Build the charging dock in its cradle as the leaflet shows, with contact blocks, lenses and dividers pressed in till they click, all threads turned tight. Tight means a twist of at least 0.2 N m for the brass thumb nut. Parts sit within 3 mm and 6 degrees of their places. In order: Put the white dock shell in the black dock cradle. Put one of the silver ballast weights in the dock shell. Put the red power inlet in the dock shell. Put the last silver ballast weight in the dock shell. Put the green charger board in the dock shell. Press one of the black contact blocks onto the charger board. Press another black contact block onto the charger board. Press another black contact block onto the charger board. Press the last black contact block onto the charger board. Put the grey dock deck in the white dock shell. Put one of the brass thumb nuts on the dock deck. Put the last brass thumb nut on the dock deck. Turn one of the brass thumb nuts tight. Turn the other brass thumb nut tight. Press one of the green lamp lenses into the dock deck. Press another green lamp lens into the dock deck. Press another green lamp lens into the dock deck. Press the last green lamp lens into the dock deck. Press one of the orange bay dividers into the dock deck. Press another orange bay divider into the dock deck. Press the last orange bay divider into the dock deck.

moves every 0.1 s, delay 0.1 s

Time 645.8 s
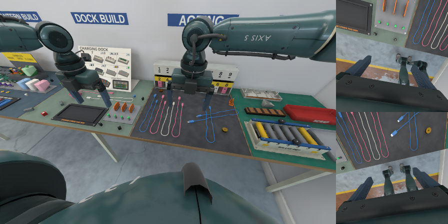C545 R517571325500600499598500481110e585513292 L430574333500600500598500482110e382508276

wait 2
L499500500500499500500
L496500499500498500500
L494500499500496499500
L492501498501495499500e496502493
L490501498501494499500e495501490
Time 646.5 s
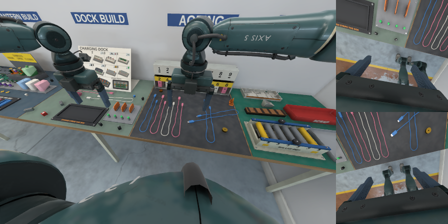C545 R517571325500600499598500481110e585513292 L429574333501600500599499485110e381509275

L488501497501493499500e495503490
L487503497500491498500e493506489
L486504496500490498500e492508488
L486505495500489498500e491510487
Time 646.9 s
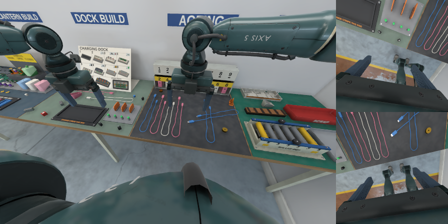C545 R517571325500600499598500481110e585513292 L424575332503600501600497495110e378511271

L487506494500489497500e491512487
L489507494500489496500e491513486
L491509494500489495500e491515486
L493511494499488495500e492518489
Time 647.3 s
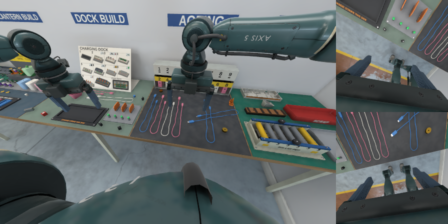C545 R517571325500600499598500481110e585513292 L419577329507600502599493511110e374516265

L496513494498488494500e492520491
L500514494498489494500e493522493
L504515495498490494500e494522495
L508516496497491494500e495526499
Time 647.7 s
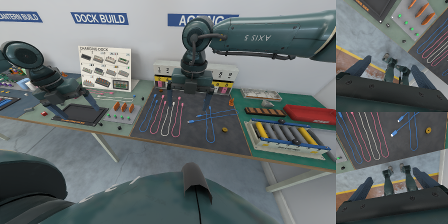C545 R517571325500600499598500481110e585513292 L417583327515599502595485528110e371524261

L512515497497492493500e496524500
L516515498497494493500e498525505
L520514498497495494500e499523508
L524513499496496495500e501523512
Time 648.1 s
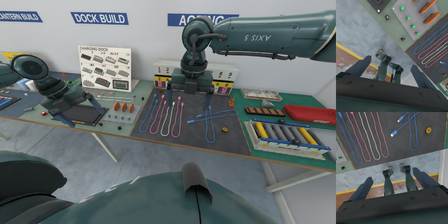C545 R517571325500600499598500481110e585513292 L422589326525597500589477539110e369534261

L527512500496497496500e502522515
L528511500497498496500e504520518
L529508500497499497500e505516519
L528506501498500499500e507510522
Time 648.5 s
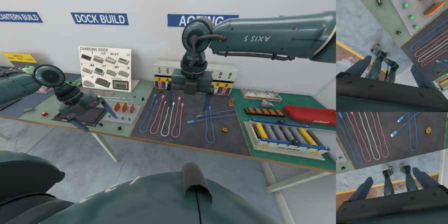C545 R517572325500600499598500481110e585513292 L433595325531595496586474545110e371544267

L528504501498501500500e508505523
L527503500498502501500e509503523
L525502500499502503500e510499524
L522501500499502504500e510495523
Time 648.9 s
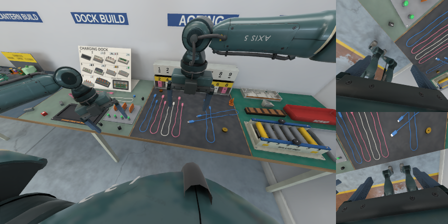C545 R517571325500600499598500481110e585513292 L445596325531595493586475544110e374547276

L519500500500501504500e511494521
L516500500500501505500e511492520
L513499500501501506500e510488519
L510499501502501507500e510487517
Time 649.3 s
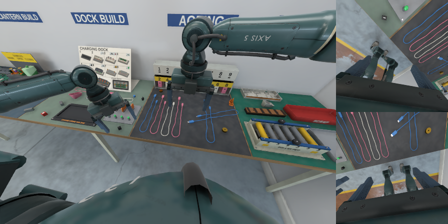C545 R517572325500600499598500481110e585513292 L453597325524597492589481543110e379545286

Re500499499 L507498501502501507500e510486515
L505498501502500507500e510484513
L503498502502500507500e509484511
L501497503502500506500
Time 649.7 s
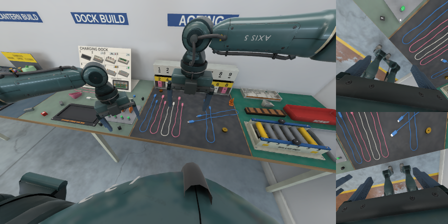C545 R517572325500600499598500481110e585512292 L456596326514599494590490541110e383538292

L499497503502499506500e507487507
L498498502502499506500
L499498502502499505500e504487504
L498498502502499504500
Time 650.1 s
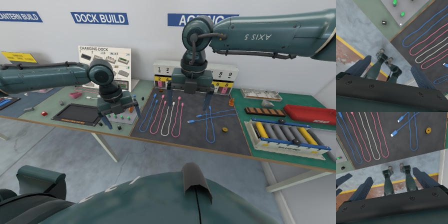C545 R517571325500600499598500481110e585512291 L456595327505600497591497542110e386533295

L498498502502499503500e504490502
L499499501501500502500
hold
hold
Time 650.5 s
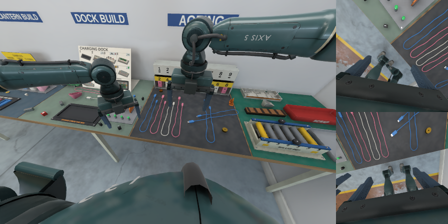C545 R517571325500600499598500481110e585512291 L455594328500600500590500543110e387529296

L499500500
hold
hold
R507502502500503500460
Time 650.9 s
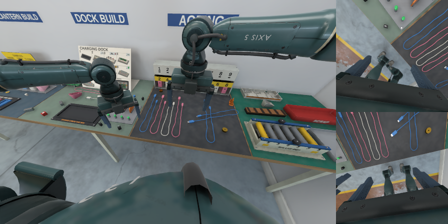C545 R517571325500600499598500481110e585512291 L455594328500600500591500543110e387529296

R515504506500508500460
R527507510500514500460
R536509514500519500460
R548512518500524500460
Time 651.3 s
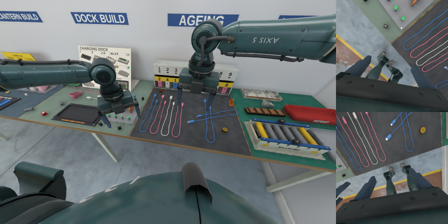C545 R525573328500600499595500467086e589513290 L455594328500600500591500543110e387529296

R556514522500528500460
R561516524500531500460
R562516524500531500460
R562516523500532500465e521509487
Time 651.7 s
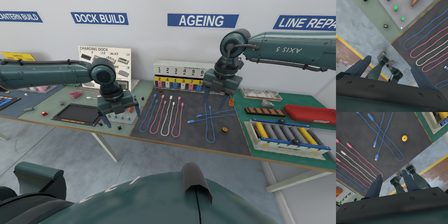C545 R548579337500600499573500432050e601518285 L455594328500600500590500543110e387529296

R562516523501532499500e517508489
R562515524501532499500e513509492
R562516524500531500500e509511496
R562516523500531500500
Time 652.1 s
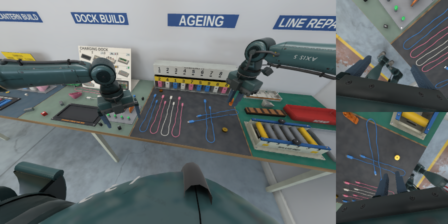C545 R575586347500600500535500406019e608522280 L455594328500600500590500543110e387529296

R558515522501530499500
R552513519501526499500
R542511516500521500500
R530507512500516500500
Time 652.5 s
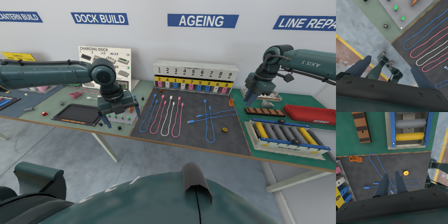C545 R598592355500600500495500400019e609527281 L455594328500600500590500543110e387529296

R519505509500510499500
R509502505501505499500
hold
hold
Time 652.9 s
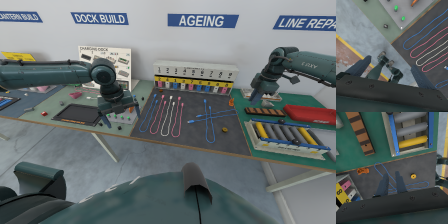C545 R605594358500600500481500402019e607531284 L455594328500600500590500543110e387529296

hold
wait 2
B503497500
B508493500
B514487501
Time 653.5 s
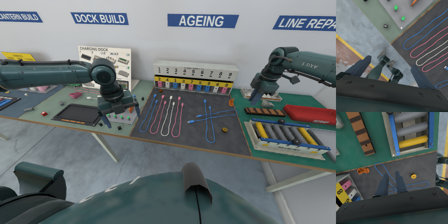C545 R605594358500600500482500402019e608531284 L455594328500600500591500543110e388529296

B519482501
B524477501
B529473501
B533469501
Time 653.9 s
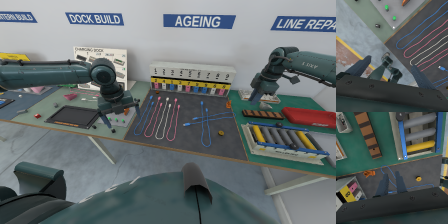C545 R605594358500600500482501402019e608531283 L455594328500600500591500543110e388529296

B536467501
B539464501
B540463502
B541462502
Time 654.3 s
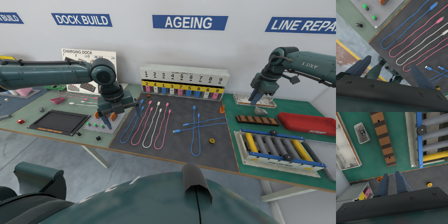C545 R605594358500600500482500402019e607531283 L455594328500600500590500543110e387529296

B540462501
B540463501
B538465501
B535467502
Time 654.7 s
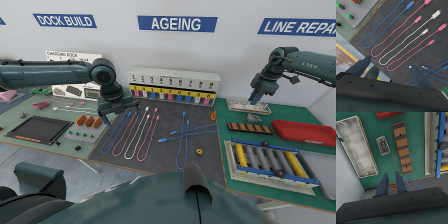C545 R605594358500600500482500402019e607531283 L455594328500600500590500543110e387529296

B532470501
B528474501
B523479501
B518483501
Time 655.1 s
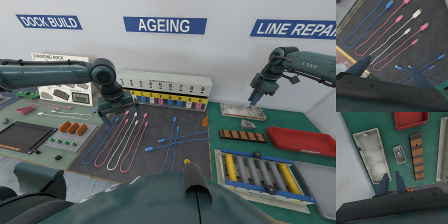C545 R605594358500600500482500402019e607530283 L455594328500600500590500543110e387529296

B513488500
B507494500
hold
hold
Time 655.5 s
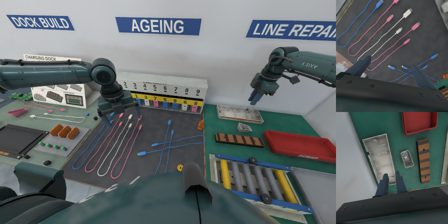C545 R605594358500600500482500402019e607530283 L455594328500600500590500543110e387529296

hold
hold
hold
hold
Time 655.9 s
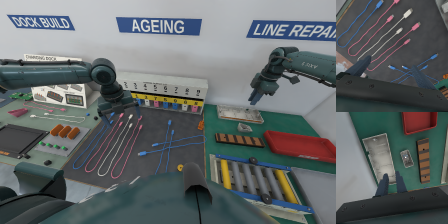C545 R605594358500600500482500402019e607531283 L455594328500600500591500543110e387529296

R501506500
R502515500
R502526500
R503533500
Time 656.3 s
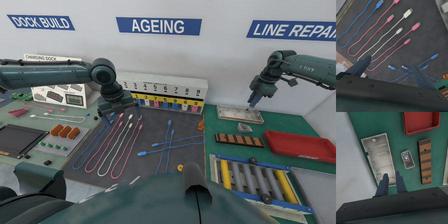C545 R605598358500600500482500402019e607532284 L455594328500600500591500543110e387529296

R502537499
R502536500
R501529500
R501520500
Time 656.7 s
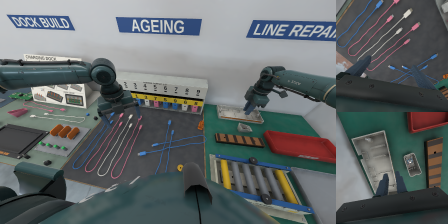C545 R606613358500600500482500402019e607539285 L455594328500600500590500543110e387529296

R500510500
hold
hold
hold
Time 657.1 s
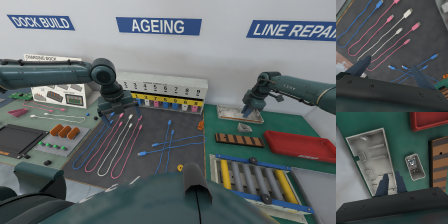C545 R606617358500600500482500402019e606542285 L455594328500600500590500543110e387529296

R499505499500501500500
R498512499
R498517498499501500500
R499517499
R499516500
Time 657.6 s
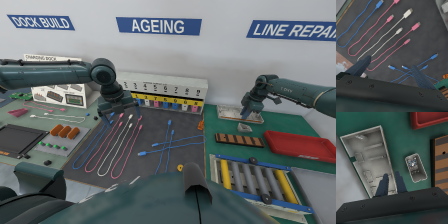C545 R606621358500600500481500402019e606544286 L455594328500600500590500543110e387529296

R500514500
R500508500
R500503500
hold
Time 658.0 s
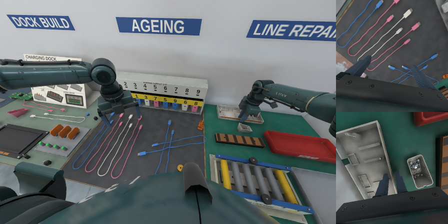C545 R605626358500600499481500402019e604547286 L455594328500600500590500543110e387529296

R500500500500500500481
hold
hold
hold
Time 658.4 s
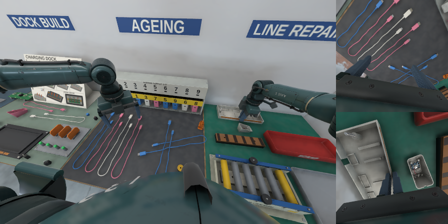C545 R605626358500600500481500402003e604547286 L455594328500600500590500543110e387529296

hold
hold
R500491500 L492500498498500499460
R500481500 L482500495496500498460
R499466498 L469500492494500497463
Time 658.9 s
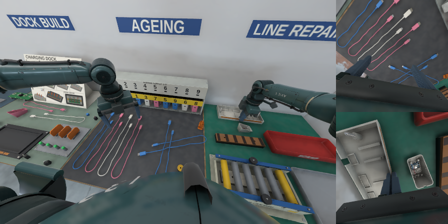C545 R605626357500600499481499402002e604547286 L454594327501600499591500542106e386529295

R497454495 L459500489492500496500
R495444491 L454500488490500496500
R491441485e516464482 L456500488490500496500
R484453470e523468472 L465500491492500497500
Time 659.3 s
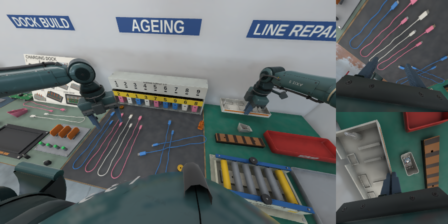C545 R604608356500600500481500402002e609537282 L439594324506599488590500543070e377535283

R477471455e528475463 L475500493495500498500
R473488446e528486461 L488499496
R470496443e524491463
R469500441500499501500e521497465 L500500501500500500500
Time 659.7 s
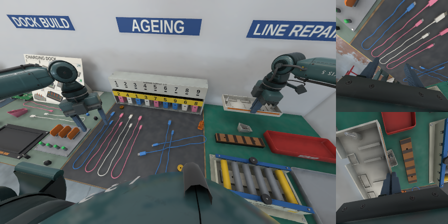C545 R596594339501600500481500402002e620526269 L428594321510597480590500543069e373538275

R469501442e518499467
R472501447e514500472
R476501454e509499479
R482500466e506501486
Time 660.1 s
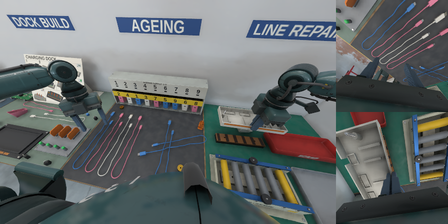C545 R584594315500600501481501402002e627525255 L428594321510597480590500543069e373537275

R488501476
R494500488
hold
hold
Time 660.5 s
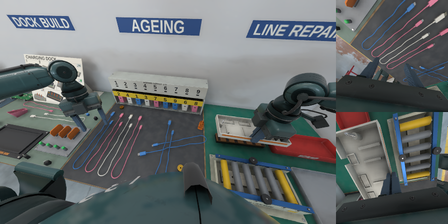C545 R578594304500600500481500402002e629526251 L428594321510597480590500543069e373537275

R500500501
hold
hold
hold
B500502500
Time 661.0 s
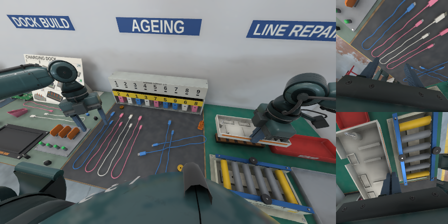C545 R578594305500600500481500402002e629526251 L428594321510597480590500543069e373537275

B499504500
B499505500
B499507500
B499508500
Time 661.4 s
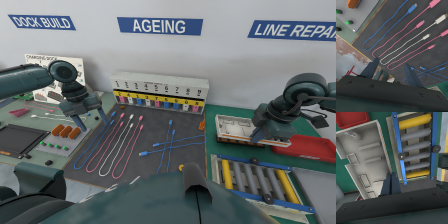C545 R578594305500600500481500402002e630526251 L428594321510597480590500543069e374537275

B499510500
B498512500
B498514500
B498516500
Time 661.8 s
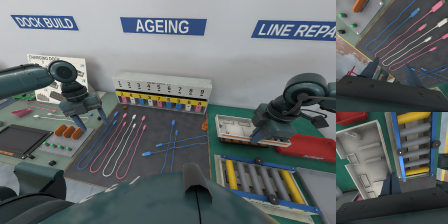C545 R578594305500600500481500402002e630526251 L428594321510597480590500543069e374537275

B498517500
B498518500
B497520500
B497522500
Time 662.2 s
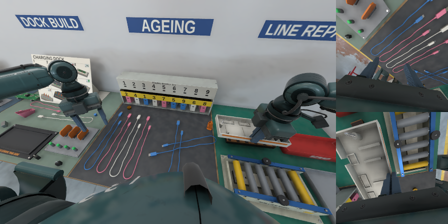C545 R578594305500600500481500402002e630526251 L428594321510597480590500543069e374537275

B497524500
B497525501
B496526501
B496527500
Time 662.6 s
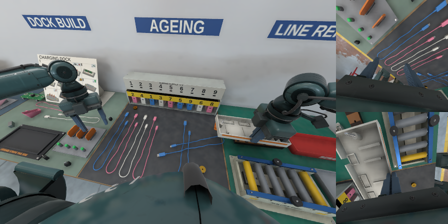C545 R578594305500600500481500402002e631526250 L428594321510597480590500543069e375537275

L500500499 B496529500
B496530500
B496531500
B496532500
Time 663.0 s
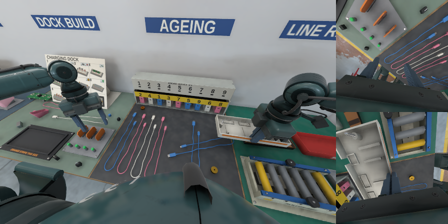C545 R578594305500600500481500402002e631526251 L428594321510597480590500543069e375538274

B496533500
B496535500
B495536500
B495537501
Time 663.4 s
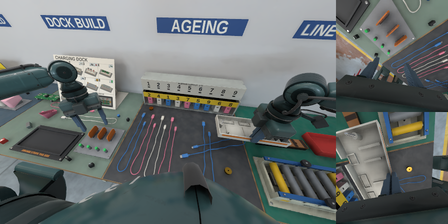C545 R578594305500600500481500402002e631526251 L428594321510597480590500543069e375538274

B495538501
B495538500
B495539500
B495540500
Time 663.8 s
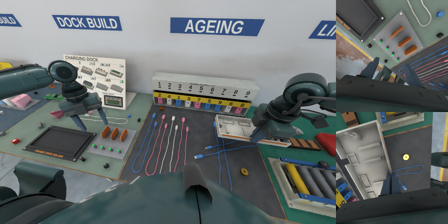C545 R578594305500600500481500402002e631526251 L428594321510597480590500543069e375538274

B495540500
B495540500
B494541500
B494542500
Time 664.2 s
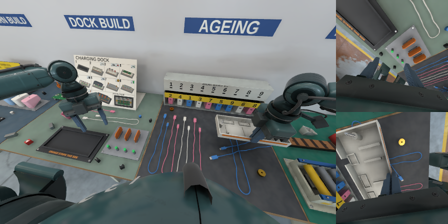C545 R578594305500600500481500402002e631526251 L428594321510597480590500543069e375538274

B494543500
B495542501
B495542501
B494543500
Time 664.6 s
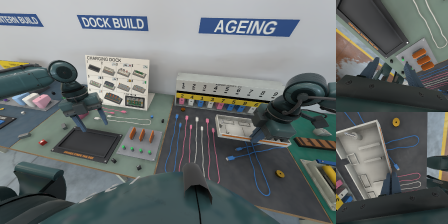C545 R578594305500600500481500402002e631526250 L428594321510597480590500543069e375538274

B494543500
B494543500
B495542500
B495542500
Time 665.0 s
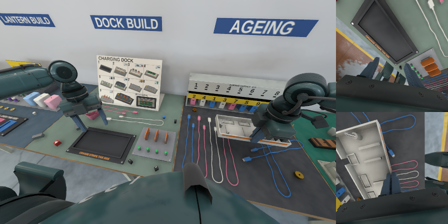C545 R578594305500600500481500402002e631526251 L428594321510597480590500543069e375538274

B495542501
B494542501
B494542500
B494541500
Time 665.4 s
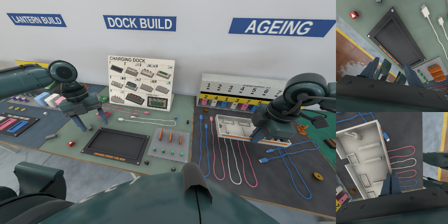C545 R578594305500600500481500402002e631526251 L428594321510597480590500543069e375538274

B495540500
B495540500
B495539500
B495538500
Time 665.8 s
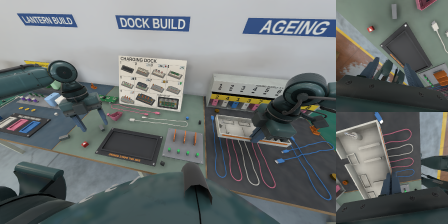C545 R578594305500600500481500402002e631526251 L428594321510597480590500543069e375538274

B495538500
B495537500
B495535501
B496534501
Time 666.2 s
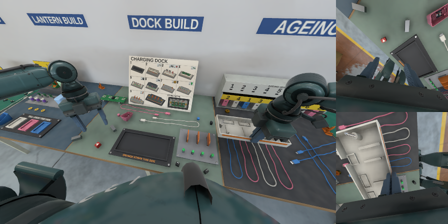C545 R578594305500600500481500402002e631526251 L428594321510597480590500543069e375538274

B496534500
B496533500
B496532500
B496530500
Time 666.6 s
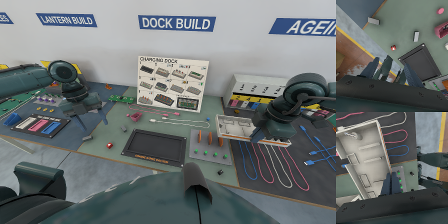C545 R578594305500600500481500402002e631526251 L428594321510597480590500543069e375538274

B496528500
B496527500
B496526500
B497525500
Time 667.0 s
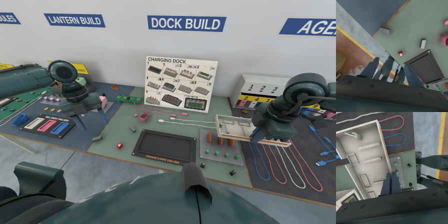C545 R578594305500600500481500402002e631526251 L428594321510597480590500543069e375538275

B497524500
B497522500
B497520500
B498518501
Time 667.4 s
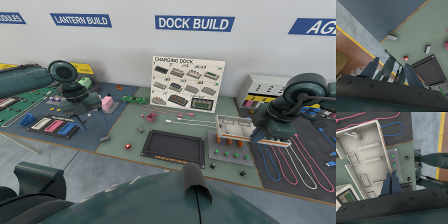C545 R578594305500600500481500402002e630526251 L428594321510597480590500543069e374538274

B498517501
B498515500
B498514500
B498512500
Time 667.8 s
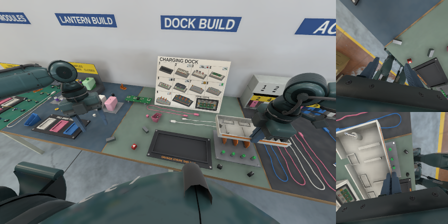C545 R578594305500600500481500402002e630526251 L428594321510597480590500543069e374538274

B499510500
B499508500
B499507500
B499505500
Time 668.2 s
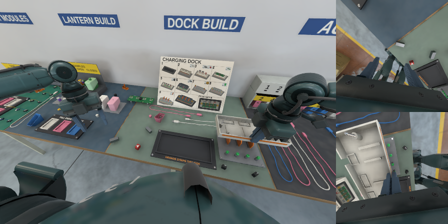C545 R578594305500600500481500402002e630526251 L428594321510597480590500543069e374538275

B500503500
hold
hold
hold
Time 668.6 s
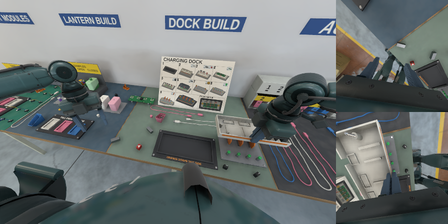C545 R578594305500600500481500402002e629526251 L428594321510597480590500543069e373538274

hold
L503507501502500501482
L507516503504500502500
L511528505506501503500
L514536506508501504500
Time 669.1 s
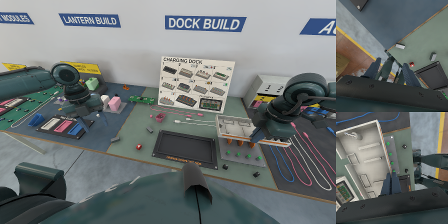C545 R578594305500600500481500402002e629526251 L429597321508598482590500543055e374538275

L514541506510501504500
L511540506510501504500
L506533504508501504500
L502523502506500502500
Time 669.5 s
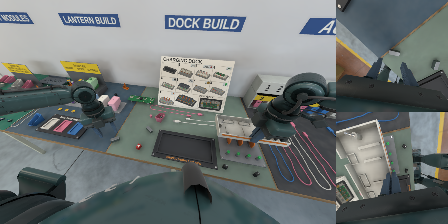C545 R578594305500600500481500402002e629526251 L434613324502600495591500541051e376539281

L500511501503500501500
hold
L500500500
L500500500
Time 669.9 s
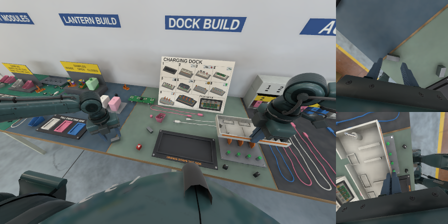C545 R578594305500600500481500402002e629526251 L435619324500600500591500541051e377541283

L500501500
L500508503
L499515505
L499519504e504501508
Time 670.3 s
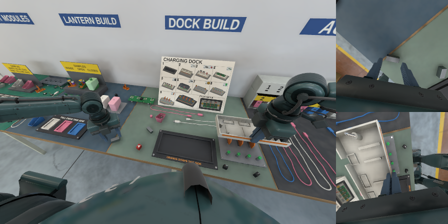C545 R578594305500600500481500402002e629526251 L435622325500600500591500541051e377541283

L500517502e503500508
L500511500
hold
hold
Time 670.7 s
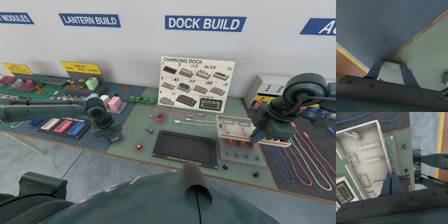C545 R578594305500600500481500402002e629526251 L435627326500600500591500540051e379541286

L500500500500500500481
hold
hold
hold
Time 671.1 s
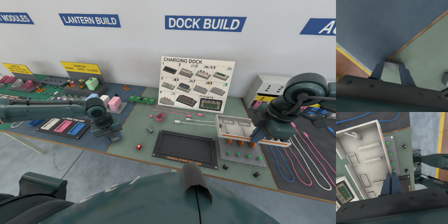C545 R578594305500600500481500402002e629526251 L435627326500600500591500540040e379541286

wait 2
R491501500 L500492500500500500490
R480503500 L500483500500501500500
R466505499 L501472500500505500500
R455507499 L503463500500509500500
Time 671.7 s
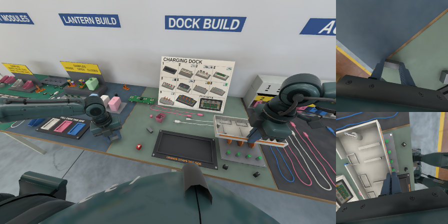C545 R574595305500600500481500402002e628525254 L435624326500600500592500540039e378541285

R443509499e470491546 L506453501500515500500
R436510499e462491551 L510448501500521500500
R433510499e454495552 L519450502500526500500
R434510499e451500548 L527459502500526500500
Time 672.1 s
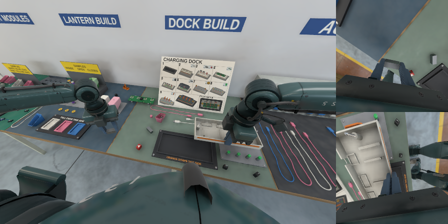C545 R552598304501600499481499402002e616522272 L437606326500600500598500520039e377537282

R437512500501501501500e450503542 L534475503500523500500
R443513500e450506535 L535490504500518500500
R458519500 L529499503500512500500
R473524500 L520500502500508500500
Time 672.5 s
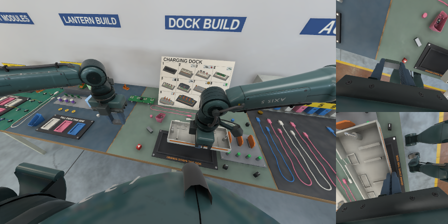C545 R527603304501600500481500402002e596523290 L450594327500600500599500488039e384532292

R488525500 L510500501
R496521500 L504500501500502499500
R500512500 L500500500
hold
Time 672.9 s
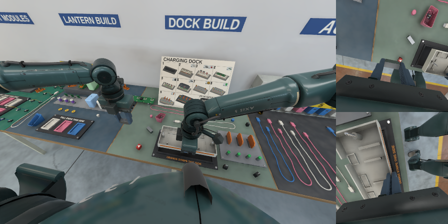C545 R519613303500600500480500402002e588529295 L456594328500600500598500480039e387531296

hold
R501499500500500499500
hold
hold
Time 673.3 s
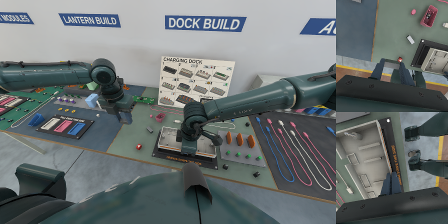C545 R519614303500600500480500402002e588529295 L455594328500600500598500480039e387531296

R500504500499500500500
R500510499497501500500
R500514498495501499500
R500513497495501499500
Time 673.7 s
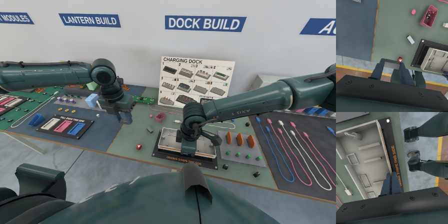C545 R519616303501600498480498402002e587531296 L455594328500600500598500480039e387531296

R500511498
R500508500
R498505503
R497502505
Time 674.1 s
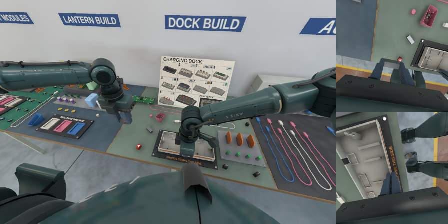C545 R519621302501600493479493402002e586535296 L455594328500600500598500480039e387531296

R498503504501500500500
R499504501502500501500
R500505500503500501500
R500504500503500500500
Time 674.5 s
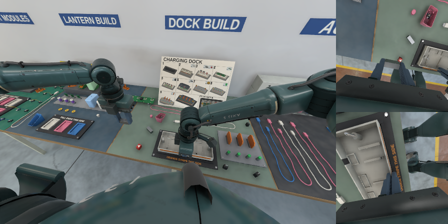C545 R518623304501600494479494402002e585536297 L455594328500600500598500480039e387531296

R500504499503500500500
R501504499502500500500
R501503499501500500500
hold
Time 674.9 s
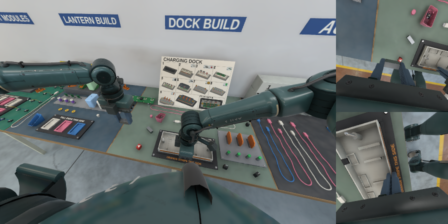C545 R518624303500600498479498402002e586536297 L455594328500600500598500480039e387531296

hold
R500502499499500500511
hold
hold
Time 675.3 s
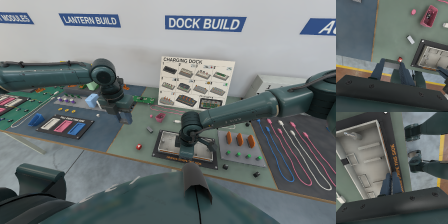C545 R518625303500600498479498402009e586536297 L455594328500600500598500480039e387531296

hold
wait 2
R500491500 L508501500
R501482500501500500506e503485498 L518503500e515494514
R506470499501502500500 L532506500
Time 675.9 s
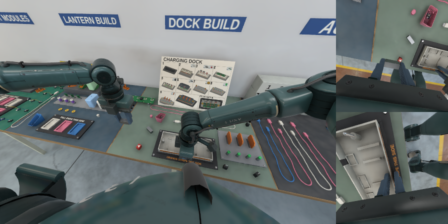C545 R519624303500600498479498402013e586536297 L456594328501600500598499480039e388531297

R513463497500505500500 L543508499500499500500
R529464492500509500500 L554511499
R545473488500512500500 L560512499e554498535
R557486485500512500500 L564513499
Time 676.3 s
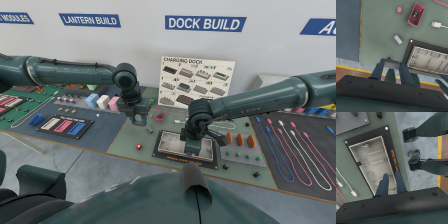C545 R525610302500600499473499404019e594527292 L473598328500600500598500481039e402529309

R561495484500512500500e553495455 L562512499500500500500
R559501484501511500500 L555515499
R552504486501510500500 L544518499
R539513489500507499500 L528523500
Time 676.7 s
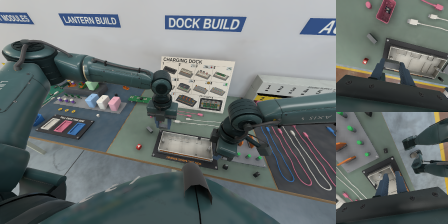C545 R548607296500600500456500410019e615524274 L498604327499600500598501480039e426530320

R526520493499505499500 L515527501
R513523497 L505526501
R505520499 L501521500e503508501
R501512500 L500512500
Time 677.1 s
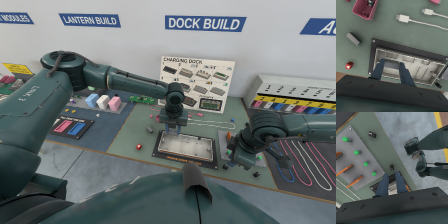C545 R561613292500600500449500414019e624529263 L507614327500600500598500480039e435537323

hold
hold
L499499500
hold
hold
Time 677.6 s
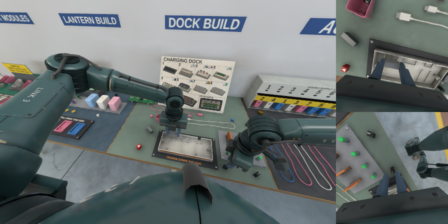C545 R561616292500600500449500414019e624531264 L507617327500600500598500480039e435537323

L500505502504500498500
L499511504508501496500
L499513503509501495500
L500509502508500495500
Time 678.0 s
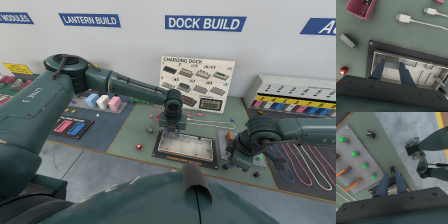C545 R561616292500600500449500414019e624531264 L506619328503600506598499480039e434538323

L501506501504500496500
L501505500
L500504500500500500500
L499502499
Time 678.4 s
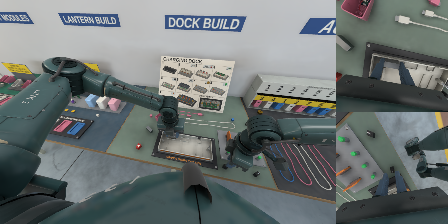C545 R561616292500600500449500414019e624531264 L507623328508599512598494479039e432540322

L498501498
L496500497
L497500499496500503500
L499501500492500505500
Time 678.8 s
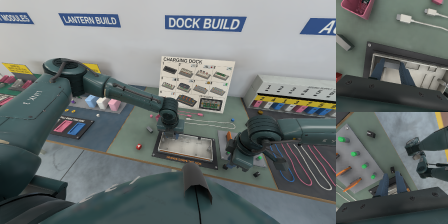C545 R561616292500600500449500414019e624531264 L506623328508599512598495479039e432540322

L500504502491500506500
L500505502493500505500
L500503501496500503500
L500501500
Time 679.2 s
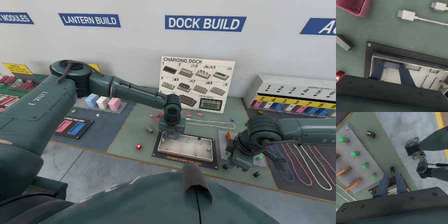C545 R561616292500600500449500414019e624531264 L506625328501600501598499479039e435542323

hold
hold
L500501500500500500510
L500501500500500500509
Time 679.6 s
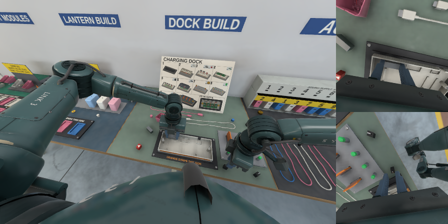C545 R561616292500600500449500414019e624531264 L506625328500600500598500479039e436542323

hold
hold
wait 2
L500492500e500493501
Re499498501 L499482500500499500485e498487500
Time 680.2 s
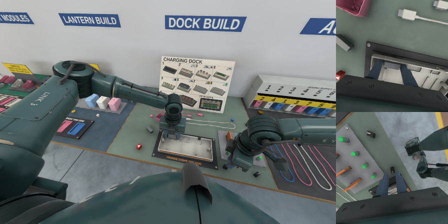C545 R561616292500600500449500414019e624531264 L506625328500600500598500479048e436542323

L496473499500493500500e494484499
L492469497500485500500e487482497
L484467495500474500500e479480495
L473471491499465500500e471484492
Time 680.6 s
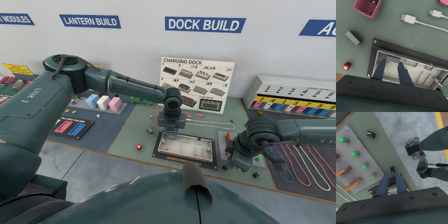C545 R561617292500600500449500414019e623531265 L505616327500600501599500490033e433536322

L460479487499459500500e458485487
L451492483499457500500e453493483
L448498482500457500500e449497478
L449501483500458500500e452501475
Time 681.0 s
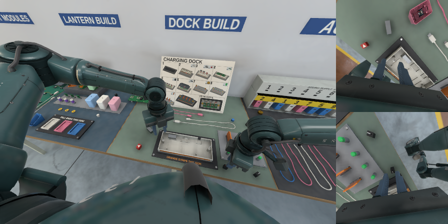C545 R561616292500600500449500414019e624530264 L489607322500600500590500544033e417530317

L456505485499464501500e458504476
L464509488499471501500e467506479
L476518492500480501500e480508487
L485525495500488500500
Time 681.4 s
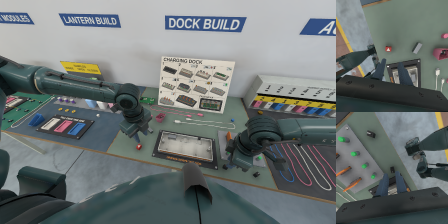C545 R561617292500600500449500414019e624530264 L471608316500600500556500583033e399532307

L493525498500494500500
L498520500
L500512500
hold
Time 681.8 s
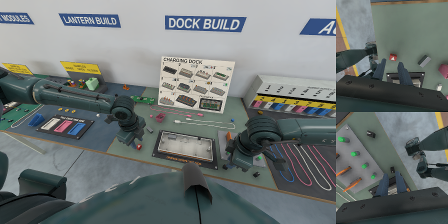C545 R561617292500600500449500414019e624530264 L467618315500600500546500589033e396536306

hold
hold
L501508501500501500500
L501516502
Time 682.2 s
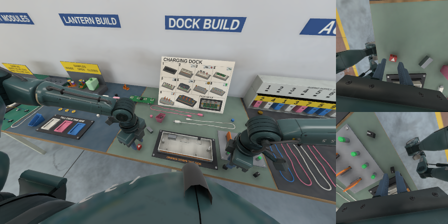C545 R561617292500600500449500414019e624530264 L467619315500600500546500589033e397537306

L501520501
L501517500
L500511500
hold
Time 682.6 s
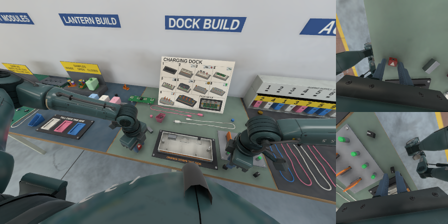C545 R561617292500600500449500414019e624530264 L467627315500600500547500588033e398540308

hold
L500499500500501500481
hold
hold
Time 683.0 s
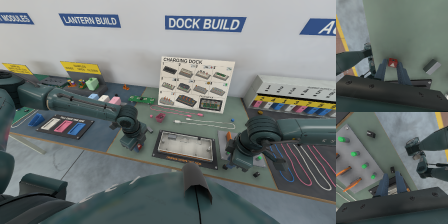C545 R561617292500600500449500414019e624530264 L467627315500600500547500588024e399541308

hold
hold
L500500500500500500492
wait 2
R500493500 L500492500
R500484500 L501482500
R502472501 L504470501500505500500e498483498
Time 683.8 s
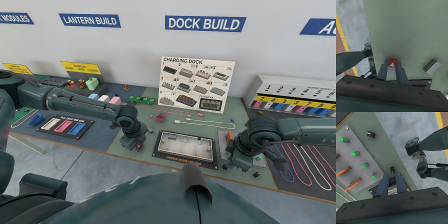C545 R561616292500600500449500414019e624530264 L467626315500600500547500588021e398540307

R506463504 L508463500500511500500e502479500
R515458511 L520459501500520500500e513476507
R524459517 L533460502500527500500e526478515
R530474521500501500500 L548474504500530501500
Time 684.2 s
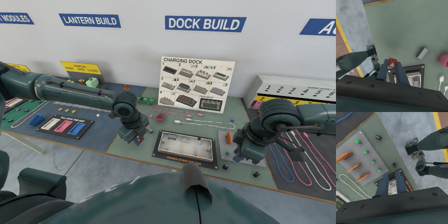C545 R564601294500600500450500414019e626524258 L471612315501600500560499580021e400532308

R532488523 L559488505500530500500
R527499519500500500500 L565498505499529500500
R519501512 L565500505499529499500e564501520
R509500506 L565500505500529499500
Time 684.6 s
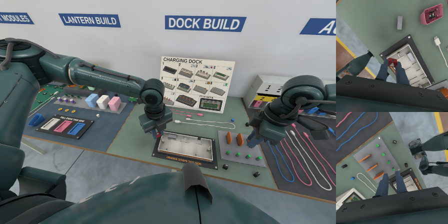C545 R576594303500600500449500414019e629524251 L494604317499600499588501547021e421529319

L565500506501529499500
L563501505500528499500
L559502505500526499500
L550506505500522499500
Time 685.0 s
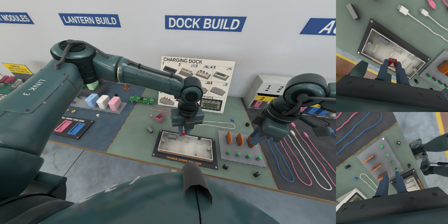C545 R578594304500600500449500414019e629525251 L521604319499600499600501507021e448531323

L538513504501518499500e537511495
L524522504501511499500e524513496
L512527503501505500500e515514497
Re499498500 L504527502500502500500
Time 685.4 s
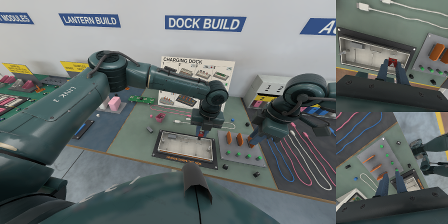C545 R578594305500600500449500414019e629525251 L537610320500600499598500481021e464537321

L500522500
L499512500
hold
hold
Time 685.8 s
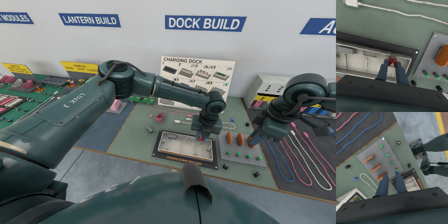C545 R578594304500600500449500414019e629524251 L539618321500600499598500479021e466541320

hold
L500503501505500496500
L501507502509499492500
L501509501509499491500
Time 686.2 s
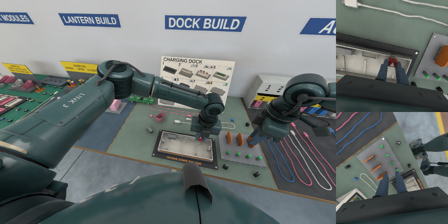C545 R578594304500600500449500414019e629524251 L539619321503600504598497479021e466541321

L500508501507500492500
L500507500
L500506500
L500504500
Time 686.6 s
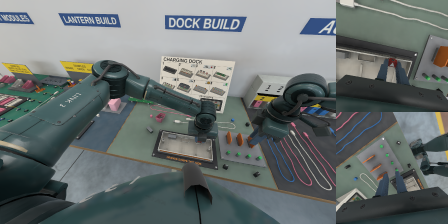C545 R578594304500600500449500414019e629524251 L539622321513599512597490479021e462541322

L500503500
L498501498
L496501497
L497500499497500504500
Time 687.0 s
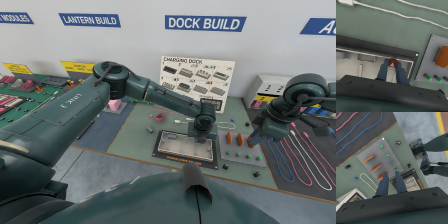C545 R578594304500600500449500414019e629524251 L538623321512599512597490478021e462542322

L500501500493500508500
L500503501492500510500
L501505501493500508500
L501503501496500504500
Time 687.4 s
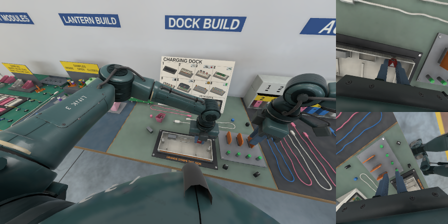C545 R578594304500600500449500414019e629524251 L538624321502600503598499479021e465544321

hold
L500501500
hold
L500501500500500500510
L500501500500500500509
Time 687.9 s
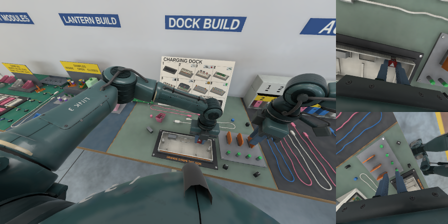C545 R578594305500600500449500414019e629524251 L538624321500600501598500479021e467545320

hold
hold
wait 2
L500492500
R499501499 L499482500500500500521e499486501
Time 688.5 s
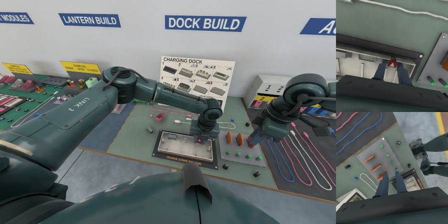C545 R578594304500600500449500414019e629524251 L538625321500600501598500479030e467545320

R494505496 L495470502500503500500
R487512491 L488464504500507500500
R476521483 L472465509500511500500
R468527478 L456472513500514500500
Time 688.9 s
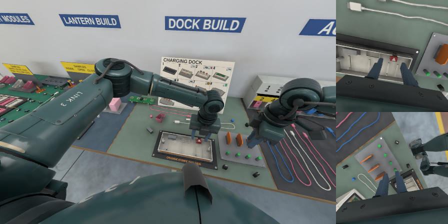C545 R576597303500600500449500414019e628524252 L536615322500600501597500475051e463539321

R466534476 L444484517500516500500e445487504
R470536479 L440495519499516500500e442492500
R482533487 L438501519499516501500e442497496
R492524495 L439500519500515501500e443499492
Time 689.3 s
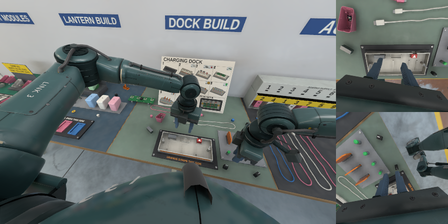C545 R563610293500600500449500414019e625527261 L515606328500600501589500455051e442532323

R499514499 L439501518500515500500e446500488
R500505500 L441501518500515500500e450500485
L447504516500513501500
L457509513500510501500
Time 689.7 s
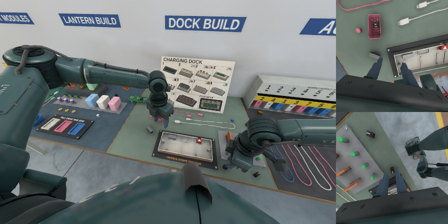C545 R561617292500600500449500414019e624531264 L489607336501600500577500436051e418532318

L472519509500507500500
L484525506500504500500
L493526502
L498521501
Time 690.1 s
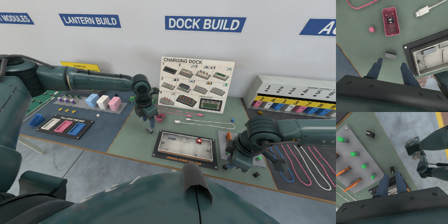C545 R561617292500600500449500414019e624531264 L476614340501600500569500428051e409537314

L501512500
hold
hold
hold
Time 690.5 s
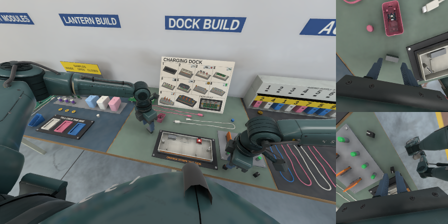C545 R561617292500600500449500414019e624531264 L476619340500600500569500428051e409539315

hold
L501508501500501500500
L502516502500502500500e506506503
L502521502e507506504
L500518501
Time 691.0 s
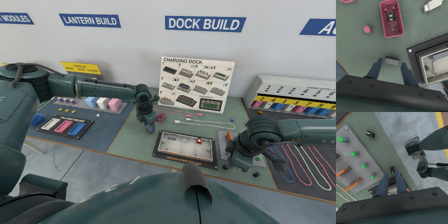C545 R561617292500600500449500414019e624531264 L476623341500600500568500427051e410541315

L500511500
L500504500
hold
L500500500500501500481
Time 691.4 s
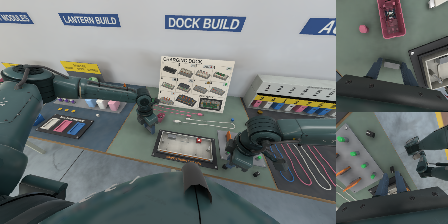C545 R561616292500600500449500414019e624530264 L476627341500600500568500427051e412542316

hold
hold
hold
hold
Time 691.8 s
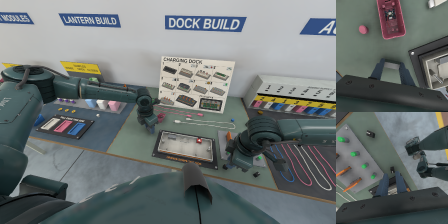C545 R561617292500600500449500414019e624530264 L476627341500600500567500426040e412542316

hold
L500491500500500500490
L501481499500499500500
L504468498500496500500
L509460497500491500500
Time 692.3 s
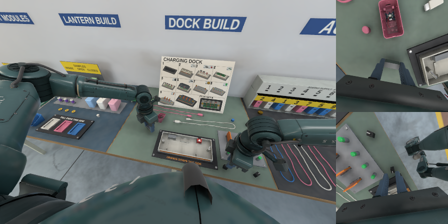C545 R561617292500600500449500414019e624530264 L477622340500600500568500427039e411541315

L522456493500485500500
L536460487500481500500e524480509
L550475482500480501500e539484514
L558490479500480501500e551492516
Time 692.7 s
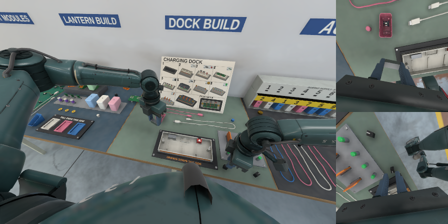C545 R561617292500600500449500414019e624531264 L488605337500600501583500444039e415533317

L561499478499480500500e555499514
L559501480499481499500e552499509
L550505482500484499500e547502505
L540511486501487499500
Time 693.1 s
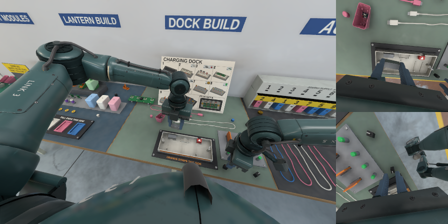C545 R561616292500600500449500414019e624530264 L512605328499600500595500469039e437531322

L525520492500492499500
L513527496500496500500
L504527498500498500500
L501522500
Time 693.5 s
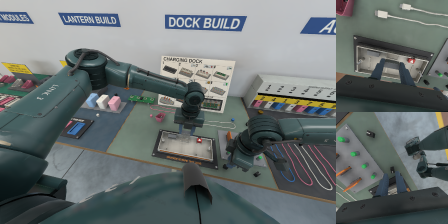C545 R561616292500600500449500414019e624530264 L522613325499600500598501479039e449535323

L500512500
hold
hold
hold
L500503501504500498500
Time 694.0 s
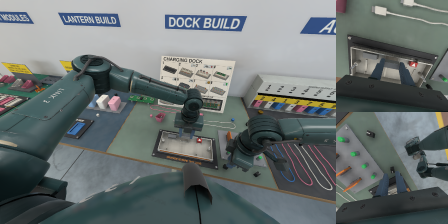C545 R561616292500600500449500414019e624530264 L522617325500600500598500479039e450539323

L500507501508500495500
L500509500509500494500
L500509500508500495500
L501507500
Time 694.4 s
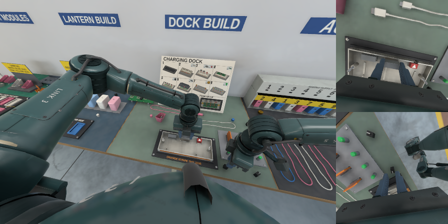C545 R561616292500600500449500414019e624530264 L522620325505599509598497479039e448539323

L501505500
L500503500
L499503499
L497501498
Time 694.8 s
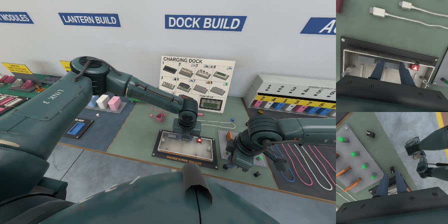C545 R561616292500600500449500414019e624530264 L522622325508599513598495479039e448540323

L496500498e499496500
L497500499496500502500
L499502500492500505500
L499504500491500507500
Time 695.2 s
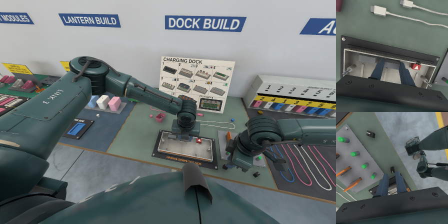C545 R561617292500600500449500414019e624530264 L521623324507599511598495479039e448540323

L500505500493500506500
L500504500496500503500
L500502500498500501500
hold
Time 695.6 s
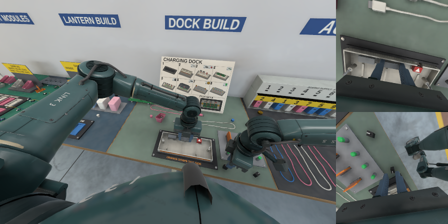C545 R561617292500600500449500414019e624531264 L522625325500600501598500479039e451542323

hold
L499501500500500501510
L499501500500500501509
hold
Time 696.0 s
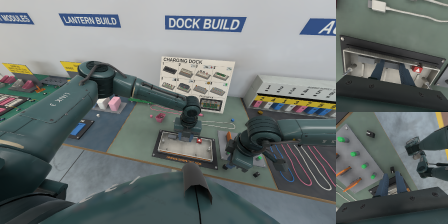C545 R561617292500600500449500414019e624531264 L522625325500600501598500479040e451542323

hold
hold
hold
L501491500
L500480501500500499480
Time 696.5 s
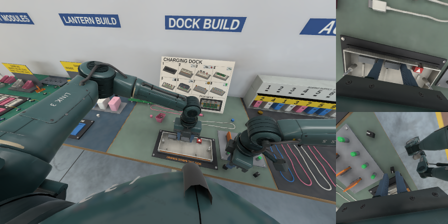C545 R561617292500600500449500414019e624531264 L521625324499600501598501479048e452542323

L496467505502500499500
L489460513503500499500e484473499
L477465527505500499500
L465476541506500499500
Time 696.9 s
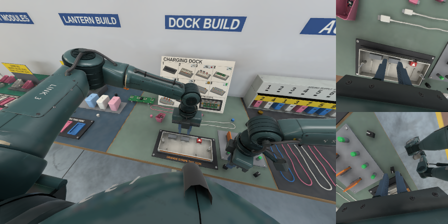C545 R561616292500600500449500414019e624530264 L518610328501600504598500479028e447534323

L458488549506500499500
L457496552506500499500
L456501551506500499500e466500494
L455501552506499499500e471501494
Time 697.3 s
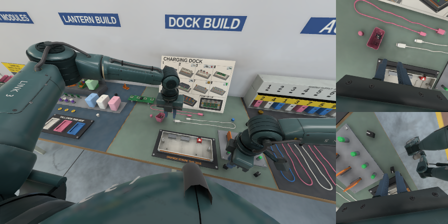C545 R561616292500600500449500414019e624530264 L502606349502599512598500479028e432531322

L455500552507499499500e475502494
L456501552507500499500e478505494
L456499552507500498500e480506494
L455499553506500498500e485507495
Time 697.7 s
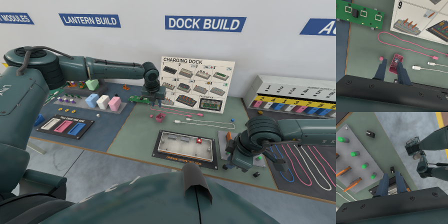C545 R561617292500600500449500414019e624531264 L483607370504598521598500479028e421533319

L455500552506500499500
L457500551506500499500
L459500549507499499500
L462504544506499499500
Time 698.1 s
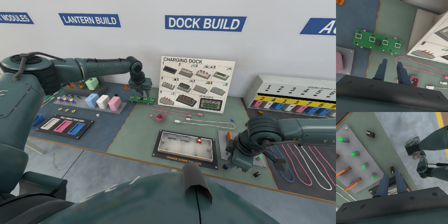C545 R561616292500600500449500414019e624530264 L464606392506595529598500480028e416536318

L472513533505500499500
L483521522
L493524511
L498521504501500500500
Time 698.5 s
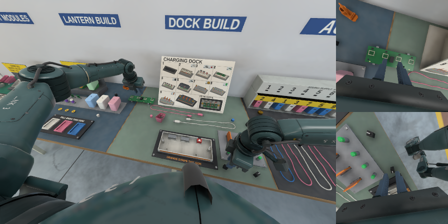C545 R561616292500600500449500414019e624530264 L454612405507594534598500480028e419543319

L500512500e503503502
L500504500
hold
hold
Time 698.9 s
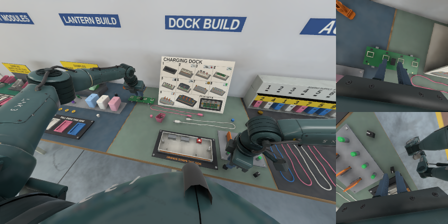C545 R561616292500600500449500414019e624530264 L453617405507593535598500480028e420546319

R500506500500499500500 L503507501
R499513499500498500500 L505514502500501500500
R499518499500498500500 L505518502
R499518500e500516503 L502515501500500500472
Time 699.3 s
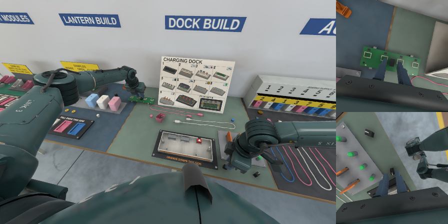C545 R561620292500600500451500413019e623532265 L455620406508593535598500479028e422548320

R500517500e500516502 L500509500
R501515500e499513502 L500503500
R500509500
hold
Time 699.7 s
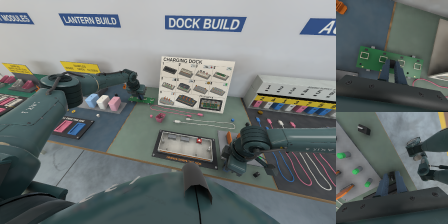C545 R560627292500600500451500413019e623538266 L455624406508593535598500479014e424550320

hold
R500500499500500500481
hold
hold
hold
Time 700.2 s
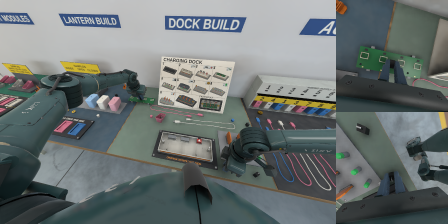C545 R560627292500600500451500413012e623539267 L455624406508593535598500479013e424550320

hold
hold
R500490501 L500491500
R501479501500499500500 L500480500
R503463502500496500500 L500464500
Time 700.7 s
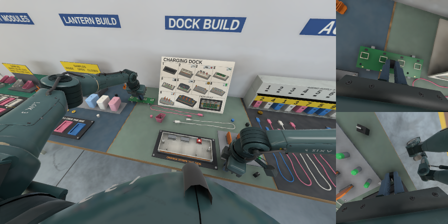C545 R560626292500600500451500413011e623538266 L455623406508593535598500479013e423550320

R505451503500492500500 L502455497
R510441507500488500500 L510451487
R516439512499486500500e507474477 L520457472e481469491
R527455519499486500500 L530474458e480473490
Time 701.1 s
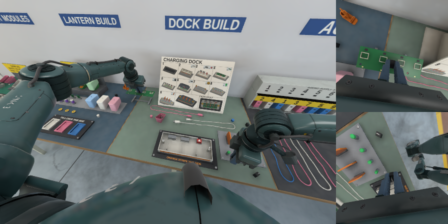C545 R563607293500600501460500408011e626530259 L457606404508593535598500479013e418541318

R535477525500487499500 L536490449e484482491
R533493523500491499500 L539500445e490488494
R524498517500494499500 L540501444e496491497
R512500509 L540501444e503490500
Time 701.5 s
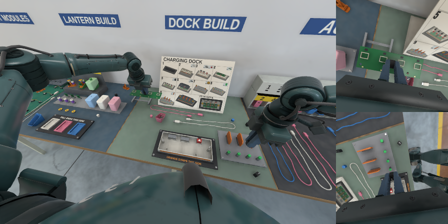C545 R575594302500600500477500403011e629526251 L470599384507593535598500479013e411532315

R504501503500499500500 L540501444
L540500444
L540500444
L540500444
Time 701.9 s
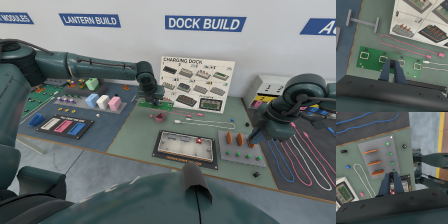C545 R578594305500600500480500402011e629526251 L487599361508593535598500479013e414528316

L540501444e531494510
L539501445e536494510
L539500445e542495509
L538501446e547496507
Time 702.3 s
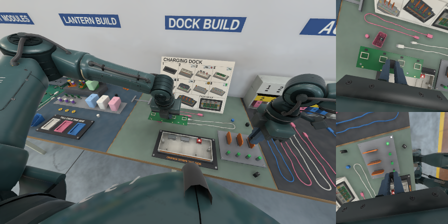C545 R578594305500600500480500402011e629526251 L503599337508593535598500479013e427526320

L535502450
L528510461
L520519472
L510527486
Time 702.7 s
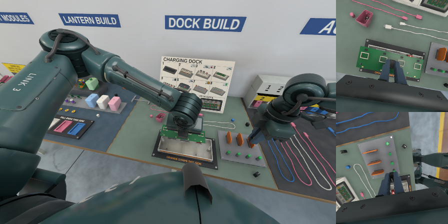C545 R578594305500600500480500402011e629526251 L517601317508593535598500479013e446526322

L504531494
L501529499500500499500
L500523500
L500513500
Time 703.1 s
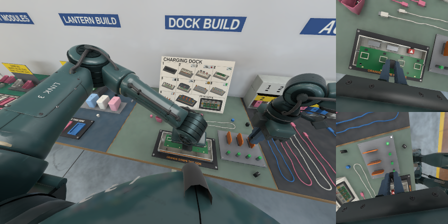C545 R578594305500600500480500402011e629526251 L520613313508593535598499479013e452534323

hold
hold
hold
L500504500
L500508500
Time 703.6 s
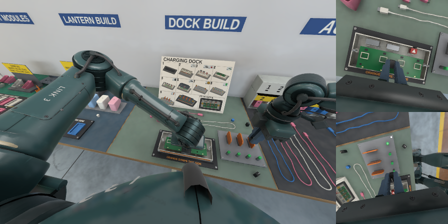C545 R578594305500600500480500402011e629526251 L520616313509593535598499479013e452536323

L500511500500501501500e504503500
L500510500
L500508500
L500506500
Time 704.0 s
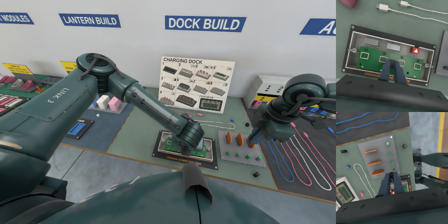C545 R578594305500600500480500402011e629526251 L520620313508593535598500478013e453538323

L500505500
L500505500
L500505500
L500505500
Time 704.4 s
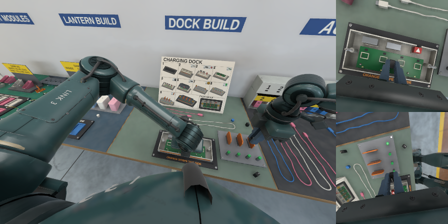C545 R578595305500600500480500402011e629526251 L520622313508593535598500478013e454540323

hold
L500502500
hold
hold
L500502500500500500510
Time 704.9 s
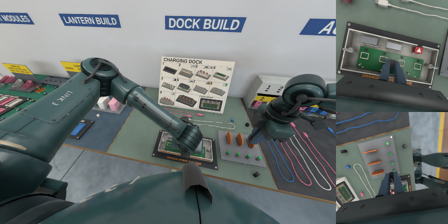C545 R578594305500600500480500402011e629526251 L520623313508593535598499478013e454540323

L500502500500500500509
hold
hold
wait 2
L500492500
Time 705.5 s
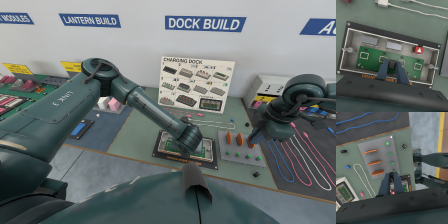C545 R578594305500600500480500402011e629526251 L520624313508593535598500478022e454541323

R499500500 L500482500500501500500
R493502501 L498471500499506500500
R484504502 L496463500497512501500e482471499
R472507504 L492454501495520502500e470464497
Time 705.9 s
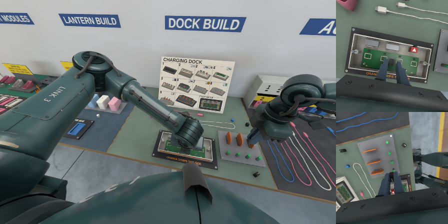C545 R576595305500600500480500402011e629526252 L520615313510594534596500473022e452536323

R461510505 L487450502494528503500e460466494
R451512506 L471458506494534505500e447473490
R445514507 L455470510495538507500e437484486
R444516507 L443485513496538508500e432496482
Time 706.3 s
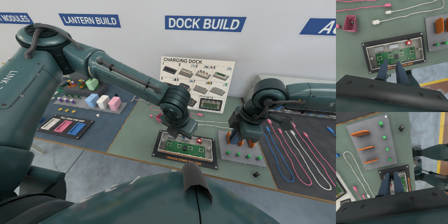C545 R559599307500600500480500402011e622524265 L511597314515597520577501436022e435523321

R450517506 L438496515496536508500e436505478
R464521504 L436501515497535509500e441508475
R477525503 L436501515498534509500e447508472
R489528502 L438501515498533509500e456509472
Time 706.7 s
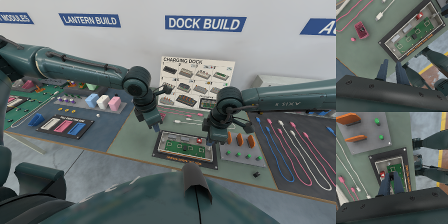C545 R541607309500600500480500402011e608526282 L485594320512599508535503406022e408523312

R496529501 L441501515497531509500e464509474
R500526500 L449501513498527508500e473507478
R501520500 L459501510498522506500e480505482
R501511500 L471501508499516504500
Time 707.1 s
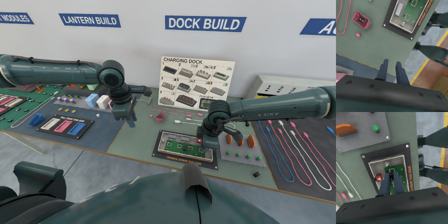C545 R539619309500600500480500402011e604532286 L463594326504600501494501400022e392527300

L480500506499511503500
R500500500 L490500503500505502500
L496500501
hold
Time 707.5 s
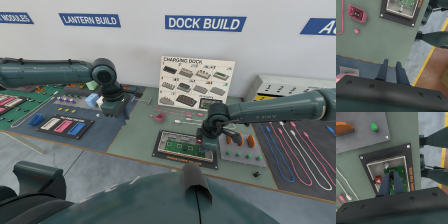C545 R539620309500600500480500402011e604533287 L456594328500600500481500402022e388528296

hold
R498501500500501501500
R497502501
R498502501
R500502500
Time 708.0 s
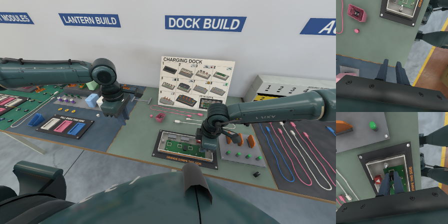C545 R538621309499600500479500402011e603534287 L455594328500600500482500402022e388528296

R501503499
R502505499
R501505500
R501504500
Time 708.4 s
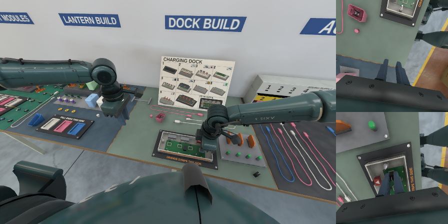C545 R539622309499600500479499402011e603534287 L455594328500600500482500402022e388528296

hold
hold
R500505500
R500509500
R500513500
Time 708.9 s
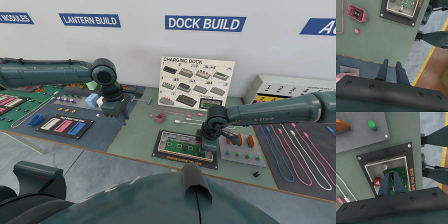C545 R539623310499600500479500402011e603535287 L456594328500600500482500402022e388528297

R500516500
hold
hold
R500512500
R500509500
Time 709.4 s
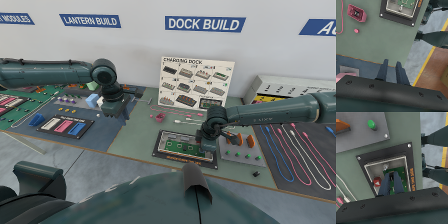C545 R539623310499600500479500402011e603536288 L456594328500600500482500402022e388528297

R500505500
R500502500
hold
hold
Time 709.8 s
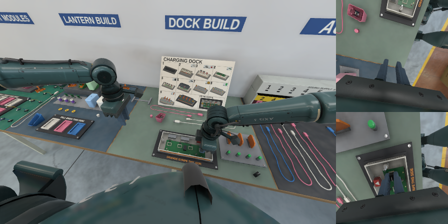C545 R539623309499600500479500402011e603535287 L456594328500600500482500402022e388528296

R500502500499500500510
R500502500499500500507
hold
hold
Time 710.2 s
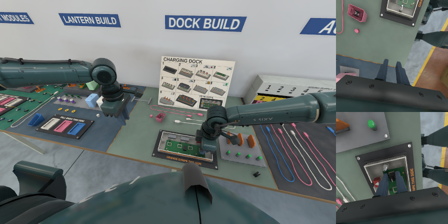C545 R539623309499600499479499402018e603536287 L455594328500600500482500402022e388528296

hold
hold
R500491500
R501482500500501500506
R504471503501506500500
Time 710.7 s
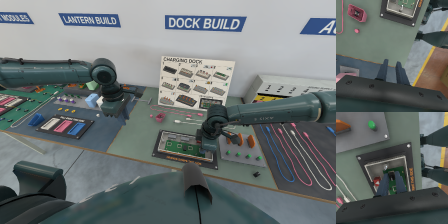C545 R539621309499600499479499402018e603535287 L455594328500600500482500402022e388528296

R511466506500513500500e510480489
R525468513500521500500e518481482
R538475520500528500500e522488478
R549487526500532500500e523496477
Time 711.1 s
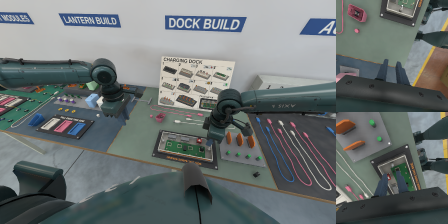C545 R546609313499600500457499409024e608528282 L456594328500600500482500402022e388528296

R556495530500533500500e520501479
R558500531500533500500e517504482
R558500531500533500500e512506487
R559500532500533500500e508505491
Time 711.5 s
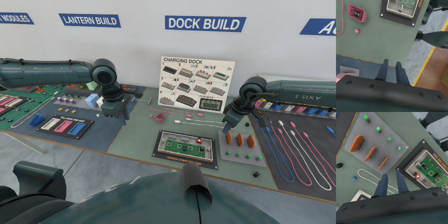C545 R569606326499600500420499440024e617528273 L455594328500600500482500402022e388528296

R558501531500532500500e504504496
R558500531500532499500
R556501530500531499500
R552501528500529499500
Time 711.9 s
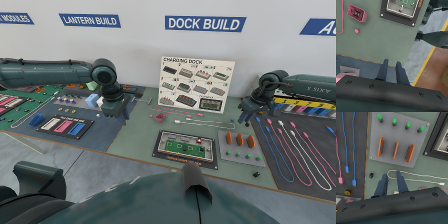C545 R593606339499600500402499482024e619530271 L455594328500600500482500402022e388528296

R545504524500525499500
R533511519501519499500
R521519513501513500500
R511523507
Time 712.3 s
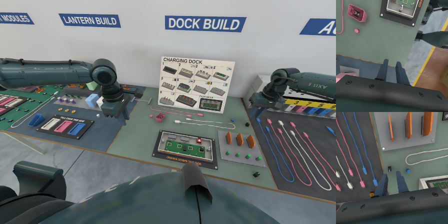C545 R610610348500600500401500516024e616534275 L455594328500600500482500402022e388528296

R504521503500502499500
R500512501
R500504500
R500500500
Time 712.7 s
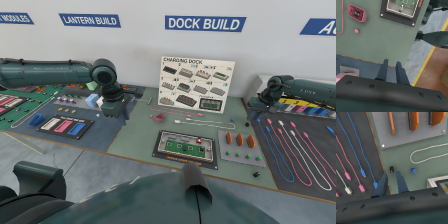C545 R612616349500600500402500519024e615539277 L455594328500600500482500402022e388528296

hold
R500501500
R500506500500501500500
R500513500500502500500
R500518501500502500500
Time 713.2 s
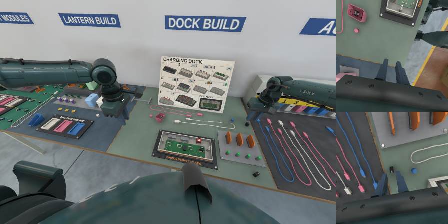C545 R612618349500600500402500520024e615539278 L456594328500600500482500402022e388528296

R501519501500502500500
R500517500
R500515500
R500509500
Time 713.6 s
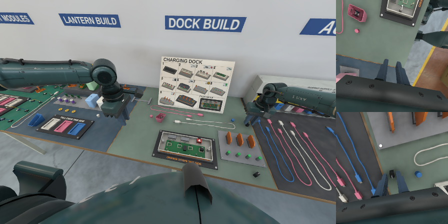C545 R612625349500600500403500522024e613543279 L455594328500600500482500402022e388528296

hold
hold
R500500500500500500476
hold
hold
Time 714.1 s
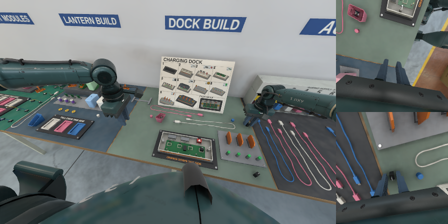C545 R612627349500600500403500522021e613544279 L455594328500600500482500402022e388528296

hold
hold
hold
R500490500
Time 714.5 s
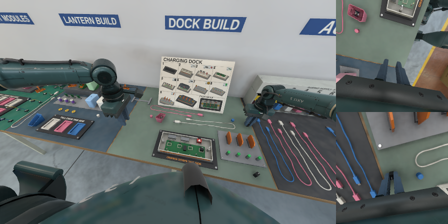C545 R612627349500600500403500522011e613544279 L455594328500600500482500402022e388528296

R499479499500499500500
R496466498500493500500
R489459495500486500500
R475458489500477500500e509473488
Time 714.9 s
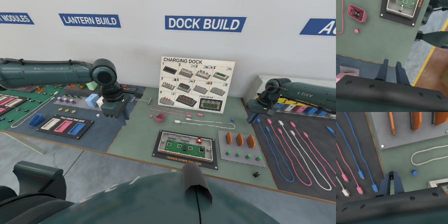C545 R611617349500600500401500516011e614540278 L455594328500600500482500402022e388528296

R461463482500470500500e508474488
R447478477499468500500
R439492474499469500500
R434500472499469501500
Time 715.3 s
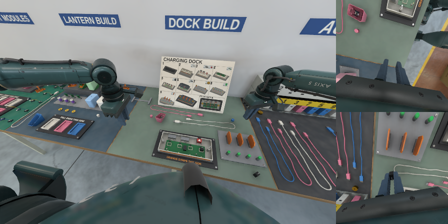C545 R593604341501600500403501475011e618530273 L456594328500600500482500402022e388528297

R434500472500469501500
R434500472500469500500
R435501472500470500500e483493517
R434501472499469500500e478493521
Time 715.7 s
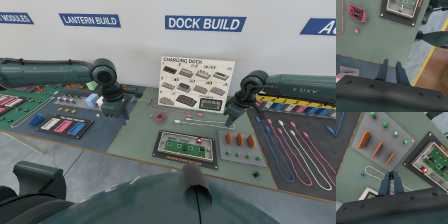C545 R566604329500600501424501435011e616528275 L455594328500600500482500402022e388528296

R435500473499470500500e475495523
R437500473500471501500e471497524
R441502475500473501500
R452508479500477500500
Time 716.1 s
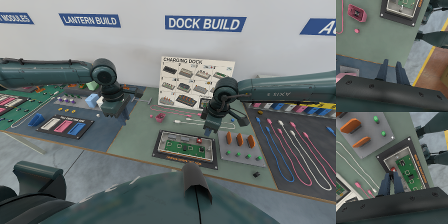C545 R540604318500600501458501409011e605525284 L456594328500600500482500402022e388528296

R464516485500483500500
R479525491500490501500
R491531496
R497529499500499500500
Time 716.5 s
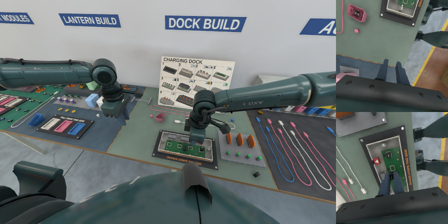C545 R526612312500600500479500402011e595529292 L456594328500600500482500402022e388528296

R500523500
R500514500
hold
hold
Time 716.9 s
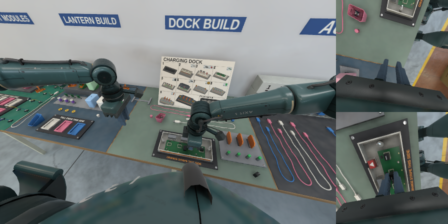C545 R526620312500600500479500402011e593534294 L455594328500600500482500402022e388528296

hold
hold
R500502501499500500500
R500504501
R501505501
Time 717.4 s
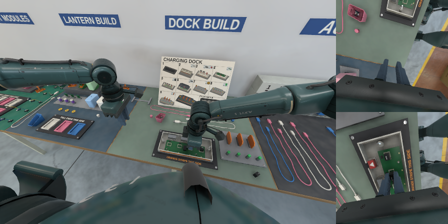C545 R526621312500600500479500402011e593535294 L455594328500600500482500402022e388528296

R502505500
R501504499
R500504499
hold
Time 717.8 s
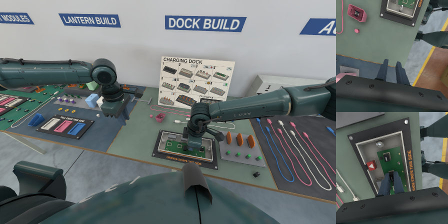C545 R526622312500600500479500402011e593536294 L455594328500600500482500402022e388528296

hold
R500506500
R500510500
R500513500
R500516500
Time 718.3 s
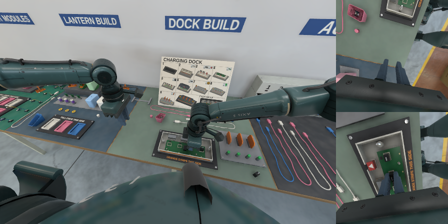C545 R526623312500600500479500402011e592536294 L456594328500600500482500402022e388528297

hold
hold
R500513500
R500509500
R500506500e498498501
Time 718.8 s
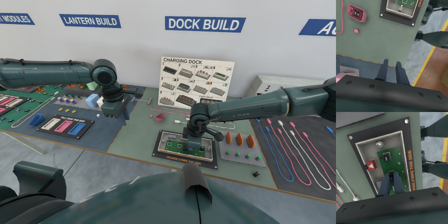C545 R526623313500600500479500402011e592537295 L456594328500600500482500402022e388528297

R500503500e500498500
R500502500e500500500 L500500501
hold
hold
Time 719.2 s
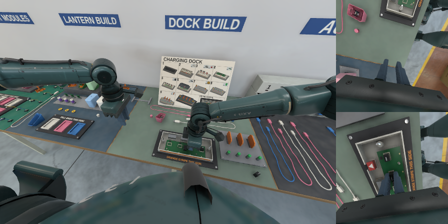C545 R526622312500600500479500402011e592535294 L456594328500600500482500402022e388528296

hold
R500506500
R500510500
R500513500
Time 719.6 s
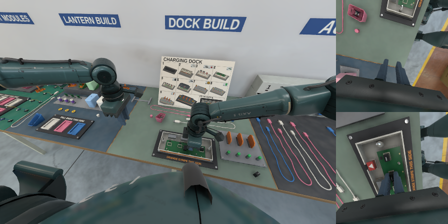C545 R526623312500600500479500402011e592535294 L456594328500600500482500402022e388528297

R500517500
hold
hold
R500513500
R500510500
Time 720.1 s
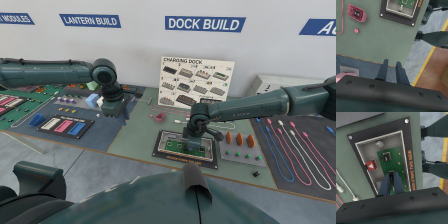C545 R526623313500600500479500402011e592536295 L456594328500600500482500402022e388528297

R500506500
R500503500
hold
R500502500
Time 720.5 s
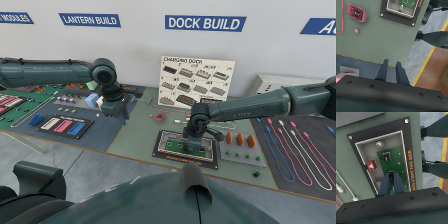C545 R526623312500600500479500402011e592536294 L456594328500600500482500402022e388528296

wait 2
R500501500
R500500500
R500499500
R500498500
hold
R500499500
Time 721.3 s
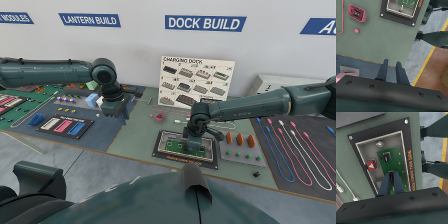C545 R526622312500600500479500402011e592535294 L455594328500600500482500402022e388528296

R500499500
hold
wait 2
R500502500
R500503500
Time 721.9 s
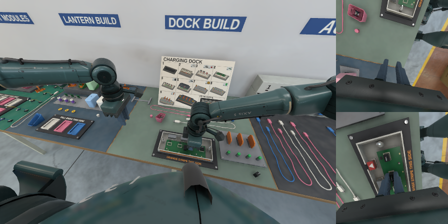C545 R526622312500600500479500402011e592535294 L455594328500600500482500402022e388528296

hold
hold
hold
R500500500500500500510
R500500500499500500507
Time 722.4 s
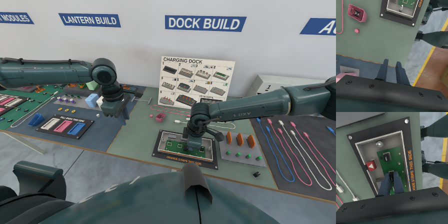C545 R526623312500600500479500402011e592536294 L455594328500600500482500402022e388528296

hold
R500500500500500500500
hold
hold
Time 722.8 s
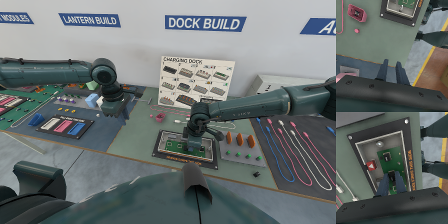C545 R526623312500600499479499402018e592536294 L455594328500600500482500402022e388528296

hold
R500491500
R501480499500499500506
R509467496500495500500
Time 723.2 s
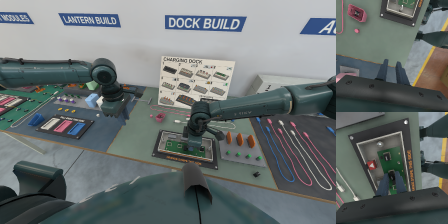C545 R526620312500600499479499402018e593535294 L455594328500600500482500402022e388528296

R520462492500490500500
R538469485500485500500e537478472
R554483477500482500500
R564494473500481500500
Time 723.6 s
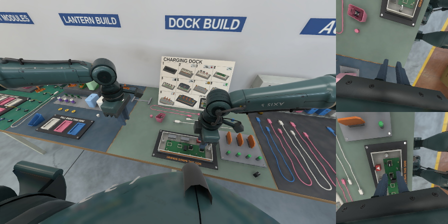C545 R538607307500600500495500400024e602527287 L456594328500600500482500402022e388528296

R566499472500481499500
R566501472500481499500e548506434
R566501471499481499500e541508428
R563501473499482499500
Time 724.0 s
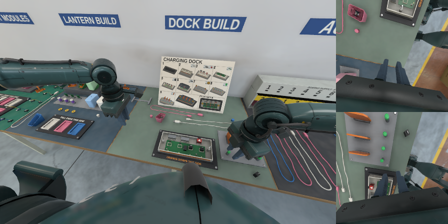C545 R565606296499600500523501403024e624527262 L456594328500600500482500402022e388528296

R559503475500483499500
R547512480500487499500
R533520485499491499500
R518524493499495499500
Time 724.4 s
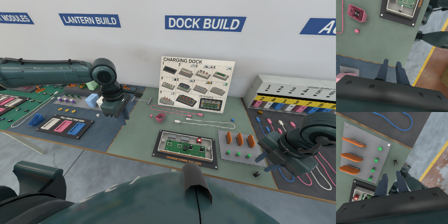C545 R586609287499600501543501410024e635535233 L455594328500600500482500402022e388528297

R507522498
R502514499
R501505500
R500501500500500500500
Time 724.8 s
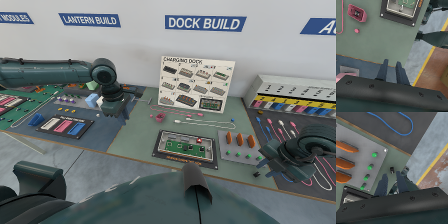C545 R589616285500600500546500411024e635538230 L455594328500600500482500402022e388528296

hold
R500501500
R499506500500501500500e501506502
R499512499e500508503
R499517499500501500500
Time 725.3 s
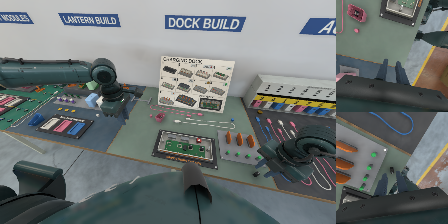C545 R589618285500600500545500411024e635539230 L456594328500600500482500402022e388528296

R500519500
R500518500
R500515500
R500508500
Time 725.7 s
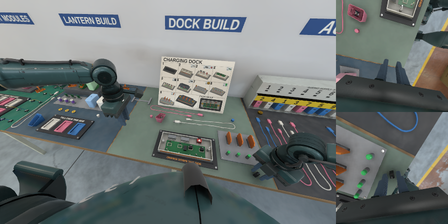C545 R589626285500600500545500411024e635541233 L455595328500600500482500402022e388528296

R500503500
hold
R500500500500500500476
hold
hold
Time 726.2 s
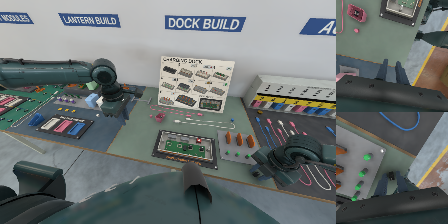C545 R589627285500600500545500411020e635542234 L456595328500600500482500402022e388528296

hold
hold
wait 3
R500491500
R499479500500501500500
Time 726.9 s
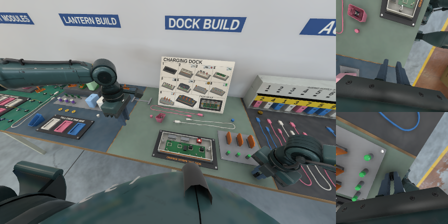C545 R589627285500600500545500411011e635542234 L455595328500600500482500402022e388528296

R495465502500504500500
R487456505500508500500
R472457511500512500500
R456464518500514500500e490480549
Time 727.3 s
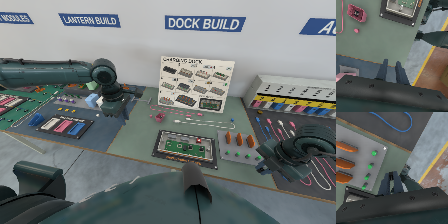C545 R586614286500600500539500408011e635539232 L455595328500600500482500402022e388528297

R444480523499515500500e481478569
R436492526500515501500e472483575
R434500525500515501500e463491573
R434501525500515501500e455494568
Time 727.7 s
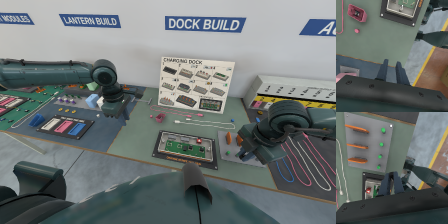C545 R565605295500600500520500402011e628532257 L456595328500600500482500402022e388528296

R434501526501515501500e450495561
R434500526501515501500
R436500526501515501500
R439502525500514501500
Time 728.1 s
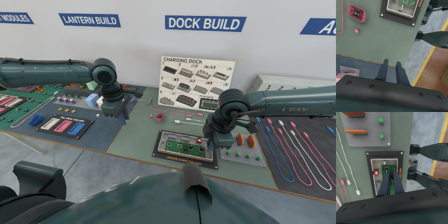C545 R538604305501600500498500400011e607529283 L456594328500600500482500402022e388528296

R450509521500511501500
R462517516501508501500
R479525509501505501500
R491531505
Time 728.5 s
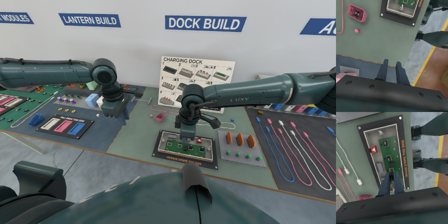C545 R517607313500600500482500402011e587533296 L456594328500600500482500402022e388528296

R498530502
R500525501
R501514500
R501505500
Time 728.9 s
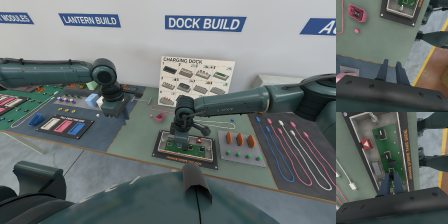C545 R514619314500600500480500402011e584540298 L455594328500600500482500402022e388528296

R500500500500501500500
hold
hold
R500502501
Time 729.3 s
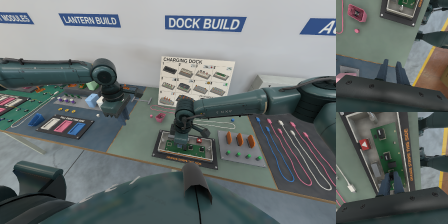C545 R514620314500600500479500402011e584540298 L455594328500600500482500402022e388528296

R500504501499499500500
R500505500
R501505500
R501504500
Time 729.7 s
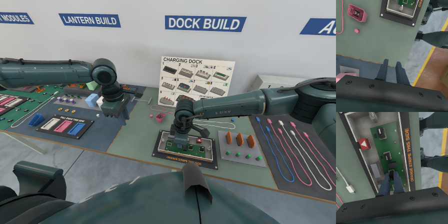C545 R514622315500600499480499402011e583541298 L455594328500600500482500402022e388528296

R501503500
R500502500
hold
hold
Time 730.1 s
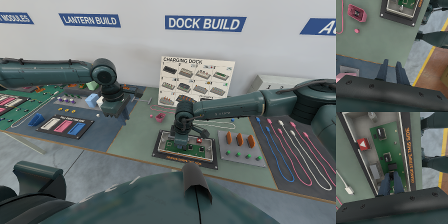C545 R514623315500600499480499402011e583542298 L455594328500600500482500402022e388528296

R500505500e497499501
R500509500
R500513500
R500516500
hold
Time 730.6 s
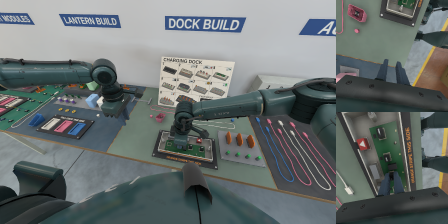C545 R514623315500600499480499402011e583542299 L456594328500600500482500402022e388528297

hold
R501513500
R501509500
R501506500
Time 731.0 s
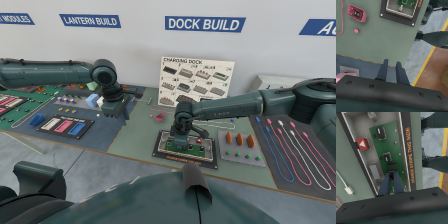C545 R514623315500600499480499402011e583542299 L455594328500600500482500402022e388528297

R500503500
R500502500
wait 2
R500501500
R500500500
hold
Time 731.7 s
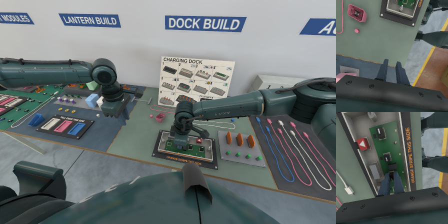C545 R514623315500600499480499402011e583541298 L456594328500600500482500402022e388528296

R500499500
R500498500
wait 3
R501501501
R501502501
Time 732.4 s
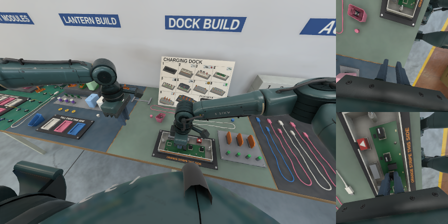C545 R514623314500600499480499402011e583541298 L455594328500600500482500402022e388528296

R500502500
hold
hold
R500500500500500500510
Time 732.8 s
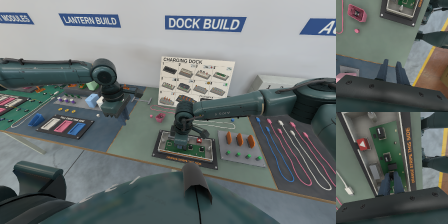C545 R514623315500600499480499402011e583542298 L455594328500600500482500402022e388528296

R500500500500500500507
hold
hold
hold
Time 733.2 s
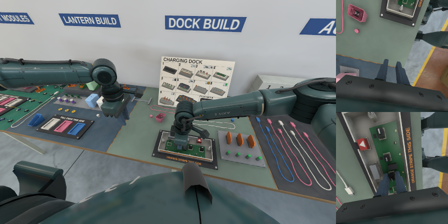C545 R514623315500600499480499402018e583542298 L455594328500600500482500402022e388528296

hold
R500492500 L499500508500500500540
R500482500500500500510 L499500519500500500540
R503468501500501500500 L498500533500500500540
R507457502 L497500544500500500540
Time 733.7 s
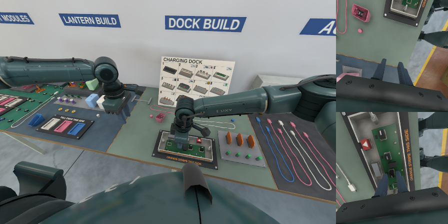C545 R514618315500600499480499402026e583540298 L455594333500600500481500402037e389528298

R514448505500501500500 L496500554500500500540e520499519
R522447507500501500500 L496500560500500500540e526497522
R538460512500502500500 L496500559501500500540
R553480516 L497500551501500500540
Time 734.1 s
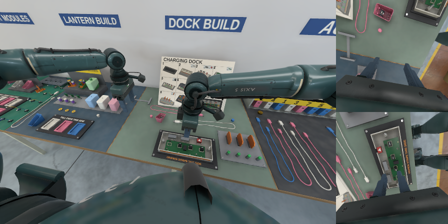C545 R522597317499600500478500402028e590529294 L454594356500600499482499402073e397527305

R562494519 L498501538501500500533
R564499520500501500500e536501474 L499500526
R563500519500502499500 L499500513
R564500519500502499500 L499500505
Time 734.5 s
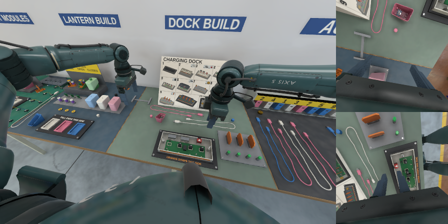C545 R547594325499600500476499403028e606528284 L453594370500600500481500402109e406529312

R564501519
R564501520500501500500
R563500520500502499500
R562500519
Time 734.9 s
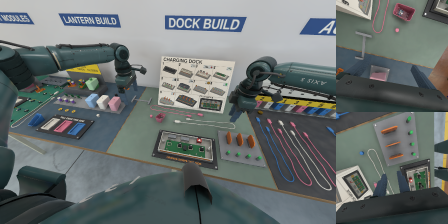C545 R573594333499600499474499403028e617530274 L453594371500600500481500402110e407529312

R556500518501501499500
R549500516501501500500e504500495
R536500511
R524499507
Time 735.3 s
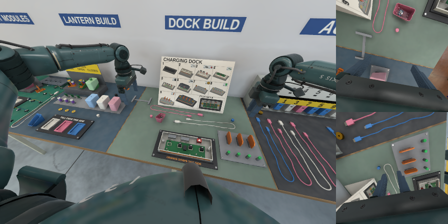C545 R596594340499600500472500404028e620532270 L453594371500600500482500402110e406529312

R511500504
hold
hold
R500500500
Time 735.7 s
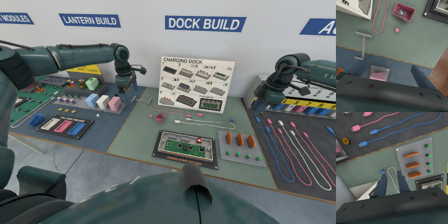C545 R600594342500600500472500404028e620532269 L453594371500600500482500402110e406529312

R500500500
B500501500
B500502500
B501504500
B501506500
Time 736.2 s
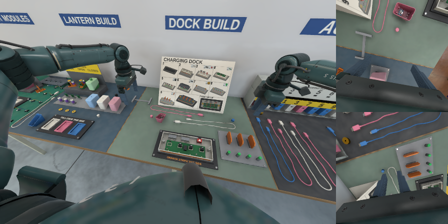C545 R600594342500600500472500404028e621532269 L453594371500600500482500402110e407529312

B502508500
B502510500
B502512500
B502513500
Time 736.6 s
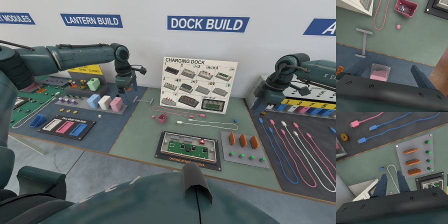C545 R600594342500600500472500404028e621532269 L453594371500600500482500402110e407529312

B502514500
B503516500
B503518500
B504520500
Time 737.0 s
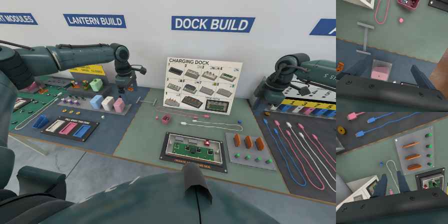C545 R600594342500600500472500404028e621532269 L453594371500600500482500402110e407529312

B504521500
B504523499
B504524499
B504526500
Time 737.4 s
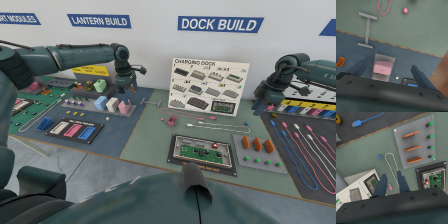C545 R600595342500600500472500404028e621532269 L453594371500600500482500402110e408529311

B505527500
B505529500
B505530500
B505531500
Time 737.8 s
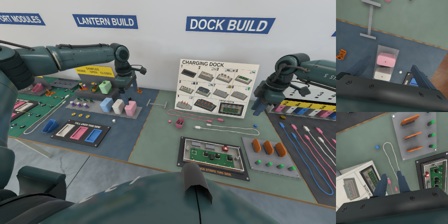C545 R600595342500600500472500404028e622532269 L453594371500600500482500402110e408529311

B506532500
B506533500
B506534500
B506536499
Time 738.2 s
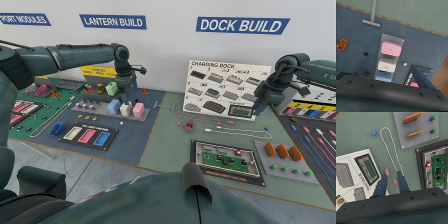C545 R600595342500600500472500404028e622532269 L453595371500600500482500402110e408529311

B507537499
B507538500
B507539500
B507539500
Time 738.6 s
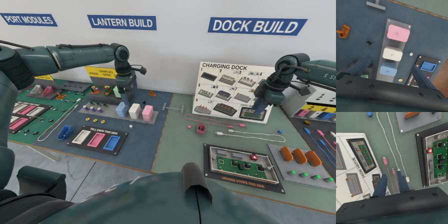C545 R600595342500600500472500404028e622532269 L453595371500600500482500402110e408529311

B507539500
B507540500
B507541500
B507541499
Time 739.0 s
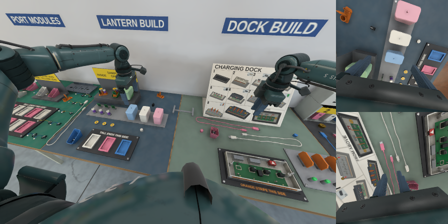C545 R600594342500600500472500404028e622532269 L453594371500600500482500402110e408529311

B507542499
B507542500
B508542500
B508542500
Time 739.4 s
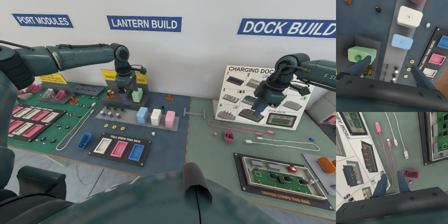C545 R600594342500600500472500404028e623532269 L453594371500600500482500402110e409529311

B507543500
B507543500
B507543499
B508542499
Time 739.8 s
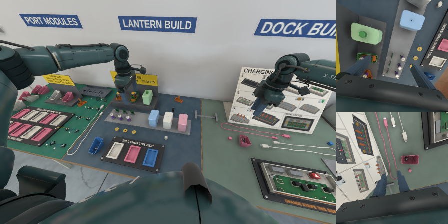C545 R600594342500600500472500404028e623532269 L453594371500600500482500402110e409529311

B508542500
B508542500
B507542500
B507541500
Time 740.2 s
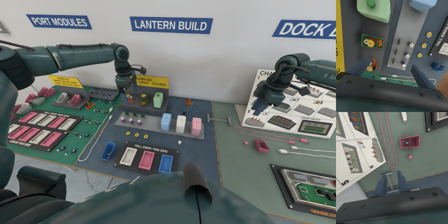C545 R600594342500600500472500404028e623532269 L453595371500600500482500402110e409529311

B507541500
B507540500
B507539499
B507538499
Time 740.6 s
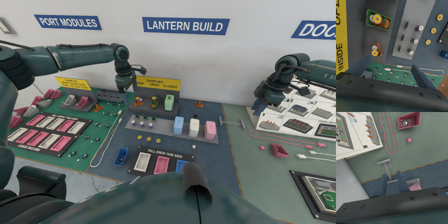C545 R600594342500600500472500404028e622532269 L453595371500600500482500402110e409529311

B507538500
B506538500
B506537500
B506536500
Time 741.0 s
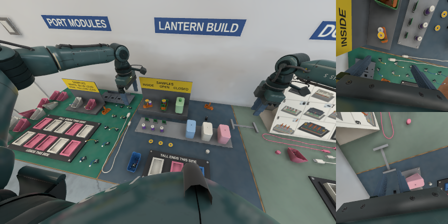C545 R600594342500600500472500404028e622532269 L453595371500600500482500402110e408529311

B506534500
B506533500
B506532500
B506531500
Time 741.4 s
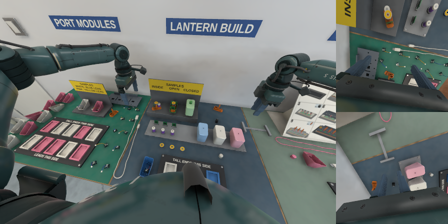C545 R600594342500600500472500404028e622532269 L453594371500600500482500402110e408529311

B505530499
B505528499
B504527500
B504525500
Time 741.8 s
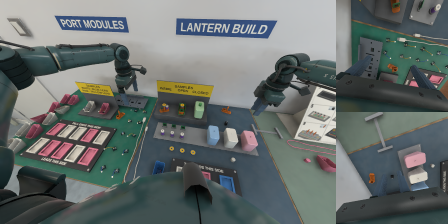C545 R600594342500600500472500404028e622532269 L453594371500600500482500402110e408529312

B504524500
B504523500
B504521500
B504519500
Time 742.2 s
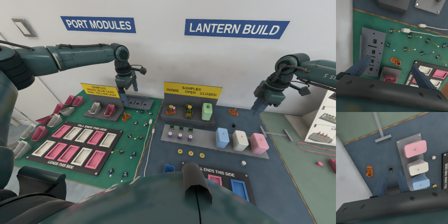C545 R600594342500600500472500404028e621532269 L453595371500600500482500402110e408529312

B503518500
B503517500
B503515500
B502513500
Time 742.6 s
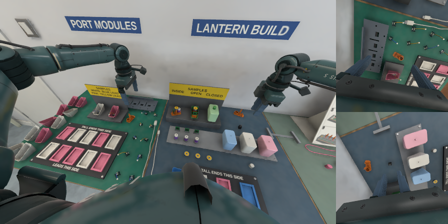C545 R600594342500600500472500404028e621532269 L453594371500600500482500402110e407529312

B502511500
B501509500
B501507500
B501506500
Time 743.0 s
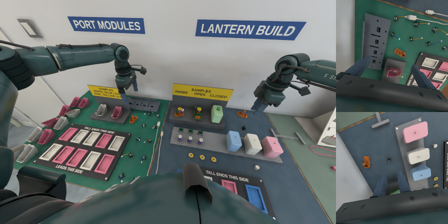C545 R600594342500600500472500404028e621532269 L453595371500600500482500402110e407529312

B501504500
hold
hold
hold
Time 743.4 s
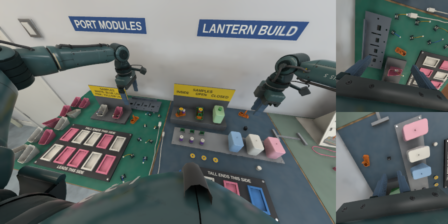C545 R600594342500600500472500404028e620532269 L453595371500600500482500402110e407529312

R503506501 L502504507
R505513501500501500500 L504510516
R510523502500502500500 L507518527
R513530502500503500500 L509523535
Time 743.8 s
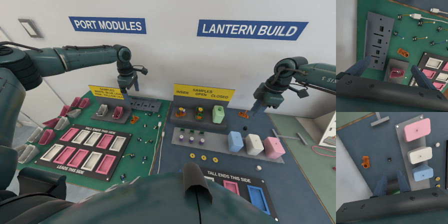C545 R601598342500600500472500404028e620533270 L454597375500600500481500402110e409530314

R512534502500503500500 L509529536500500500500
R508534501500503500500 L508533532
R504527501 L505530520
R502519500500502499500 L502523509
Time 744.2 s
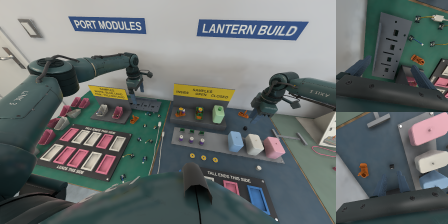C545 R606612343499600500467500405028e620539270 L457609389500600500481500402110e425540321

R500509500 L500512502
R500503500500500500500
L500500500
hold
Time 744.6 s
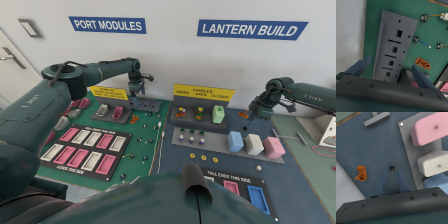C545 R606615343500600500467500406028e620541271 L458614390500600500481500402110e429544322

R500501500 L500501501
R500506499500501500500 L501508502
R500513499500502500500 L503515503499501500500
R500518500 L503520503
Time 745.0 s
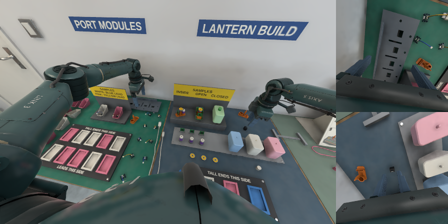C545 R606617343500600500466500406028e620541271 L458616391500600500481500402110e430545322

R500519500 L502521502500501500500
R500517500 L500520501
R499514500 L499517500
R500509500 L500510500
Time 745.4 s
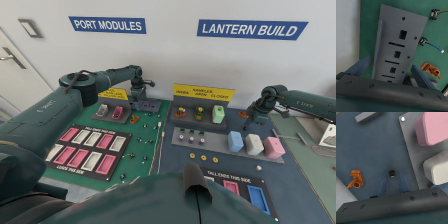C545 R606624343500600500465500406028e619545272 L458624391500600500480500402110e435550322

hold
R500500500 L500500500
R500500500500500500472 L500500500500500500484
R500500500
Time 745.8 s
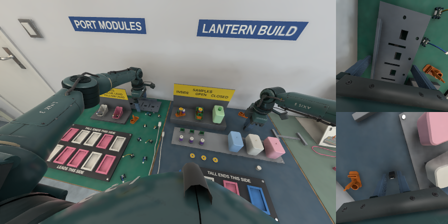C545 R606626343500600500465500406028e619546273 L458626391500600500480500402110e436552322

hold
hold
hold
hold
R500491500 L500491501500500500493e500490501
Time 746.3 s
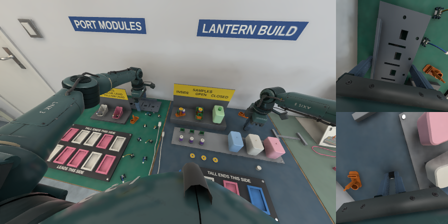C545 R606626343500600500465500406015e618546273 L458626391500600500480500402100e436552322

R499481500 L500480502500500500504e497485501
R497469499500495500500 L501464502
R494460498500490500500 L501454501
R490448498500483500500e504475493 L502444501
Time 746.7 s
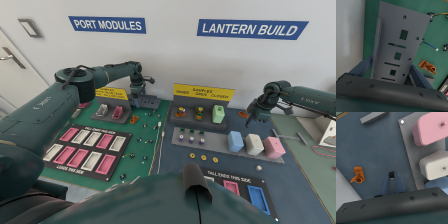C545 R605616342500600500470500405015e620543271 L458616392500600500480500402100e434547322

R484444496500478500500e502473495 L502443500
R468455492499474500500 L503443500
R453471488499472500500 L502444499
R441486486500473500500 L499449490e487472494
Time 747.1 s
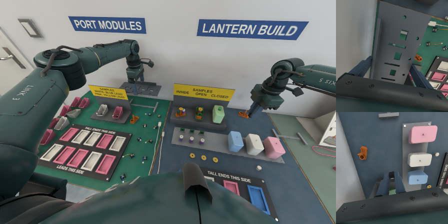C545 R595596340500600500502500400015e621533269 L459592392500600500480500402100e432535322

R438495485500475500500 L495458479e472471489
R439500485500477500500 L490474467
R441501486500478500500 L487490457
R441501486499477500500 L486499450
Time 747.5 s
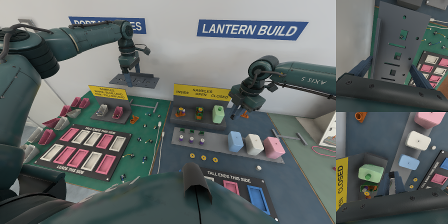C545 R570594334500600501537500407015e617530274 L457578382500600500480500402100e422524318

R438500485499476500500 L485500447500499500500e450496472
R436500484500476501500 L484502446e455498470
R435500484500475501500e467495526 L483506445e459501469
R435500484500475500500 L483514447
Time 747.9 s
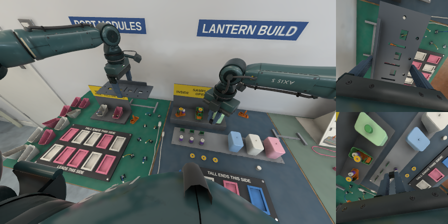C545 R544594327500600500567500426015e607530283 L450578360500600501481501402100e400522306

R436499484500475500500 L484521450
R436501484500476501500 L484528454
R438500485500477501500 L485530459
R443500486500478500500 L488526467
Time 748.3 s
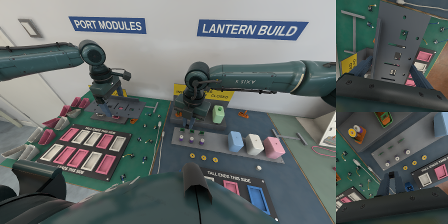C545 R517594321500600500589500454015e590529294 L443587340500600500481500402100e386528294

R451500488500481500500 L492519476
R464500491500486500500 L496510487
R476500494500491501500
R487500497500495501500
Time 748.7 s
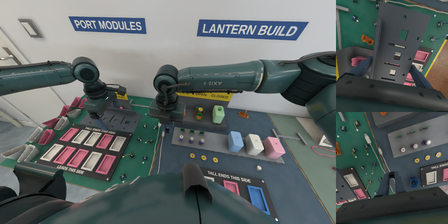C545 R499594316501600500597499477015e573530300 L440594331500600500481500402100e380533287

hold
hold
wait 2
B500499500
B500498500
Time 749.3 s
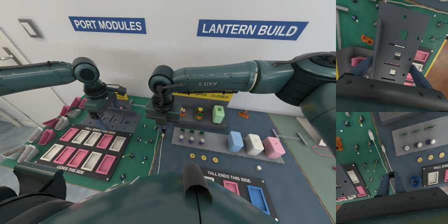C545 R497594316500600500598500480015e570530300 L440594331500600500481500402100e380533287

B499496500
B499493500
B499491500
B499490500
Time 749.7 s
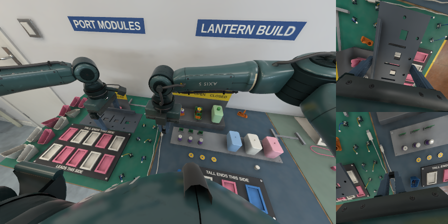C545 R497594316500600500598500480015e570530301 L441594331500600500481500402100e380533287

R500500500 B498489500
B497487500
B497485500
B498483500
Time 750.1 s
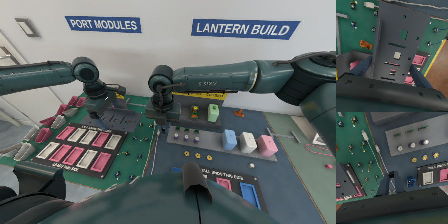C545 R497594315500600500598500480015e570530301 L441594331500600500481500402100e379533287

B498482500
B497480500
B496479500
B496477500
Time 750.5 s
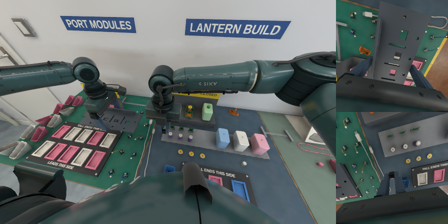C545 R497594315500600500598500480015e569530301 L440594331500600500481500402100e379533287

B496476499
B496474499
B496473500
B496471500
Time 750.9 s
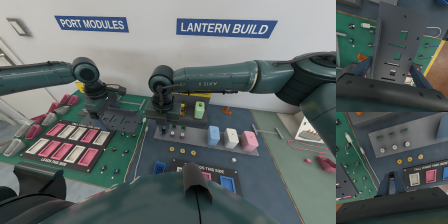C545 R497594315500600500598500480015e569530301 L440594331500600500481500402100e379533287

B495470500
B495469500
B495468500
B495466500
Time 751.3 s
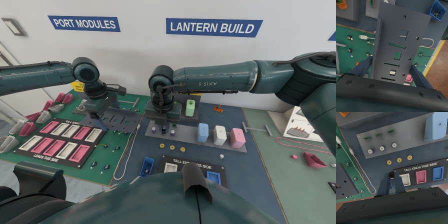C545 R497594316500600500598500480015e569530301 L440594331500600500481500402100e378533287

B495465500
B494465500
B494464499
B494463499
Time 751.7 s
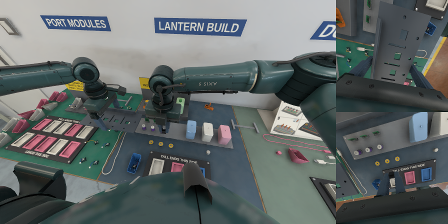C545 R497594315500600500598500480015e568530301 L440594331500600500481500402100e378533287

B494461500
B494461500
B494460500
B494460500
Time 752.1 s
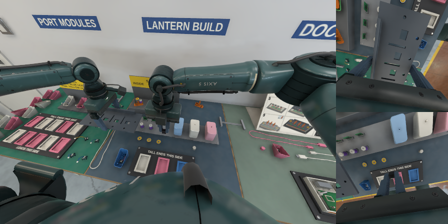C545 R497594316500600500598500480015e568530301 L440594331500600500481500402100e378533287

B494459500
B493459499
B493458499
B493458500
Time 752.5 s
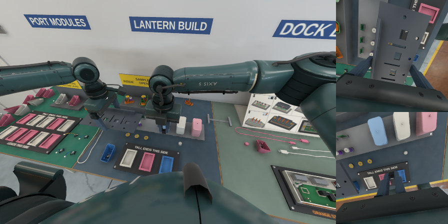C545 R497594315500600500598500480015e568530301 L440594331500600500481500402100e378533287

B494458500
B494458500
B493457500
B493457500
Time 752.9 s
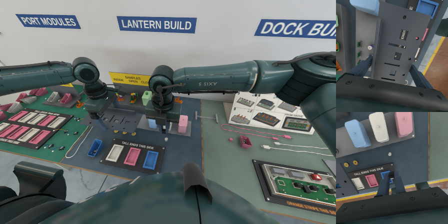C545 R497594315500600500598500480015e568530301 L440594331500600500481500402100e378533287

B493457499
B493458499
B493458500
B494458500
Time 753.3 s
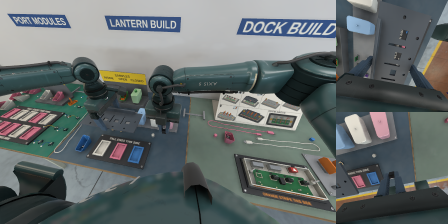C545 R497594315500600500598500480015e568530301 L440594331500600500481500402100e378533287

B494458500
B494459500
B493459500
B493459499
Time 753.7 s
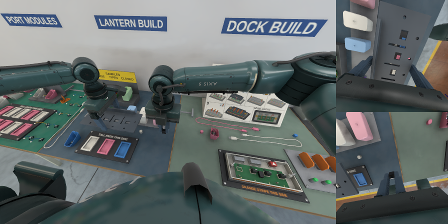C545 R497594315500600500598500480015e568530301 L440594331500600500481500402100e378533287

B494460499
B494461500
B494462500
B494462500
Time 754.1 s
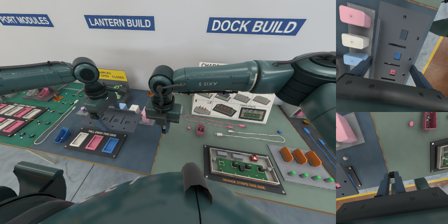C545 R497594315500600500598500480015e568530301 L440594331500600500481500402100e378533287

B494463500
B495464500
B495465500
B495466500
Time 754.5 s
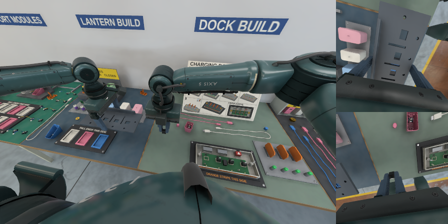C545 R497594316500600500598500480015e568530301 L440594331500600500481500402100e378533287

B494467499
B495469499
B495470500
B496471500
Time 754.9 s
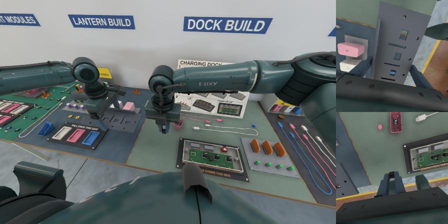C545 R497594316500600500598500480015e569530301 L440594331500600500481500402100e378533287

B496472500
B496474500
B496475500
B496477500
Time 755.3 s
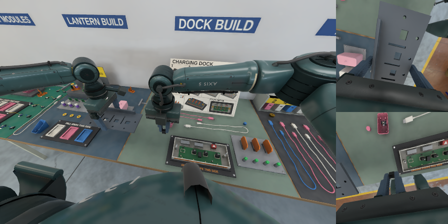C545 R497594315500600500598500480015e569530301 L440594331500600500481500402100e378533287

B496478500
B497480500
B497481500
B497483500
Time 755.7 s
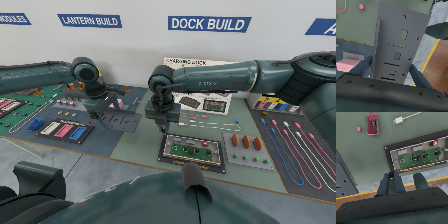C545 R497594316500600500598500480015e569530301 L440594331500600500481500402100e379533287

B498484500
B498486499
B498488499
B498490500
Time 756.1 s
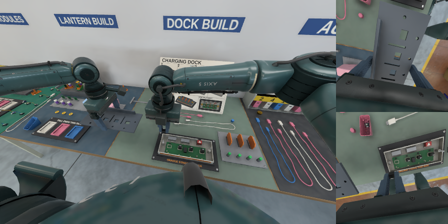C545 R497594315500600500598500480015e569530301 L440594331500600500481500402100e379533287

B499491501
B499493500
B499495500
B499497500
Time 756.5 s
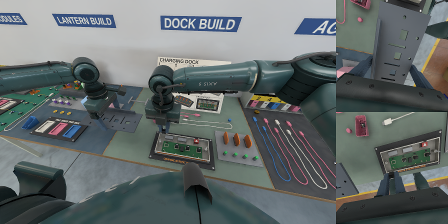C545 R497594315500600500598500480015e570530300 L440594331500600500481500402100e379533287

hold
hold
R501509501
R502519501500499500500
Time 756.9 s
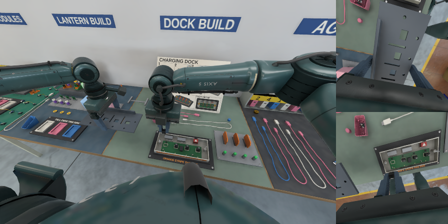C545 R497595316500600500598500480015e570530300 L440594331500600500481500402100e380533287

R503530502
R502535502
R501537501
R500535500
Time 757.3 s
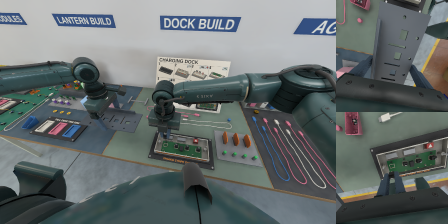C545 R497607316500600500598500481015e570536301 L440594331500600500481500402100e380533287

R500530500
R501523500
R501513500
R500505500
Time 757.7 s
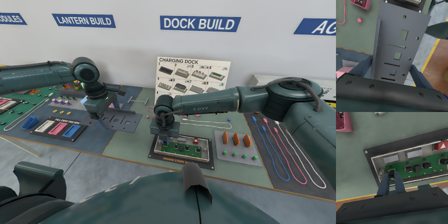C545 R498619316500600500598500481015e569543301 L440594331500600500481500402100e380533287

hold
hold
R500502500500500499500
R500504500499499499500
R500505501
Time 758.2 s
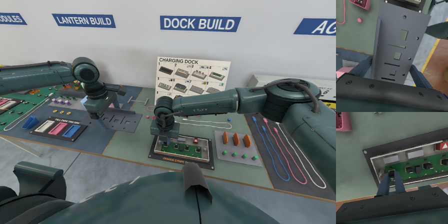C545 R498619316500600500598500481015e569544301 L440594331500600500481500402100e380533287

R501505501
R501504501
R500504500
R500503500
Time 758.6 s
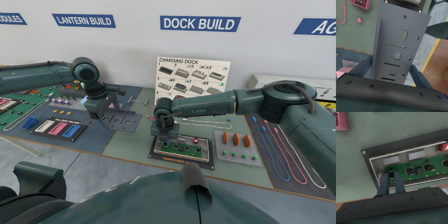C545 R498621317500600499598500482015e568545301 L440594331500600500481500402100e380533287

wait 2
R500506500
R500510500
R500513500
R500516501
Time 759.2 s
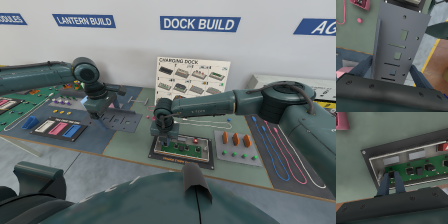C545 R497622317500600499598500482015e568545302 L440594331500600500481500402100e380533287

hold
hold
R500509500
R500506500
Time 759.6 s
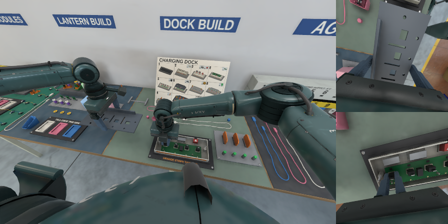C545 R497623317500600499598499482015e568546302 L440594331500600500481500402100e380533287

R500502500
R500499500
hold
hold
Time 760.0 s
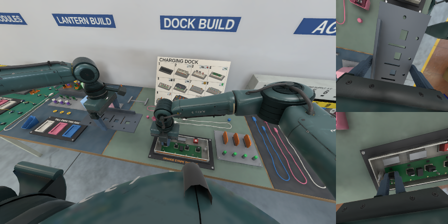C545 R498622316500600499598499482015e568546301 L440594331500600500481500402100e380533287

R500499500500500500510
R500499500500500500507
hold
hold
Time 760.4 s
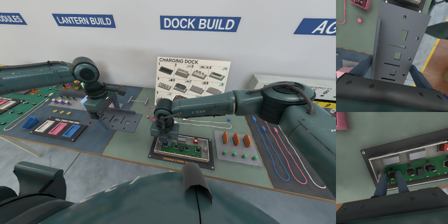C545 R498622316500600499598500482022e568545301 L440594331500600500481500402100e380533287

hold
hold
R500491500
R501480500 L501500500
R504466500 L508500498
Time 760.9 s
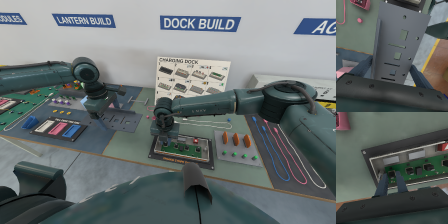C545 R498620317500600499598500482022e568545301 L440594331500600500481500402100e380533287

R509455498 L517501496
R518447497 L531503494
R529449495500499500500 L542505492
R546466493 L553506489
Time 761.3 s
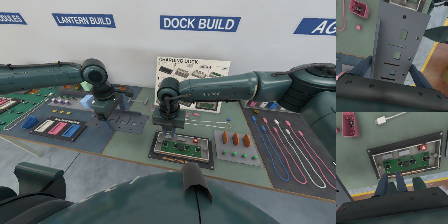C545 R503601316500600499598500482022e574535300 L450595329500600500481500402100e383532291

R560485491500498500500e556488477 L560507487e540490539
R568497490 L564507487e548490540
R569500490 L564507487499500499500e553493537
R568501490500499499500 L563507487
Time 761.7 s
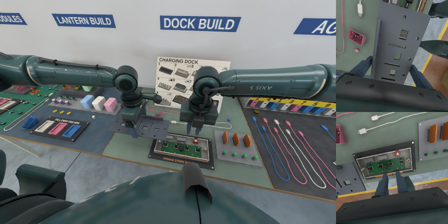C545 R528594312500600500599500484022e596529291 L474599324500600500481500402100e399528307

R568501490 L563507487
R568501490500499499500 L562506487
R567500490500499500500 L561507487e562501517
R561500491500499500500 L553508489
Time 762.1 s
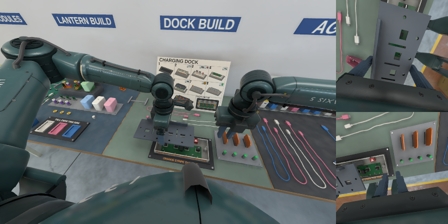C545 R556594308500600500599500485022e618531272 L501602318500600499481499402100e424528319

R553500492499499499500 L542511491
R540500494499499499500e515501468 L526514495
R527500496 L512515498
R513500499 L503510499
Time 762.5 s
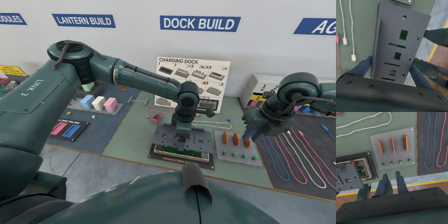C545 R576594305500600500599500487022e629533254 L516607315500600499481499402100e443531323

R504500500
hold
hold
L500506501
L501512501
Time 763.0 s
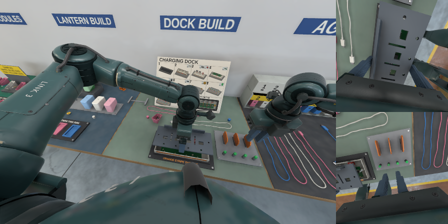C545 R578594305500600500599500487022e630533251 L516609315501600499481499402100e444532323

L501516501
L501514501501500500500
L500509500
L500503500
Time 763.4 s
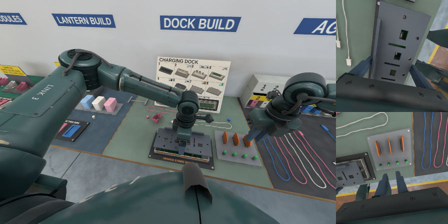C545 R578594305500600500599500487022e630533251 L517614315501600500481500402100e445536323

hold
hold
L500500500
L500501500
L500503501
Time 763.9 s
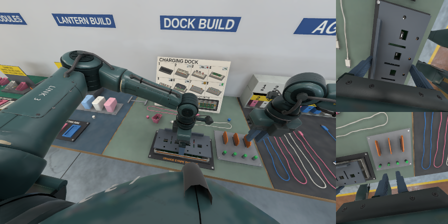C545 R578594305500600500599500487022e630533251 L517615315501600500481500402100e445536323

L500504501
L500504500
L500504500
L500503500
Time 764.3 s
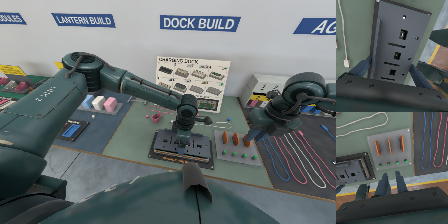C545 R578594305500600500599500487022e630533251 L517617316500600500481500402100e446537323

hold
hold
hold
L500504500
L500508500
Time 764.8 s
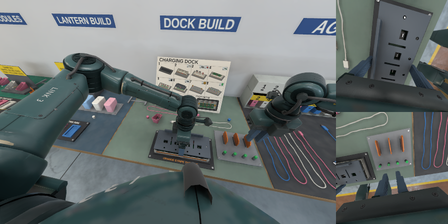C545 R578594305500600500599500487022e630533251 L517618316501600500481500402100e446538323

L500510500
L500509500
L500506500
hold
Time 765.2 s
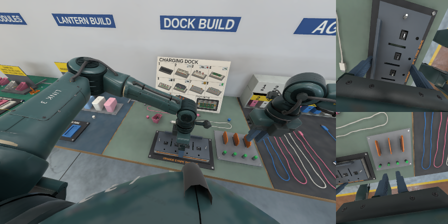C545 R578594305500600500599500487022e630533251 L517622316500600500481500402100e446540323

hold
L500502500500500500510
hold
hold
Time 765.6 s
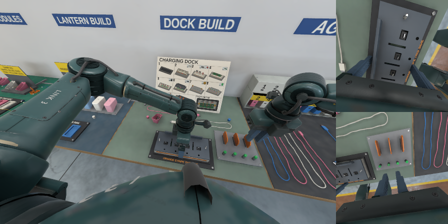C545 R578594305500600500599500487022e630533251 L517622316500600499481499402110e446540323

L500500500
hold
hold
R505500492500500500517 L500491500e499491500
R511500482 L500481500500499500497
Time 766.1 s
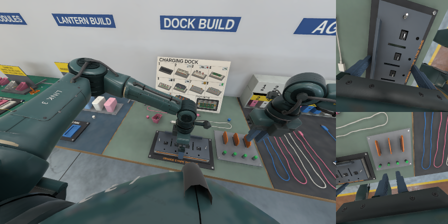C545 R578594305500600500599500487022e630533251 L517622316500600499481499402110e446540323

R517501470 L499470502500493500500
R521501463 L497463505500484500500
R519500467 L496455510500473500500
R513500475 L494452516500465501500e488471495
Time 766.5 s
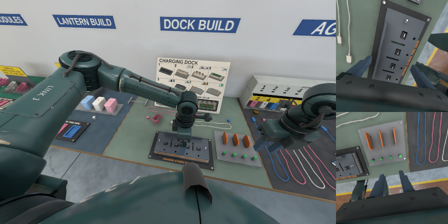C545 R584595294500600500599500487039e634536237 L516612317501600500492500400107e444535323

R507500488 L488461531500459501500e486477495
L482475546500456500500e482488496
R500499501 L477489557499454500500e484497498
L474498561499455500500e488501499
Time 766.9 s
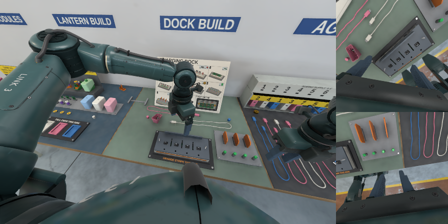C545 R588594288500600500599500487039e635538229 L512595329500600500547500412107e438525322

L474500563500456501500e494504500
L474501563500456501500e500505501
L476501559500458500500e505507502
R500500500 L478501555500461500500e511507503
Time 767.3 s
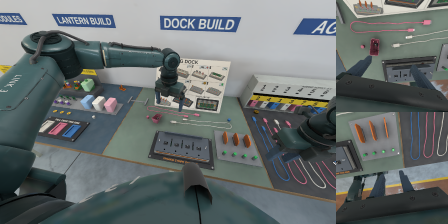C545 R588594287500600500599500487039e635538229 L501594355500600499591500458107e435526321

L482501546500468501500
L485501537501474501500
L490501527501481500500
L493500518501488500500
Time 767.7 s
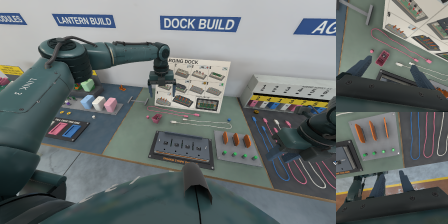C545 R588594287500600500599500487039e635538229 L493594375500600499600500506107e440530322

L497500509500494500500
hold
hold
hold
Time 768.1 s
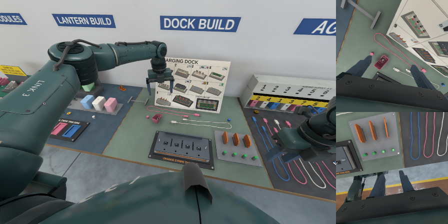C545 R588594287500600500599500487039e635538229 L491594380500600499598500518107e443531323

B500499500
B500498500
B501495500
B501492500
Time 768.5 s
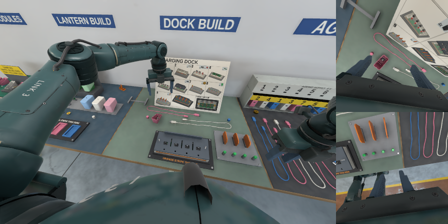C545 R588594287500600500599500487039e635538229 L491594380500600500598500518107e442531323

B502489500
B502487500
B502485500
B502483501
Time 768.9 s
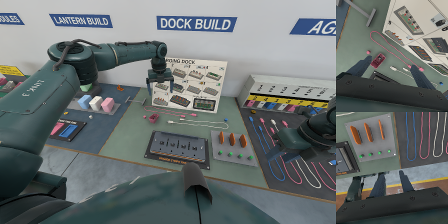C545 R588594287500600500599500487039e634538229 L491594380500600500598500518107e442531323

B503480501
B504477500
B504475500
B504473500
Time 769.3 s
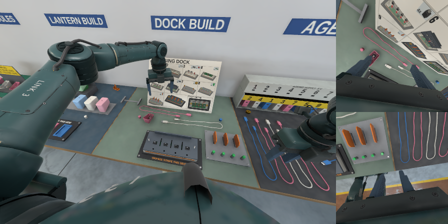C545 R588594287500600500599500487039e634538229 L491594380500600500598500518107e441531323

B504471501
B505469501
B505468501
B505467500
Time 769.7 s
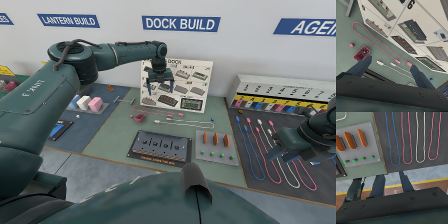C545 R588594287500600500599500487039e633538229 L491594380500600500598500518107e441531323

B505465500
B505463500
B506462501
B506461501
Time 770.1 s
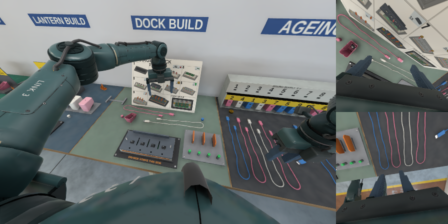C545 R588594287500600500599500487039e633538229 L491594380500600500598500518107e440531323

B506460501
B506459501
B506458501
B506458500
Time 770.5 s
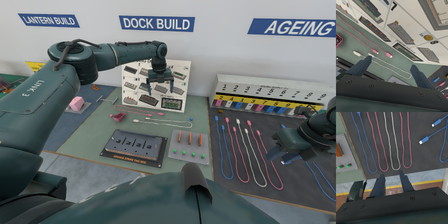C545 R588594287500600500599500487039e633538229 L491594380500600500598500518107e440531323

B506459500
B507459501
B507458501
B506458501
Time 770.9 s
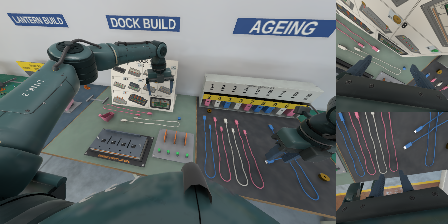C545 R588594287500600500599500487039e633538229 L491594380500600500598500518107e440531323

B506459500
B506460501
B506461501
B506462501
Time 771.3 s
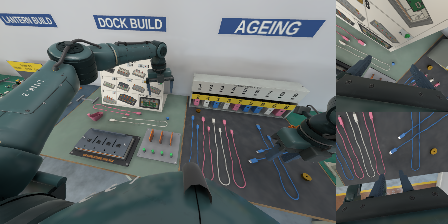C545 R588594287500600500599500487039e633538229 L491594380500600500598500518107e440531323

B506462500
B505464500
B505466500
B505467501
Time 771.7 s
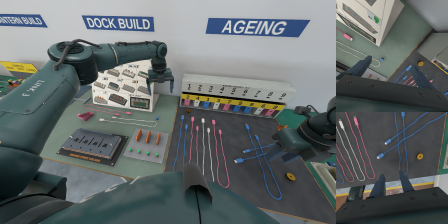C545 R588594287500600500599500487039e633538229 L491594379500600500598500518107e440531323

B505469501
B504471501
B504472500
B504474500
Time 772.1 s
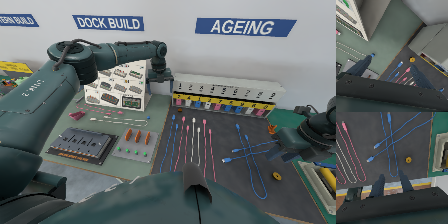C545 R588594287500600500599500487039e634538229 L491594380500600500598500518107e441531323

B504476500
B503479500
B503482501
B502484501
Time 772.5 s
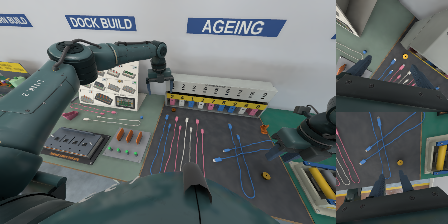C545 R588594287500600500599500487039e634538229 L491594380500600500598500518107e441531323

B502486500
B501489500
B501492500
B501494500
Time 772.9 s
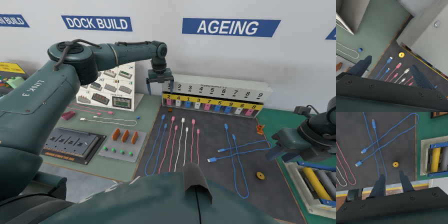C545 R588594287500600500599500487039e635538229 L491594380500600500598500518107e442531323

hold
hold
hold
R500507499 L502505500501503500460
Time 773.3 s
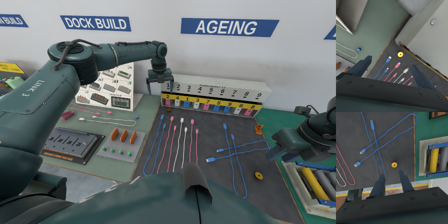C545 R588594287500600500599500487039e635538229 L491594380500600500598500518107e442531323

R502517497 L507510499503507500460
R504529494 L512518498506511500460
R505538493 L514525498508515500460
R504542494 L518532498509520500460
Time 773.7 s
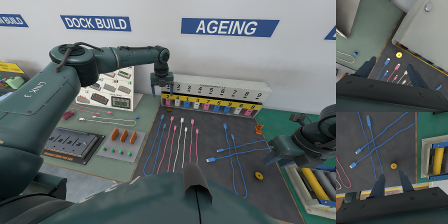C545 R589603286500600500599500487039e635539227 L494600379500600506600499506080e442532323

R503542496 L520536498510522499463
R502533497500501500500 L517535498510521499500e500513501
R501522498 L510531499509518498500e497511501
R500511500 L505523500506514498500
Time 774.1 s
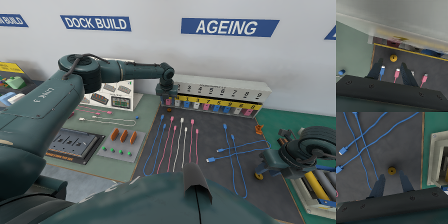C545 R590618284500600500599500486039e635542227 L502614378505598518597500476044e442538323

L502516501504509499500
hold
L500503500501501500500
hold
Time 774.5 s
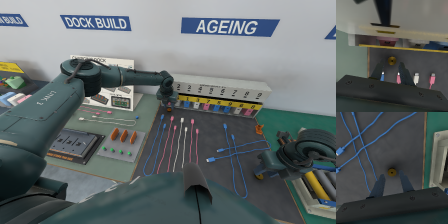C545 R590620284500600500599500486039e635543228 L503619378508597522594500465039e441541323

hold
R499507500 L500507501500501500500
R499513499 L501514501500502500500
R500516499 L501518501
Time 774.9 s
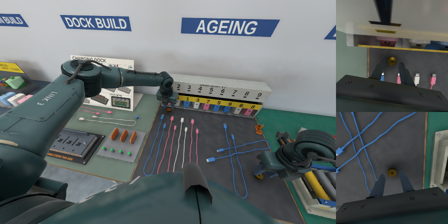C545 R590621284500600500599500486039e635543228 L503621379509597523593500464039e441542323

R500515499501500500500 L501515501
R500510500 L501510500
hold
hold
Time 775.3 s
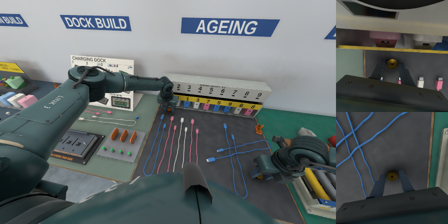C545 R590626284500600501599500486039e635544230 L503627379509597522593500463039e443546323

R500499500500500500477 L500499500500500500477
hold
hold
hold
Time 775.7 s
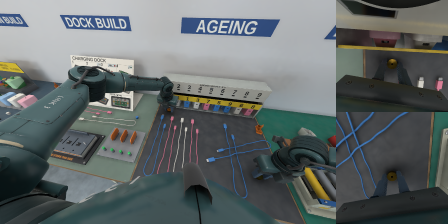C545 R590626284500600500599500486024e635544230 L503627379509597523593500463026e443546323

hold
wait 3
R500492500 L500491500
R499482500e501493497 L499480500
R497470500500496500500 L499466497500495500500
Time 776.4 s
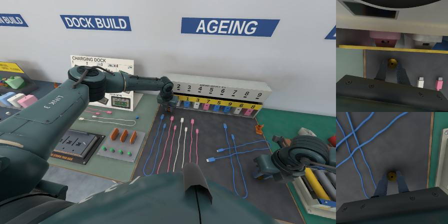C545 R590625284500600500599500486024e635544229 L503626379509597522593500463024e442545323

R495460502500491500500 L499456493500489500500e492471499
R492450504500486500500 L497445490500483500500e490463497
R487445506500482500500 L495441483500479500500e489460495
R473452512499478500500 L492454466499476500500e483463492
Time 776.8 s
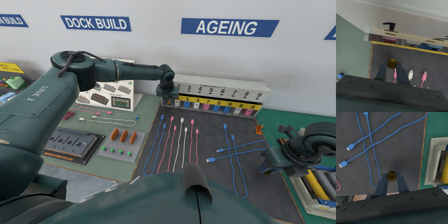C545 R588610285500600501600500497024e635541227 L502608376506597524597500477024e439534323

R459465520499476499500 L489471449499474500500e480469491
R448482527500477499500 L487488438499475500500e480476491
R444494529500478500500 L486496434499476500500e482480491
R442500529500479501500 L486500431499476501500
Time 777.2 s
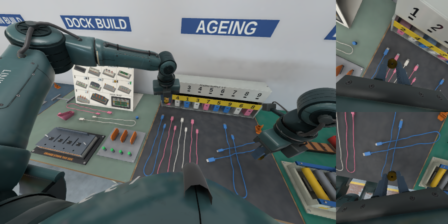C545 R573594292501600500596499529024e632534246 L498594358498597525599499512024e431521319

R444500528500480501500 L486501433499477501500
R450500525501483501500 L488501440499480500500
R459500521501486501500 L490501450499483500500e499490496
R470500515501489500500 L493501463499487500500
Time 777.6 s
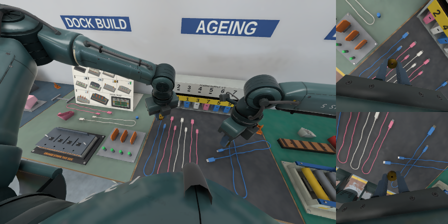C545 R550594303500600500583500555024e618531272 L492594331490597523590499543024e427515317

R480500510500492500500 L496501474499491500500
R490500506 L498501487
hold
L500500500500500500500
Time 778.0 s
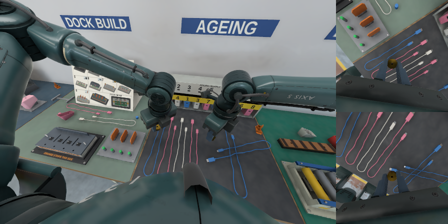C545 R541594308500600500576500565024e611531280 L490594319487597520584500555024e427513316

hold
hold
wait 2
B500502500
B499505500
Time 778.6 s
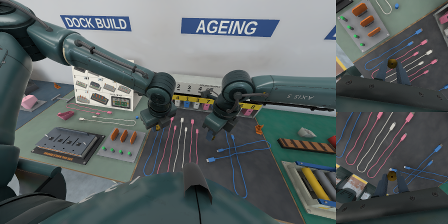C545 R541594308500600500577500564024e611531280 L490594319487597520584500555024e427513316

B499508500
B498511500
B498513500
B498516500
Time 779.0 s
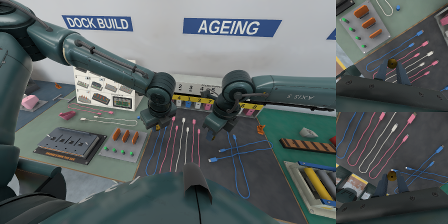C545 R541594308500600500577500564024e611531280 L490594320487597520584500555024e427513316

B498518499
L500500500 B497520499
B497523500
B496525500
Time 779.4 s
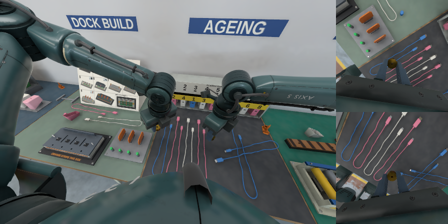C545 R541594308500600500577500564024e611531280 L490594319487597520584500555024e427513316

B496528500
B496529499
B496531499
B495533500
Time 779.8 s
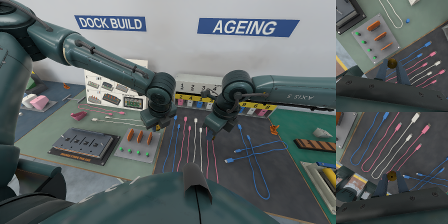C545 R541594308500600500577500564024e611531280 L490594319487597520584500555024e427513316

B495535500
B495536500
B495537499
B495538499
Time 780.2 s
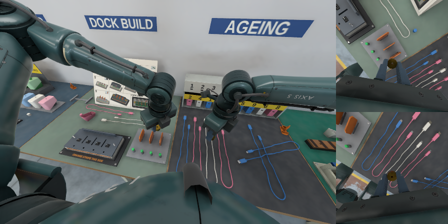C545 R541594308500600500577500564024e611531280 L490594319487597520584500555024e427513316

B494539499
B494540500
B494541500
B495541500
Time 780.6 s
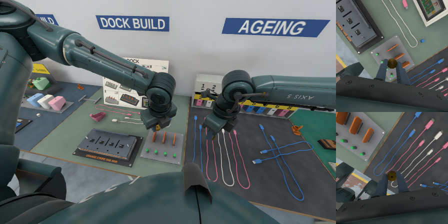C545 R541594308500600500577500564024e611531280 L490594319487597520584500555024e427513316

B494541499
B494542499
B494542499
B494542500
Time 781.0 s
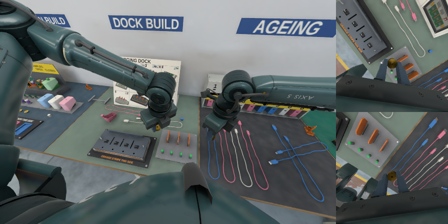C545 R541594308500600500577500564024e611531280 L490594319487597520584500555024e427513316

B494540500
B495540499
B495539499
B495539499
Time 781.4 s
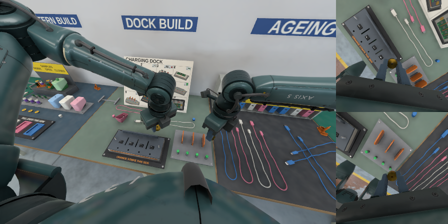C545 R541594308500600500577500564024e611531280 L490594320487597520584500555024e427513316

B494537500
B495536500
B495534500
B496533499
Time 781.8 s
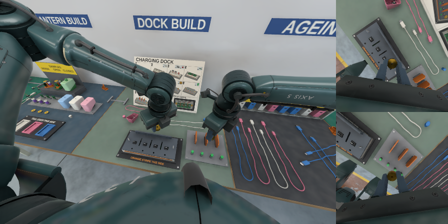C545 R541594308500600500577500564024e611531280 L490594319487597520584500555024e427513316

B495531499
B496529500
B496528500
B497526500
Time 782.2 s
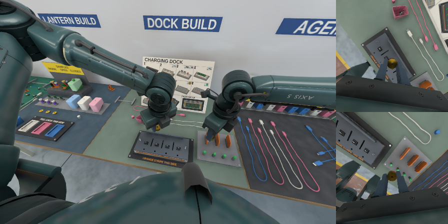C545 R541594308500600500577500564024e611531280 L490594319487597520584500555024e427513316

B497523499
B497520500
B497518500
B497516500
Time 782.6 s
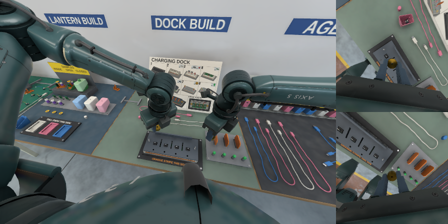C545 R541594308500600500577500564024e611531280 L490594319487597520584500555024e427513316

B498514499
B499511500
B499508500
B499505500
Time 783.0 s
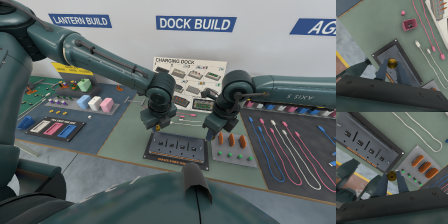C545 R541594308500600500577500564024e611531280 L490594319487597520584500555024e427513316

hold
hold
hold
R498506500 L498509499
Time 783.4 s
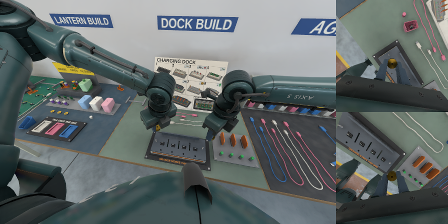C545 R541594308500600500577500564024e611531280 L490594319487597520584500555024e427513316

R496512500 L496519498499499500500
R495521501 L495530498
R495527501 L495535499499499499500
R496529500 L497532499
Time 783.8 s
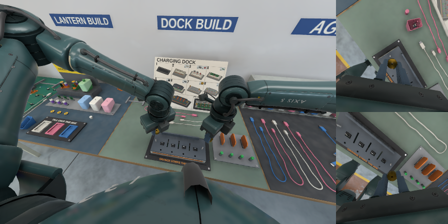C545 R540599308500600500577500564024e610533282 L489601319487597519583500555024e428517317

R497526500 L499524500
R498521500 L500514500
R499516500
R500509500
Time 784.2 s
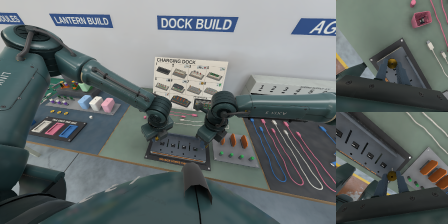C545 R538610308500600500577500564024e608539284 L488612319488597519583500556024e429523319

hold
hold
R500500500500499500500
hold
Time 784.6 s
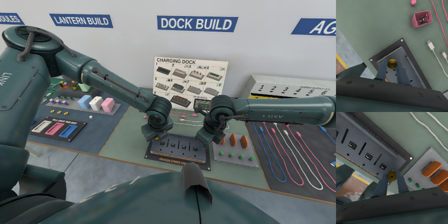C545 R538612308500600500577500564024e608541284 L488612319488597519583500556024e429524320

hold
R500501500 L499501500
R501502500 L499503500e503498500
R500504501 L498505501
R500505502 L498505503501500500500
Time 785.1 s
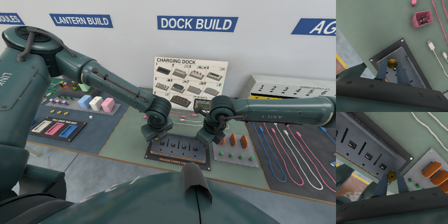C545 R538613308500600500576500565024e608541284 L488613319488597519583500556024e429523320

R499505501 L498506502
R500505500 L499505500
L500505499
R501502500
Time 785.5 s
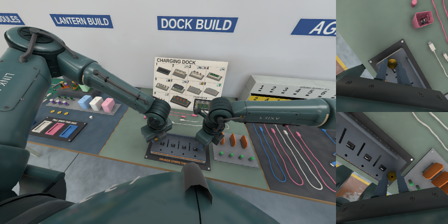C545 R538615309500600501576500565024e607542284 L487614320488597520583499556024e429524320

hold
hold
R500505500 L499503500
R500508500 L499501500498500500500
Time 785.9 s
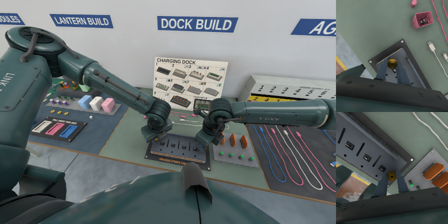C545 R538615309500600501576500565024e608542284 L487614320488597520583499556024e429524320

R500506500 L499499500498499501500
L499497500
hold
L500498500
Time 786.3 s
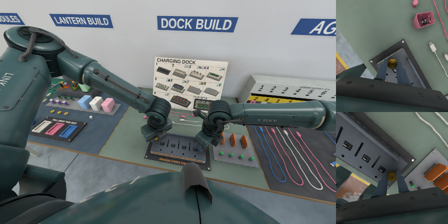C545 R538617309500600500576500565024e607543284 L487613319487597518583501556024e429524320

hold
hold
L500500501499500500500
L500501501
L500502501
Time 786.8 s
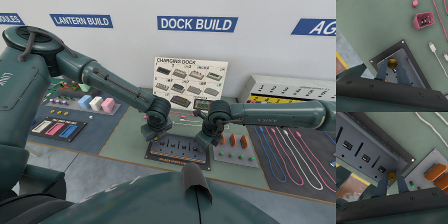C545 R538617309500600500576500565024e607543284 L487613320487598518583501556024e429524320

L500502501
L500504500
L500506500
L500505500
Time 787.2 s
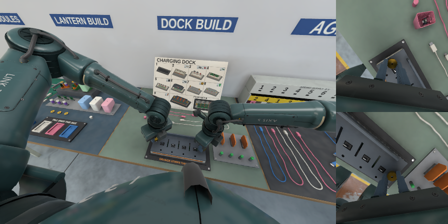C545 R538617309500600500576500565024e607543284 L487615320487598518583501556024e429524320

hold
hold
hold
L500505500
L500509500
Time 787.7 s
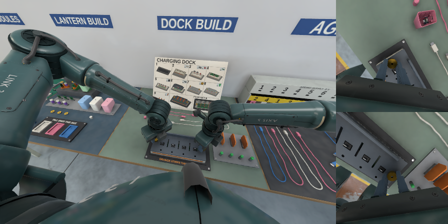C545 R538617309500600500576500565024e607543284 L487616320487598518583501556024e429525320

L500507500
L500503500
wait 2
L500501500
L500500500500500500510
hold
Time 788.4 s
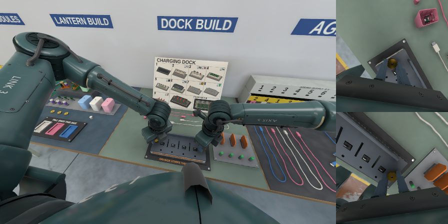C545 R538617309500600500576500565024e607543284 L487617320487597518583501556024e429526321

hold
hold
hold
L500499500499495498500
L500499500497491497500
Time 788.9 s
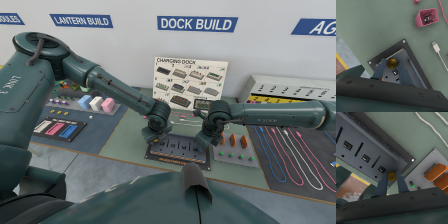C545 R538617309500600500576500565024e607543284 L487617320487597518583501556034e430526320

L500500500496487495500
L500500500496485495500
L500500501496483494500e489502497
L499500501495483494500
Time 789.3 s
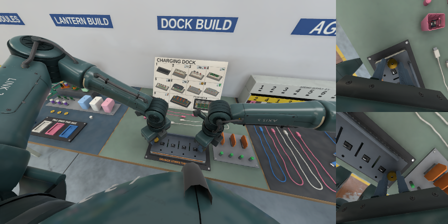C545 R538617309500600500576500565024e607543284 L487617319490599511572499570034e426528320

L499500500495484495500
L500499500496485495500
L501499501496486495500
L500500501497488496500
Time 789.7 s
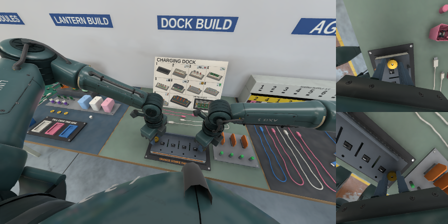C545 R538617309500600500576500565024e607543284 L487617320496600503553499585034e421529318

L500500500498493498500
hold
hold
L500501500500500500482
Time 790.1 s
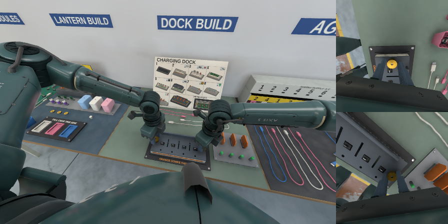C545 R538617309500600500576500565024e607543284 L487616320500600500543500590034e418530318

hold
L500500500
hold
hold
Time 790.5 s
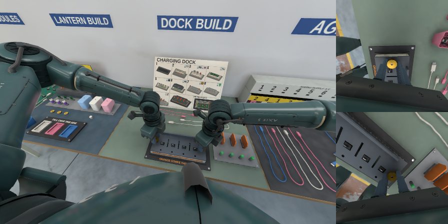C545 R538617309500600500576500565024e607543284 L487617320500600500543500590026e418530318

L500501500
L500502500
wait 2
R500501500500508500500 L500502500500508500500
R500501500500516500500 L499502499500516500500
R500501500500524501500e500500500 L499502499500524500500e500498500
R500501500500530501500 L499502499500531500500
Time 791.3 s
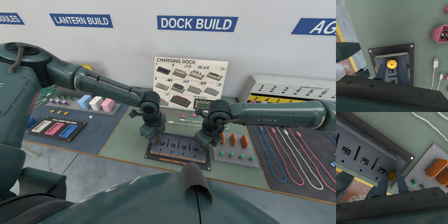C545 R538617309500600500585500553024e607543284 L487617320500600500556500583026e418530318

R500501500500541501500 L500502499500541500500
R500501500500550501500 L500502499500550500500e500498500
R500501500500556501500 L500502499500556500500
R500501500500557501500 L499502499500558500500
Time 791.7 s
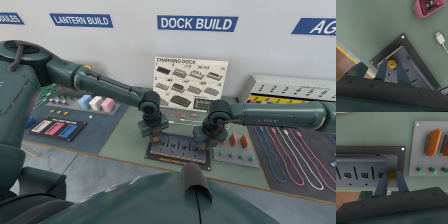C545 R538616309500600501600500494024e608544284 L487616320500600500594500535026e418529318

R500501500500557501500e501504499 L499502499500558499500e500499500
R499501500500557501500 L499502499500558500500
R499501500500557501500 L500502499500557500500
R499501500500557501500 L500502500500557500500e500499500
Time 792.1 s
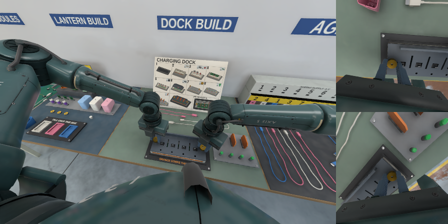C545 R538617309500600500565500424024e608546284 L487617320500600500590500456026e419529318

R499501500500557502500 L500502500500557500500
R499501500500557502500e501505498 L500502500500558500500
R499501500500557501500 L500502500500557500500
R499501501500557501500 L500502500501557500500e502499501
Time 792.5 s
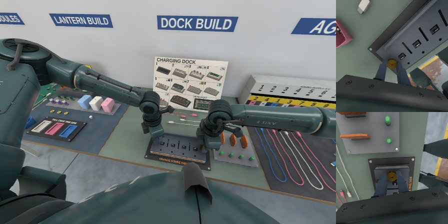C545 R538617309500600500488500401024e608549283 L487617320500600500529500404026e419529318

R499501501500557501500 L500502500501557500500
R499501501500557501500 L500502500500558500500
R499501501500556501500 L500501500500557500500e500500500
R499501501500556501500 L500501500500556499500
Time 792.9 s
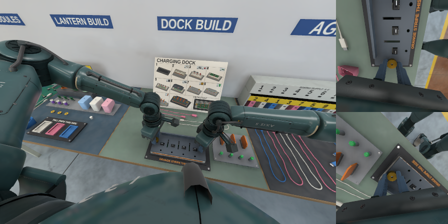C545 R538617309500600500420500440024e608552283 L487617320500600500451500413026e419529318

R500501501501557501500 L500501500500557499500e500497499
R500501501501557501500e501506498 L500501500500557500500
R500501501500557501500 L500501500501557500500
R500501501500557501500 L500501500501557499500
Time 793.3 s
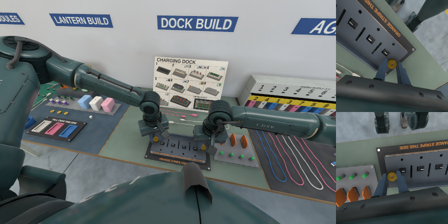C545 R538617309499600500401499517024e609555282 L487617320500600500403500476026e419528318

R500501501500557500500 L500501500500557500500e499499500
R500501501500557500500 L500501500500556500500
R501501501500557501500 L500501500500556500500e499498500
R501501501500555501500 L500501500500555499500
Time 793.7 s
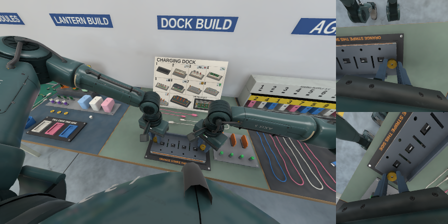C545 R538617309500600500445500584024e608558281 L487617320500600500416500554026e419528318

R501501501500546500500e500503499 L500501500500546500500
R501501500500535500500 L500501500500535500500
R501501500500520500500 L500501500500520500500
L500501500500508500500
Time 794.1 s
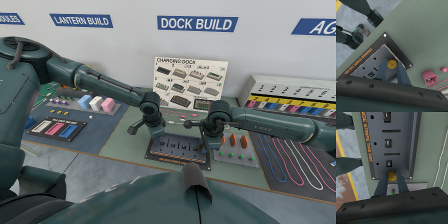C545 R538617309499600500502500600024e608560280 L487617320500600500461500592026e419528318

hold
hold
R501501500500500500510 L500501500500499500510
R501501500500500500507 L500501500500499500506
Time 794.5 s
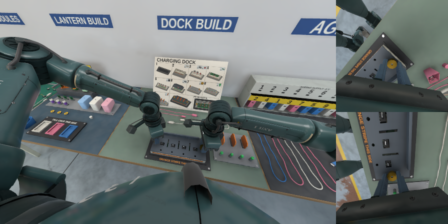C545 R538617309499600500505500600024e608560280 L487617320500600500465500593026e419528318

hold
L500500500
R500499500500498500500 L500500500500499500500
R500498500500492500500 L500498500500492500500
R500497500500482500500 L500497500500482500500e499495499
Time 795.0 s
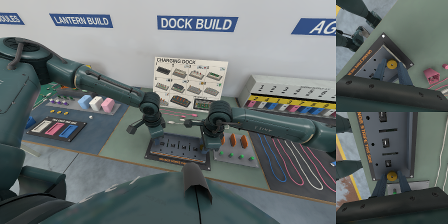C545 R538617309499600500504500600031e609560280 L487617319500600500464500593032e419528318

R500498500500467499500 L500498500500466500500
R500499500500453499500 L500499500500453500500
R499500501500446500500 L500500500500446500500e499499500
R499500501500444500500 L500500500500445500500
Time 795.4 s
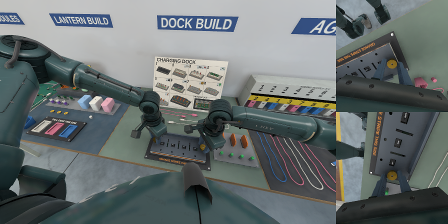C545 R538616309500600500461500592031e608558281 L486616319500600500427500568032e419527318

R500500500500444500500 L500500500500444500500
R500501499500444499500 L500500500499444500500e500500500
R500500500501444500500 L500500500499444500500
R500500500501445500500 L500500501500445500500
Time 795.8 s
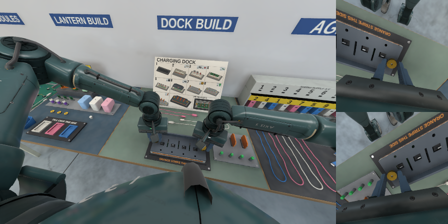C545 R538616309500600500407500536031e609556281 L486616319500600500400500495032e419528318

R501500500500445499500e500490502 L500500500500444500500e501500500
R500500500500444499500 L500500500499444500500
R500500500500444500500 L500500500499445500500
R500500500500444500500 L500501500500444501500e500499500
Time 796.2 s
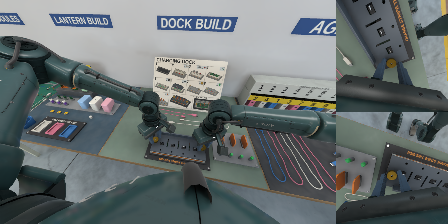C545 R538617309500600500409500458031e608552282 L487617319500600500434500425032e419528318

R500500500500444500500 L500501500500444501500
R500500500500444499500 L500500500499444500500
R500499501500445499500e499491502 L500499500499445500500e499500500
R499500500500445500500 L500500500500444500500
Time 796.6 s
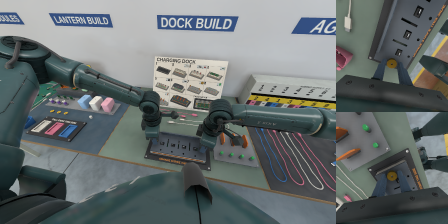C545 R538616309499600500467500405031e608550283 L487616319500600500508500400032e419528318

R500500500500444500500 L500500500500444500500
R501500500500444500500 L500501500500444500500e500500500
R500500500500444499500 L500500500499444500500
R500500500500444499500 L500500500499444500500
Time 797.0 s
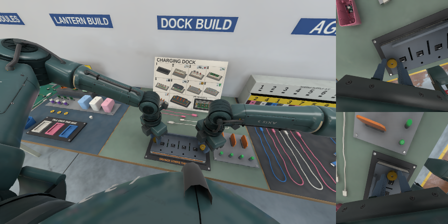C545 R538616309499600500545500411031e608548283 L486616320500600500577500436032e419528318

R500500500500444500500e499493501 L500500500499444500500e500500500
R500500500500444500500 L500500500500444500500
R500500500500444500500 L500500500500445501500
R499500500500444500500 L499501499500445500500e501502500
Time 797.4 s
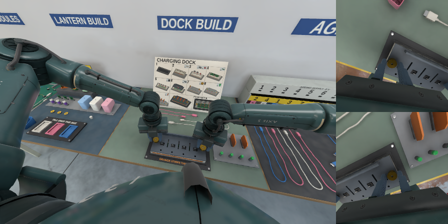C545 R538617309499600500596501470031e608545284 L487617320500600500599500511032e419528318

R500500500501445499500 L500500500500444500500
R500500500501447499500 L500499500500446500500
R500501500500459500500 L500501500499458500500e500500500
R500503500500473500500 L500503500500473500500
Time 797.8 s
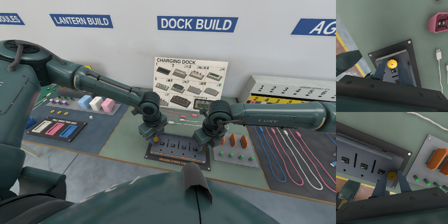C545 R538617309500600501588500547031e608544284 L486617319500600500562500579032e418529318

R501503500500487500500 L501502500500487500500
R500501500
hold
R500500500500500500485 L500500500500500500484
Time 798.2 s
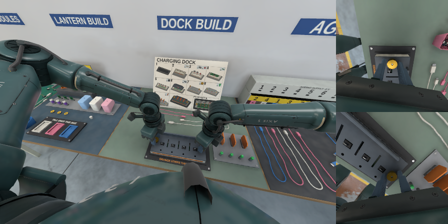C545 R538617309499600500574501567031e608544284 L487617319500600500540500592032e419529318

R500500500
hold
hold
R500500500500502500500 L499500500500502500500
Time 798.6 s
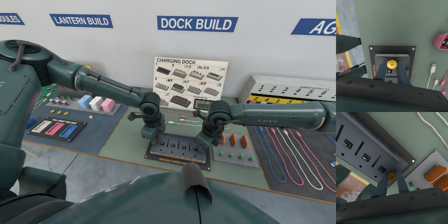C545 R538617309499600500574501567024e608544284 L487617319500600500540500592026e419529318

R500500500500512500500 L499500500500512500500
R500500500500525500500e498500501 L499500500500525500500
R500500500500539500500 L499500500500539500500
R500500500500548500500 L500500500500549500500
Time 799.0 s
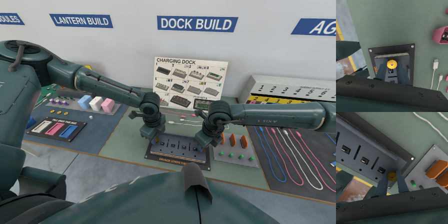C545 R538618309499600500584500554024e607544284 L487617319500600500555500583026e419529318

R500500500500553501500 L500500500501554500500e502499500
R500500500500554501500 L500500500501554499500
R500500500500555501500e501503499 L500500500500555500500e501497500
R500500500500555501500 L499500500500555500500
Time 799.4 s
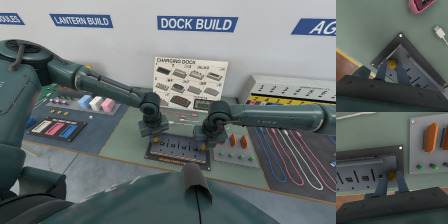C545 R538617309500600500599500484024e608546284 L487617319500600500597500525026e419529318

R499500500500555501500 L500500500500555500500
R499500500500555501500 L500500500500555500500e500498500
R499500500500555502500 L500500500500555500500
R499500500500555502500 L500500500500555500500
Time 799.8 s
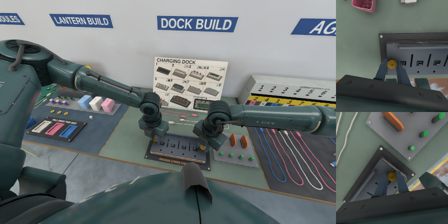C545 R538617309500600500558500419024e608548284 L487617319500600500586500449026e419529318

R499500500500554501500e501503498 L500500500500554499500e500498499
R499500500500555501500 L500500500500555499500
R499500500500555501500 L500500500501555500500
R500500500500555501500 L500500500501555500500e501499500
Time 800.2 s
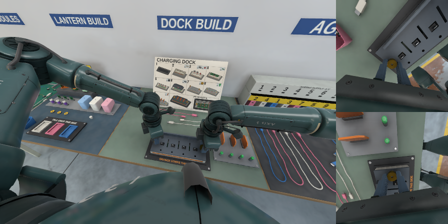C545 R538617309500600500484500401024e608550283 L486617320500600500525500403026e419528318

R500500501500555501500 L500500500500555500500
R500500501500555500500 L500500500500555500500
R500500501500555500500 L500500500501555499500e501499500
R499500500500554501500 L500500500501554499500
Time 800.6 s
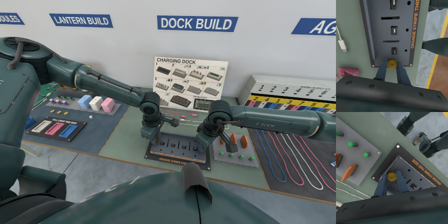C545 R538617309500600500418500443024e608553282 L487617320500600500448500414026e419528318

R499500500500555501500 L500500500501555500500
R499500500500555501500e500505499 L500500500500555500500e500499500
R500500500500555501500 L500500500500555500500
R500500500500555501500 L500500500500555500500e501498500
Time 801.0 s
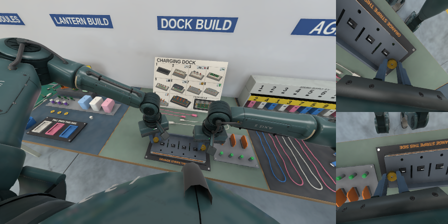C545 R538618309500600500401500517024e608556281 L487618320500600500403500476026e420528318

R500500500500555501500 L499500500500555499500
R500500500500554501500 L499500500500555499500
R500500500500554501500 L499500500501555500500e501499500
R500500500500553500500 L499500500501553500500
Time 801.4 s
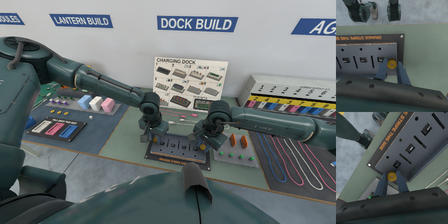C545 R538617309499600500442500582024e608559281 L487617320500600500415500552026e419528318

R500500499500545500500 L499500500500545500500
R500500499500534500500 L499500500500533500500e502499500
R500500500500519500500 L499500500500519500500
hold
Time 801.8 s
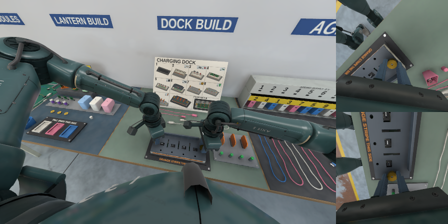C545 R538618309500600500503500600024e608562280 L487618319500600500463500593026e420528318

hold
hold
R501500500500500500510 L500500500500500500510
R501500500500500500507 L500500500500500500506
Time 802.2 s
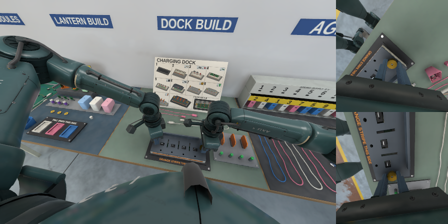C545 R538618309500600500509500600024e608563280 L487618320500600500469500595026e420527318

hold
hold
R499499500500496500500 L500499500500495500500
R499498500500488500500 L500497500500488500500
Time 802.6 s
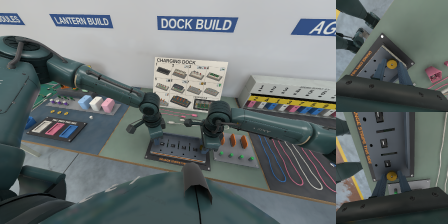C545 R538618309500600500509500600031e608562280 L487618319500600500469500595032e420527318

R500497500500475500500e502492502 L500497500500475500500
R500498500500459500500 L500498500500459501500
R500499500500449500500 L500500500500448501500e500497500
R500500500500445500500 L500500500500445500500
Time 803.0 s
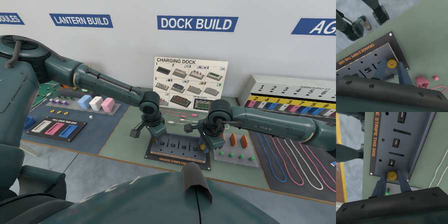C545 R538616309499600500466500594031e608560280 L487616319500600500431500572032e419527318

R500500500500444500500 L500500500500444500500
R500500500500444499500 L500500500499444500500e499499500
R500500500501444499500 L500500500499444500500
R500500500500444500500 L500500500500445500500
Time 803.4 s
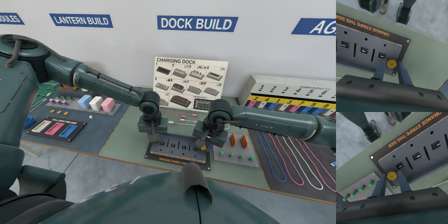C545 R538616309500600500409500540031e609557281 L487616320500600500400500500032e419527318

R500500500500445500500e501490502 L500501500500445500500e499501500
R500500500500444500500 L500500500500444500500
R500500500500444500500 L500500500499444500500e501499500
R500500500500445499500 L500500500499444500500
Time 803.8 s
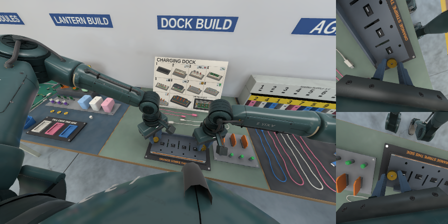C545 R538616309499600500407499462031e609553282 L486616319500600500430500429032e419527318

R500500501501444500500 L500500500500444500500
R500500500500444500500 L500500500500444501500e502500501
R500500500500444500500 L500500500499444500500
R500500500500445499500 L500500500499445500500e501500500
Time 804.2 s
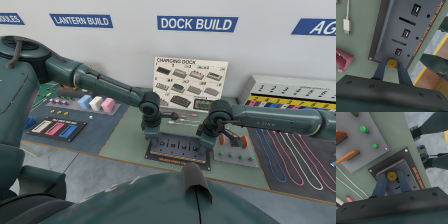C545 R538617309499600500462500407031e609551282 L487617319500600500503500400032e419528318

R500500500500444499500 L500500500500444500500
R500499500500444500500 L500499500500444500500
R500500500500444500500 L500500500500444500500e501500500
R500500500500445500500 L500500500499444500500
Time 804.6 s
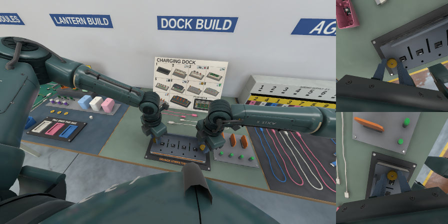C545 R538617309499600500541500409031e608549283 L486617319500600500574500433032e419528318

R500500500500444500500 L500500500499444500500
R500500500501444500500e499492502 L500500500500445500500e500499500
R500500500501444499500 L500500500500445500500
R500500500500444499500 L500500500500444500500
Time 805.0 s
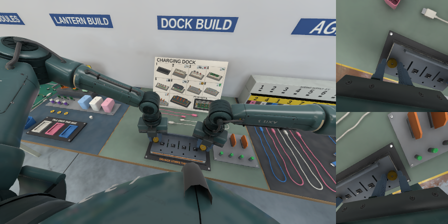C545 R538617309499600501594501466031e608546283 L486616319500600500600500506032e419528318

R500500500500445499500 L500500500499444500500e500500500
R500500500500445500500 L500500500499444500500
R500500500500452500500 L500501500500452500500
R500502500500465499500 L500502500500465500500
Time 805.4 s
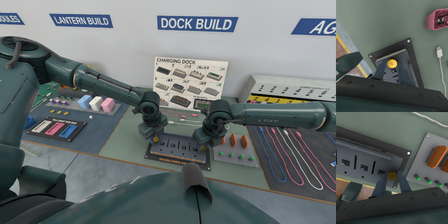C545 R538617309499600500591501542031e608544284 L486616319500600500566500575032e419528318

R500503500500480499500 L500503500500480500500
R500502500500492500500 Le501497500
hold
L500499500500500500500
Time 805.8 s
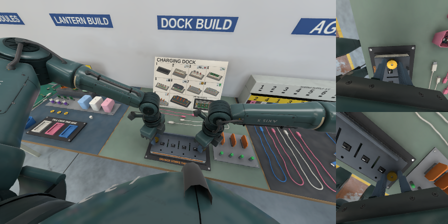C545 R538617309499600500577500564031e607544284 L486617319500600500545500589032e419528318

R500499500500500500485 L500500500500500500484
R500500500
L500500500
hold
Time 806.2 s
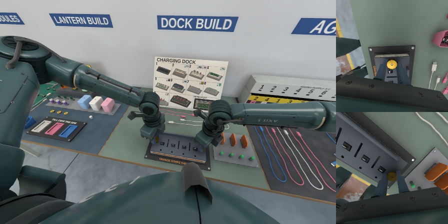C545 R538617309499600500577500564024e608544284 L487617320500600500545500589026e419527318

R500500500500507500500 L500500500500506500500
R500500500500518500500 L500500500500518500500
R500500500500532500500 L500500500500532500500
R500500500500544500500e500501500 L500500500500544500500
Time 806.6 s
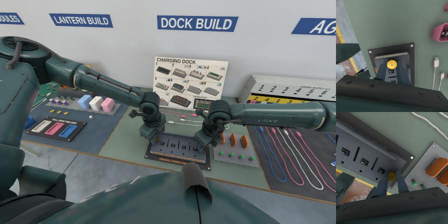C545 R538617309499600500587500550024e608544284 L486617320500600500559500580026e419528318

R500500500500551501500 L500500500500551500500
R500500500500553501490 L500500500500554500500e501496500
R500500500500554501500 L500500499501554500500
R500500500500554501500 L500500499501554500500
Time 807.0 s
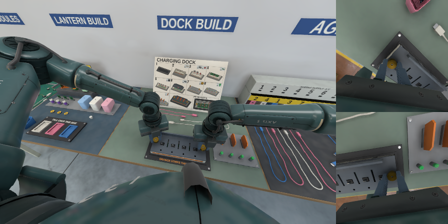C545 R538617309500600500598500480024e608546284 L487617320500600500598500520026e419528318

R500500500500555501500 L500500499500555500500e499499500
R500500500500554501500 L500500499500554500500
R500500500500555501500e500504499 L500500499500554500500
R499500500500554501500 L500500500500554500500
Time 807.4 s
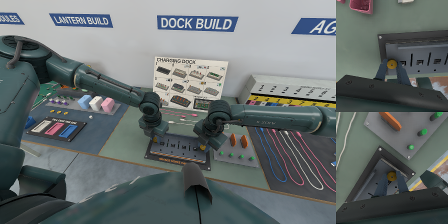C545 R538617309500600500555500417024e608548283 L487617320500600500584500446026e419527318

R499500500501555501500 L499500500500555500500e501498500
R499500500501554501500 L499500500500554500500
R500500500501554501500 L499500500500554500500
R500500501500554501500 L499500500501554500500e501499500
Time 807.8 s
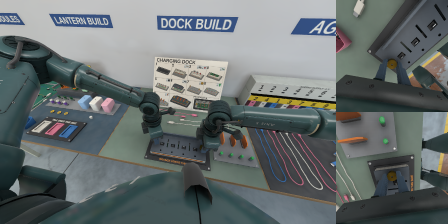C545 R538617309500600500480500402024e608551283 L487617320500600500521500402026e419527318

R500500501500554501500 L499500500501555500500
R500500501500554501500e500504499 L499500500501555500500
R499500500500554501500 L499500500501554500500
R499500500500555501500 L499500500501554500500e502498500
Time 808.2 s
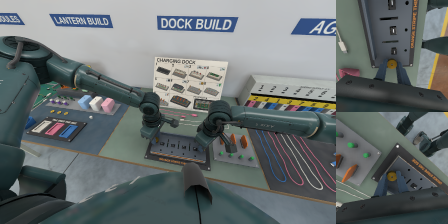C545 R538617309500600500417500444024e608553282 L487617319500600500446500416026e419527318

R499500500500555501500 L499500500501554500500
R500500500500554501500 L499500500501554500500
R500500500500554501500 L499500500500554500500e501500500
R500500500500554501500 L499500500500554500500
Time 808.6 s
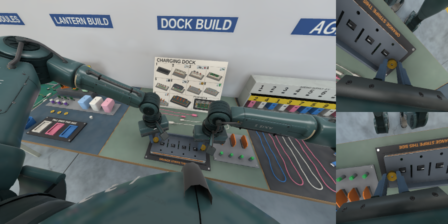C545 R538617309500600500402500519024e608556281 L487617319500600500402500478026e420528318

R500500500500554501500e500505498 L499500500500554500500e500498499
R500500500500555501500 L500500500501555500500
R500500500500555501500 L500500500501555500500
R500500500500554501500 L500500500500554500500e500498500
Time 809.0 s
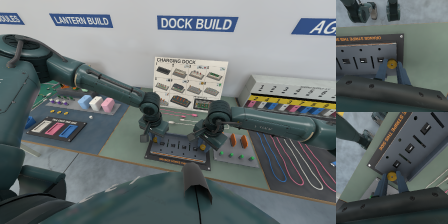C545 R538617309500600500444500583024e608559281 L487617319500600500415500553026e420527318

R500500500500549501500 L500500500500549500500
R500500500500540500500 L500499500500540500500
R500500499500526500500 L500499500500526500500
R500500499500512500500 L500499500500513500500
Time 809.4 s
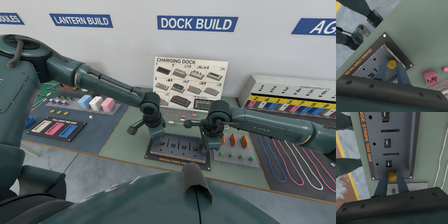C545 R538617309499600500505500600024e608562280 L487617319500600500464500593026e420527318

hold
R500500500
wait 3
L499499500
hold
hold
R501500500500500500510 L500498500500500500510
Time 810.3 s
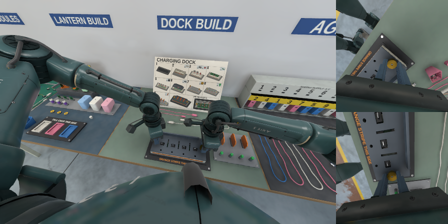C545 R538617309500600500510500599024e608563280 L486617319500600500470500595026e420527318

R501500500500500500507 L500498500500500500506
hold
hold
R499499500500496500500 L500500500500495500500
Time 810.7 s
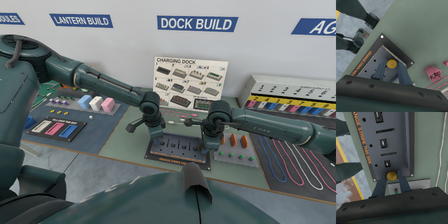C545 R538617309500600500510500599031e608563280 L486617320500600500470500595032e420527318

R499498500500488500500 L500498500500488500500e502497500
R500497500500475500500 L500498500500475500500
R500498500500459500500 L500499500500459500500
R500500500500448500500 L499500499500448500500e499498499
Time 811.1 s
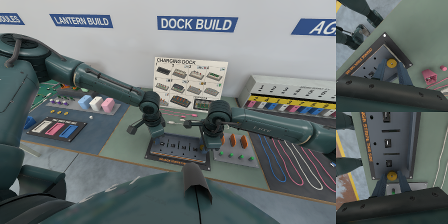C545 R538617309499600500493500600031e608562280 L487616320500600500453500588032e420526318

R500500500500445500500e501489503 L500500500500445500500
R500500500500444499500 L500500500499444500500
R500499500501445500500 L500500500499445500500
R500500500500445500500 L500500500500444500500e500500500
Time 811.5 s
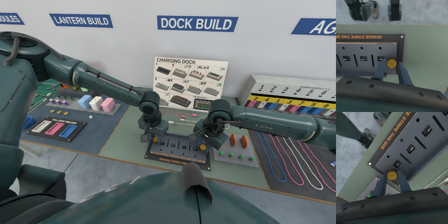C545 R538616309500600500425500567031e608558281 L486616319500600500405500531032e420526318

R500500500500444500500 L500500500500444500500
R500500500500444499500 L500500500499445500500
R500500500501445499500 L500500500499445500500e501499500
R500500500500444500500 L500500500500444501500
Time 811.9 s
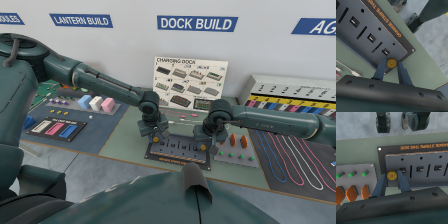C545 R538616309499600500400499493031e609555282 L486616319501600500411500454032e419526317

R500500500500444500500 L500500500500444501500
R500500500500444500500e500491502 L500500500499444500500e500500500
R499500500500444500500 L500500500499444500500
R500499501500444500500 L500500500500444500500
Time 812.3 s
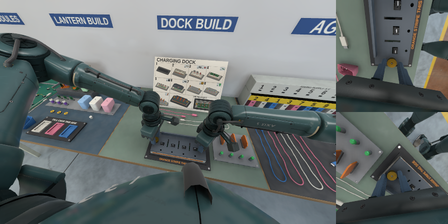C545 R538616309499600500436500423031e609552282 L486616319500600500472500404032e420526317

R500500500500444499500 L500500500500444500500e500499500
R500500500501444499500 L500500500500444500500
R500500500501445500500 L500500500499444500500
R500500500500445500500 L500500500499444500500e500500500
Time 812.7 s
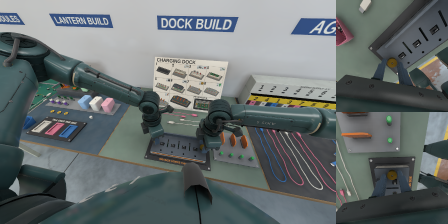C545 R538617309500600500511500401031e608550283 L486616319500600500550500413032e420526318

R500500500500444499500 L500500500500444500500
R500500500500444499500 L500500500500445500500
R500500500500445500500 L500500500499445500500e501499500
R500500500500445500500 L500500500499445500500
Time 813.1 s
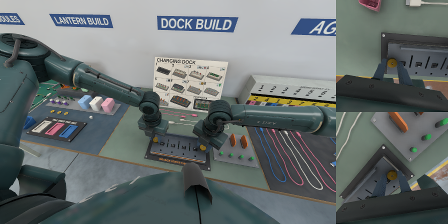C545 R538617309500600500579501439031e608548283 L486616319500600500597500475032e419527318

R500500500500444499500 L500500500500444500500
R500500500500444499500e498492503 L500500500500444500500e501501500
R500500501500444499500 L500500500499444500500
R500500500500452500500 L500500500499452500500
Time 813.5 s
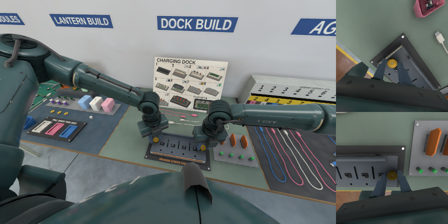C545 R538617309500600500599500514031e608545284 L486616319500600500585500553032e420526318

R500502500500465500500 L500502500500465500500e500499500
R500502500500480500500 L500503500500480500500
hold
R500500500 L500500500500498500500
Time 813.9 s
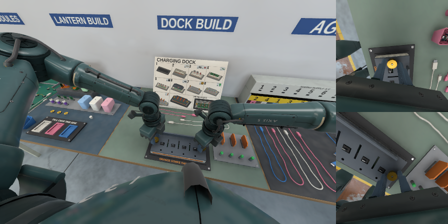C545 R538617309499600500579501562031e608544284 L486617319500600500547500588032e420526318

R500501500500500500500
R500501500500500500485 L500500500500500500485
hold
hold
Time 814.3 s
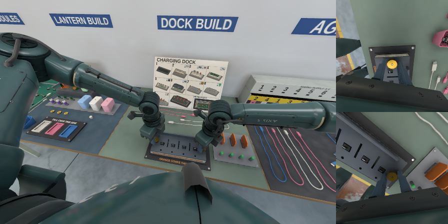C545 R538617309499600500578501563031e608544284 L486617320500600500545500589027e420526318

hold
hold
hold
R500500500500506500500 L500500499500507500500
R500500500500518500500 L500500499500518500500
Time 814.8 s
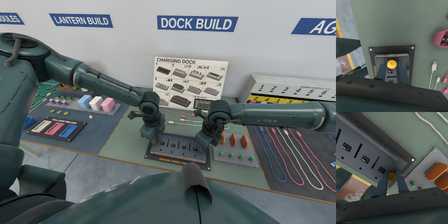C545 R538617309499600500578501562024e607544284 L486617320500600500546500589025e420526318

R500500499500532500500 L500500499500532500500
R500500499500544500500 L500500499500544500500e500498500
R500500500500551501500 L500500499500552500500
R500500500500553501500e501502499 L500500499501554500500
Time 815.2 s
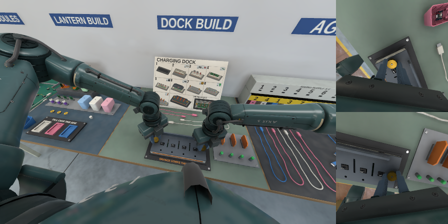C545 R538617309500600500599500517024e608545284 L486617320500600500583500556025e420526318

R500500500500554501500 L500500499500554500500
R500500500500554501500 L499500499500555500500e500499500
R499499500500554501500 L499500499500555500500
R499499500500555501500 L499500499500555500500
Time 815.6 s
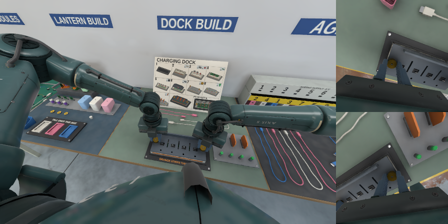C545 R538618309500600500582500443024e608547283 L487617320500600500598500481025e420527318

R499499500500554501500 L499500499500555500500e501500500
R499499500500554501500 L499500499500555500500
R499499500500555501500 L499500499500555500500
R499499501500555501500 L499500499500555500500e501500500
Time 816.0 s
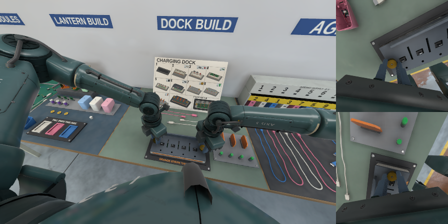C545 R538618309500600500518500402024e608550283 L487617320500600500557500418025e420527318

R499499501501554501500 L499500499500555500500
R499499501501554501500 L499500500500555500500e502499500
R499499500500554501500e500504499 L499500500500555500500
R499499500500555501500 L499500500501555500500
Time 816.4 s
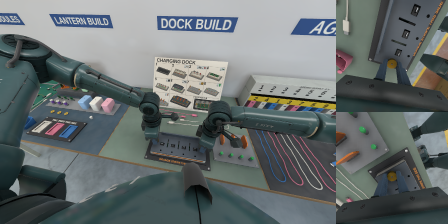C545 R538618309500600500444500417024e608553282 L487617319500600500482500402025e420527318

R499499501500554501500 L499500500501554500500e502500500
R499499501500554501500 L499500500501555500490
R499499501500554501500 L499500500501555500500
R499499500500555500500 L499500500501554500500e501500500
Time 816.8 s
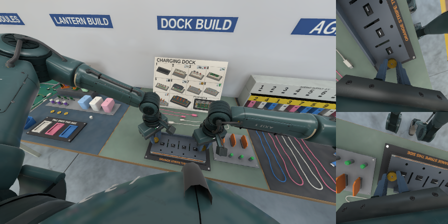C545 R538618309499600500402499481024e608555282 L486617320500600500418500443024e420526318

R500499500500554500500 L499500500500554500500
R500500500500554501500 L499500500500554500500e501498500
R500500500500554501500 L499500500500554500500
R500499500500554500500e500505499 L499500500501554500500
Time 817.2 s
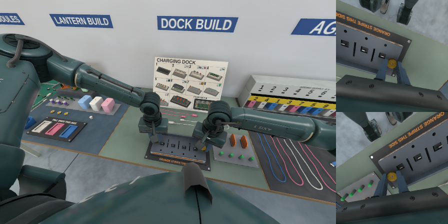C545 R538618309499600500417499555024e608559281 L487617319500600500401500517024e420527318

R500499500500554500500 L499499500501554499500e499499499
R500499500500554500500 L499499500500554499500
R501500500500549500500 L499499500500549500500
R501500500500540500500 L499500500500540500500e501500500
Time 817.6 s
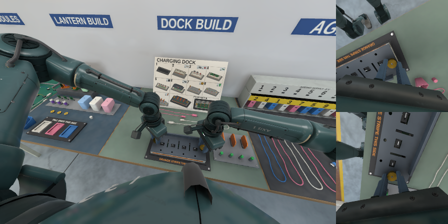C545 R538617309500600500479500598024e608561280 L487617319500600500441500581024e420526318

R501499500500527500500 L499499500500527500500
hold
R501500499500503500500 L499499500500503500500
hold
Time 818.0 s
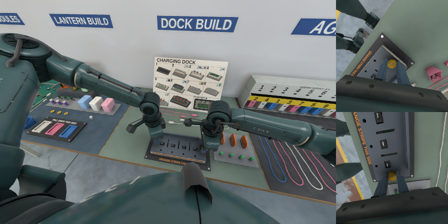C545 R538618309499600500510500599024e608563279 L487617319500600499470501595024e420526318

hold
R501499500500499500510 L499499500500499500510
R501499500500499500507 L499499500500499500507
hold
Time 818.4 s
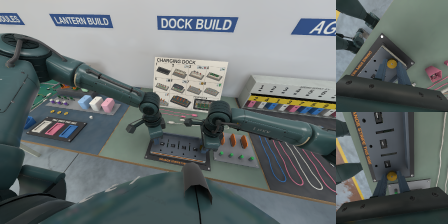C545 R538617309499600500511500599031e608563279 L486617319500600500470500595031e420526318

L500500500
R500500499500496500500 L500500500500496500500
R500498499500488500500 L500498500500488500500
R500498500500475499500 L500497500500474500500
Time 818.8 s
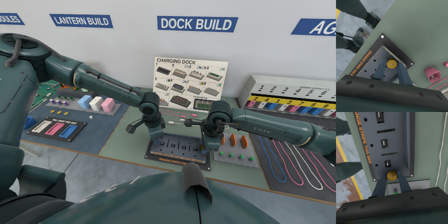C545 R538617309499600500506500600031e608563279 L486617319500600500466500594031e420526318

R500499500500459499500 L500498500500459500500e500497499
R499500500500448500500e501490503 L500500500500449501500
R500499500500445500500 L500500500499445501500
R500499501500444500500 L500500500500444500500
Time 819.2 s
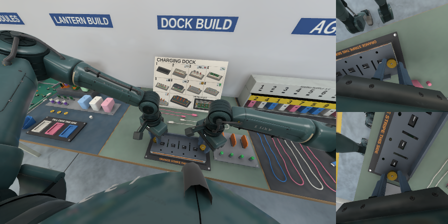C545 R538616309499600500448500586031e608560280 L486616319500600500419500558031e420525317

R500500500500444499500 L500500500500444500500e500500500
R500500500500444500500 L500500500500444500500
R500500500500445500500 L500500500499445500500
R500500500500445500500 L500500500499445500500e501499500
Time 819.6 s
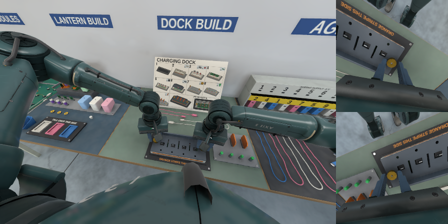C545 R538616309499600500403499523031e608557281 L486616319500600500402500482031e420526318

R499500500501444500500 L500500500500444500500
R500500500501444500500 L500500500500444500500
R500500500500444499500e499491502 L500500500499444500500e500499499
R500499501500445499500 L500500500499445500500
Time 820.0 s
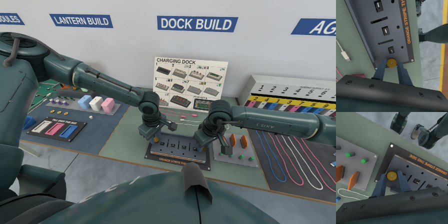C545 R538617309499600500416499446031e609555282 L486616319501600500445500417031e420526317

R500500500500445500500 L501500500500444501500
R500500500500445500500 L500500500500444501500e500498500
R500500500500444500500 L500500500500444500500
R500500500500444500500e499491502 L500500500499445500500
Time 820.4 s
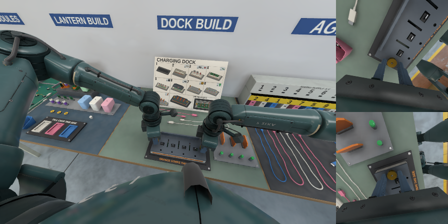C545 R538616309499600500480500402031e608551282 L486616320500600500522500402031e420525318

R500500500500444500500 L500500500499444500500
R500500500501444499500 L500500500500444500500e501499500
R500500500501445499500 L500500500500445500500
R500500500500445499500 L500500500500445500500
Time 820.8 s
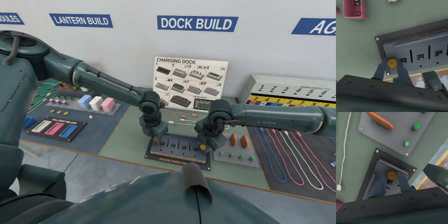C545 R538616309500600501557501418031e608548283 L486616319500600500585500448031e420525317

R500500500500444500500 L500500500499444500500e501499500
R500500500500444500500 L500500500499444500500
R500500500500444499500 L500499500500444500500
R500500500500444499500 L500500500500444500500e500499500
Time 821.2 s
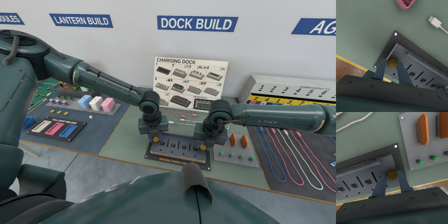C545 R538616309499600500599501484031e608546283 L486616319500600500597500525031e420525318

R500499500500444499500 L500500500500444500500
R500500500500452500500 L500501500500452500500
R500502500500466500500 L500503500500466500500
R500503500500481500500 L500503500499481500500e501498500
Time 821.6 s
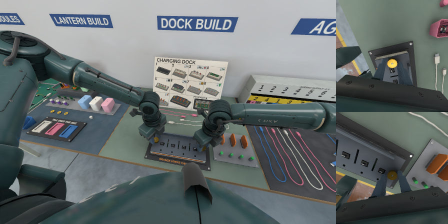C545 R538617309499600500584501554031e608545284 L486617319500600500556500583031e420525318

R500502500500492500500 L500501500500492500500
L500500500500498500500
hold
R500500500500500500485 L500500500500500500485
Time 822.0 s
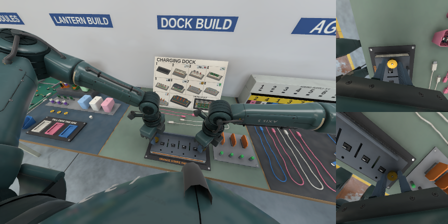C545 R538617309499600500578501563031e608545284 L486617319500600500546500589031e421524318

hold
hold
R500500500
hold
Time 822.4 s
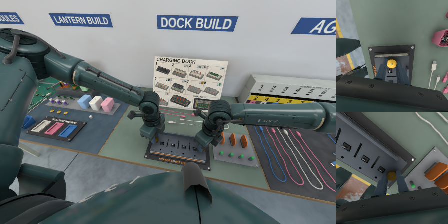C545 R538617309499600500578501563024e608545284 L486617320500600500546500589024e421524317

hold
R500500500500507500500 L500500500500507500500
R500500500500518500500e498499501 L500500500500518500500
R500500500500533500500 L500500500500532500500
R500500500500545500500 L500500500500545500500
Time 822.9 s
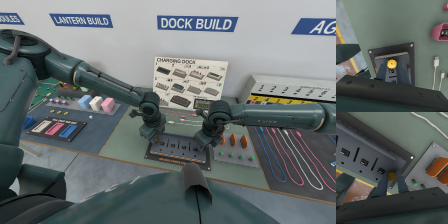C545 R538618309499600500587501549024e608545284 L486617320500600500560500580024e421525318

R500500500500553500490 L500500499500553500500
R500500500500555501500 L500500499500556500500e500500500
R500500500500556501500e501503499 L500500499500556500500
R500500500500556501500 L500500499501556500500
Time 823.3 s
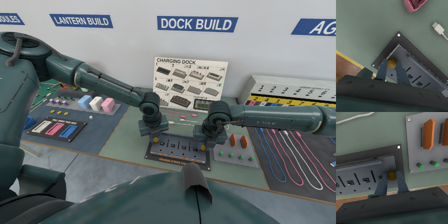C545 R538618309500600500597500477024e608547283 L487617320500600500598500517024e420526318

R500500500500556501500 L499500499501556500500
R500500500500556501500 L499500499500556500500e501499500
R499500500500556501500 L499500499500556500500
R499500500500556501500 L499500499500556500500
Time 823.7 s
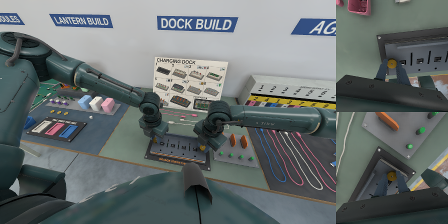C545 R538618309500600500551500414024e608549283 L487617320500600500581500441024e420526318

R499500500500556501500 L499500499500556500500e500498499
R499500500501555501500e502504498 L499500500500555500500
R499500500501555501500 L499500500500555500500
R499500501501555501500 L499500500500555500500
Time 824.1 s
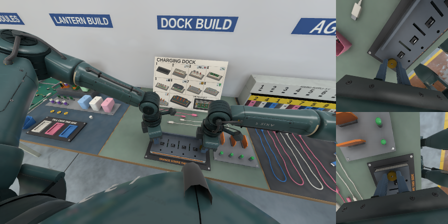C545 R538617309500600500474500404024e608552283 L486617319500600500515500401024e421525318

R499500501500556501500 L499500500501556500500
R500500501500555501500 L499500500501556500500e501500500
R500500501500551501500 L499500500501551500500
R500500501501541500500 L499500500500542500500
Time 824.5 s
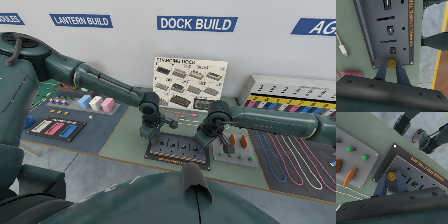C545 R538618309499600500413499450024e608555282 L487617320500600500441500420025e420526318

R500500501501528500500 L500500499500529500500
R500500501500514500500 L500500499500515500500
R500500501500505500500
hold
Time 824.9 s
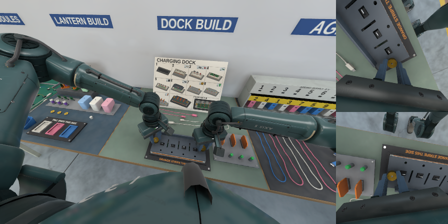C545 R538618309499600500402499480024e608557281 L486617320500600500418500443026e420526318

hold
R500500501500501500510 L500500499500500500510
R500500501500501500507 L500500499500500500508
hold
hold
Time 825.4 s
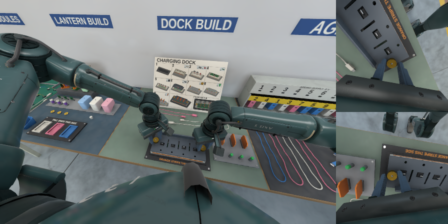C545 R538618309499600500402499481031e608557281 L486617319500600500418500443034e420526318

hold
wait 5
R500491500 L500492500
R500483500500499500495 L500483500500499500500e498488496
R503483500501490500500e504487500 L498475500500492500500
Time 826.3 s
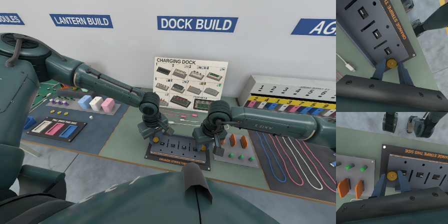C545 R538617309499600500402499481031e608556281 L486616319500600500418500443034e420526317

R506490499500479500500 L495472501500483500500
R509494499500468500500 L492469502499471500500
R510496498500460500500 L488468503499462501500
R512498498500454499500 L483471505500457501500e481482485
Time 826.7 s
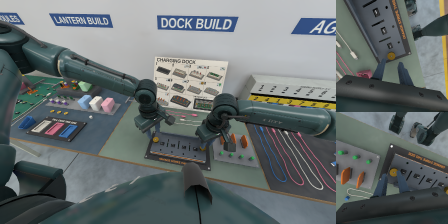C545 R540611309499600500410499455026e611551280 L485604320500600500433500425034e416519314

R513499498500452499500 L478478506500455500500e479485483
R513499498500451499500 L472487507499454500500e474493482
R513500499500451500500 L467494509499454500500e472501482
R513500499500451500500 L464498510499455500500e468511482
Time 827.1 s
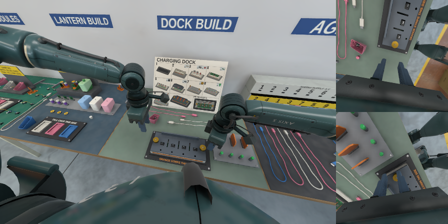C545 R546610308500600500458500409026e614549277 L476595323500600500491500400034e406514307

R513500498500451499500 L464499510500457501500e469515482
R513500498500451499500 L468500509500462501500e475512483
R513500499500451499500 L474500507500469500500e480511485
R514500499500451499500 L481500505500478500500e484514489
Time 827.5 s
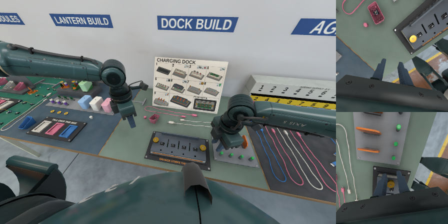C545 R551610307500600500527500404026e618547273 L461594326500600500550500414034e394518300

R513500498500451499500 L487501503500485500500
R512501498499455500500 L494501502500493501500
R511502499499459500500
R510504499500467500500 L500500500500500500500
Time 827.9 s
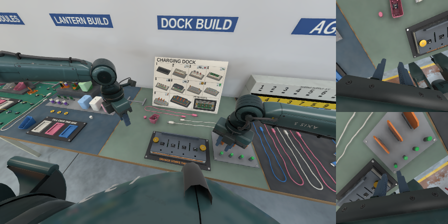C545 R556610306500600500582500442026e621546269 L456594328500600500570500428034e389522296

R507506499500475500500 L500500500
R504510499500483499500
R503513500500490499500
R501509500500495500500
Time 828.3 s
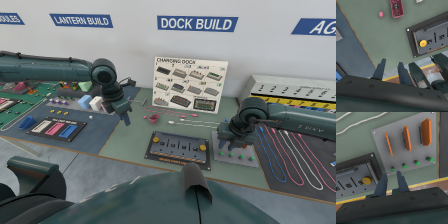C545 R559613306500600500597500478026e623546267 L455594328500600500570500428034e389522296

hold
R500500500
hold
R500501500
R500508499
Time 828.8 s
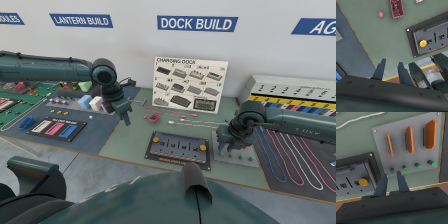C545 R560615306500600500598500482026e623547267 L456594328500600500570500428034e389522296

R500515498
R500518499
R500516500
R500510500
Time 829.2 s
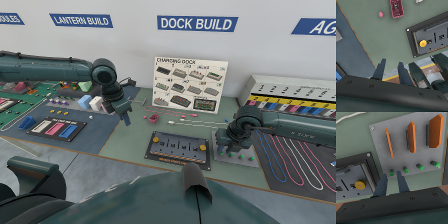C545 R560620306500600500598500482026e622550267 L456594328500600500570500428034e389522296

hold
hold
R500500500500500500474
hold
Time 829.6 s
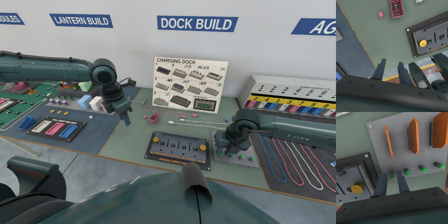C545 R560623306500600500598500482026e622551267 L456594328500600500570500428034e389522296

hold
hold
hold
hold
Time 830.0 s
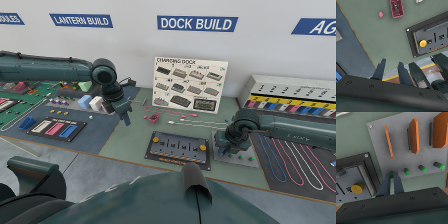C545 R560623306500600500598500482010e622551267 L456594328500600500570500428034e389522296

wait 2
R499490500e501491501
R499478500
R496464500
R489456500
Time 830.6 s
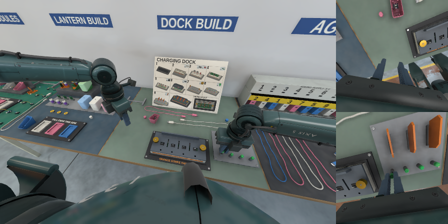C545 R559617306500600500598500482010e622548267 L456594328500600500570500428034e389522296

R466466501
R443483502500501500500
R429496503
R428500503
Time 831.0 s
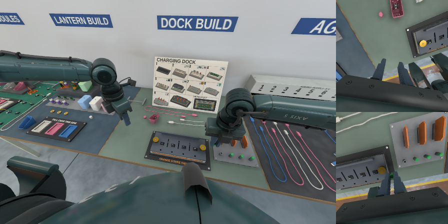C545 R543605306500600500598500481010e615543276 L456594328500600500570500428034e389522296

R428500503e441502542
R429500503e438501535
R430500503e435500529
R433503502e439504521
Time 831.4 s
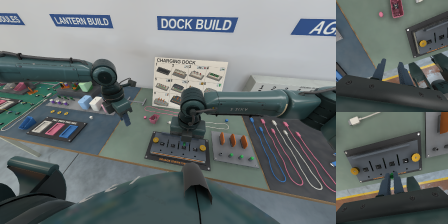C545 R513606307501600500598499481010e591545295 L456595328500600500570500428034e389523296

R447510502
R462516502
R481523502
R493522501
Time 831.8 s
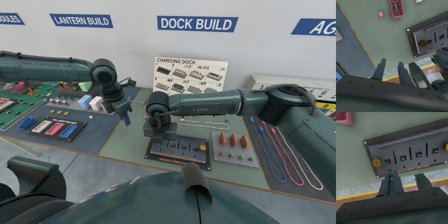C545 R493610308500600500598500481010e569547301 L456594328500600500570500428034e389522296

R499514500
R500505500
hold
hold
R500501499499501500500
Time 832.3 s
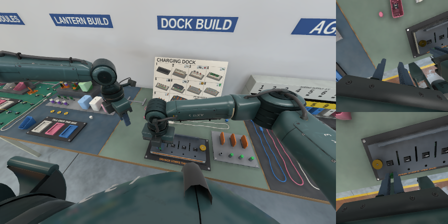C545 R492615308500600500598500481010e567550301 L456594328500600500570500428034e389522296

R500502498
R500503498
R500503499
R500503501
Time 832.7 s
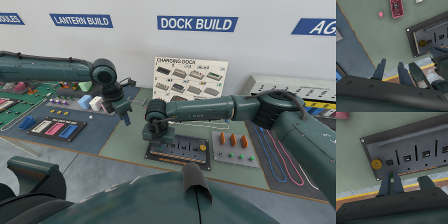C545 R492616307500600499598500480010e567551301 L456594328500600500570500428034e389522296

R501504502
R501506501
R500507501
R500507500
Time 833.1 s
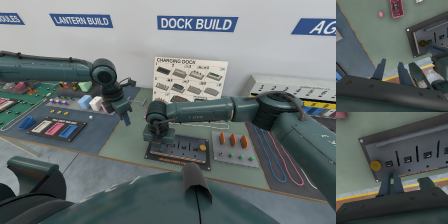C545 R492618308500600499598500480010e567552301 L456594328500600500570500428034e389522296

R500506500
R500504500
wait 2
R500506500
R500510500
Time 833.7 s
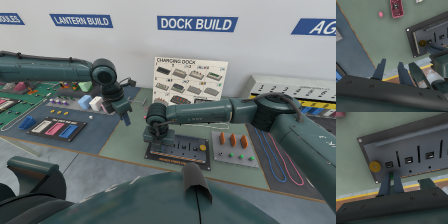C545 R492619308500600499598500480010e566553301 L456594328500600500570500428034e389522296

R500514500
R501517500
hold
hold
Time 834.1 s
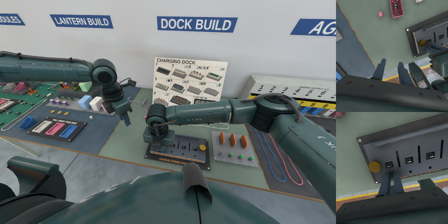C545 R492620308500600500598500480010e566553301 L455594328500600500570500428034e389522297

R500513501
R500509501
R500505501
R500502501
hold
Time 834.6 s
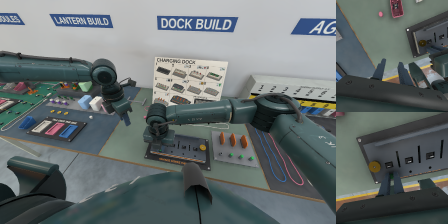C545 R492620308500600499598500480010e566553301 L456594328500600500570500428034e389522296

hold
R500502501500500500510
R500502501500500500509
hold
hold
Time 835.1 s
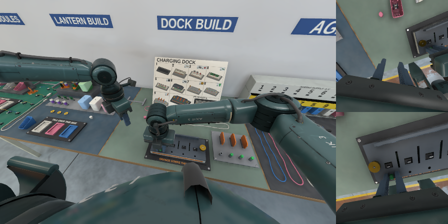C545 R492620308500600499598500480019e566553301 L455594328500600500570500428034e389522296

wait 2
R499493500
R502483500500500500507
R516477499
R533478498
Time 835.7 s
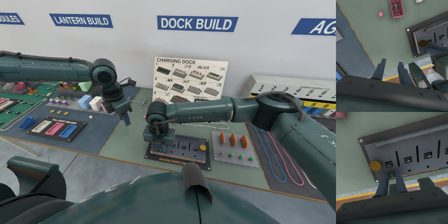C545 R493617308500600499598500480021e567551301 L456594328500600500570500428034e389522296

R551486498
R563495497
R568500496500499500500
R569500496
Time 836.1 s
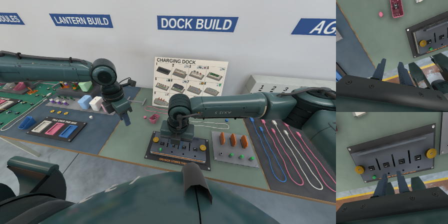C545 R512610307500600499598500480026e586547296 L456594328501600500570500428034e389522296

R570500496
R569501496
R569501496
R568501496500500499500
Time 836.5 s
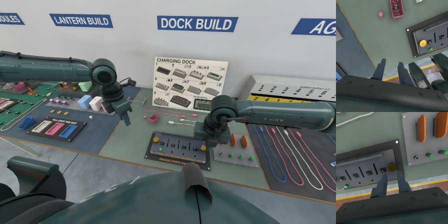C545 R541610305499600500598501481026e611545280 L456594328501600500570500428034e389522296

R560502497
R549505497
R533511498
R518515499
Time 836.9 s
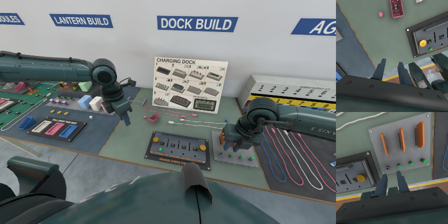C545 R565611304499600500598501481026e626544261 L456594328500600500570500428034e389522296

R506511500
hold
hold
R500500500
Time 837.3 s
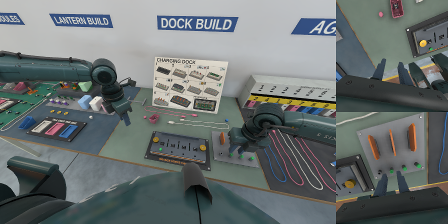C545 R570615304500600500598500481026e628546257 L456594328500600500570500428034e389522296

R500501500
R500508500e498500503
R499515500500499500500
R499517500
R500516500
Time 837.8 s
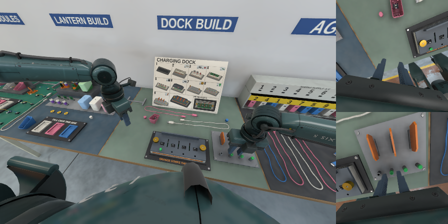C545 R570618304500600500598500482026e628546258 L456594328500600500570500428034e389522296

R500511500
R500504500
hold
R500500500500500500474
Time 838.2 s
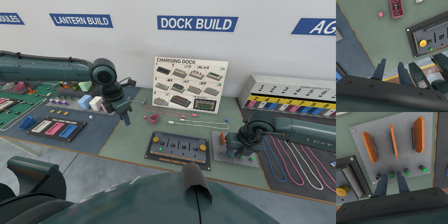C545 R570623304500600500598500482026e627548259 L456594328500600500570500428034e389522296

R500500500
hold
hold
hold
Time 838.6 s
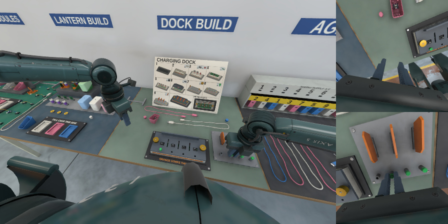C545 R570623304500600500598500482011e627548259 L456594328500600500570500428034e389522296

hold
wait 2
R500491500
R500479500
R497464500
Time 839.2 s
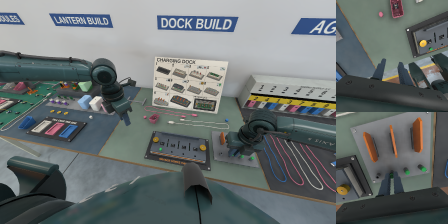C545 R570620304500600500598500482010e627548258 L456594328500600500570500428034e389522296

R489456500
R467466501
R444482502500501500500e474491545
R431494502
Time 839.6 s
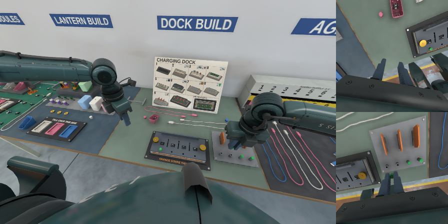C545 R561606304500600500598500482010e626542262 L455594328500600500570500428034e389522296

R429499502
R429501501
R430501502
R432500502
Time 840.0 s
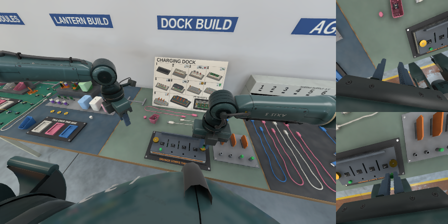C545 R532605304501600500598499481010e607542284 L456594328500600500570500428034e389522296

R436502502
R449510501
R464518501500501501500
R481522501
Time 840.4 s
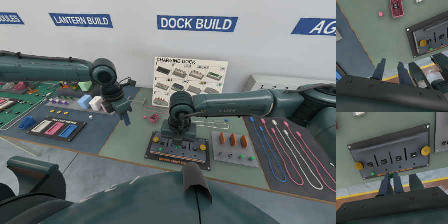C545 R508608305501600500598499481010e584545298 L456594328500600500570500428034e389522296

R493521501
R499514500
hold
hold
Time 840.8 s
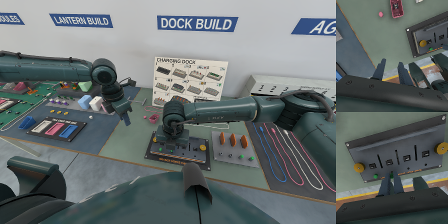C545 R504615305500600500598500480010e579550299 L456594328500600500570500428034e389522296

hold
R501501501
R501503501
R500505501
R500505501499499500500
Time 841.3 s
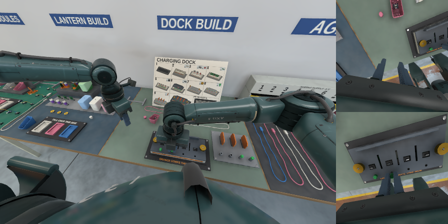C545 R505616305500600500598500480010e579550299 L456594328500600500570500428034e389522296

R500506501
R501506500
R500507500
R500507500
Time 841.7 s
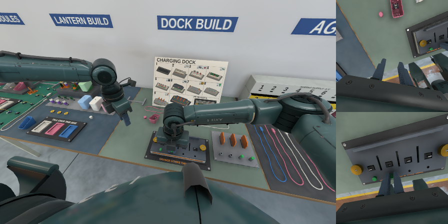C545 R505618306500600499598500481010e579551299 L456594328500600500570500428034e389522296

R500505500
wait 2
R500506500
R500510500
R501514500
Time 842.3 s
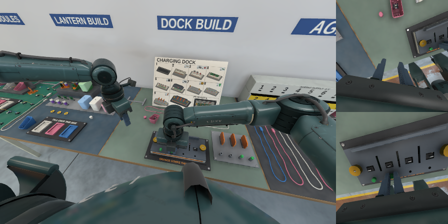C545 R505619306500600499598500481010e579552299 L456594328500600500570500428034e389522296

R501516500
R501516500
hold
R501513500
R501509500
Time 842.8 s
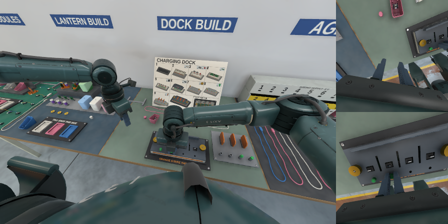C545 R504620306500600499598500481011e579552299 L456594328500600500570500428034e389522297

R501506500
R501503500
R501502500
hold
hold
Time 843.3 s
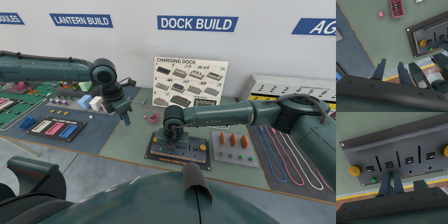C545 R505620306500600499598500481010e579552298 L456594328500600500570500428034e389522296

R501502500500500499510
R501502500500500499509
hold
R498502501
hold
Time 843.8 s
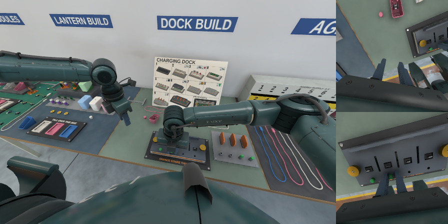C545 R505620306501600499598499481019e579552299 L455594328500600500570500428034e389522296

hold
R498493501
R500484501500501501507
R514478500
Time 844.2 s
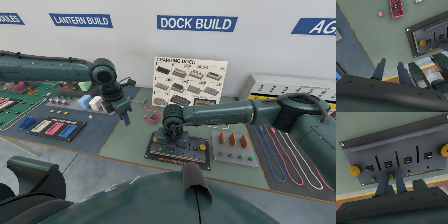C545 R505618306500600499598499481019e579551299 L456594328500600500570500428034e389522296

R532478498500500500500e532481491
R550485498e548483482
R562494497e558491472
R567499497
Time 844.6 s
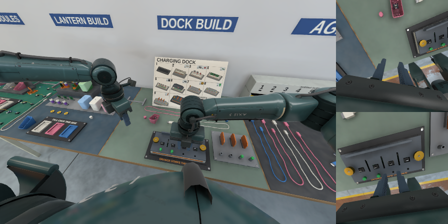C545 R520610305500600499598500481026e591545295 L456594328501600500570500428034e389522296

R568500497
R568500497500499499500
R568500497
R568500497
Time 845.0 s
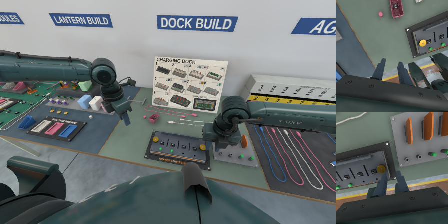C545 R548610304500600500598500482026e615543277 L456594328501600500570500428034e389522296

R567501497
R559503497e525496453 L500500500
R549505498e517498462
R532510499e509499478
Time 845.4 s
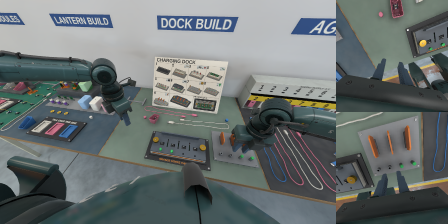C545 R574611303500600500598500482026e629543256 L456594328500600500570500428034e389522296

R516515500e504503490
R506511501
hold
hold
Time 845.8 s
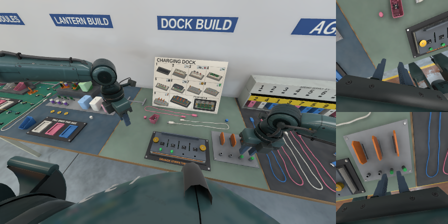C545 R581615303500600499598500482026e631543249 L456594328500600500570500428034e389522296

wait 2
R499507499501500500500
R498515498
R498519497
R499517499
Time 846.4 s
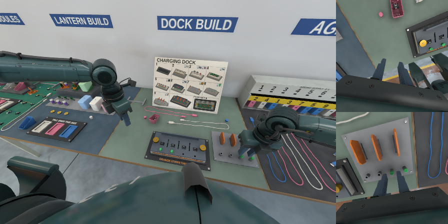C545 R580618302500600500598500482026e631545250 L456594328500600500570500428034e389522296

R500510500
R500504500
hold
R500500500500500500474
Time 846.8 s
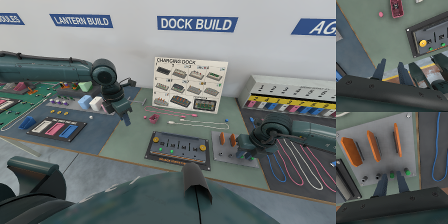C545 R580623302500600500598500482026e631546250 L456594328500600500570500428034e389522296

hold
hold
hold
hold
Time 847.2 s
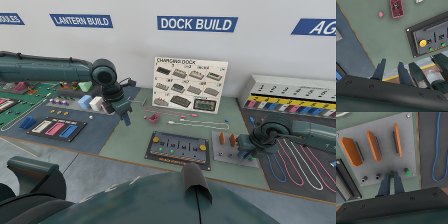C545 R580623302500600500598500482011e631546250 L456594328500600500570500428034e389522296

hold
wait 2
R500491500
R500480500
R498465500
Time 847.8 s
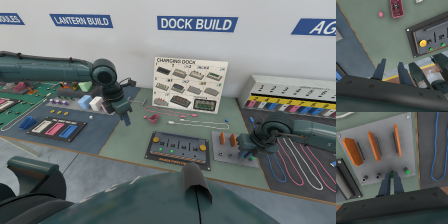C545 R580621302500600500598500482010e631546250 L456595328500600500570500428034e389522296

R491457500
R469466501
R446481501e482491542 Le500501500
R434493501e474495554
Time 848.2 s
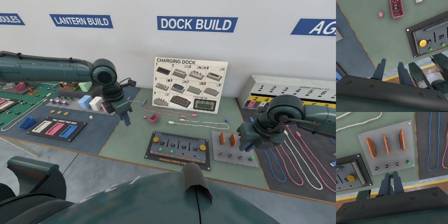C545 R572606302500600501598500482010e630542252 L455594328500600500570500428034e389522296

R431498501e465499557
R430501501e457501557
R431501502500501501500
R432500501
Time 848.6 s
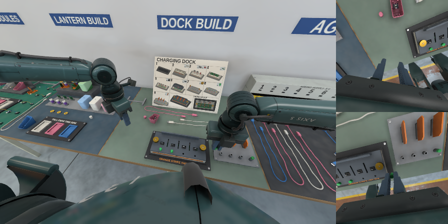C545 R543605302501600500598499482010e616540276 L456594328500600500570500428034e389522296

R437502500
R450510501501500501500
R465518501
R482523501
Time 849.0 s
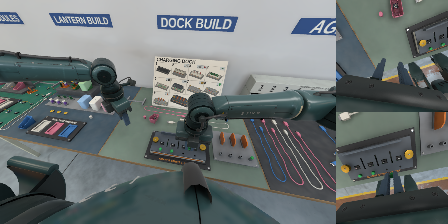C545 R520607303501600500598499481010e595542292 L456594328500600500570500428034e389522296

R493521500
R500513500
hold
hold
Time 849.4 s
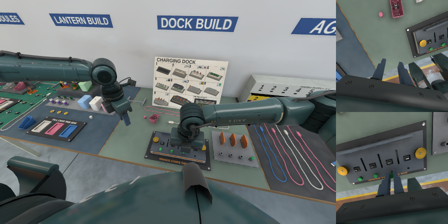C545 R517614303500600501598500481010e591547295 L456594328500600500570500428034e389522296

hold
R500502500
R499503500499500500500
R500505501
R500505502
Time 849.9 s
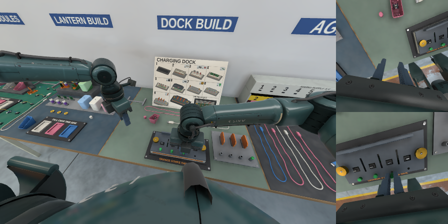C545 R516615303500600500598500481010e591547295 L456594328500600500570500428034e389522296

R501506502
R500506500
R500507499
R500507500
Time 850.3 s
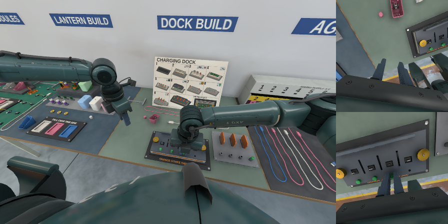C545 R517618303500600500598500481010e590549295 L456594328500600500570500428034e389522296

R500505500
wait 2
R500505500
R500509500
R500513500
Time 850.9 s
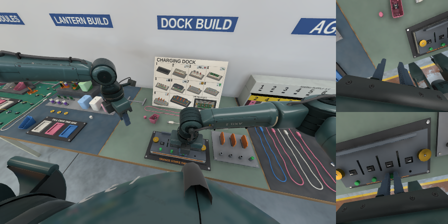C545 R517619303500600500598500481010e590550295 L456594328500600500570500428034e389522296

R500516500
R500515500
hold
R500512500
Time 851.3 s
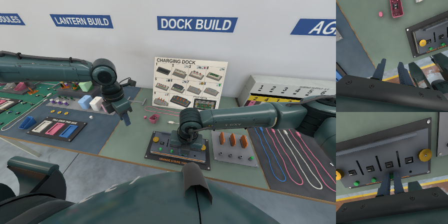C545 R517620304500600500598500481010e590550295 L456594328500600500570500428034e389522297

R500508500
R500505500
R500502500
R500501500
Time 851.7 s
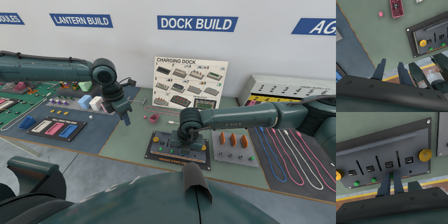C545 R517619303500600500598500481010e590550295 L456594328500600500570500428034e389522296

hold
hold
R500501500500500500510
R500501500500500500509
hold
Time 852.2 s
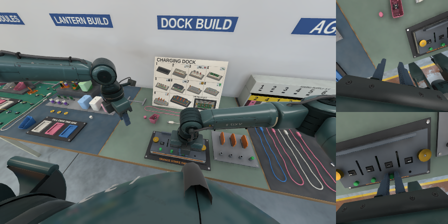C545 R517619303500600500598500481018e590550295 L456594328500600500570500428034e389522296

hold
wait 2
R499492500
R501483500500500500507
R514477500
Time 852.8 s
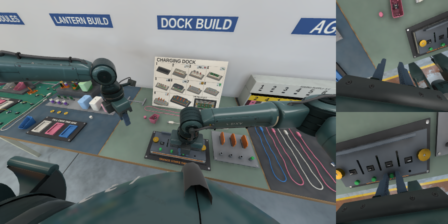C545 R517617303500600500598500481020e590549294 L456594328500600500570500428034e389522296

R530479499
R548486499
R560494498e551489464
R566499497
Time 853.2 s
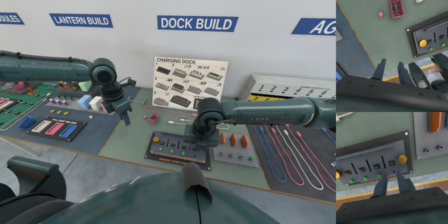C545 R531610303500600500598500481026e601544289 L456594328501600500570500428034e389522296

R567500497
R567501497
R568500497500499499500
R567500497
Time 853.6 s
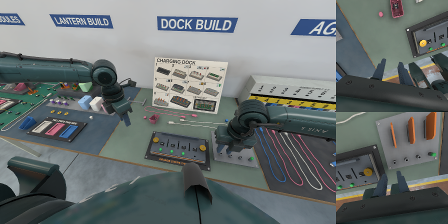C545 R559611302500600500598500481026e622543268 L456595328500600500570500428034e389523296

R565500498
R557503498
R547506498
R530511499
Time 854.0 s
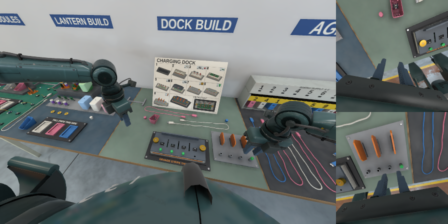C545 R584612301500600500598500482026e632542246 L456595328500600500570500428034e389522296

R516514500
R506511500
hold
hold
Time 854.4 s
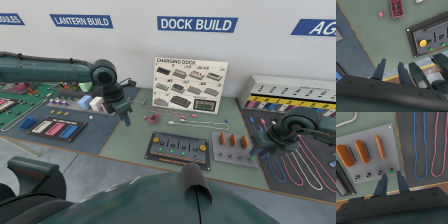C545 R591616301500600500598500482026e634544241 L456595328500600500570500428034e389522296

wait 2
R499507499
R498515498
R498519498
R499517500
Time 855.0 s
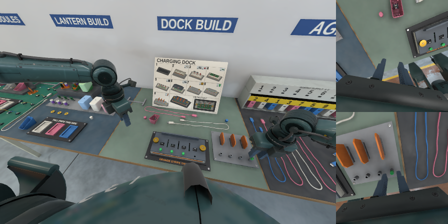C545 R590619300500600500598500482026e634544241 L456595328500600500570500428034e389522296

R500510500
hold
hold
R500500500500500500474
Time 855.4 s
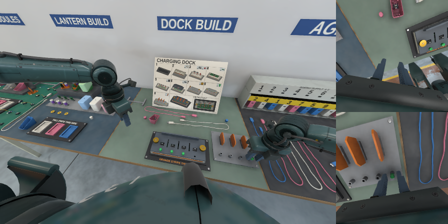C545 R590623300500600500598500482026e633546242 L456595328500600500570500428034e389522296

R500500500
hold
hold
hold
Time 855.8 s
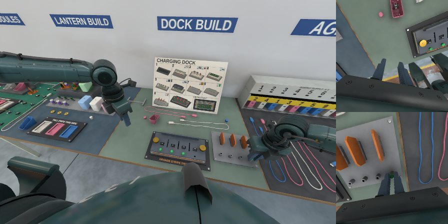C545 R590623300500600500598500482011e633546242 L456595328500600500570500428034e389522296

hold
R500491500
R498481500
R487471500e500489504
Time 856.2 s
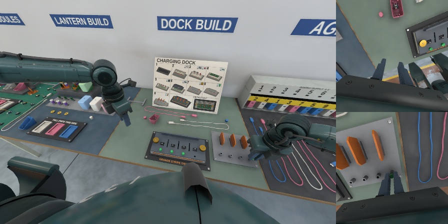C545 R590621300500600500598500482010e633546242 L456595328500600500570500428034e389522296

R473468500
R454476501
R439489502
R431498501e477499557
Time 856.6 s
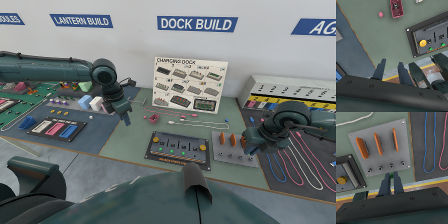C545 R576610300501600500598499482010e632541248 L456594328500600500570500428034e389522296

R431500501500501501500e469499558
R431500501
R432500501
R439502501
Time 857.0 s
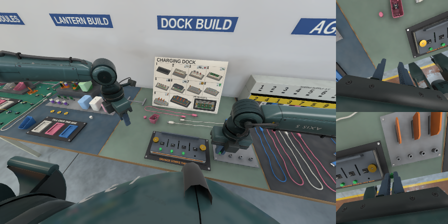C545 R548609300501600500598499481010e619541272 L456594328500600500570500428034e389522296

R449506500
R468511500
R484514500
R495511501
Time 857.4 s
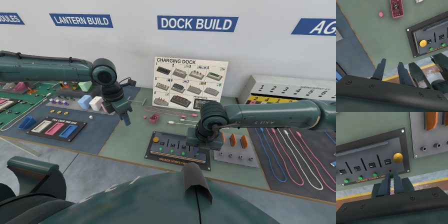C545 R530613300501600500598499481010e603544287 L456594328500600500570500428034e389522296

hold
hold
hold
R500502499
R500504499
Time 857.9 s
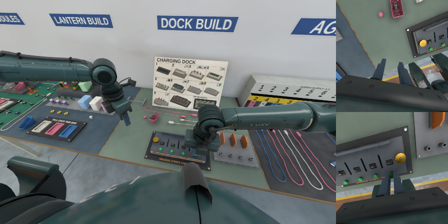C545 R529614301500600500598500481010e602546288 L456594328500600500570500428034e389522296

R500505500
R500505502
R500505502
R500506501
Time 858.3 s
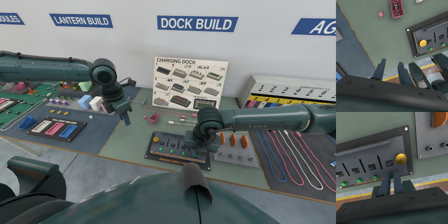C545 R529617301500600500598500481010e602547288 L456594328500600500570500428034e389522296

R500507500
R500507499
R500504500
R500502500
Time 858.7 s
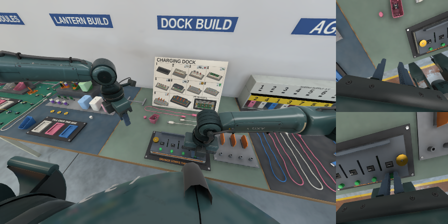C545 R529619301500600500598500481010e602549288 L456594328500600500570500428034e389522296

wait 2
R500506500
R500509500
R500513500
R500516499
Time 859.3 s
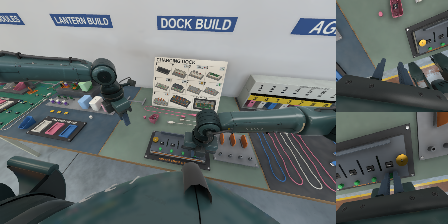C545 R529620301500600501598500481010e602549289 L456594328500600500570500428034e389522296

R500515500
hold
R500512500
R500508500
R500505500
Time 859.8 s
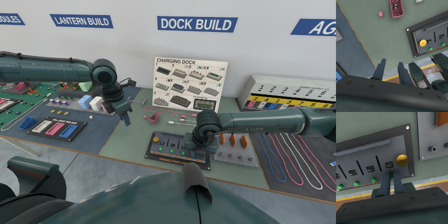C545 R529620301500600500598500481010e602549289 L456594328500600500570500428034e389522297

R500502500
R500501500
hold
hold
R500501500500501500510
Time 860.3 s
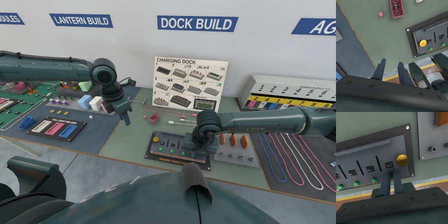C545 R529620301500600500598500481010e602549288 L456594328500600500570500428034e389522296

R500501500500501500509
hold
hold
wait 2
R499492500
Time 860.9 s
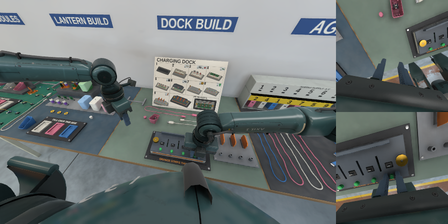C545 R529620301500600500598500480019e602549288 L456594328500600500570500428034e389522296

R501482501
R509472506
R520468512
R536475522499499500500e525482481
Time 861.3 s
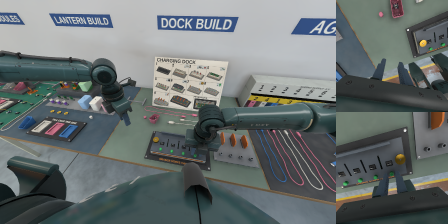C545 R530613302500600500598500480019e603546287 L456594328500600500570500428034e389522296

R549487530e530489475
R556496535500499500500e528495473
R555500534e523499476
R549502530e514499483
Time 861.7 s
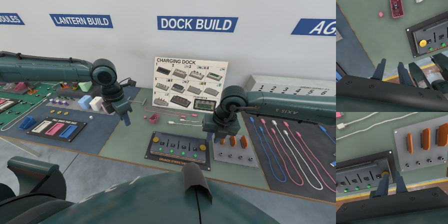C545 R548606313500600500598500481019e614541278 L456594328500600500570500428034e389522296

R540506525
R526511517
R514515508
R504511503
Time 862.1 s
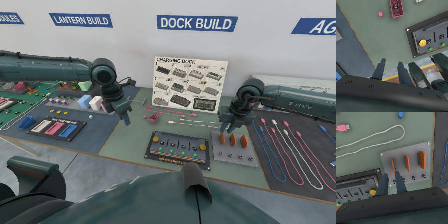C545 R565608324499600500598501482019e619541272 L456594328500600500570500428034e389522296

hold
R499500500
hold
R500501500
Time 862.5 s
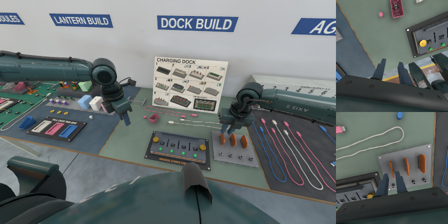C545 R566611324500600500598500482019e619542272 L456594328500600500570500428034e389522296

R500507499
R500513498
R500518498
R500519499
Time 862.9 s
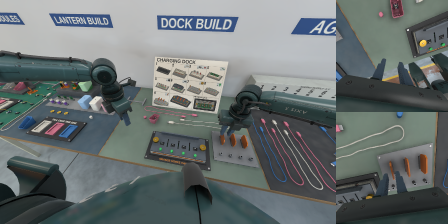C545 R566614324500600500598500482019e619543272 L456594328500600500570500428034e389522296

R500519500
R500516500
R500509500
hold
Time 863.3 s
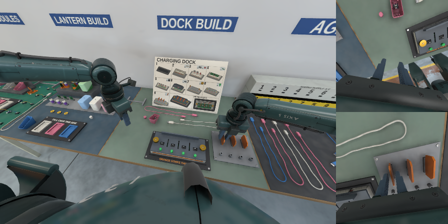C545 R566621324500600500598500482019e618547273 L456594328500600500570500428034e389522296

hold
R500500500500500500481
hold
hold
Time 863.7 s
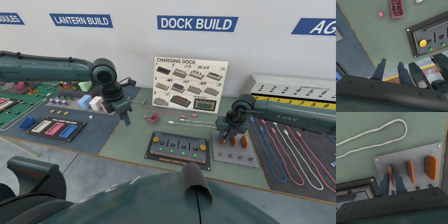C545 R566622324500600500598500482012e618547273 L456594328500600500570500428034e389522296

hold
hold
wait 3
R500491500
R499479500
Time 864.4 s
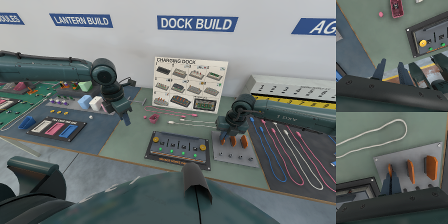C545 R566622324500600500598500482003e618547273 L456594328500600500570500428034e389522296

R497463500
R490455499
R468464496e487482515
R444481493
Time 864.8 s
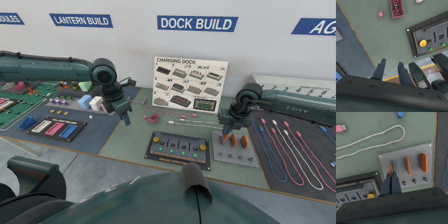C545 R565609324500600500598500482003e619542272 L456594328500600500570500428034e389522296

R431494492
R429498492500501500500
R430500492
R429501492
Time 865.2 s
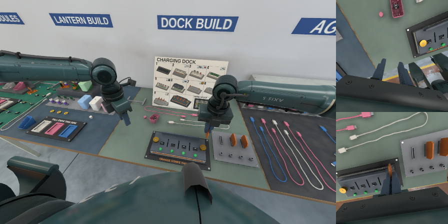C545 R539603321501600500598499481003e605539286 L456594328500600500570500428034e389522296

R430501492
R435502493
R448509494
R464517496
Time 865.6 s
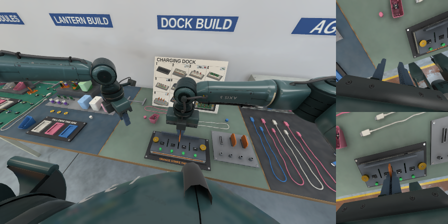C545 R510604317501600500598499481003e582541298 L456594328500600500570500428034e389522296

R481522498
R493522500
R499514500
R500505500
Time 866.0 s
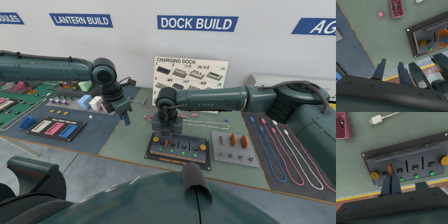C545 R500612316500600500598500481003e573545301 L456594328500600500570500428034e389522296

hold
hold
R501502500
R500504500499500500500
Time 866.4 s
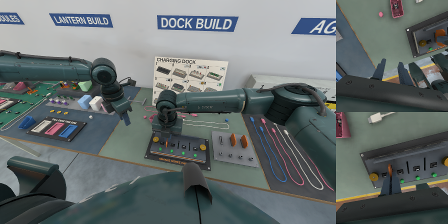C545 R500613316500600500598500481003e573546301 L456594328500600500570500428034e389522296

R500506500
R501506501
R501506501
R500506501
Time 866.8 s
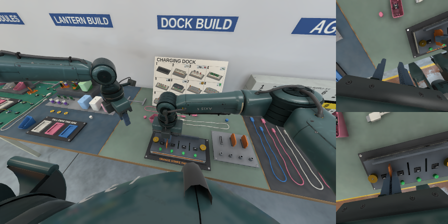C545 R500615316500600499598500481003e573547300 L456594328500600500570500428034e389522296

R500504500
hold
hold
R500507500
R500510500
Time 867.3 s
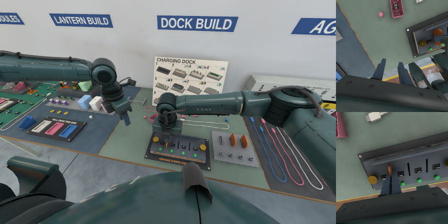C545 R500616316500600499598500481003e572548301 L456594328500600500570500428034e389522296

R500514500
R501516500
R501517500
hold
R501514500
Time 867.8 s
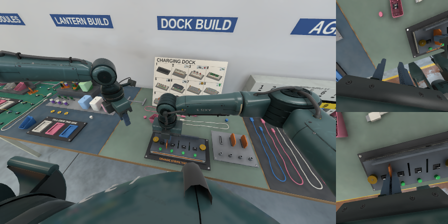C545 R500617317500600500598500481003e572548301 L456594328500600500570500428034e389522297

R501510500
R500506500
R500503500
hold
hold
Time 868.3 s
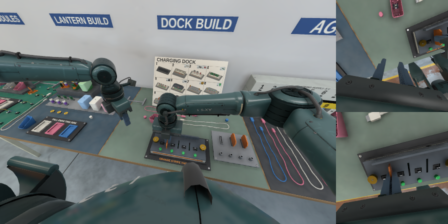C545 R500616316500600500598500481003e572548301 L456594328500600500570500428034e389522296

R500503500499500500511
hold
hold
hold
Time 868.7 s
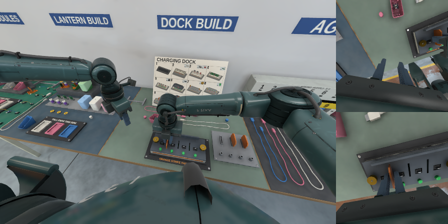C545 R500617316500600499598500481014e572548300 L456594328500600500570500428034e389522296

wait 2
R500491500
R500482502
R502474509
R507474517500500500506
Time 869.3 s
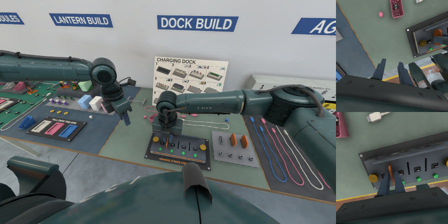C545 R500613316500600499598500481014e573546301 L456594328500600500570500428034e389522296

R525482520
R544493517e535492491
R559499510e550493484
R564500502
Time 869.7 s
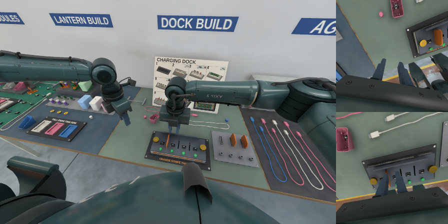C545 R510606323500600499598500481020e580542299 L456594328500600500570500428034e389522296

R566501498
R567501497
R566501497
R566500497501499499500
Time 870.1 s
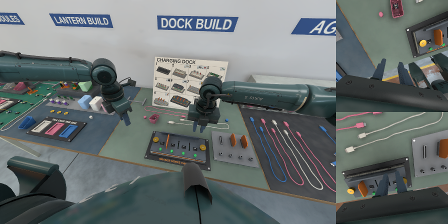C545 R537606324500600499598500481020e603541288 L456594328500600500570500428034e389522296

R566500497
R564500497
R557503498
R547506499e519500474
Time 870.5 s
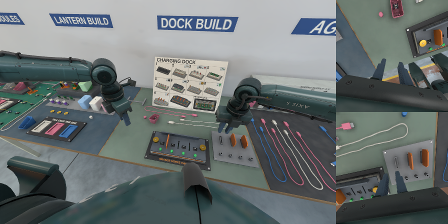C545 R564606323500600500598500482020e619541272 L456594328500600500570500428034e389522296

R531511499e510500485
R515514500
R505511500
R501504500
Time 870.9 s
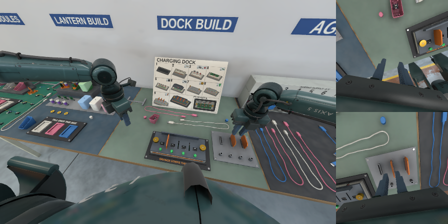C545 R578610322500600500598500482020e625542264 L456594328500600500570500428034e389522296

hold
hold
R500507499
R499514498
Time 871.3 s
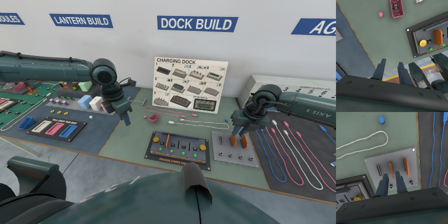C545 R579612322500600500598500482020e625542264 L456594328500600500570500428034e389522296

R499518498
R500518500
R500518500
R500516500
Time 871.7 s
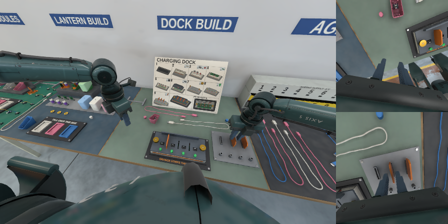C545 R579619321500600500598500482020e624545265 L456594328500600500570500428034e389522296

R500510500
hold
hold
R500500500500500500480
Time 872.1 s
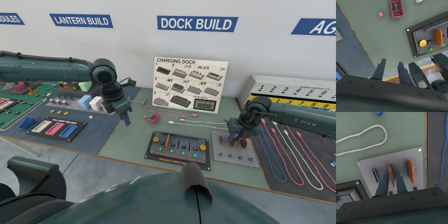C545 R578623322500600500598500482020e624547265 L456594328500600500570500428034e389522296

hold
hold
hold
hold
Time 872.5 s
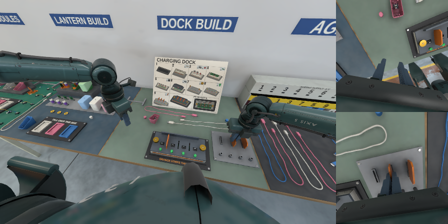C545 R578623322500600500598500482003e624547265 L456594328500600500570500428034e389522296

hold
R500490500
R500478500
R497463500
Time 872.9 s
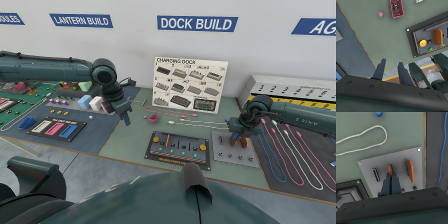C545 R578620321500600500598500482003e624546265 L456594328500600500570500428034e389522296

R490455499
R467464496
R444482494e480491529
R430494492500501500500e473495537
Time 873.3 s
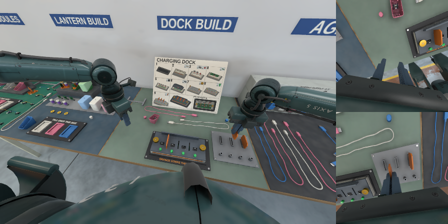C545 R570605321500600500598500482003e623541266 L455594328500600500570500428034e389522296

R428499492500501501500e467498539
R429501491e460501540
R429501491e455502539
R430500492e451501536
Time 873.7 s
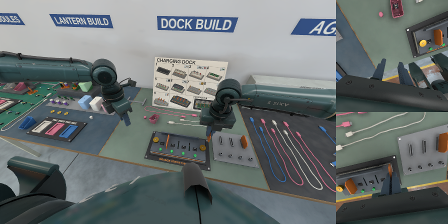C545 R540605317500600500598500481003e610540282 L456595328500600500570500428034e389523296

R435502493
R448509494
R464517495
R481522498
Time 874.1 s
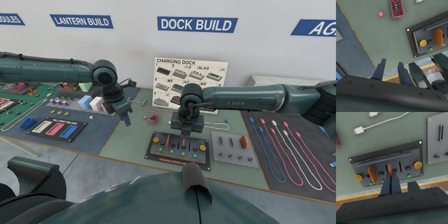C545 R516607314500600500598500481003e590541295 L456595328500600500570500428034e389523296

R493522500
R499514500
hold
hold
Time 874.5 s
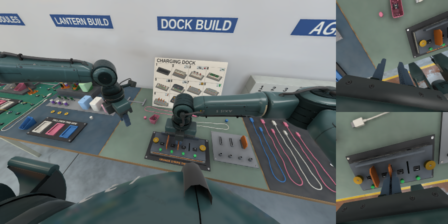C545 R512615313500600500598500481003e585546297 L456595328500600500570500428034e389523296

hold
R500502501499500500500
R500504501
R500505501
R501505501
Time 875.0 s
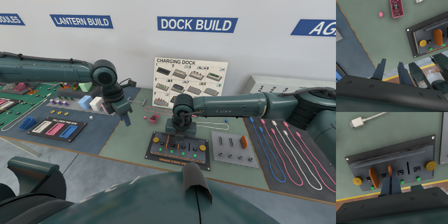C545 R512616314500600499598500481003e585547297 L456595328500600500570500428034e389523296

R501506501
R500506500
R500504500
hold
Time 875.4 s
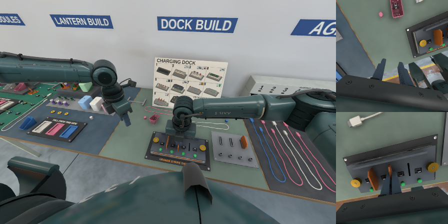C545 R512618314500600499598500481003e585548297 L456595328500600500570500428034e389523296

hold
R500506500
R500510500
R500513500
R501516500
hold
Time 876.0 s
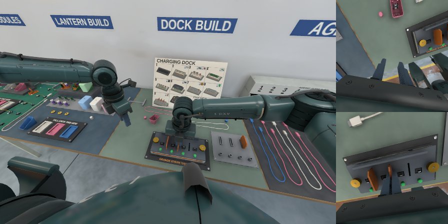C545 R512618314500600500598500481003e584548298 L456595328500600500570500428034e389523297

hold
R501513500
R501510500
R501506500
R501503500
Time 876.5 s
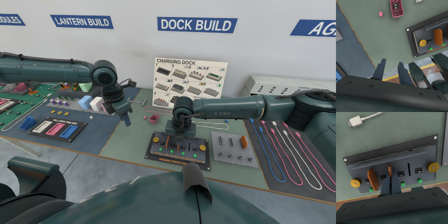C545 R512618314500600500598500481003e584548297 L456595328500600500570500428034e389523297

R500502500
hold
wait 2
R500502500499500500511
hold
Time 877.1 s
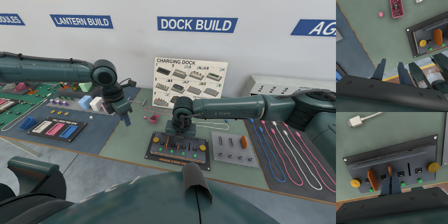C545 R512618314500600500598500481003e584548297 L456595328500600500570500428034e389523296

hold
hold
hold
hold
R500491500
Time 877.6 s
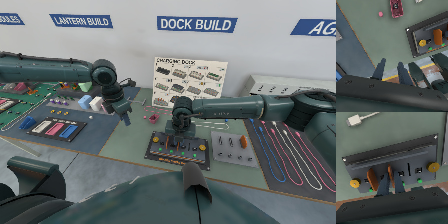C545 R512618314500600499598500481014e584548297 L456595328500600500570500428034e389522296

R501480500500500500506
R505466501
R512460501
R533469503
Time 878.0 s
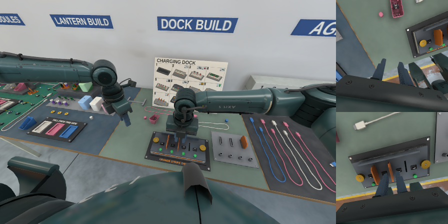C545 R514608314500600499598500481020e586544297 L456595328500600500570500428034e389523296

R556485504
R569496505500500500500
R570500505
R569501505
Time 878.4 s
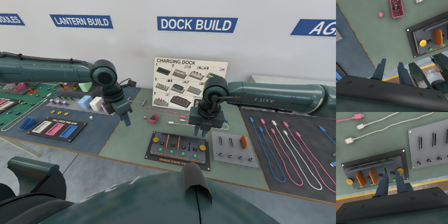C545 R536602316499600500598501481020e603540288 L455595328500600500570500428034e389523296

R569501505
R570500504500499499500e534496459
R568500504
R566500505
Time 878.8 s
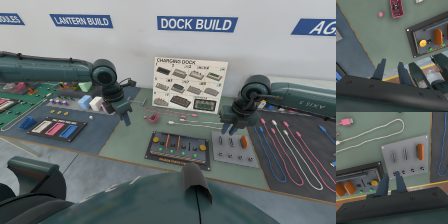C545 R565601318500600500598500482020e620538271 L456594328500600500570500428034e389522296

R562502505
R548511503
R532519502
R516523502
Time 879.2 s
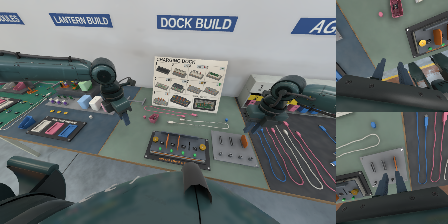C545 R588604320499600500598500482020e628539257 L456594328500600500570500428034e389522296

R506522501
R501514500
hold
hold
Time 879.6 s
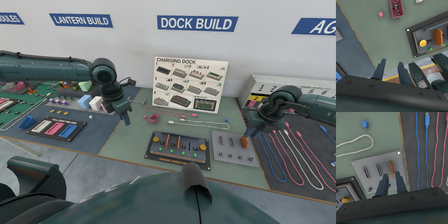C545 R591611320500600500598500482020e629542256 L456594328500600500570500428034e389522296

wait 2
R499507500
R499514499
R500519499500501500500
R500519499
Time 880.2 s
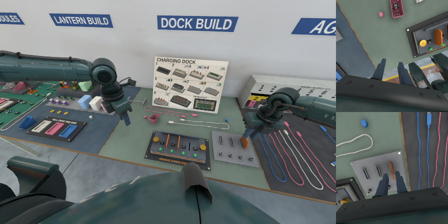C545 R591614320500600500598500482020e629543256 L456594328500600500570500428034e389522296

R500518500
R500516500
R500510500
hold
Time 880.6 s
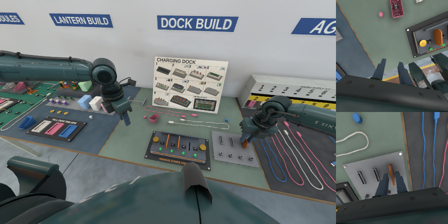C545 R591621320500600500598500481020e628546257 L456594328500600500570500428034e389522296

R500500500
R500499500501500500480
hold
R500500500500500500500
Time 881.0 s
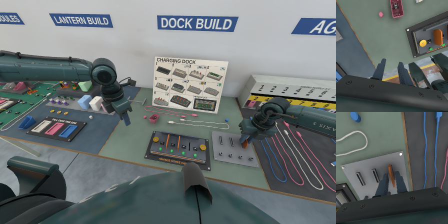C545 R591622319500600500598500481020e628547257 L456594328500600500570500428034e389522296

hold
hold
hold
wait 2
R500491500e500492501
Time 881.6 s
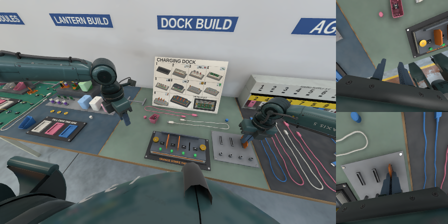C545 R591622319500600500598500481003e628547257 L456594328500600500570500428034e389522296

R500479500e501489499
R497463500
R490455498
R468464497
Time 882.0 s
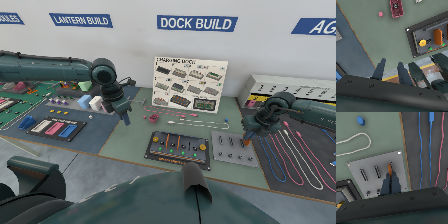C545 R590614319500600500598500481003e629543256 L456594328500600500570500428034e389522296

R444481494
R430494492
R429498492e474497540
R429500492e471497541
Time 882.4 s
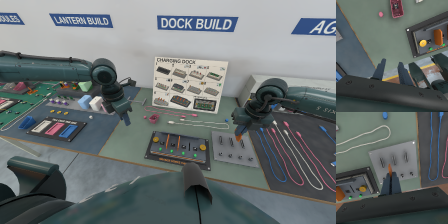C545 R571604317501600500598499481003e624540265 L456594328500600500570500428034e389522296

R429501492e465500542
R430501492e460502541
R435503492e458503537
R448509494e463505528
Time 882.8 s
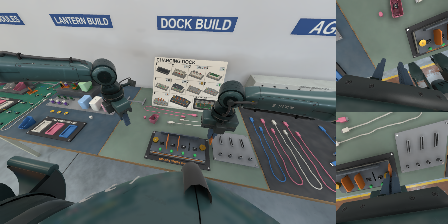C545 R541604314501600500598499481003e609540283 L456595328500600500570500428034e389522296

R463517495
R481523498
R493521499
R499514500
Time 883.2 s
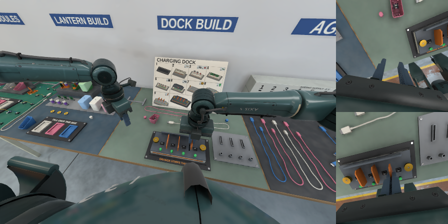C545 R525610311501600500598499481003e597543292 L456594328500600500570500428034e389522296

hold
hold
hold
R500501501
R500503501
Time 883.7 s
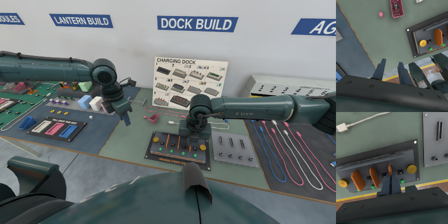C545 R524614311500600500598500481003e596545292 L456594328500600500570500428034e389522296

R500505501
R501505501
R501506501
R500506500
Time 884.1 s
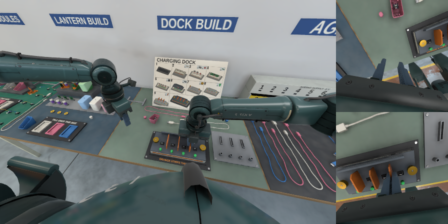C545 R525615312500600500598500481003e596546292 L456594328500600500570500428034e389522296

R500505500
hold
hold
hold
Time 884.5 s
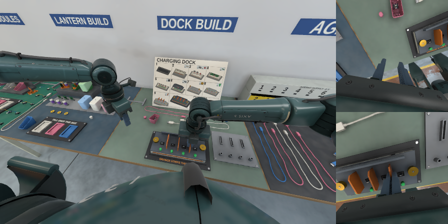C545 R525617312500600500598500481003e596547292 L456594328500600500570500428034e389522296

R500505501
R500509500
R500513500
R500517500
hold
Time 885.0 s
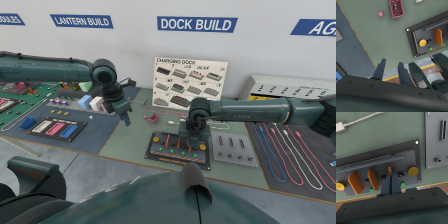C545 R525617312500600500598500481003e596547293 L456594328500600500570500428034e389522297

hold
R501514500
R500510500
R500506500
R500503500
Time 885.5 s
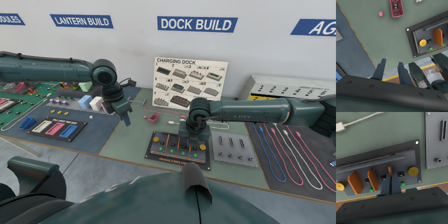C545 R525617312500600501598500481003e596547292 L456594328500600500570500428034e389522297

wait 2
R500501500
R500500500
R500499500
hold
R500498500
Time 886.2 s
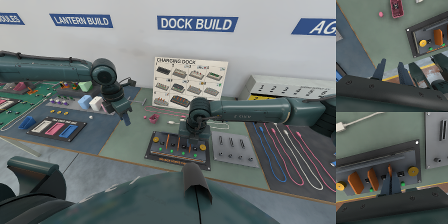C545 R525617312500600500598500481003e596547292 L456594328500600500570500428034e389522296

hold
hold
R500500500
hold
hold
R500500500499501500511
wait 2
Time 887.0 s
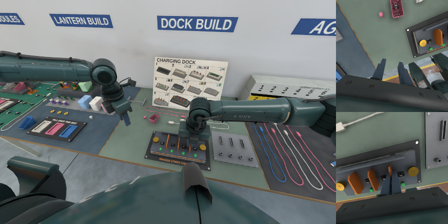C545 R525617312500600500598500481006e596547292 L456594328500600500570500428034e389522296

hold
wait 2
R500492500
R501482500
R504468499
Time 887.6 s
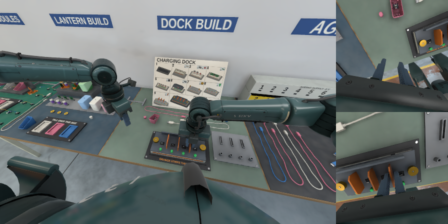C545 R525616312500600499598500480014e596547292 L456594328500600500570500428034e389522296

R511459498
R525456496
R540462494
R553477493500500500500
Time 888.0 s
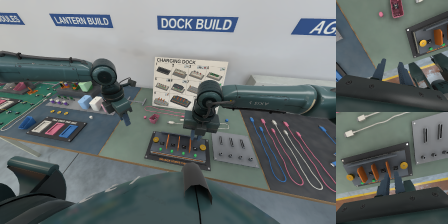C545 R530600311500600500598500480014e602539289 L456594328500600500570500428034e389522296

R561491492e547495455
R565499491e544499450
R564501491e539503448
R559501492e531505451
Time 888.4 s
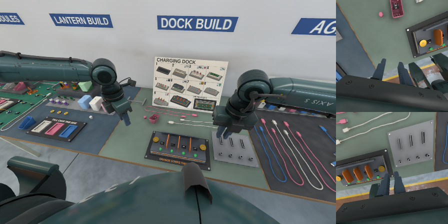C545 R554594308500600500598500480014e620536271 L456594328500600500570500428034e389522296

R551501493e522504458
R538500495e514500469
R525500496e508500480
R512500498
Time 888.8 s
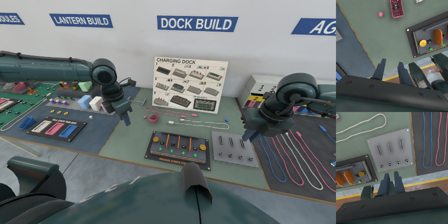C545 R575594305500600500598500480014e630537253 L456594328500600500570500428034e389522296

hold
R500500501
hold
hold
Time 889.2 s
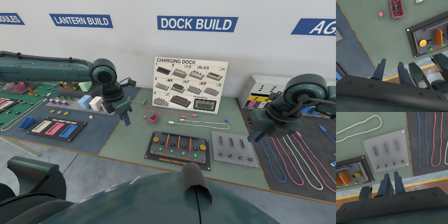C545 R578594304500600500598500480014e631537250 L456594328500600500570500428034e389522296

hold
R500500500
hold
hold
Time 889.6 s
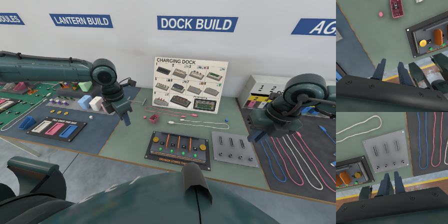C545 R578594305500600500598500480014e631537251 L456594328500600500570500428034e389522296

hold
hold
hold
hold
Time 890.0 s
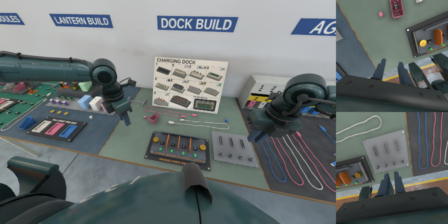C545 R578594305500600500598500480014e631537251 L456594328500600500570500428034e389522296

done
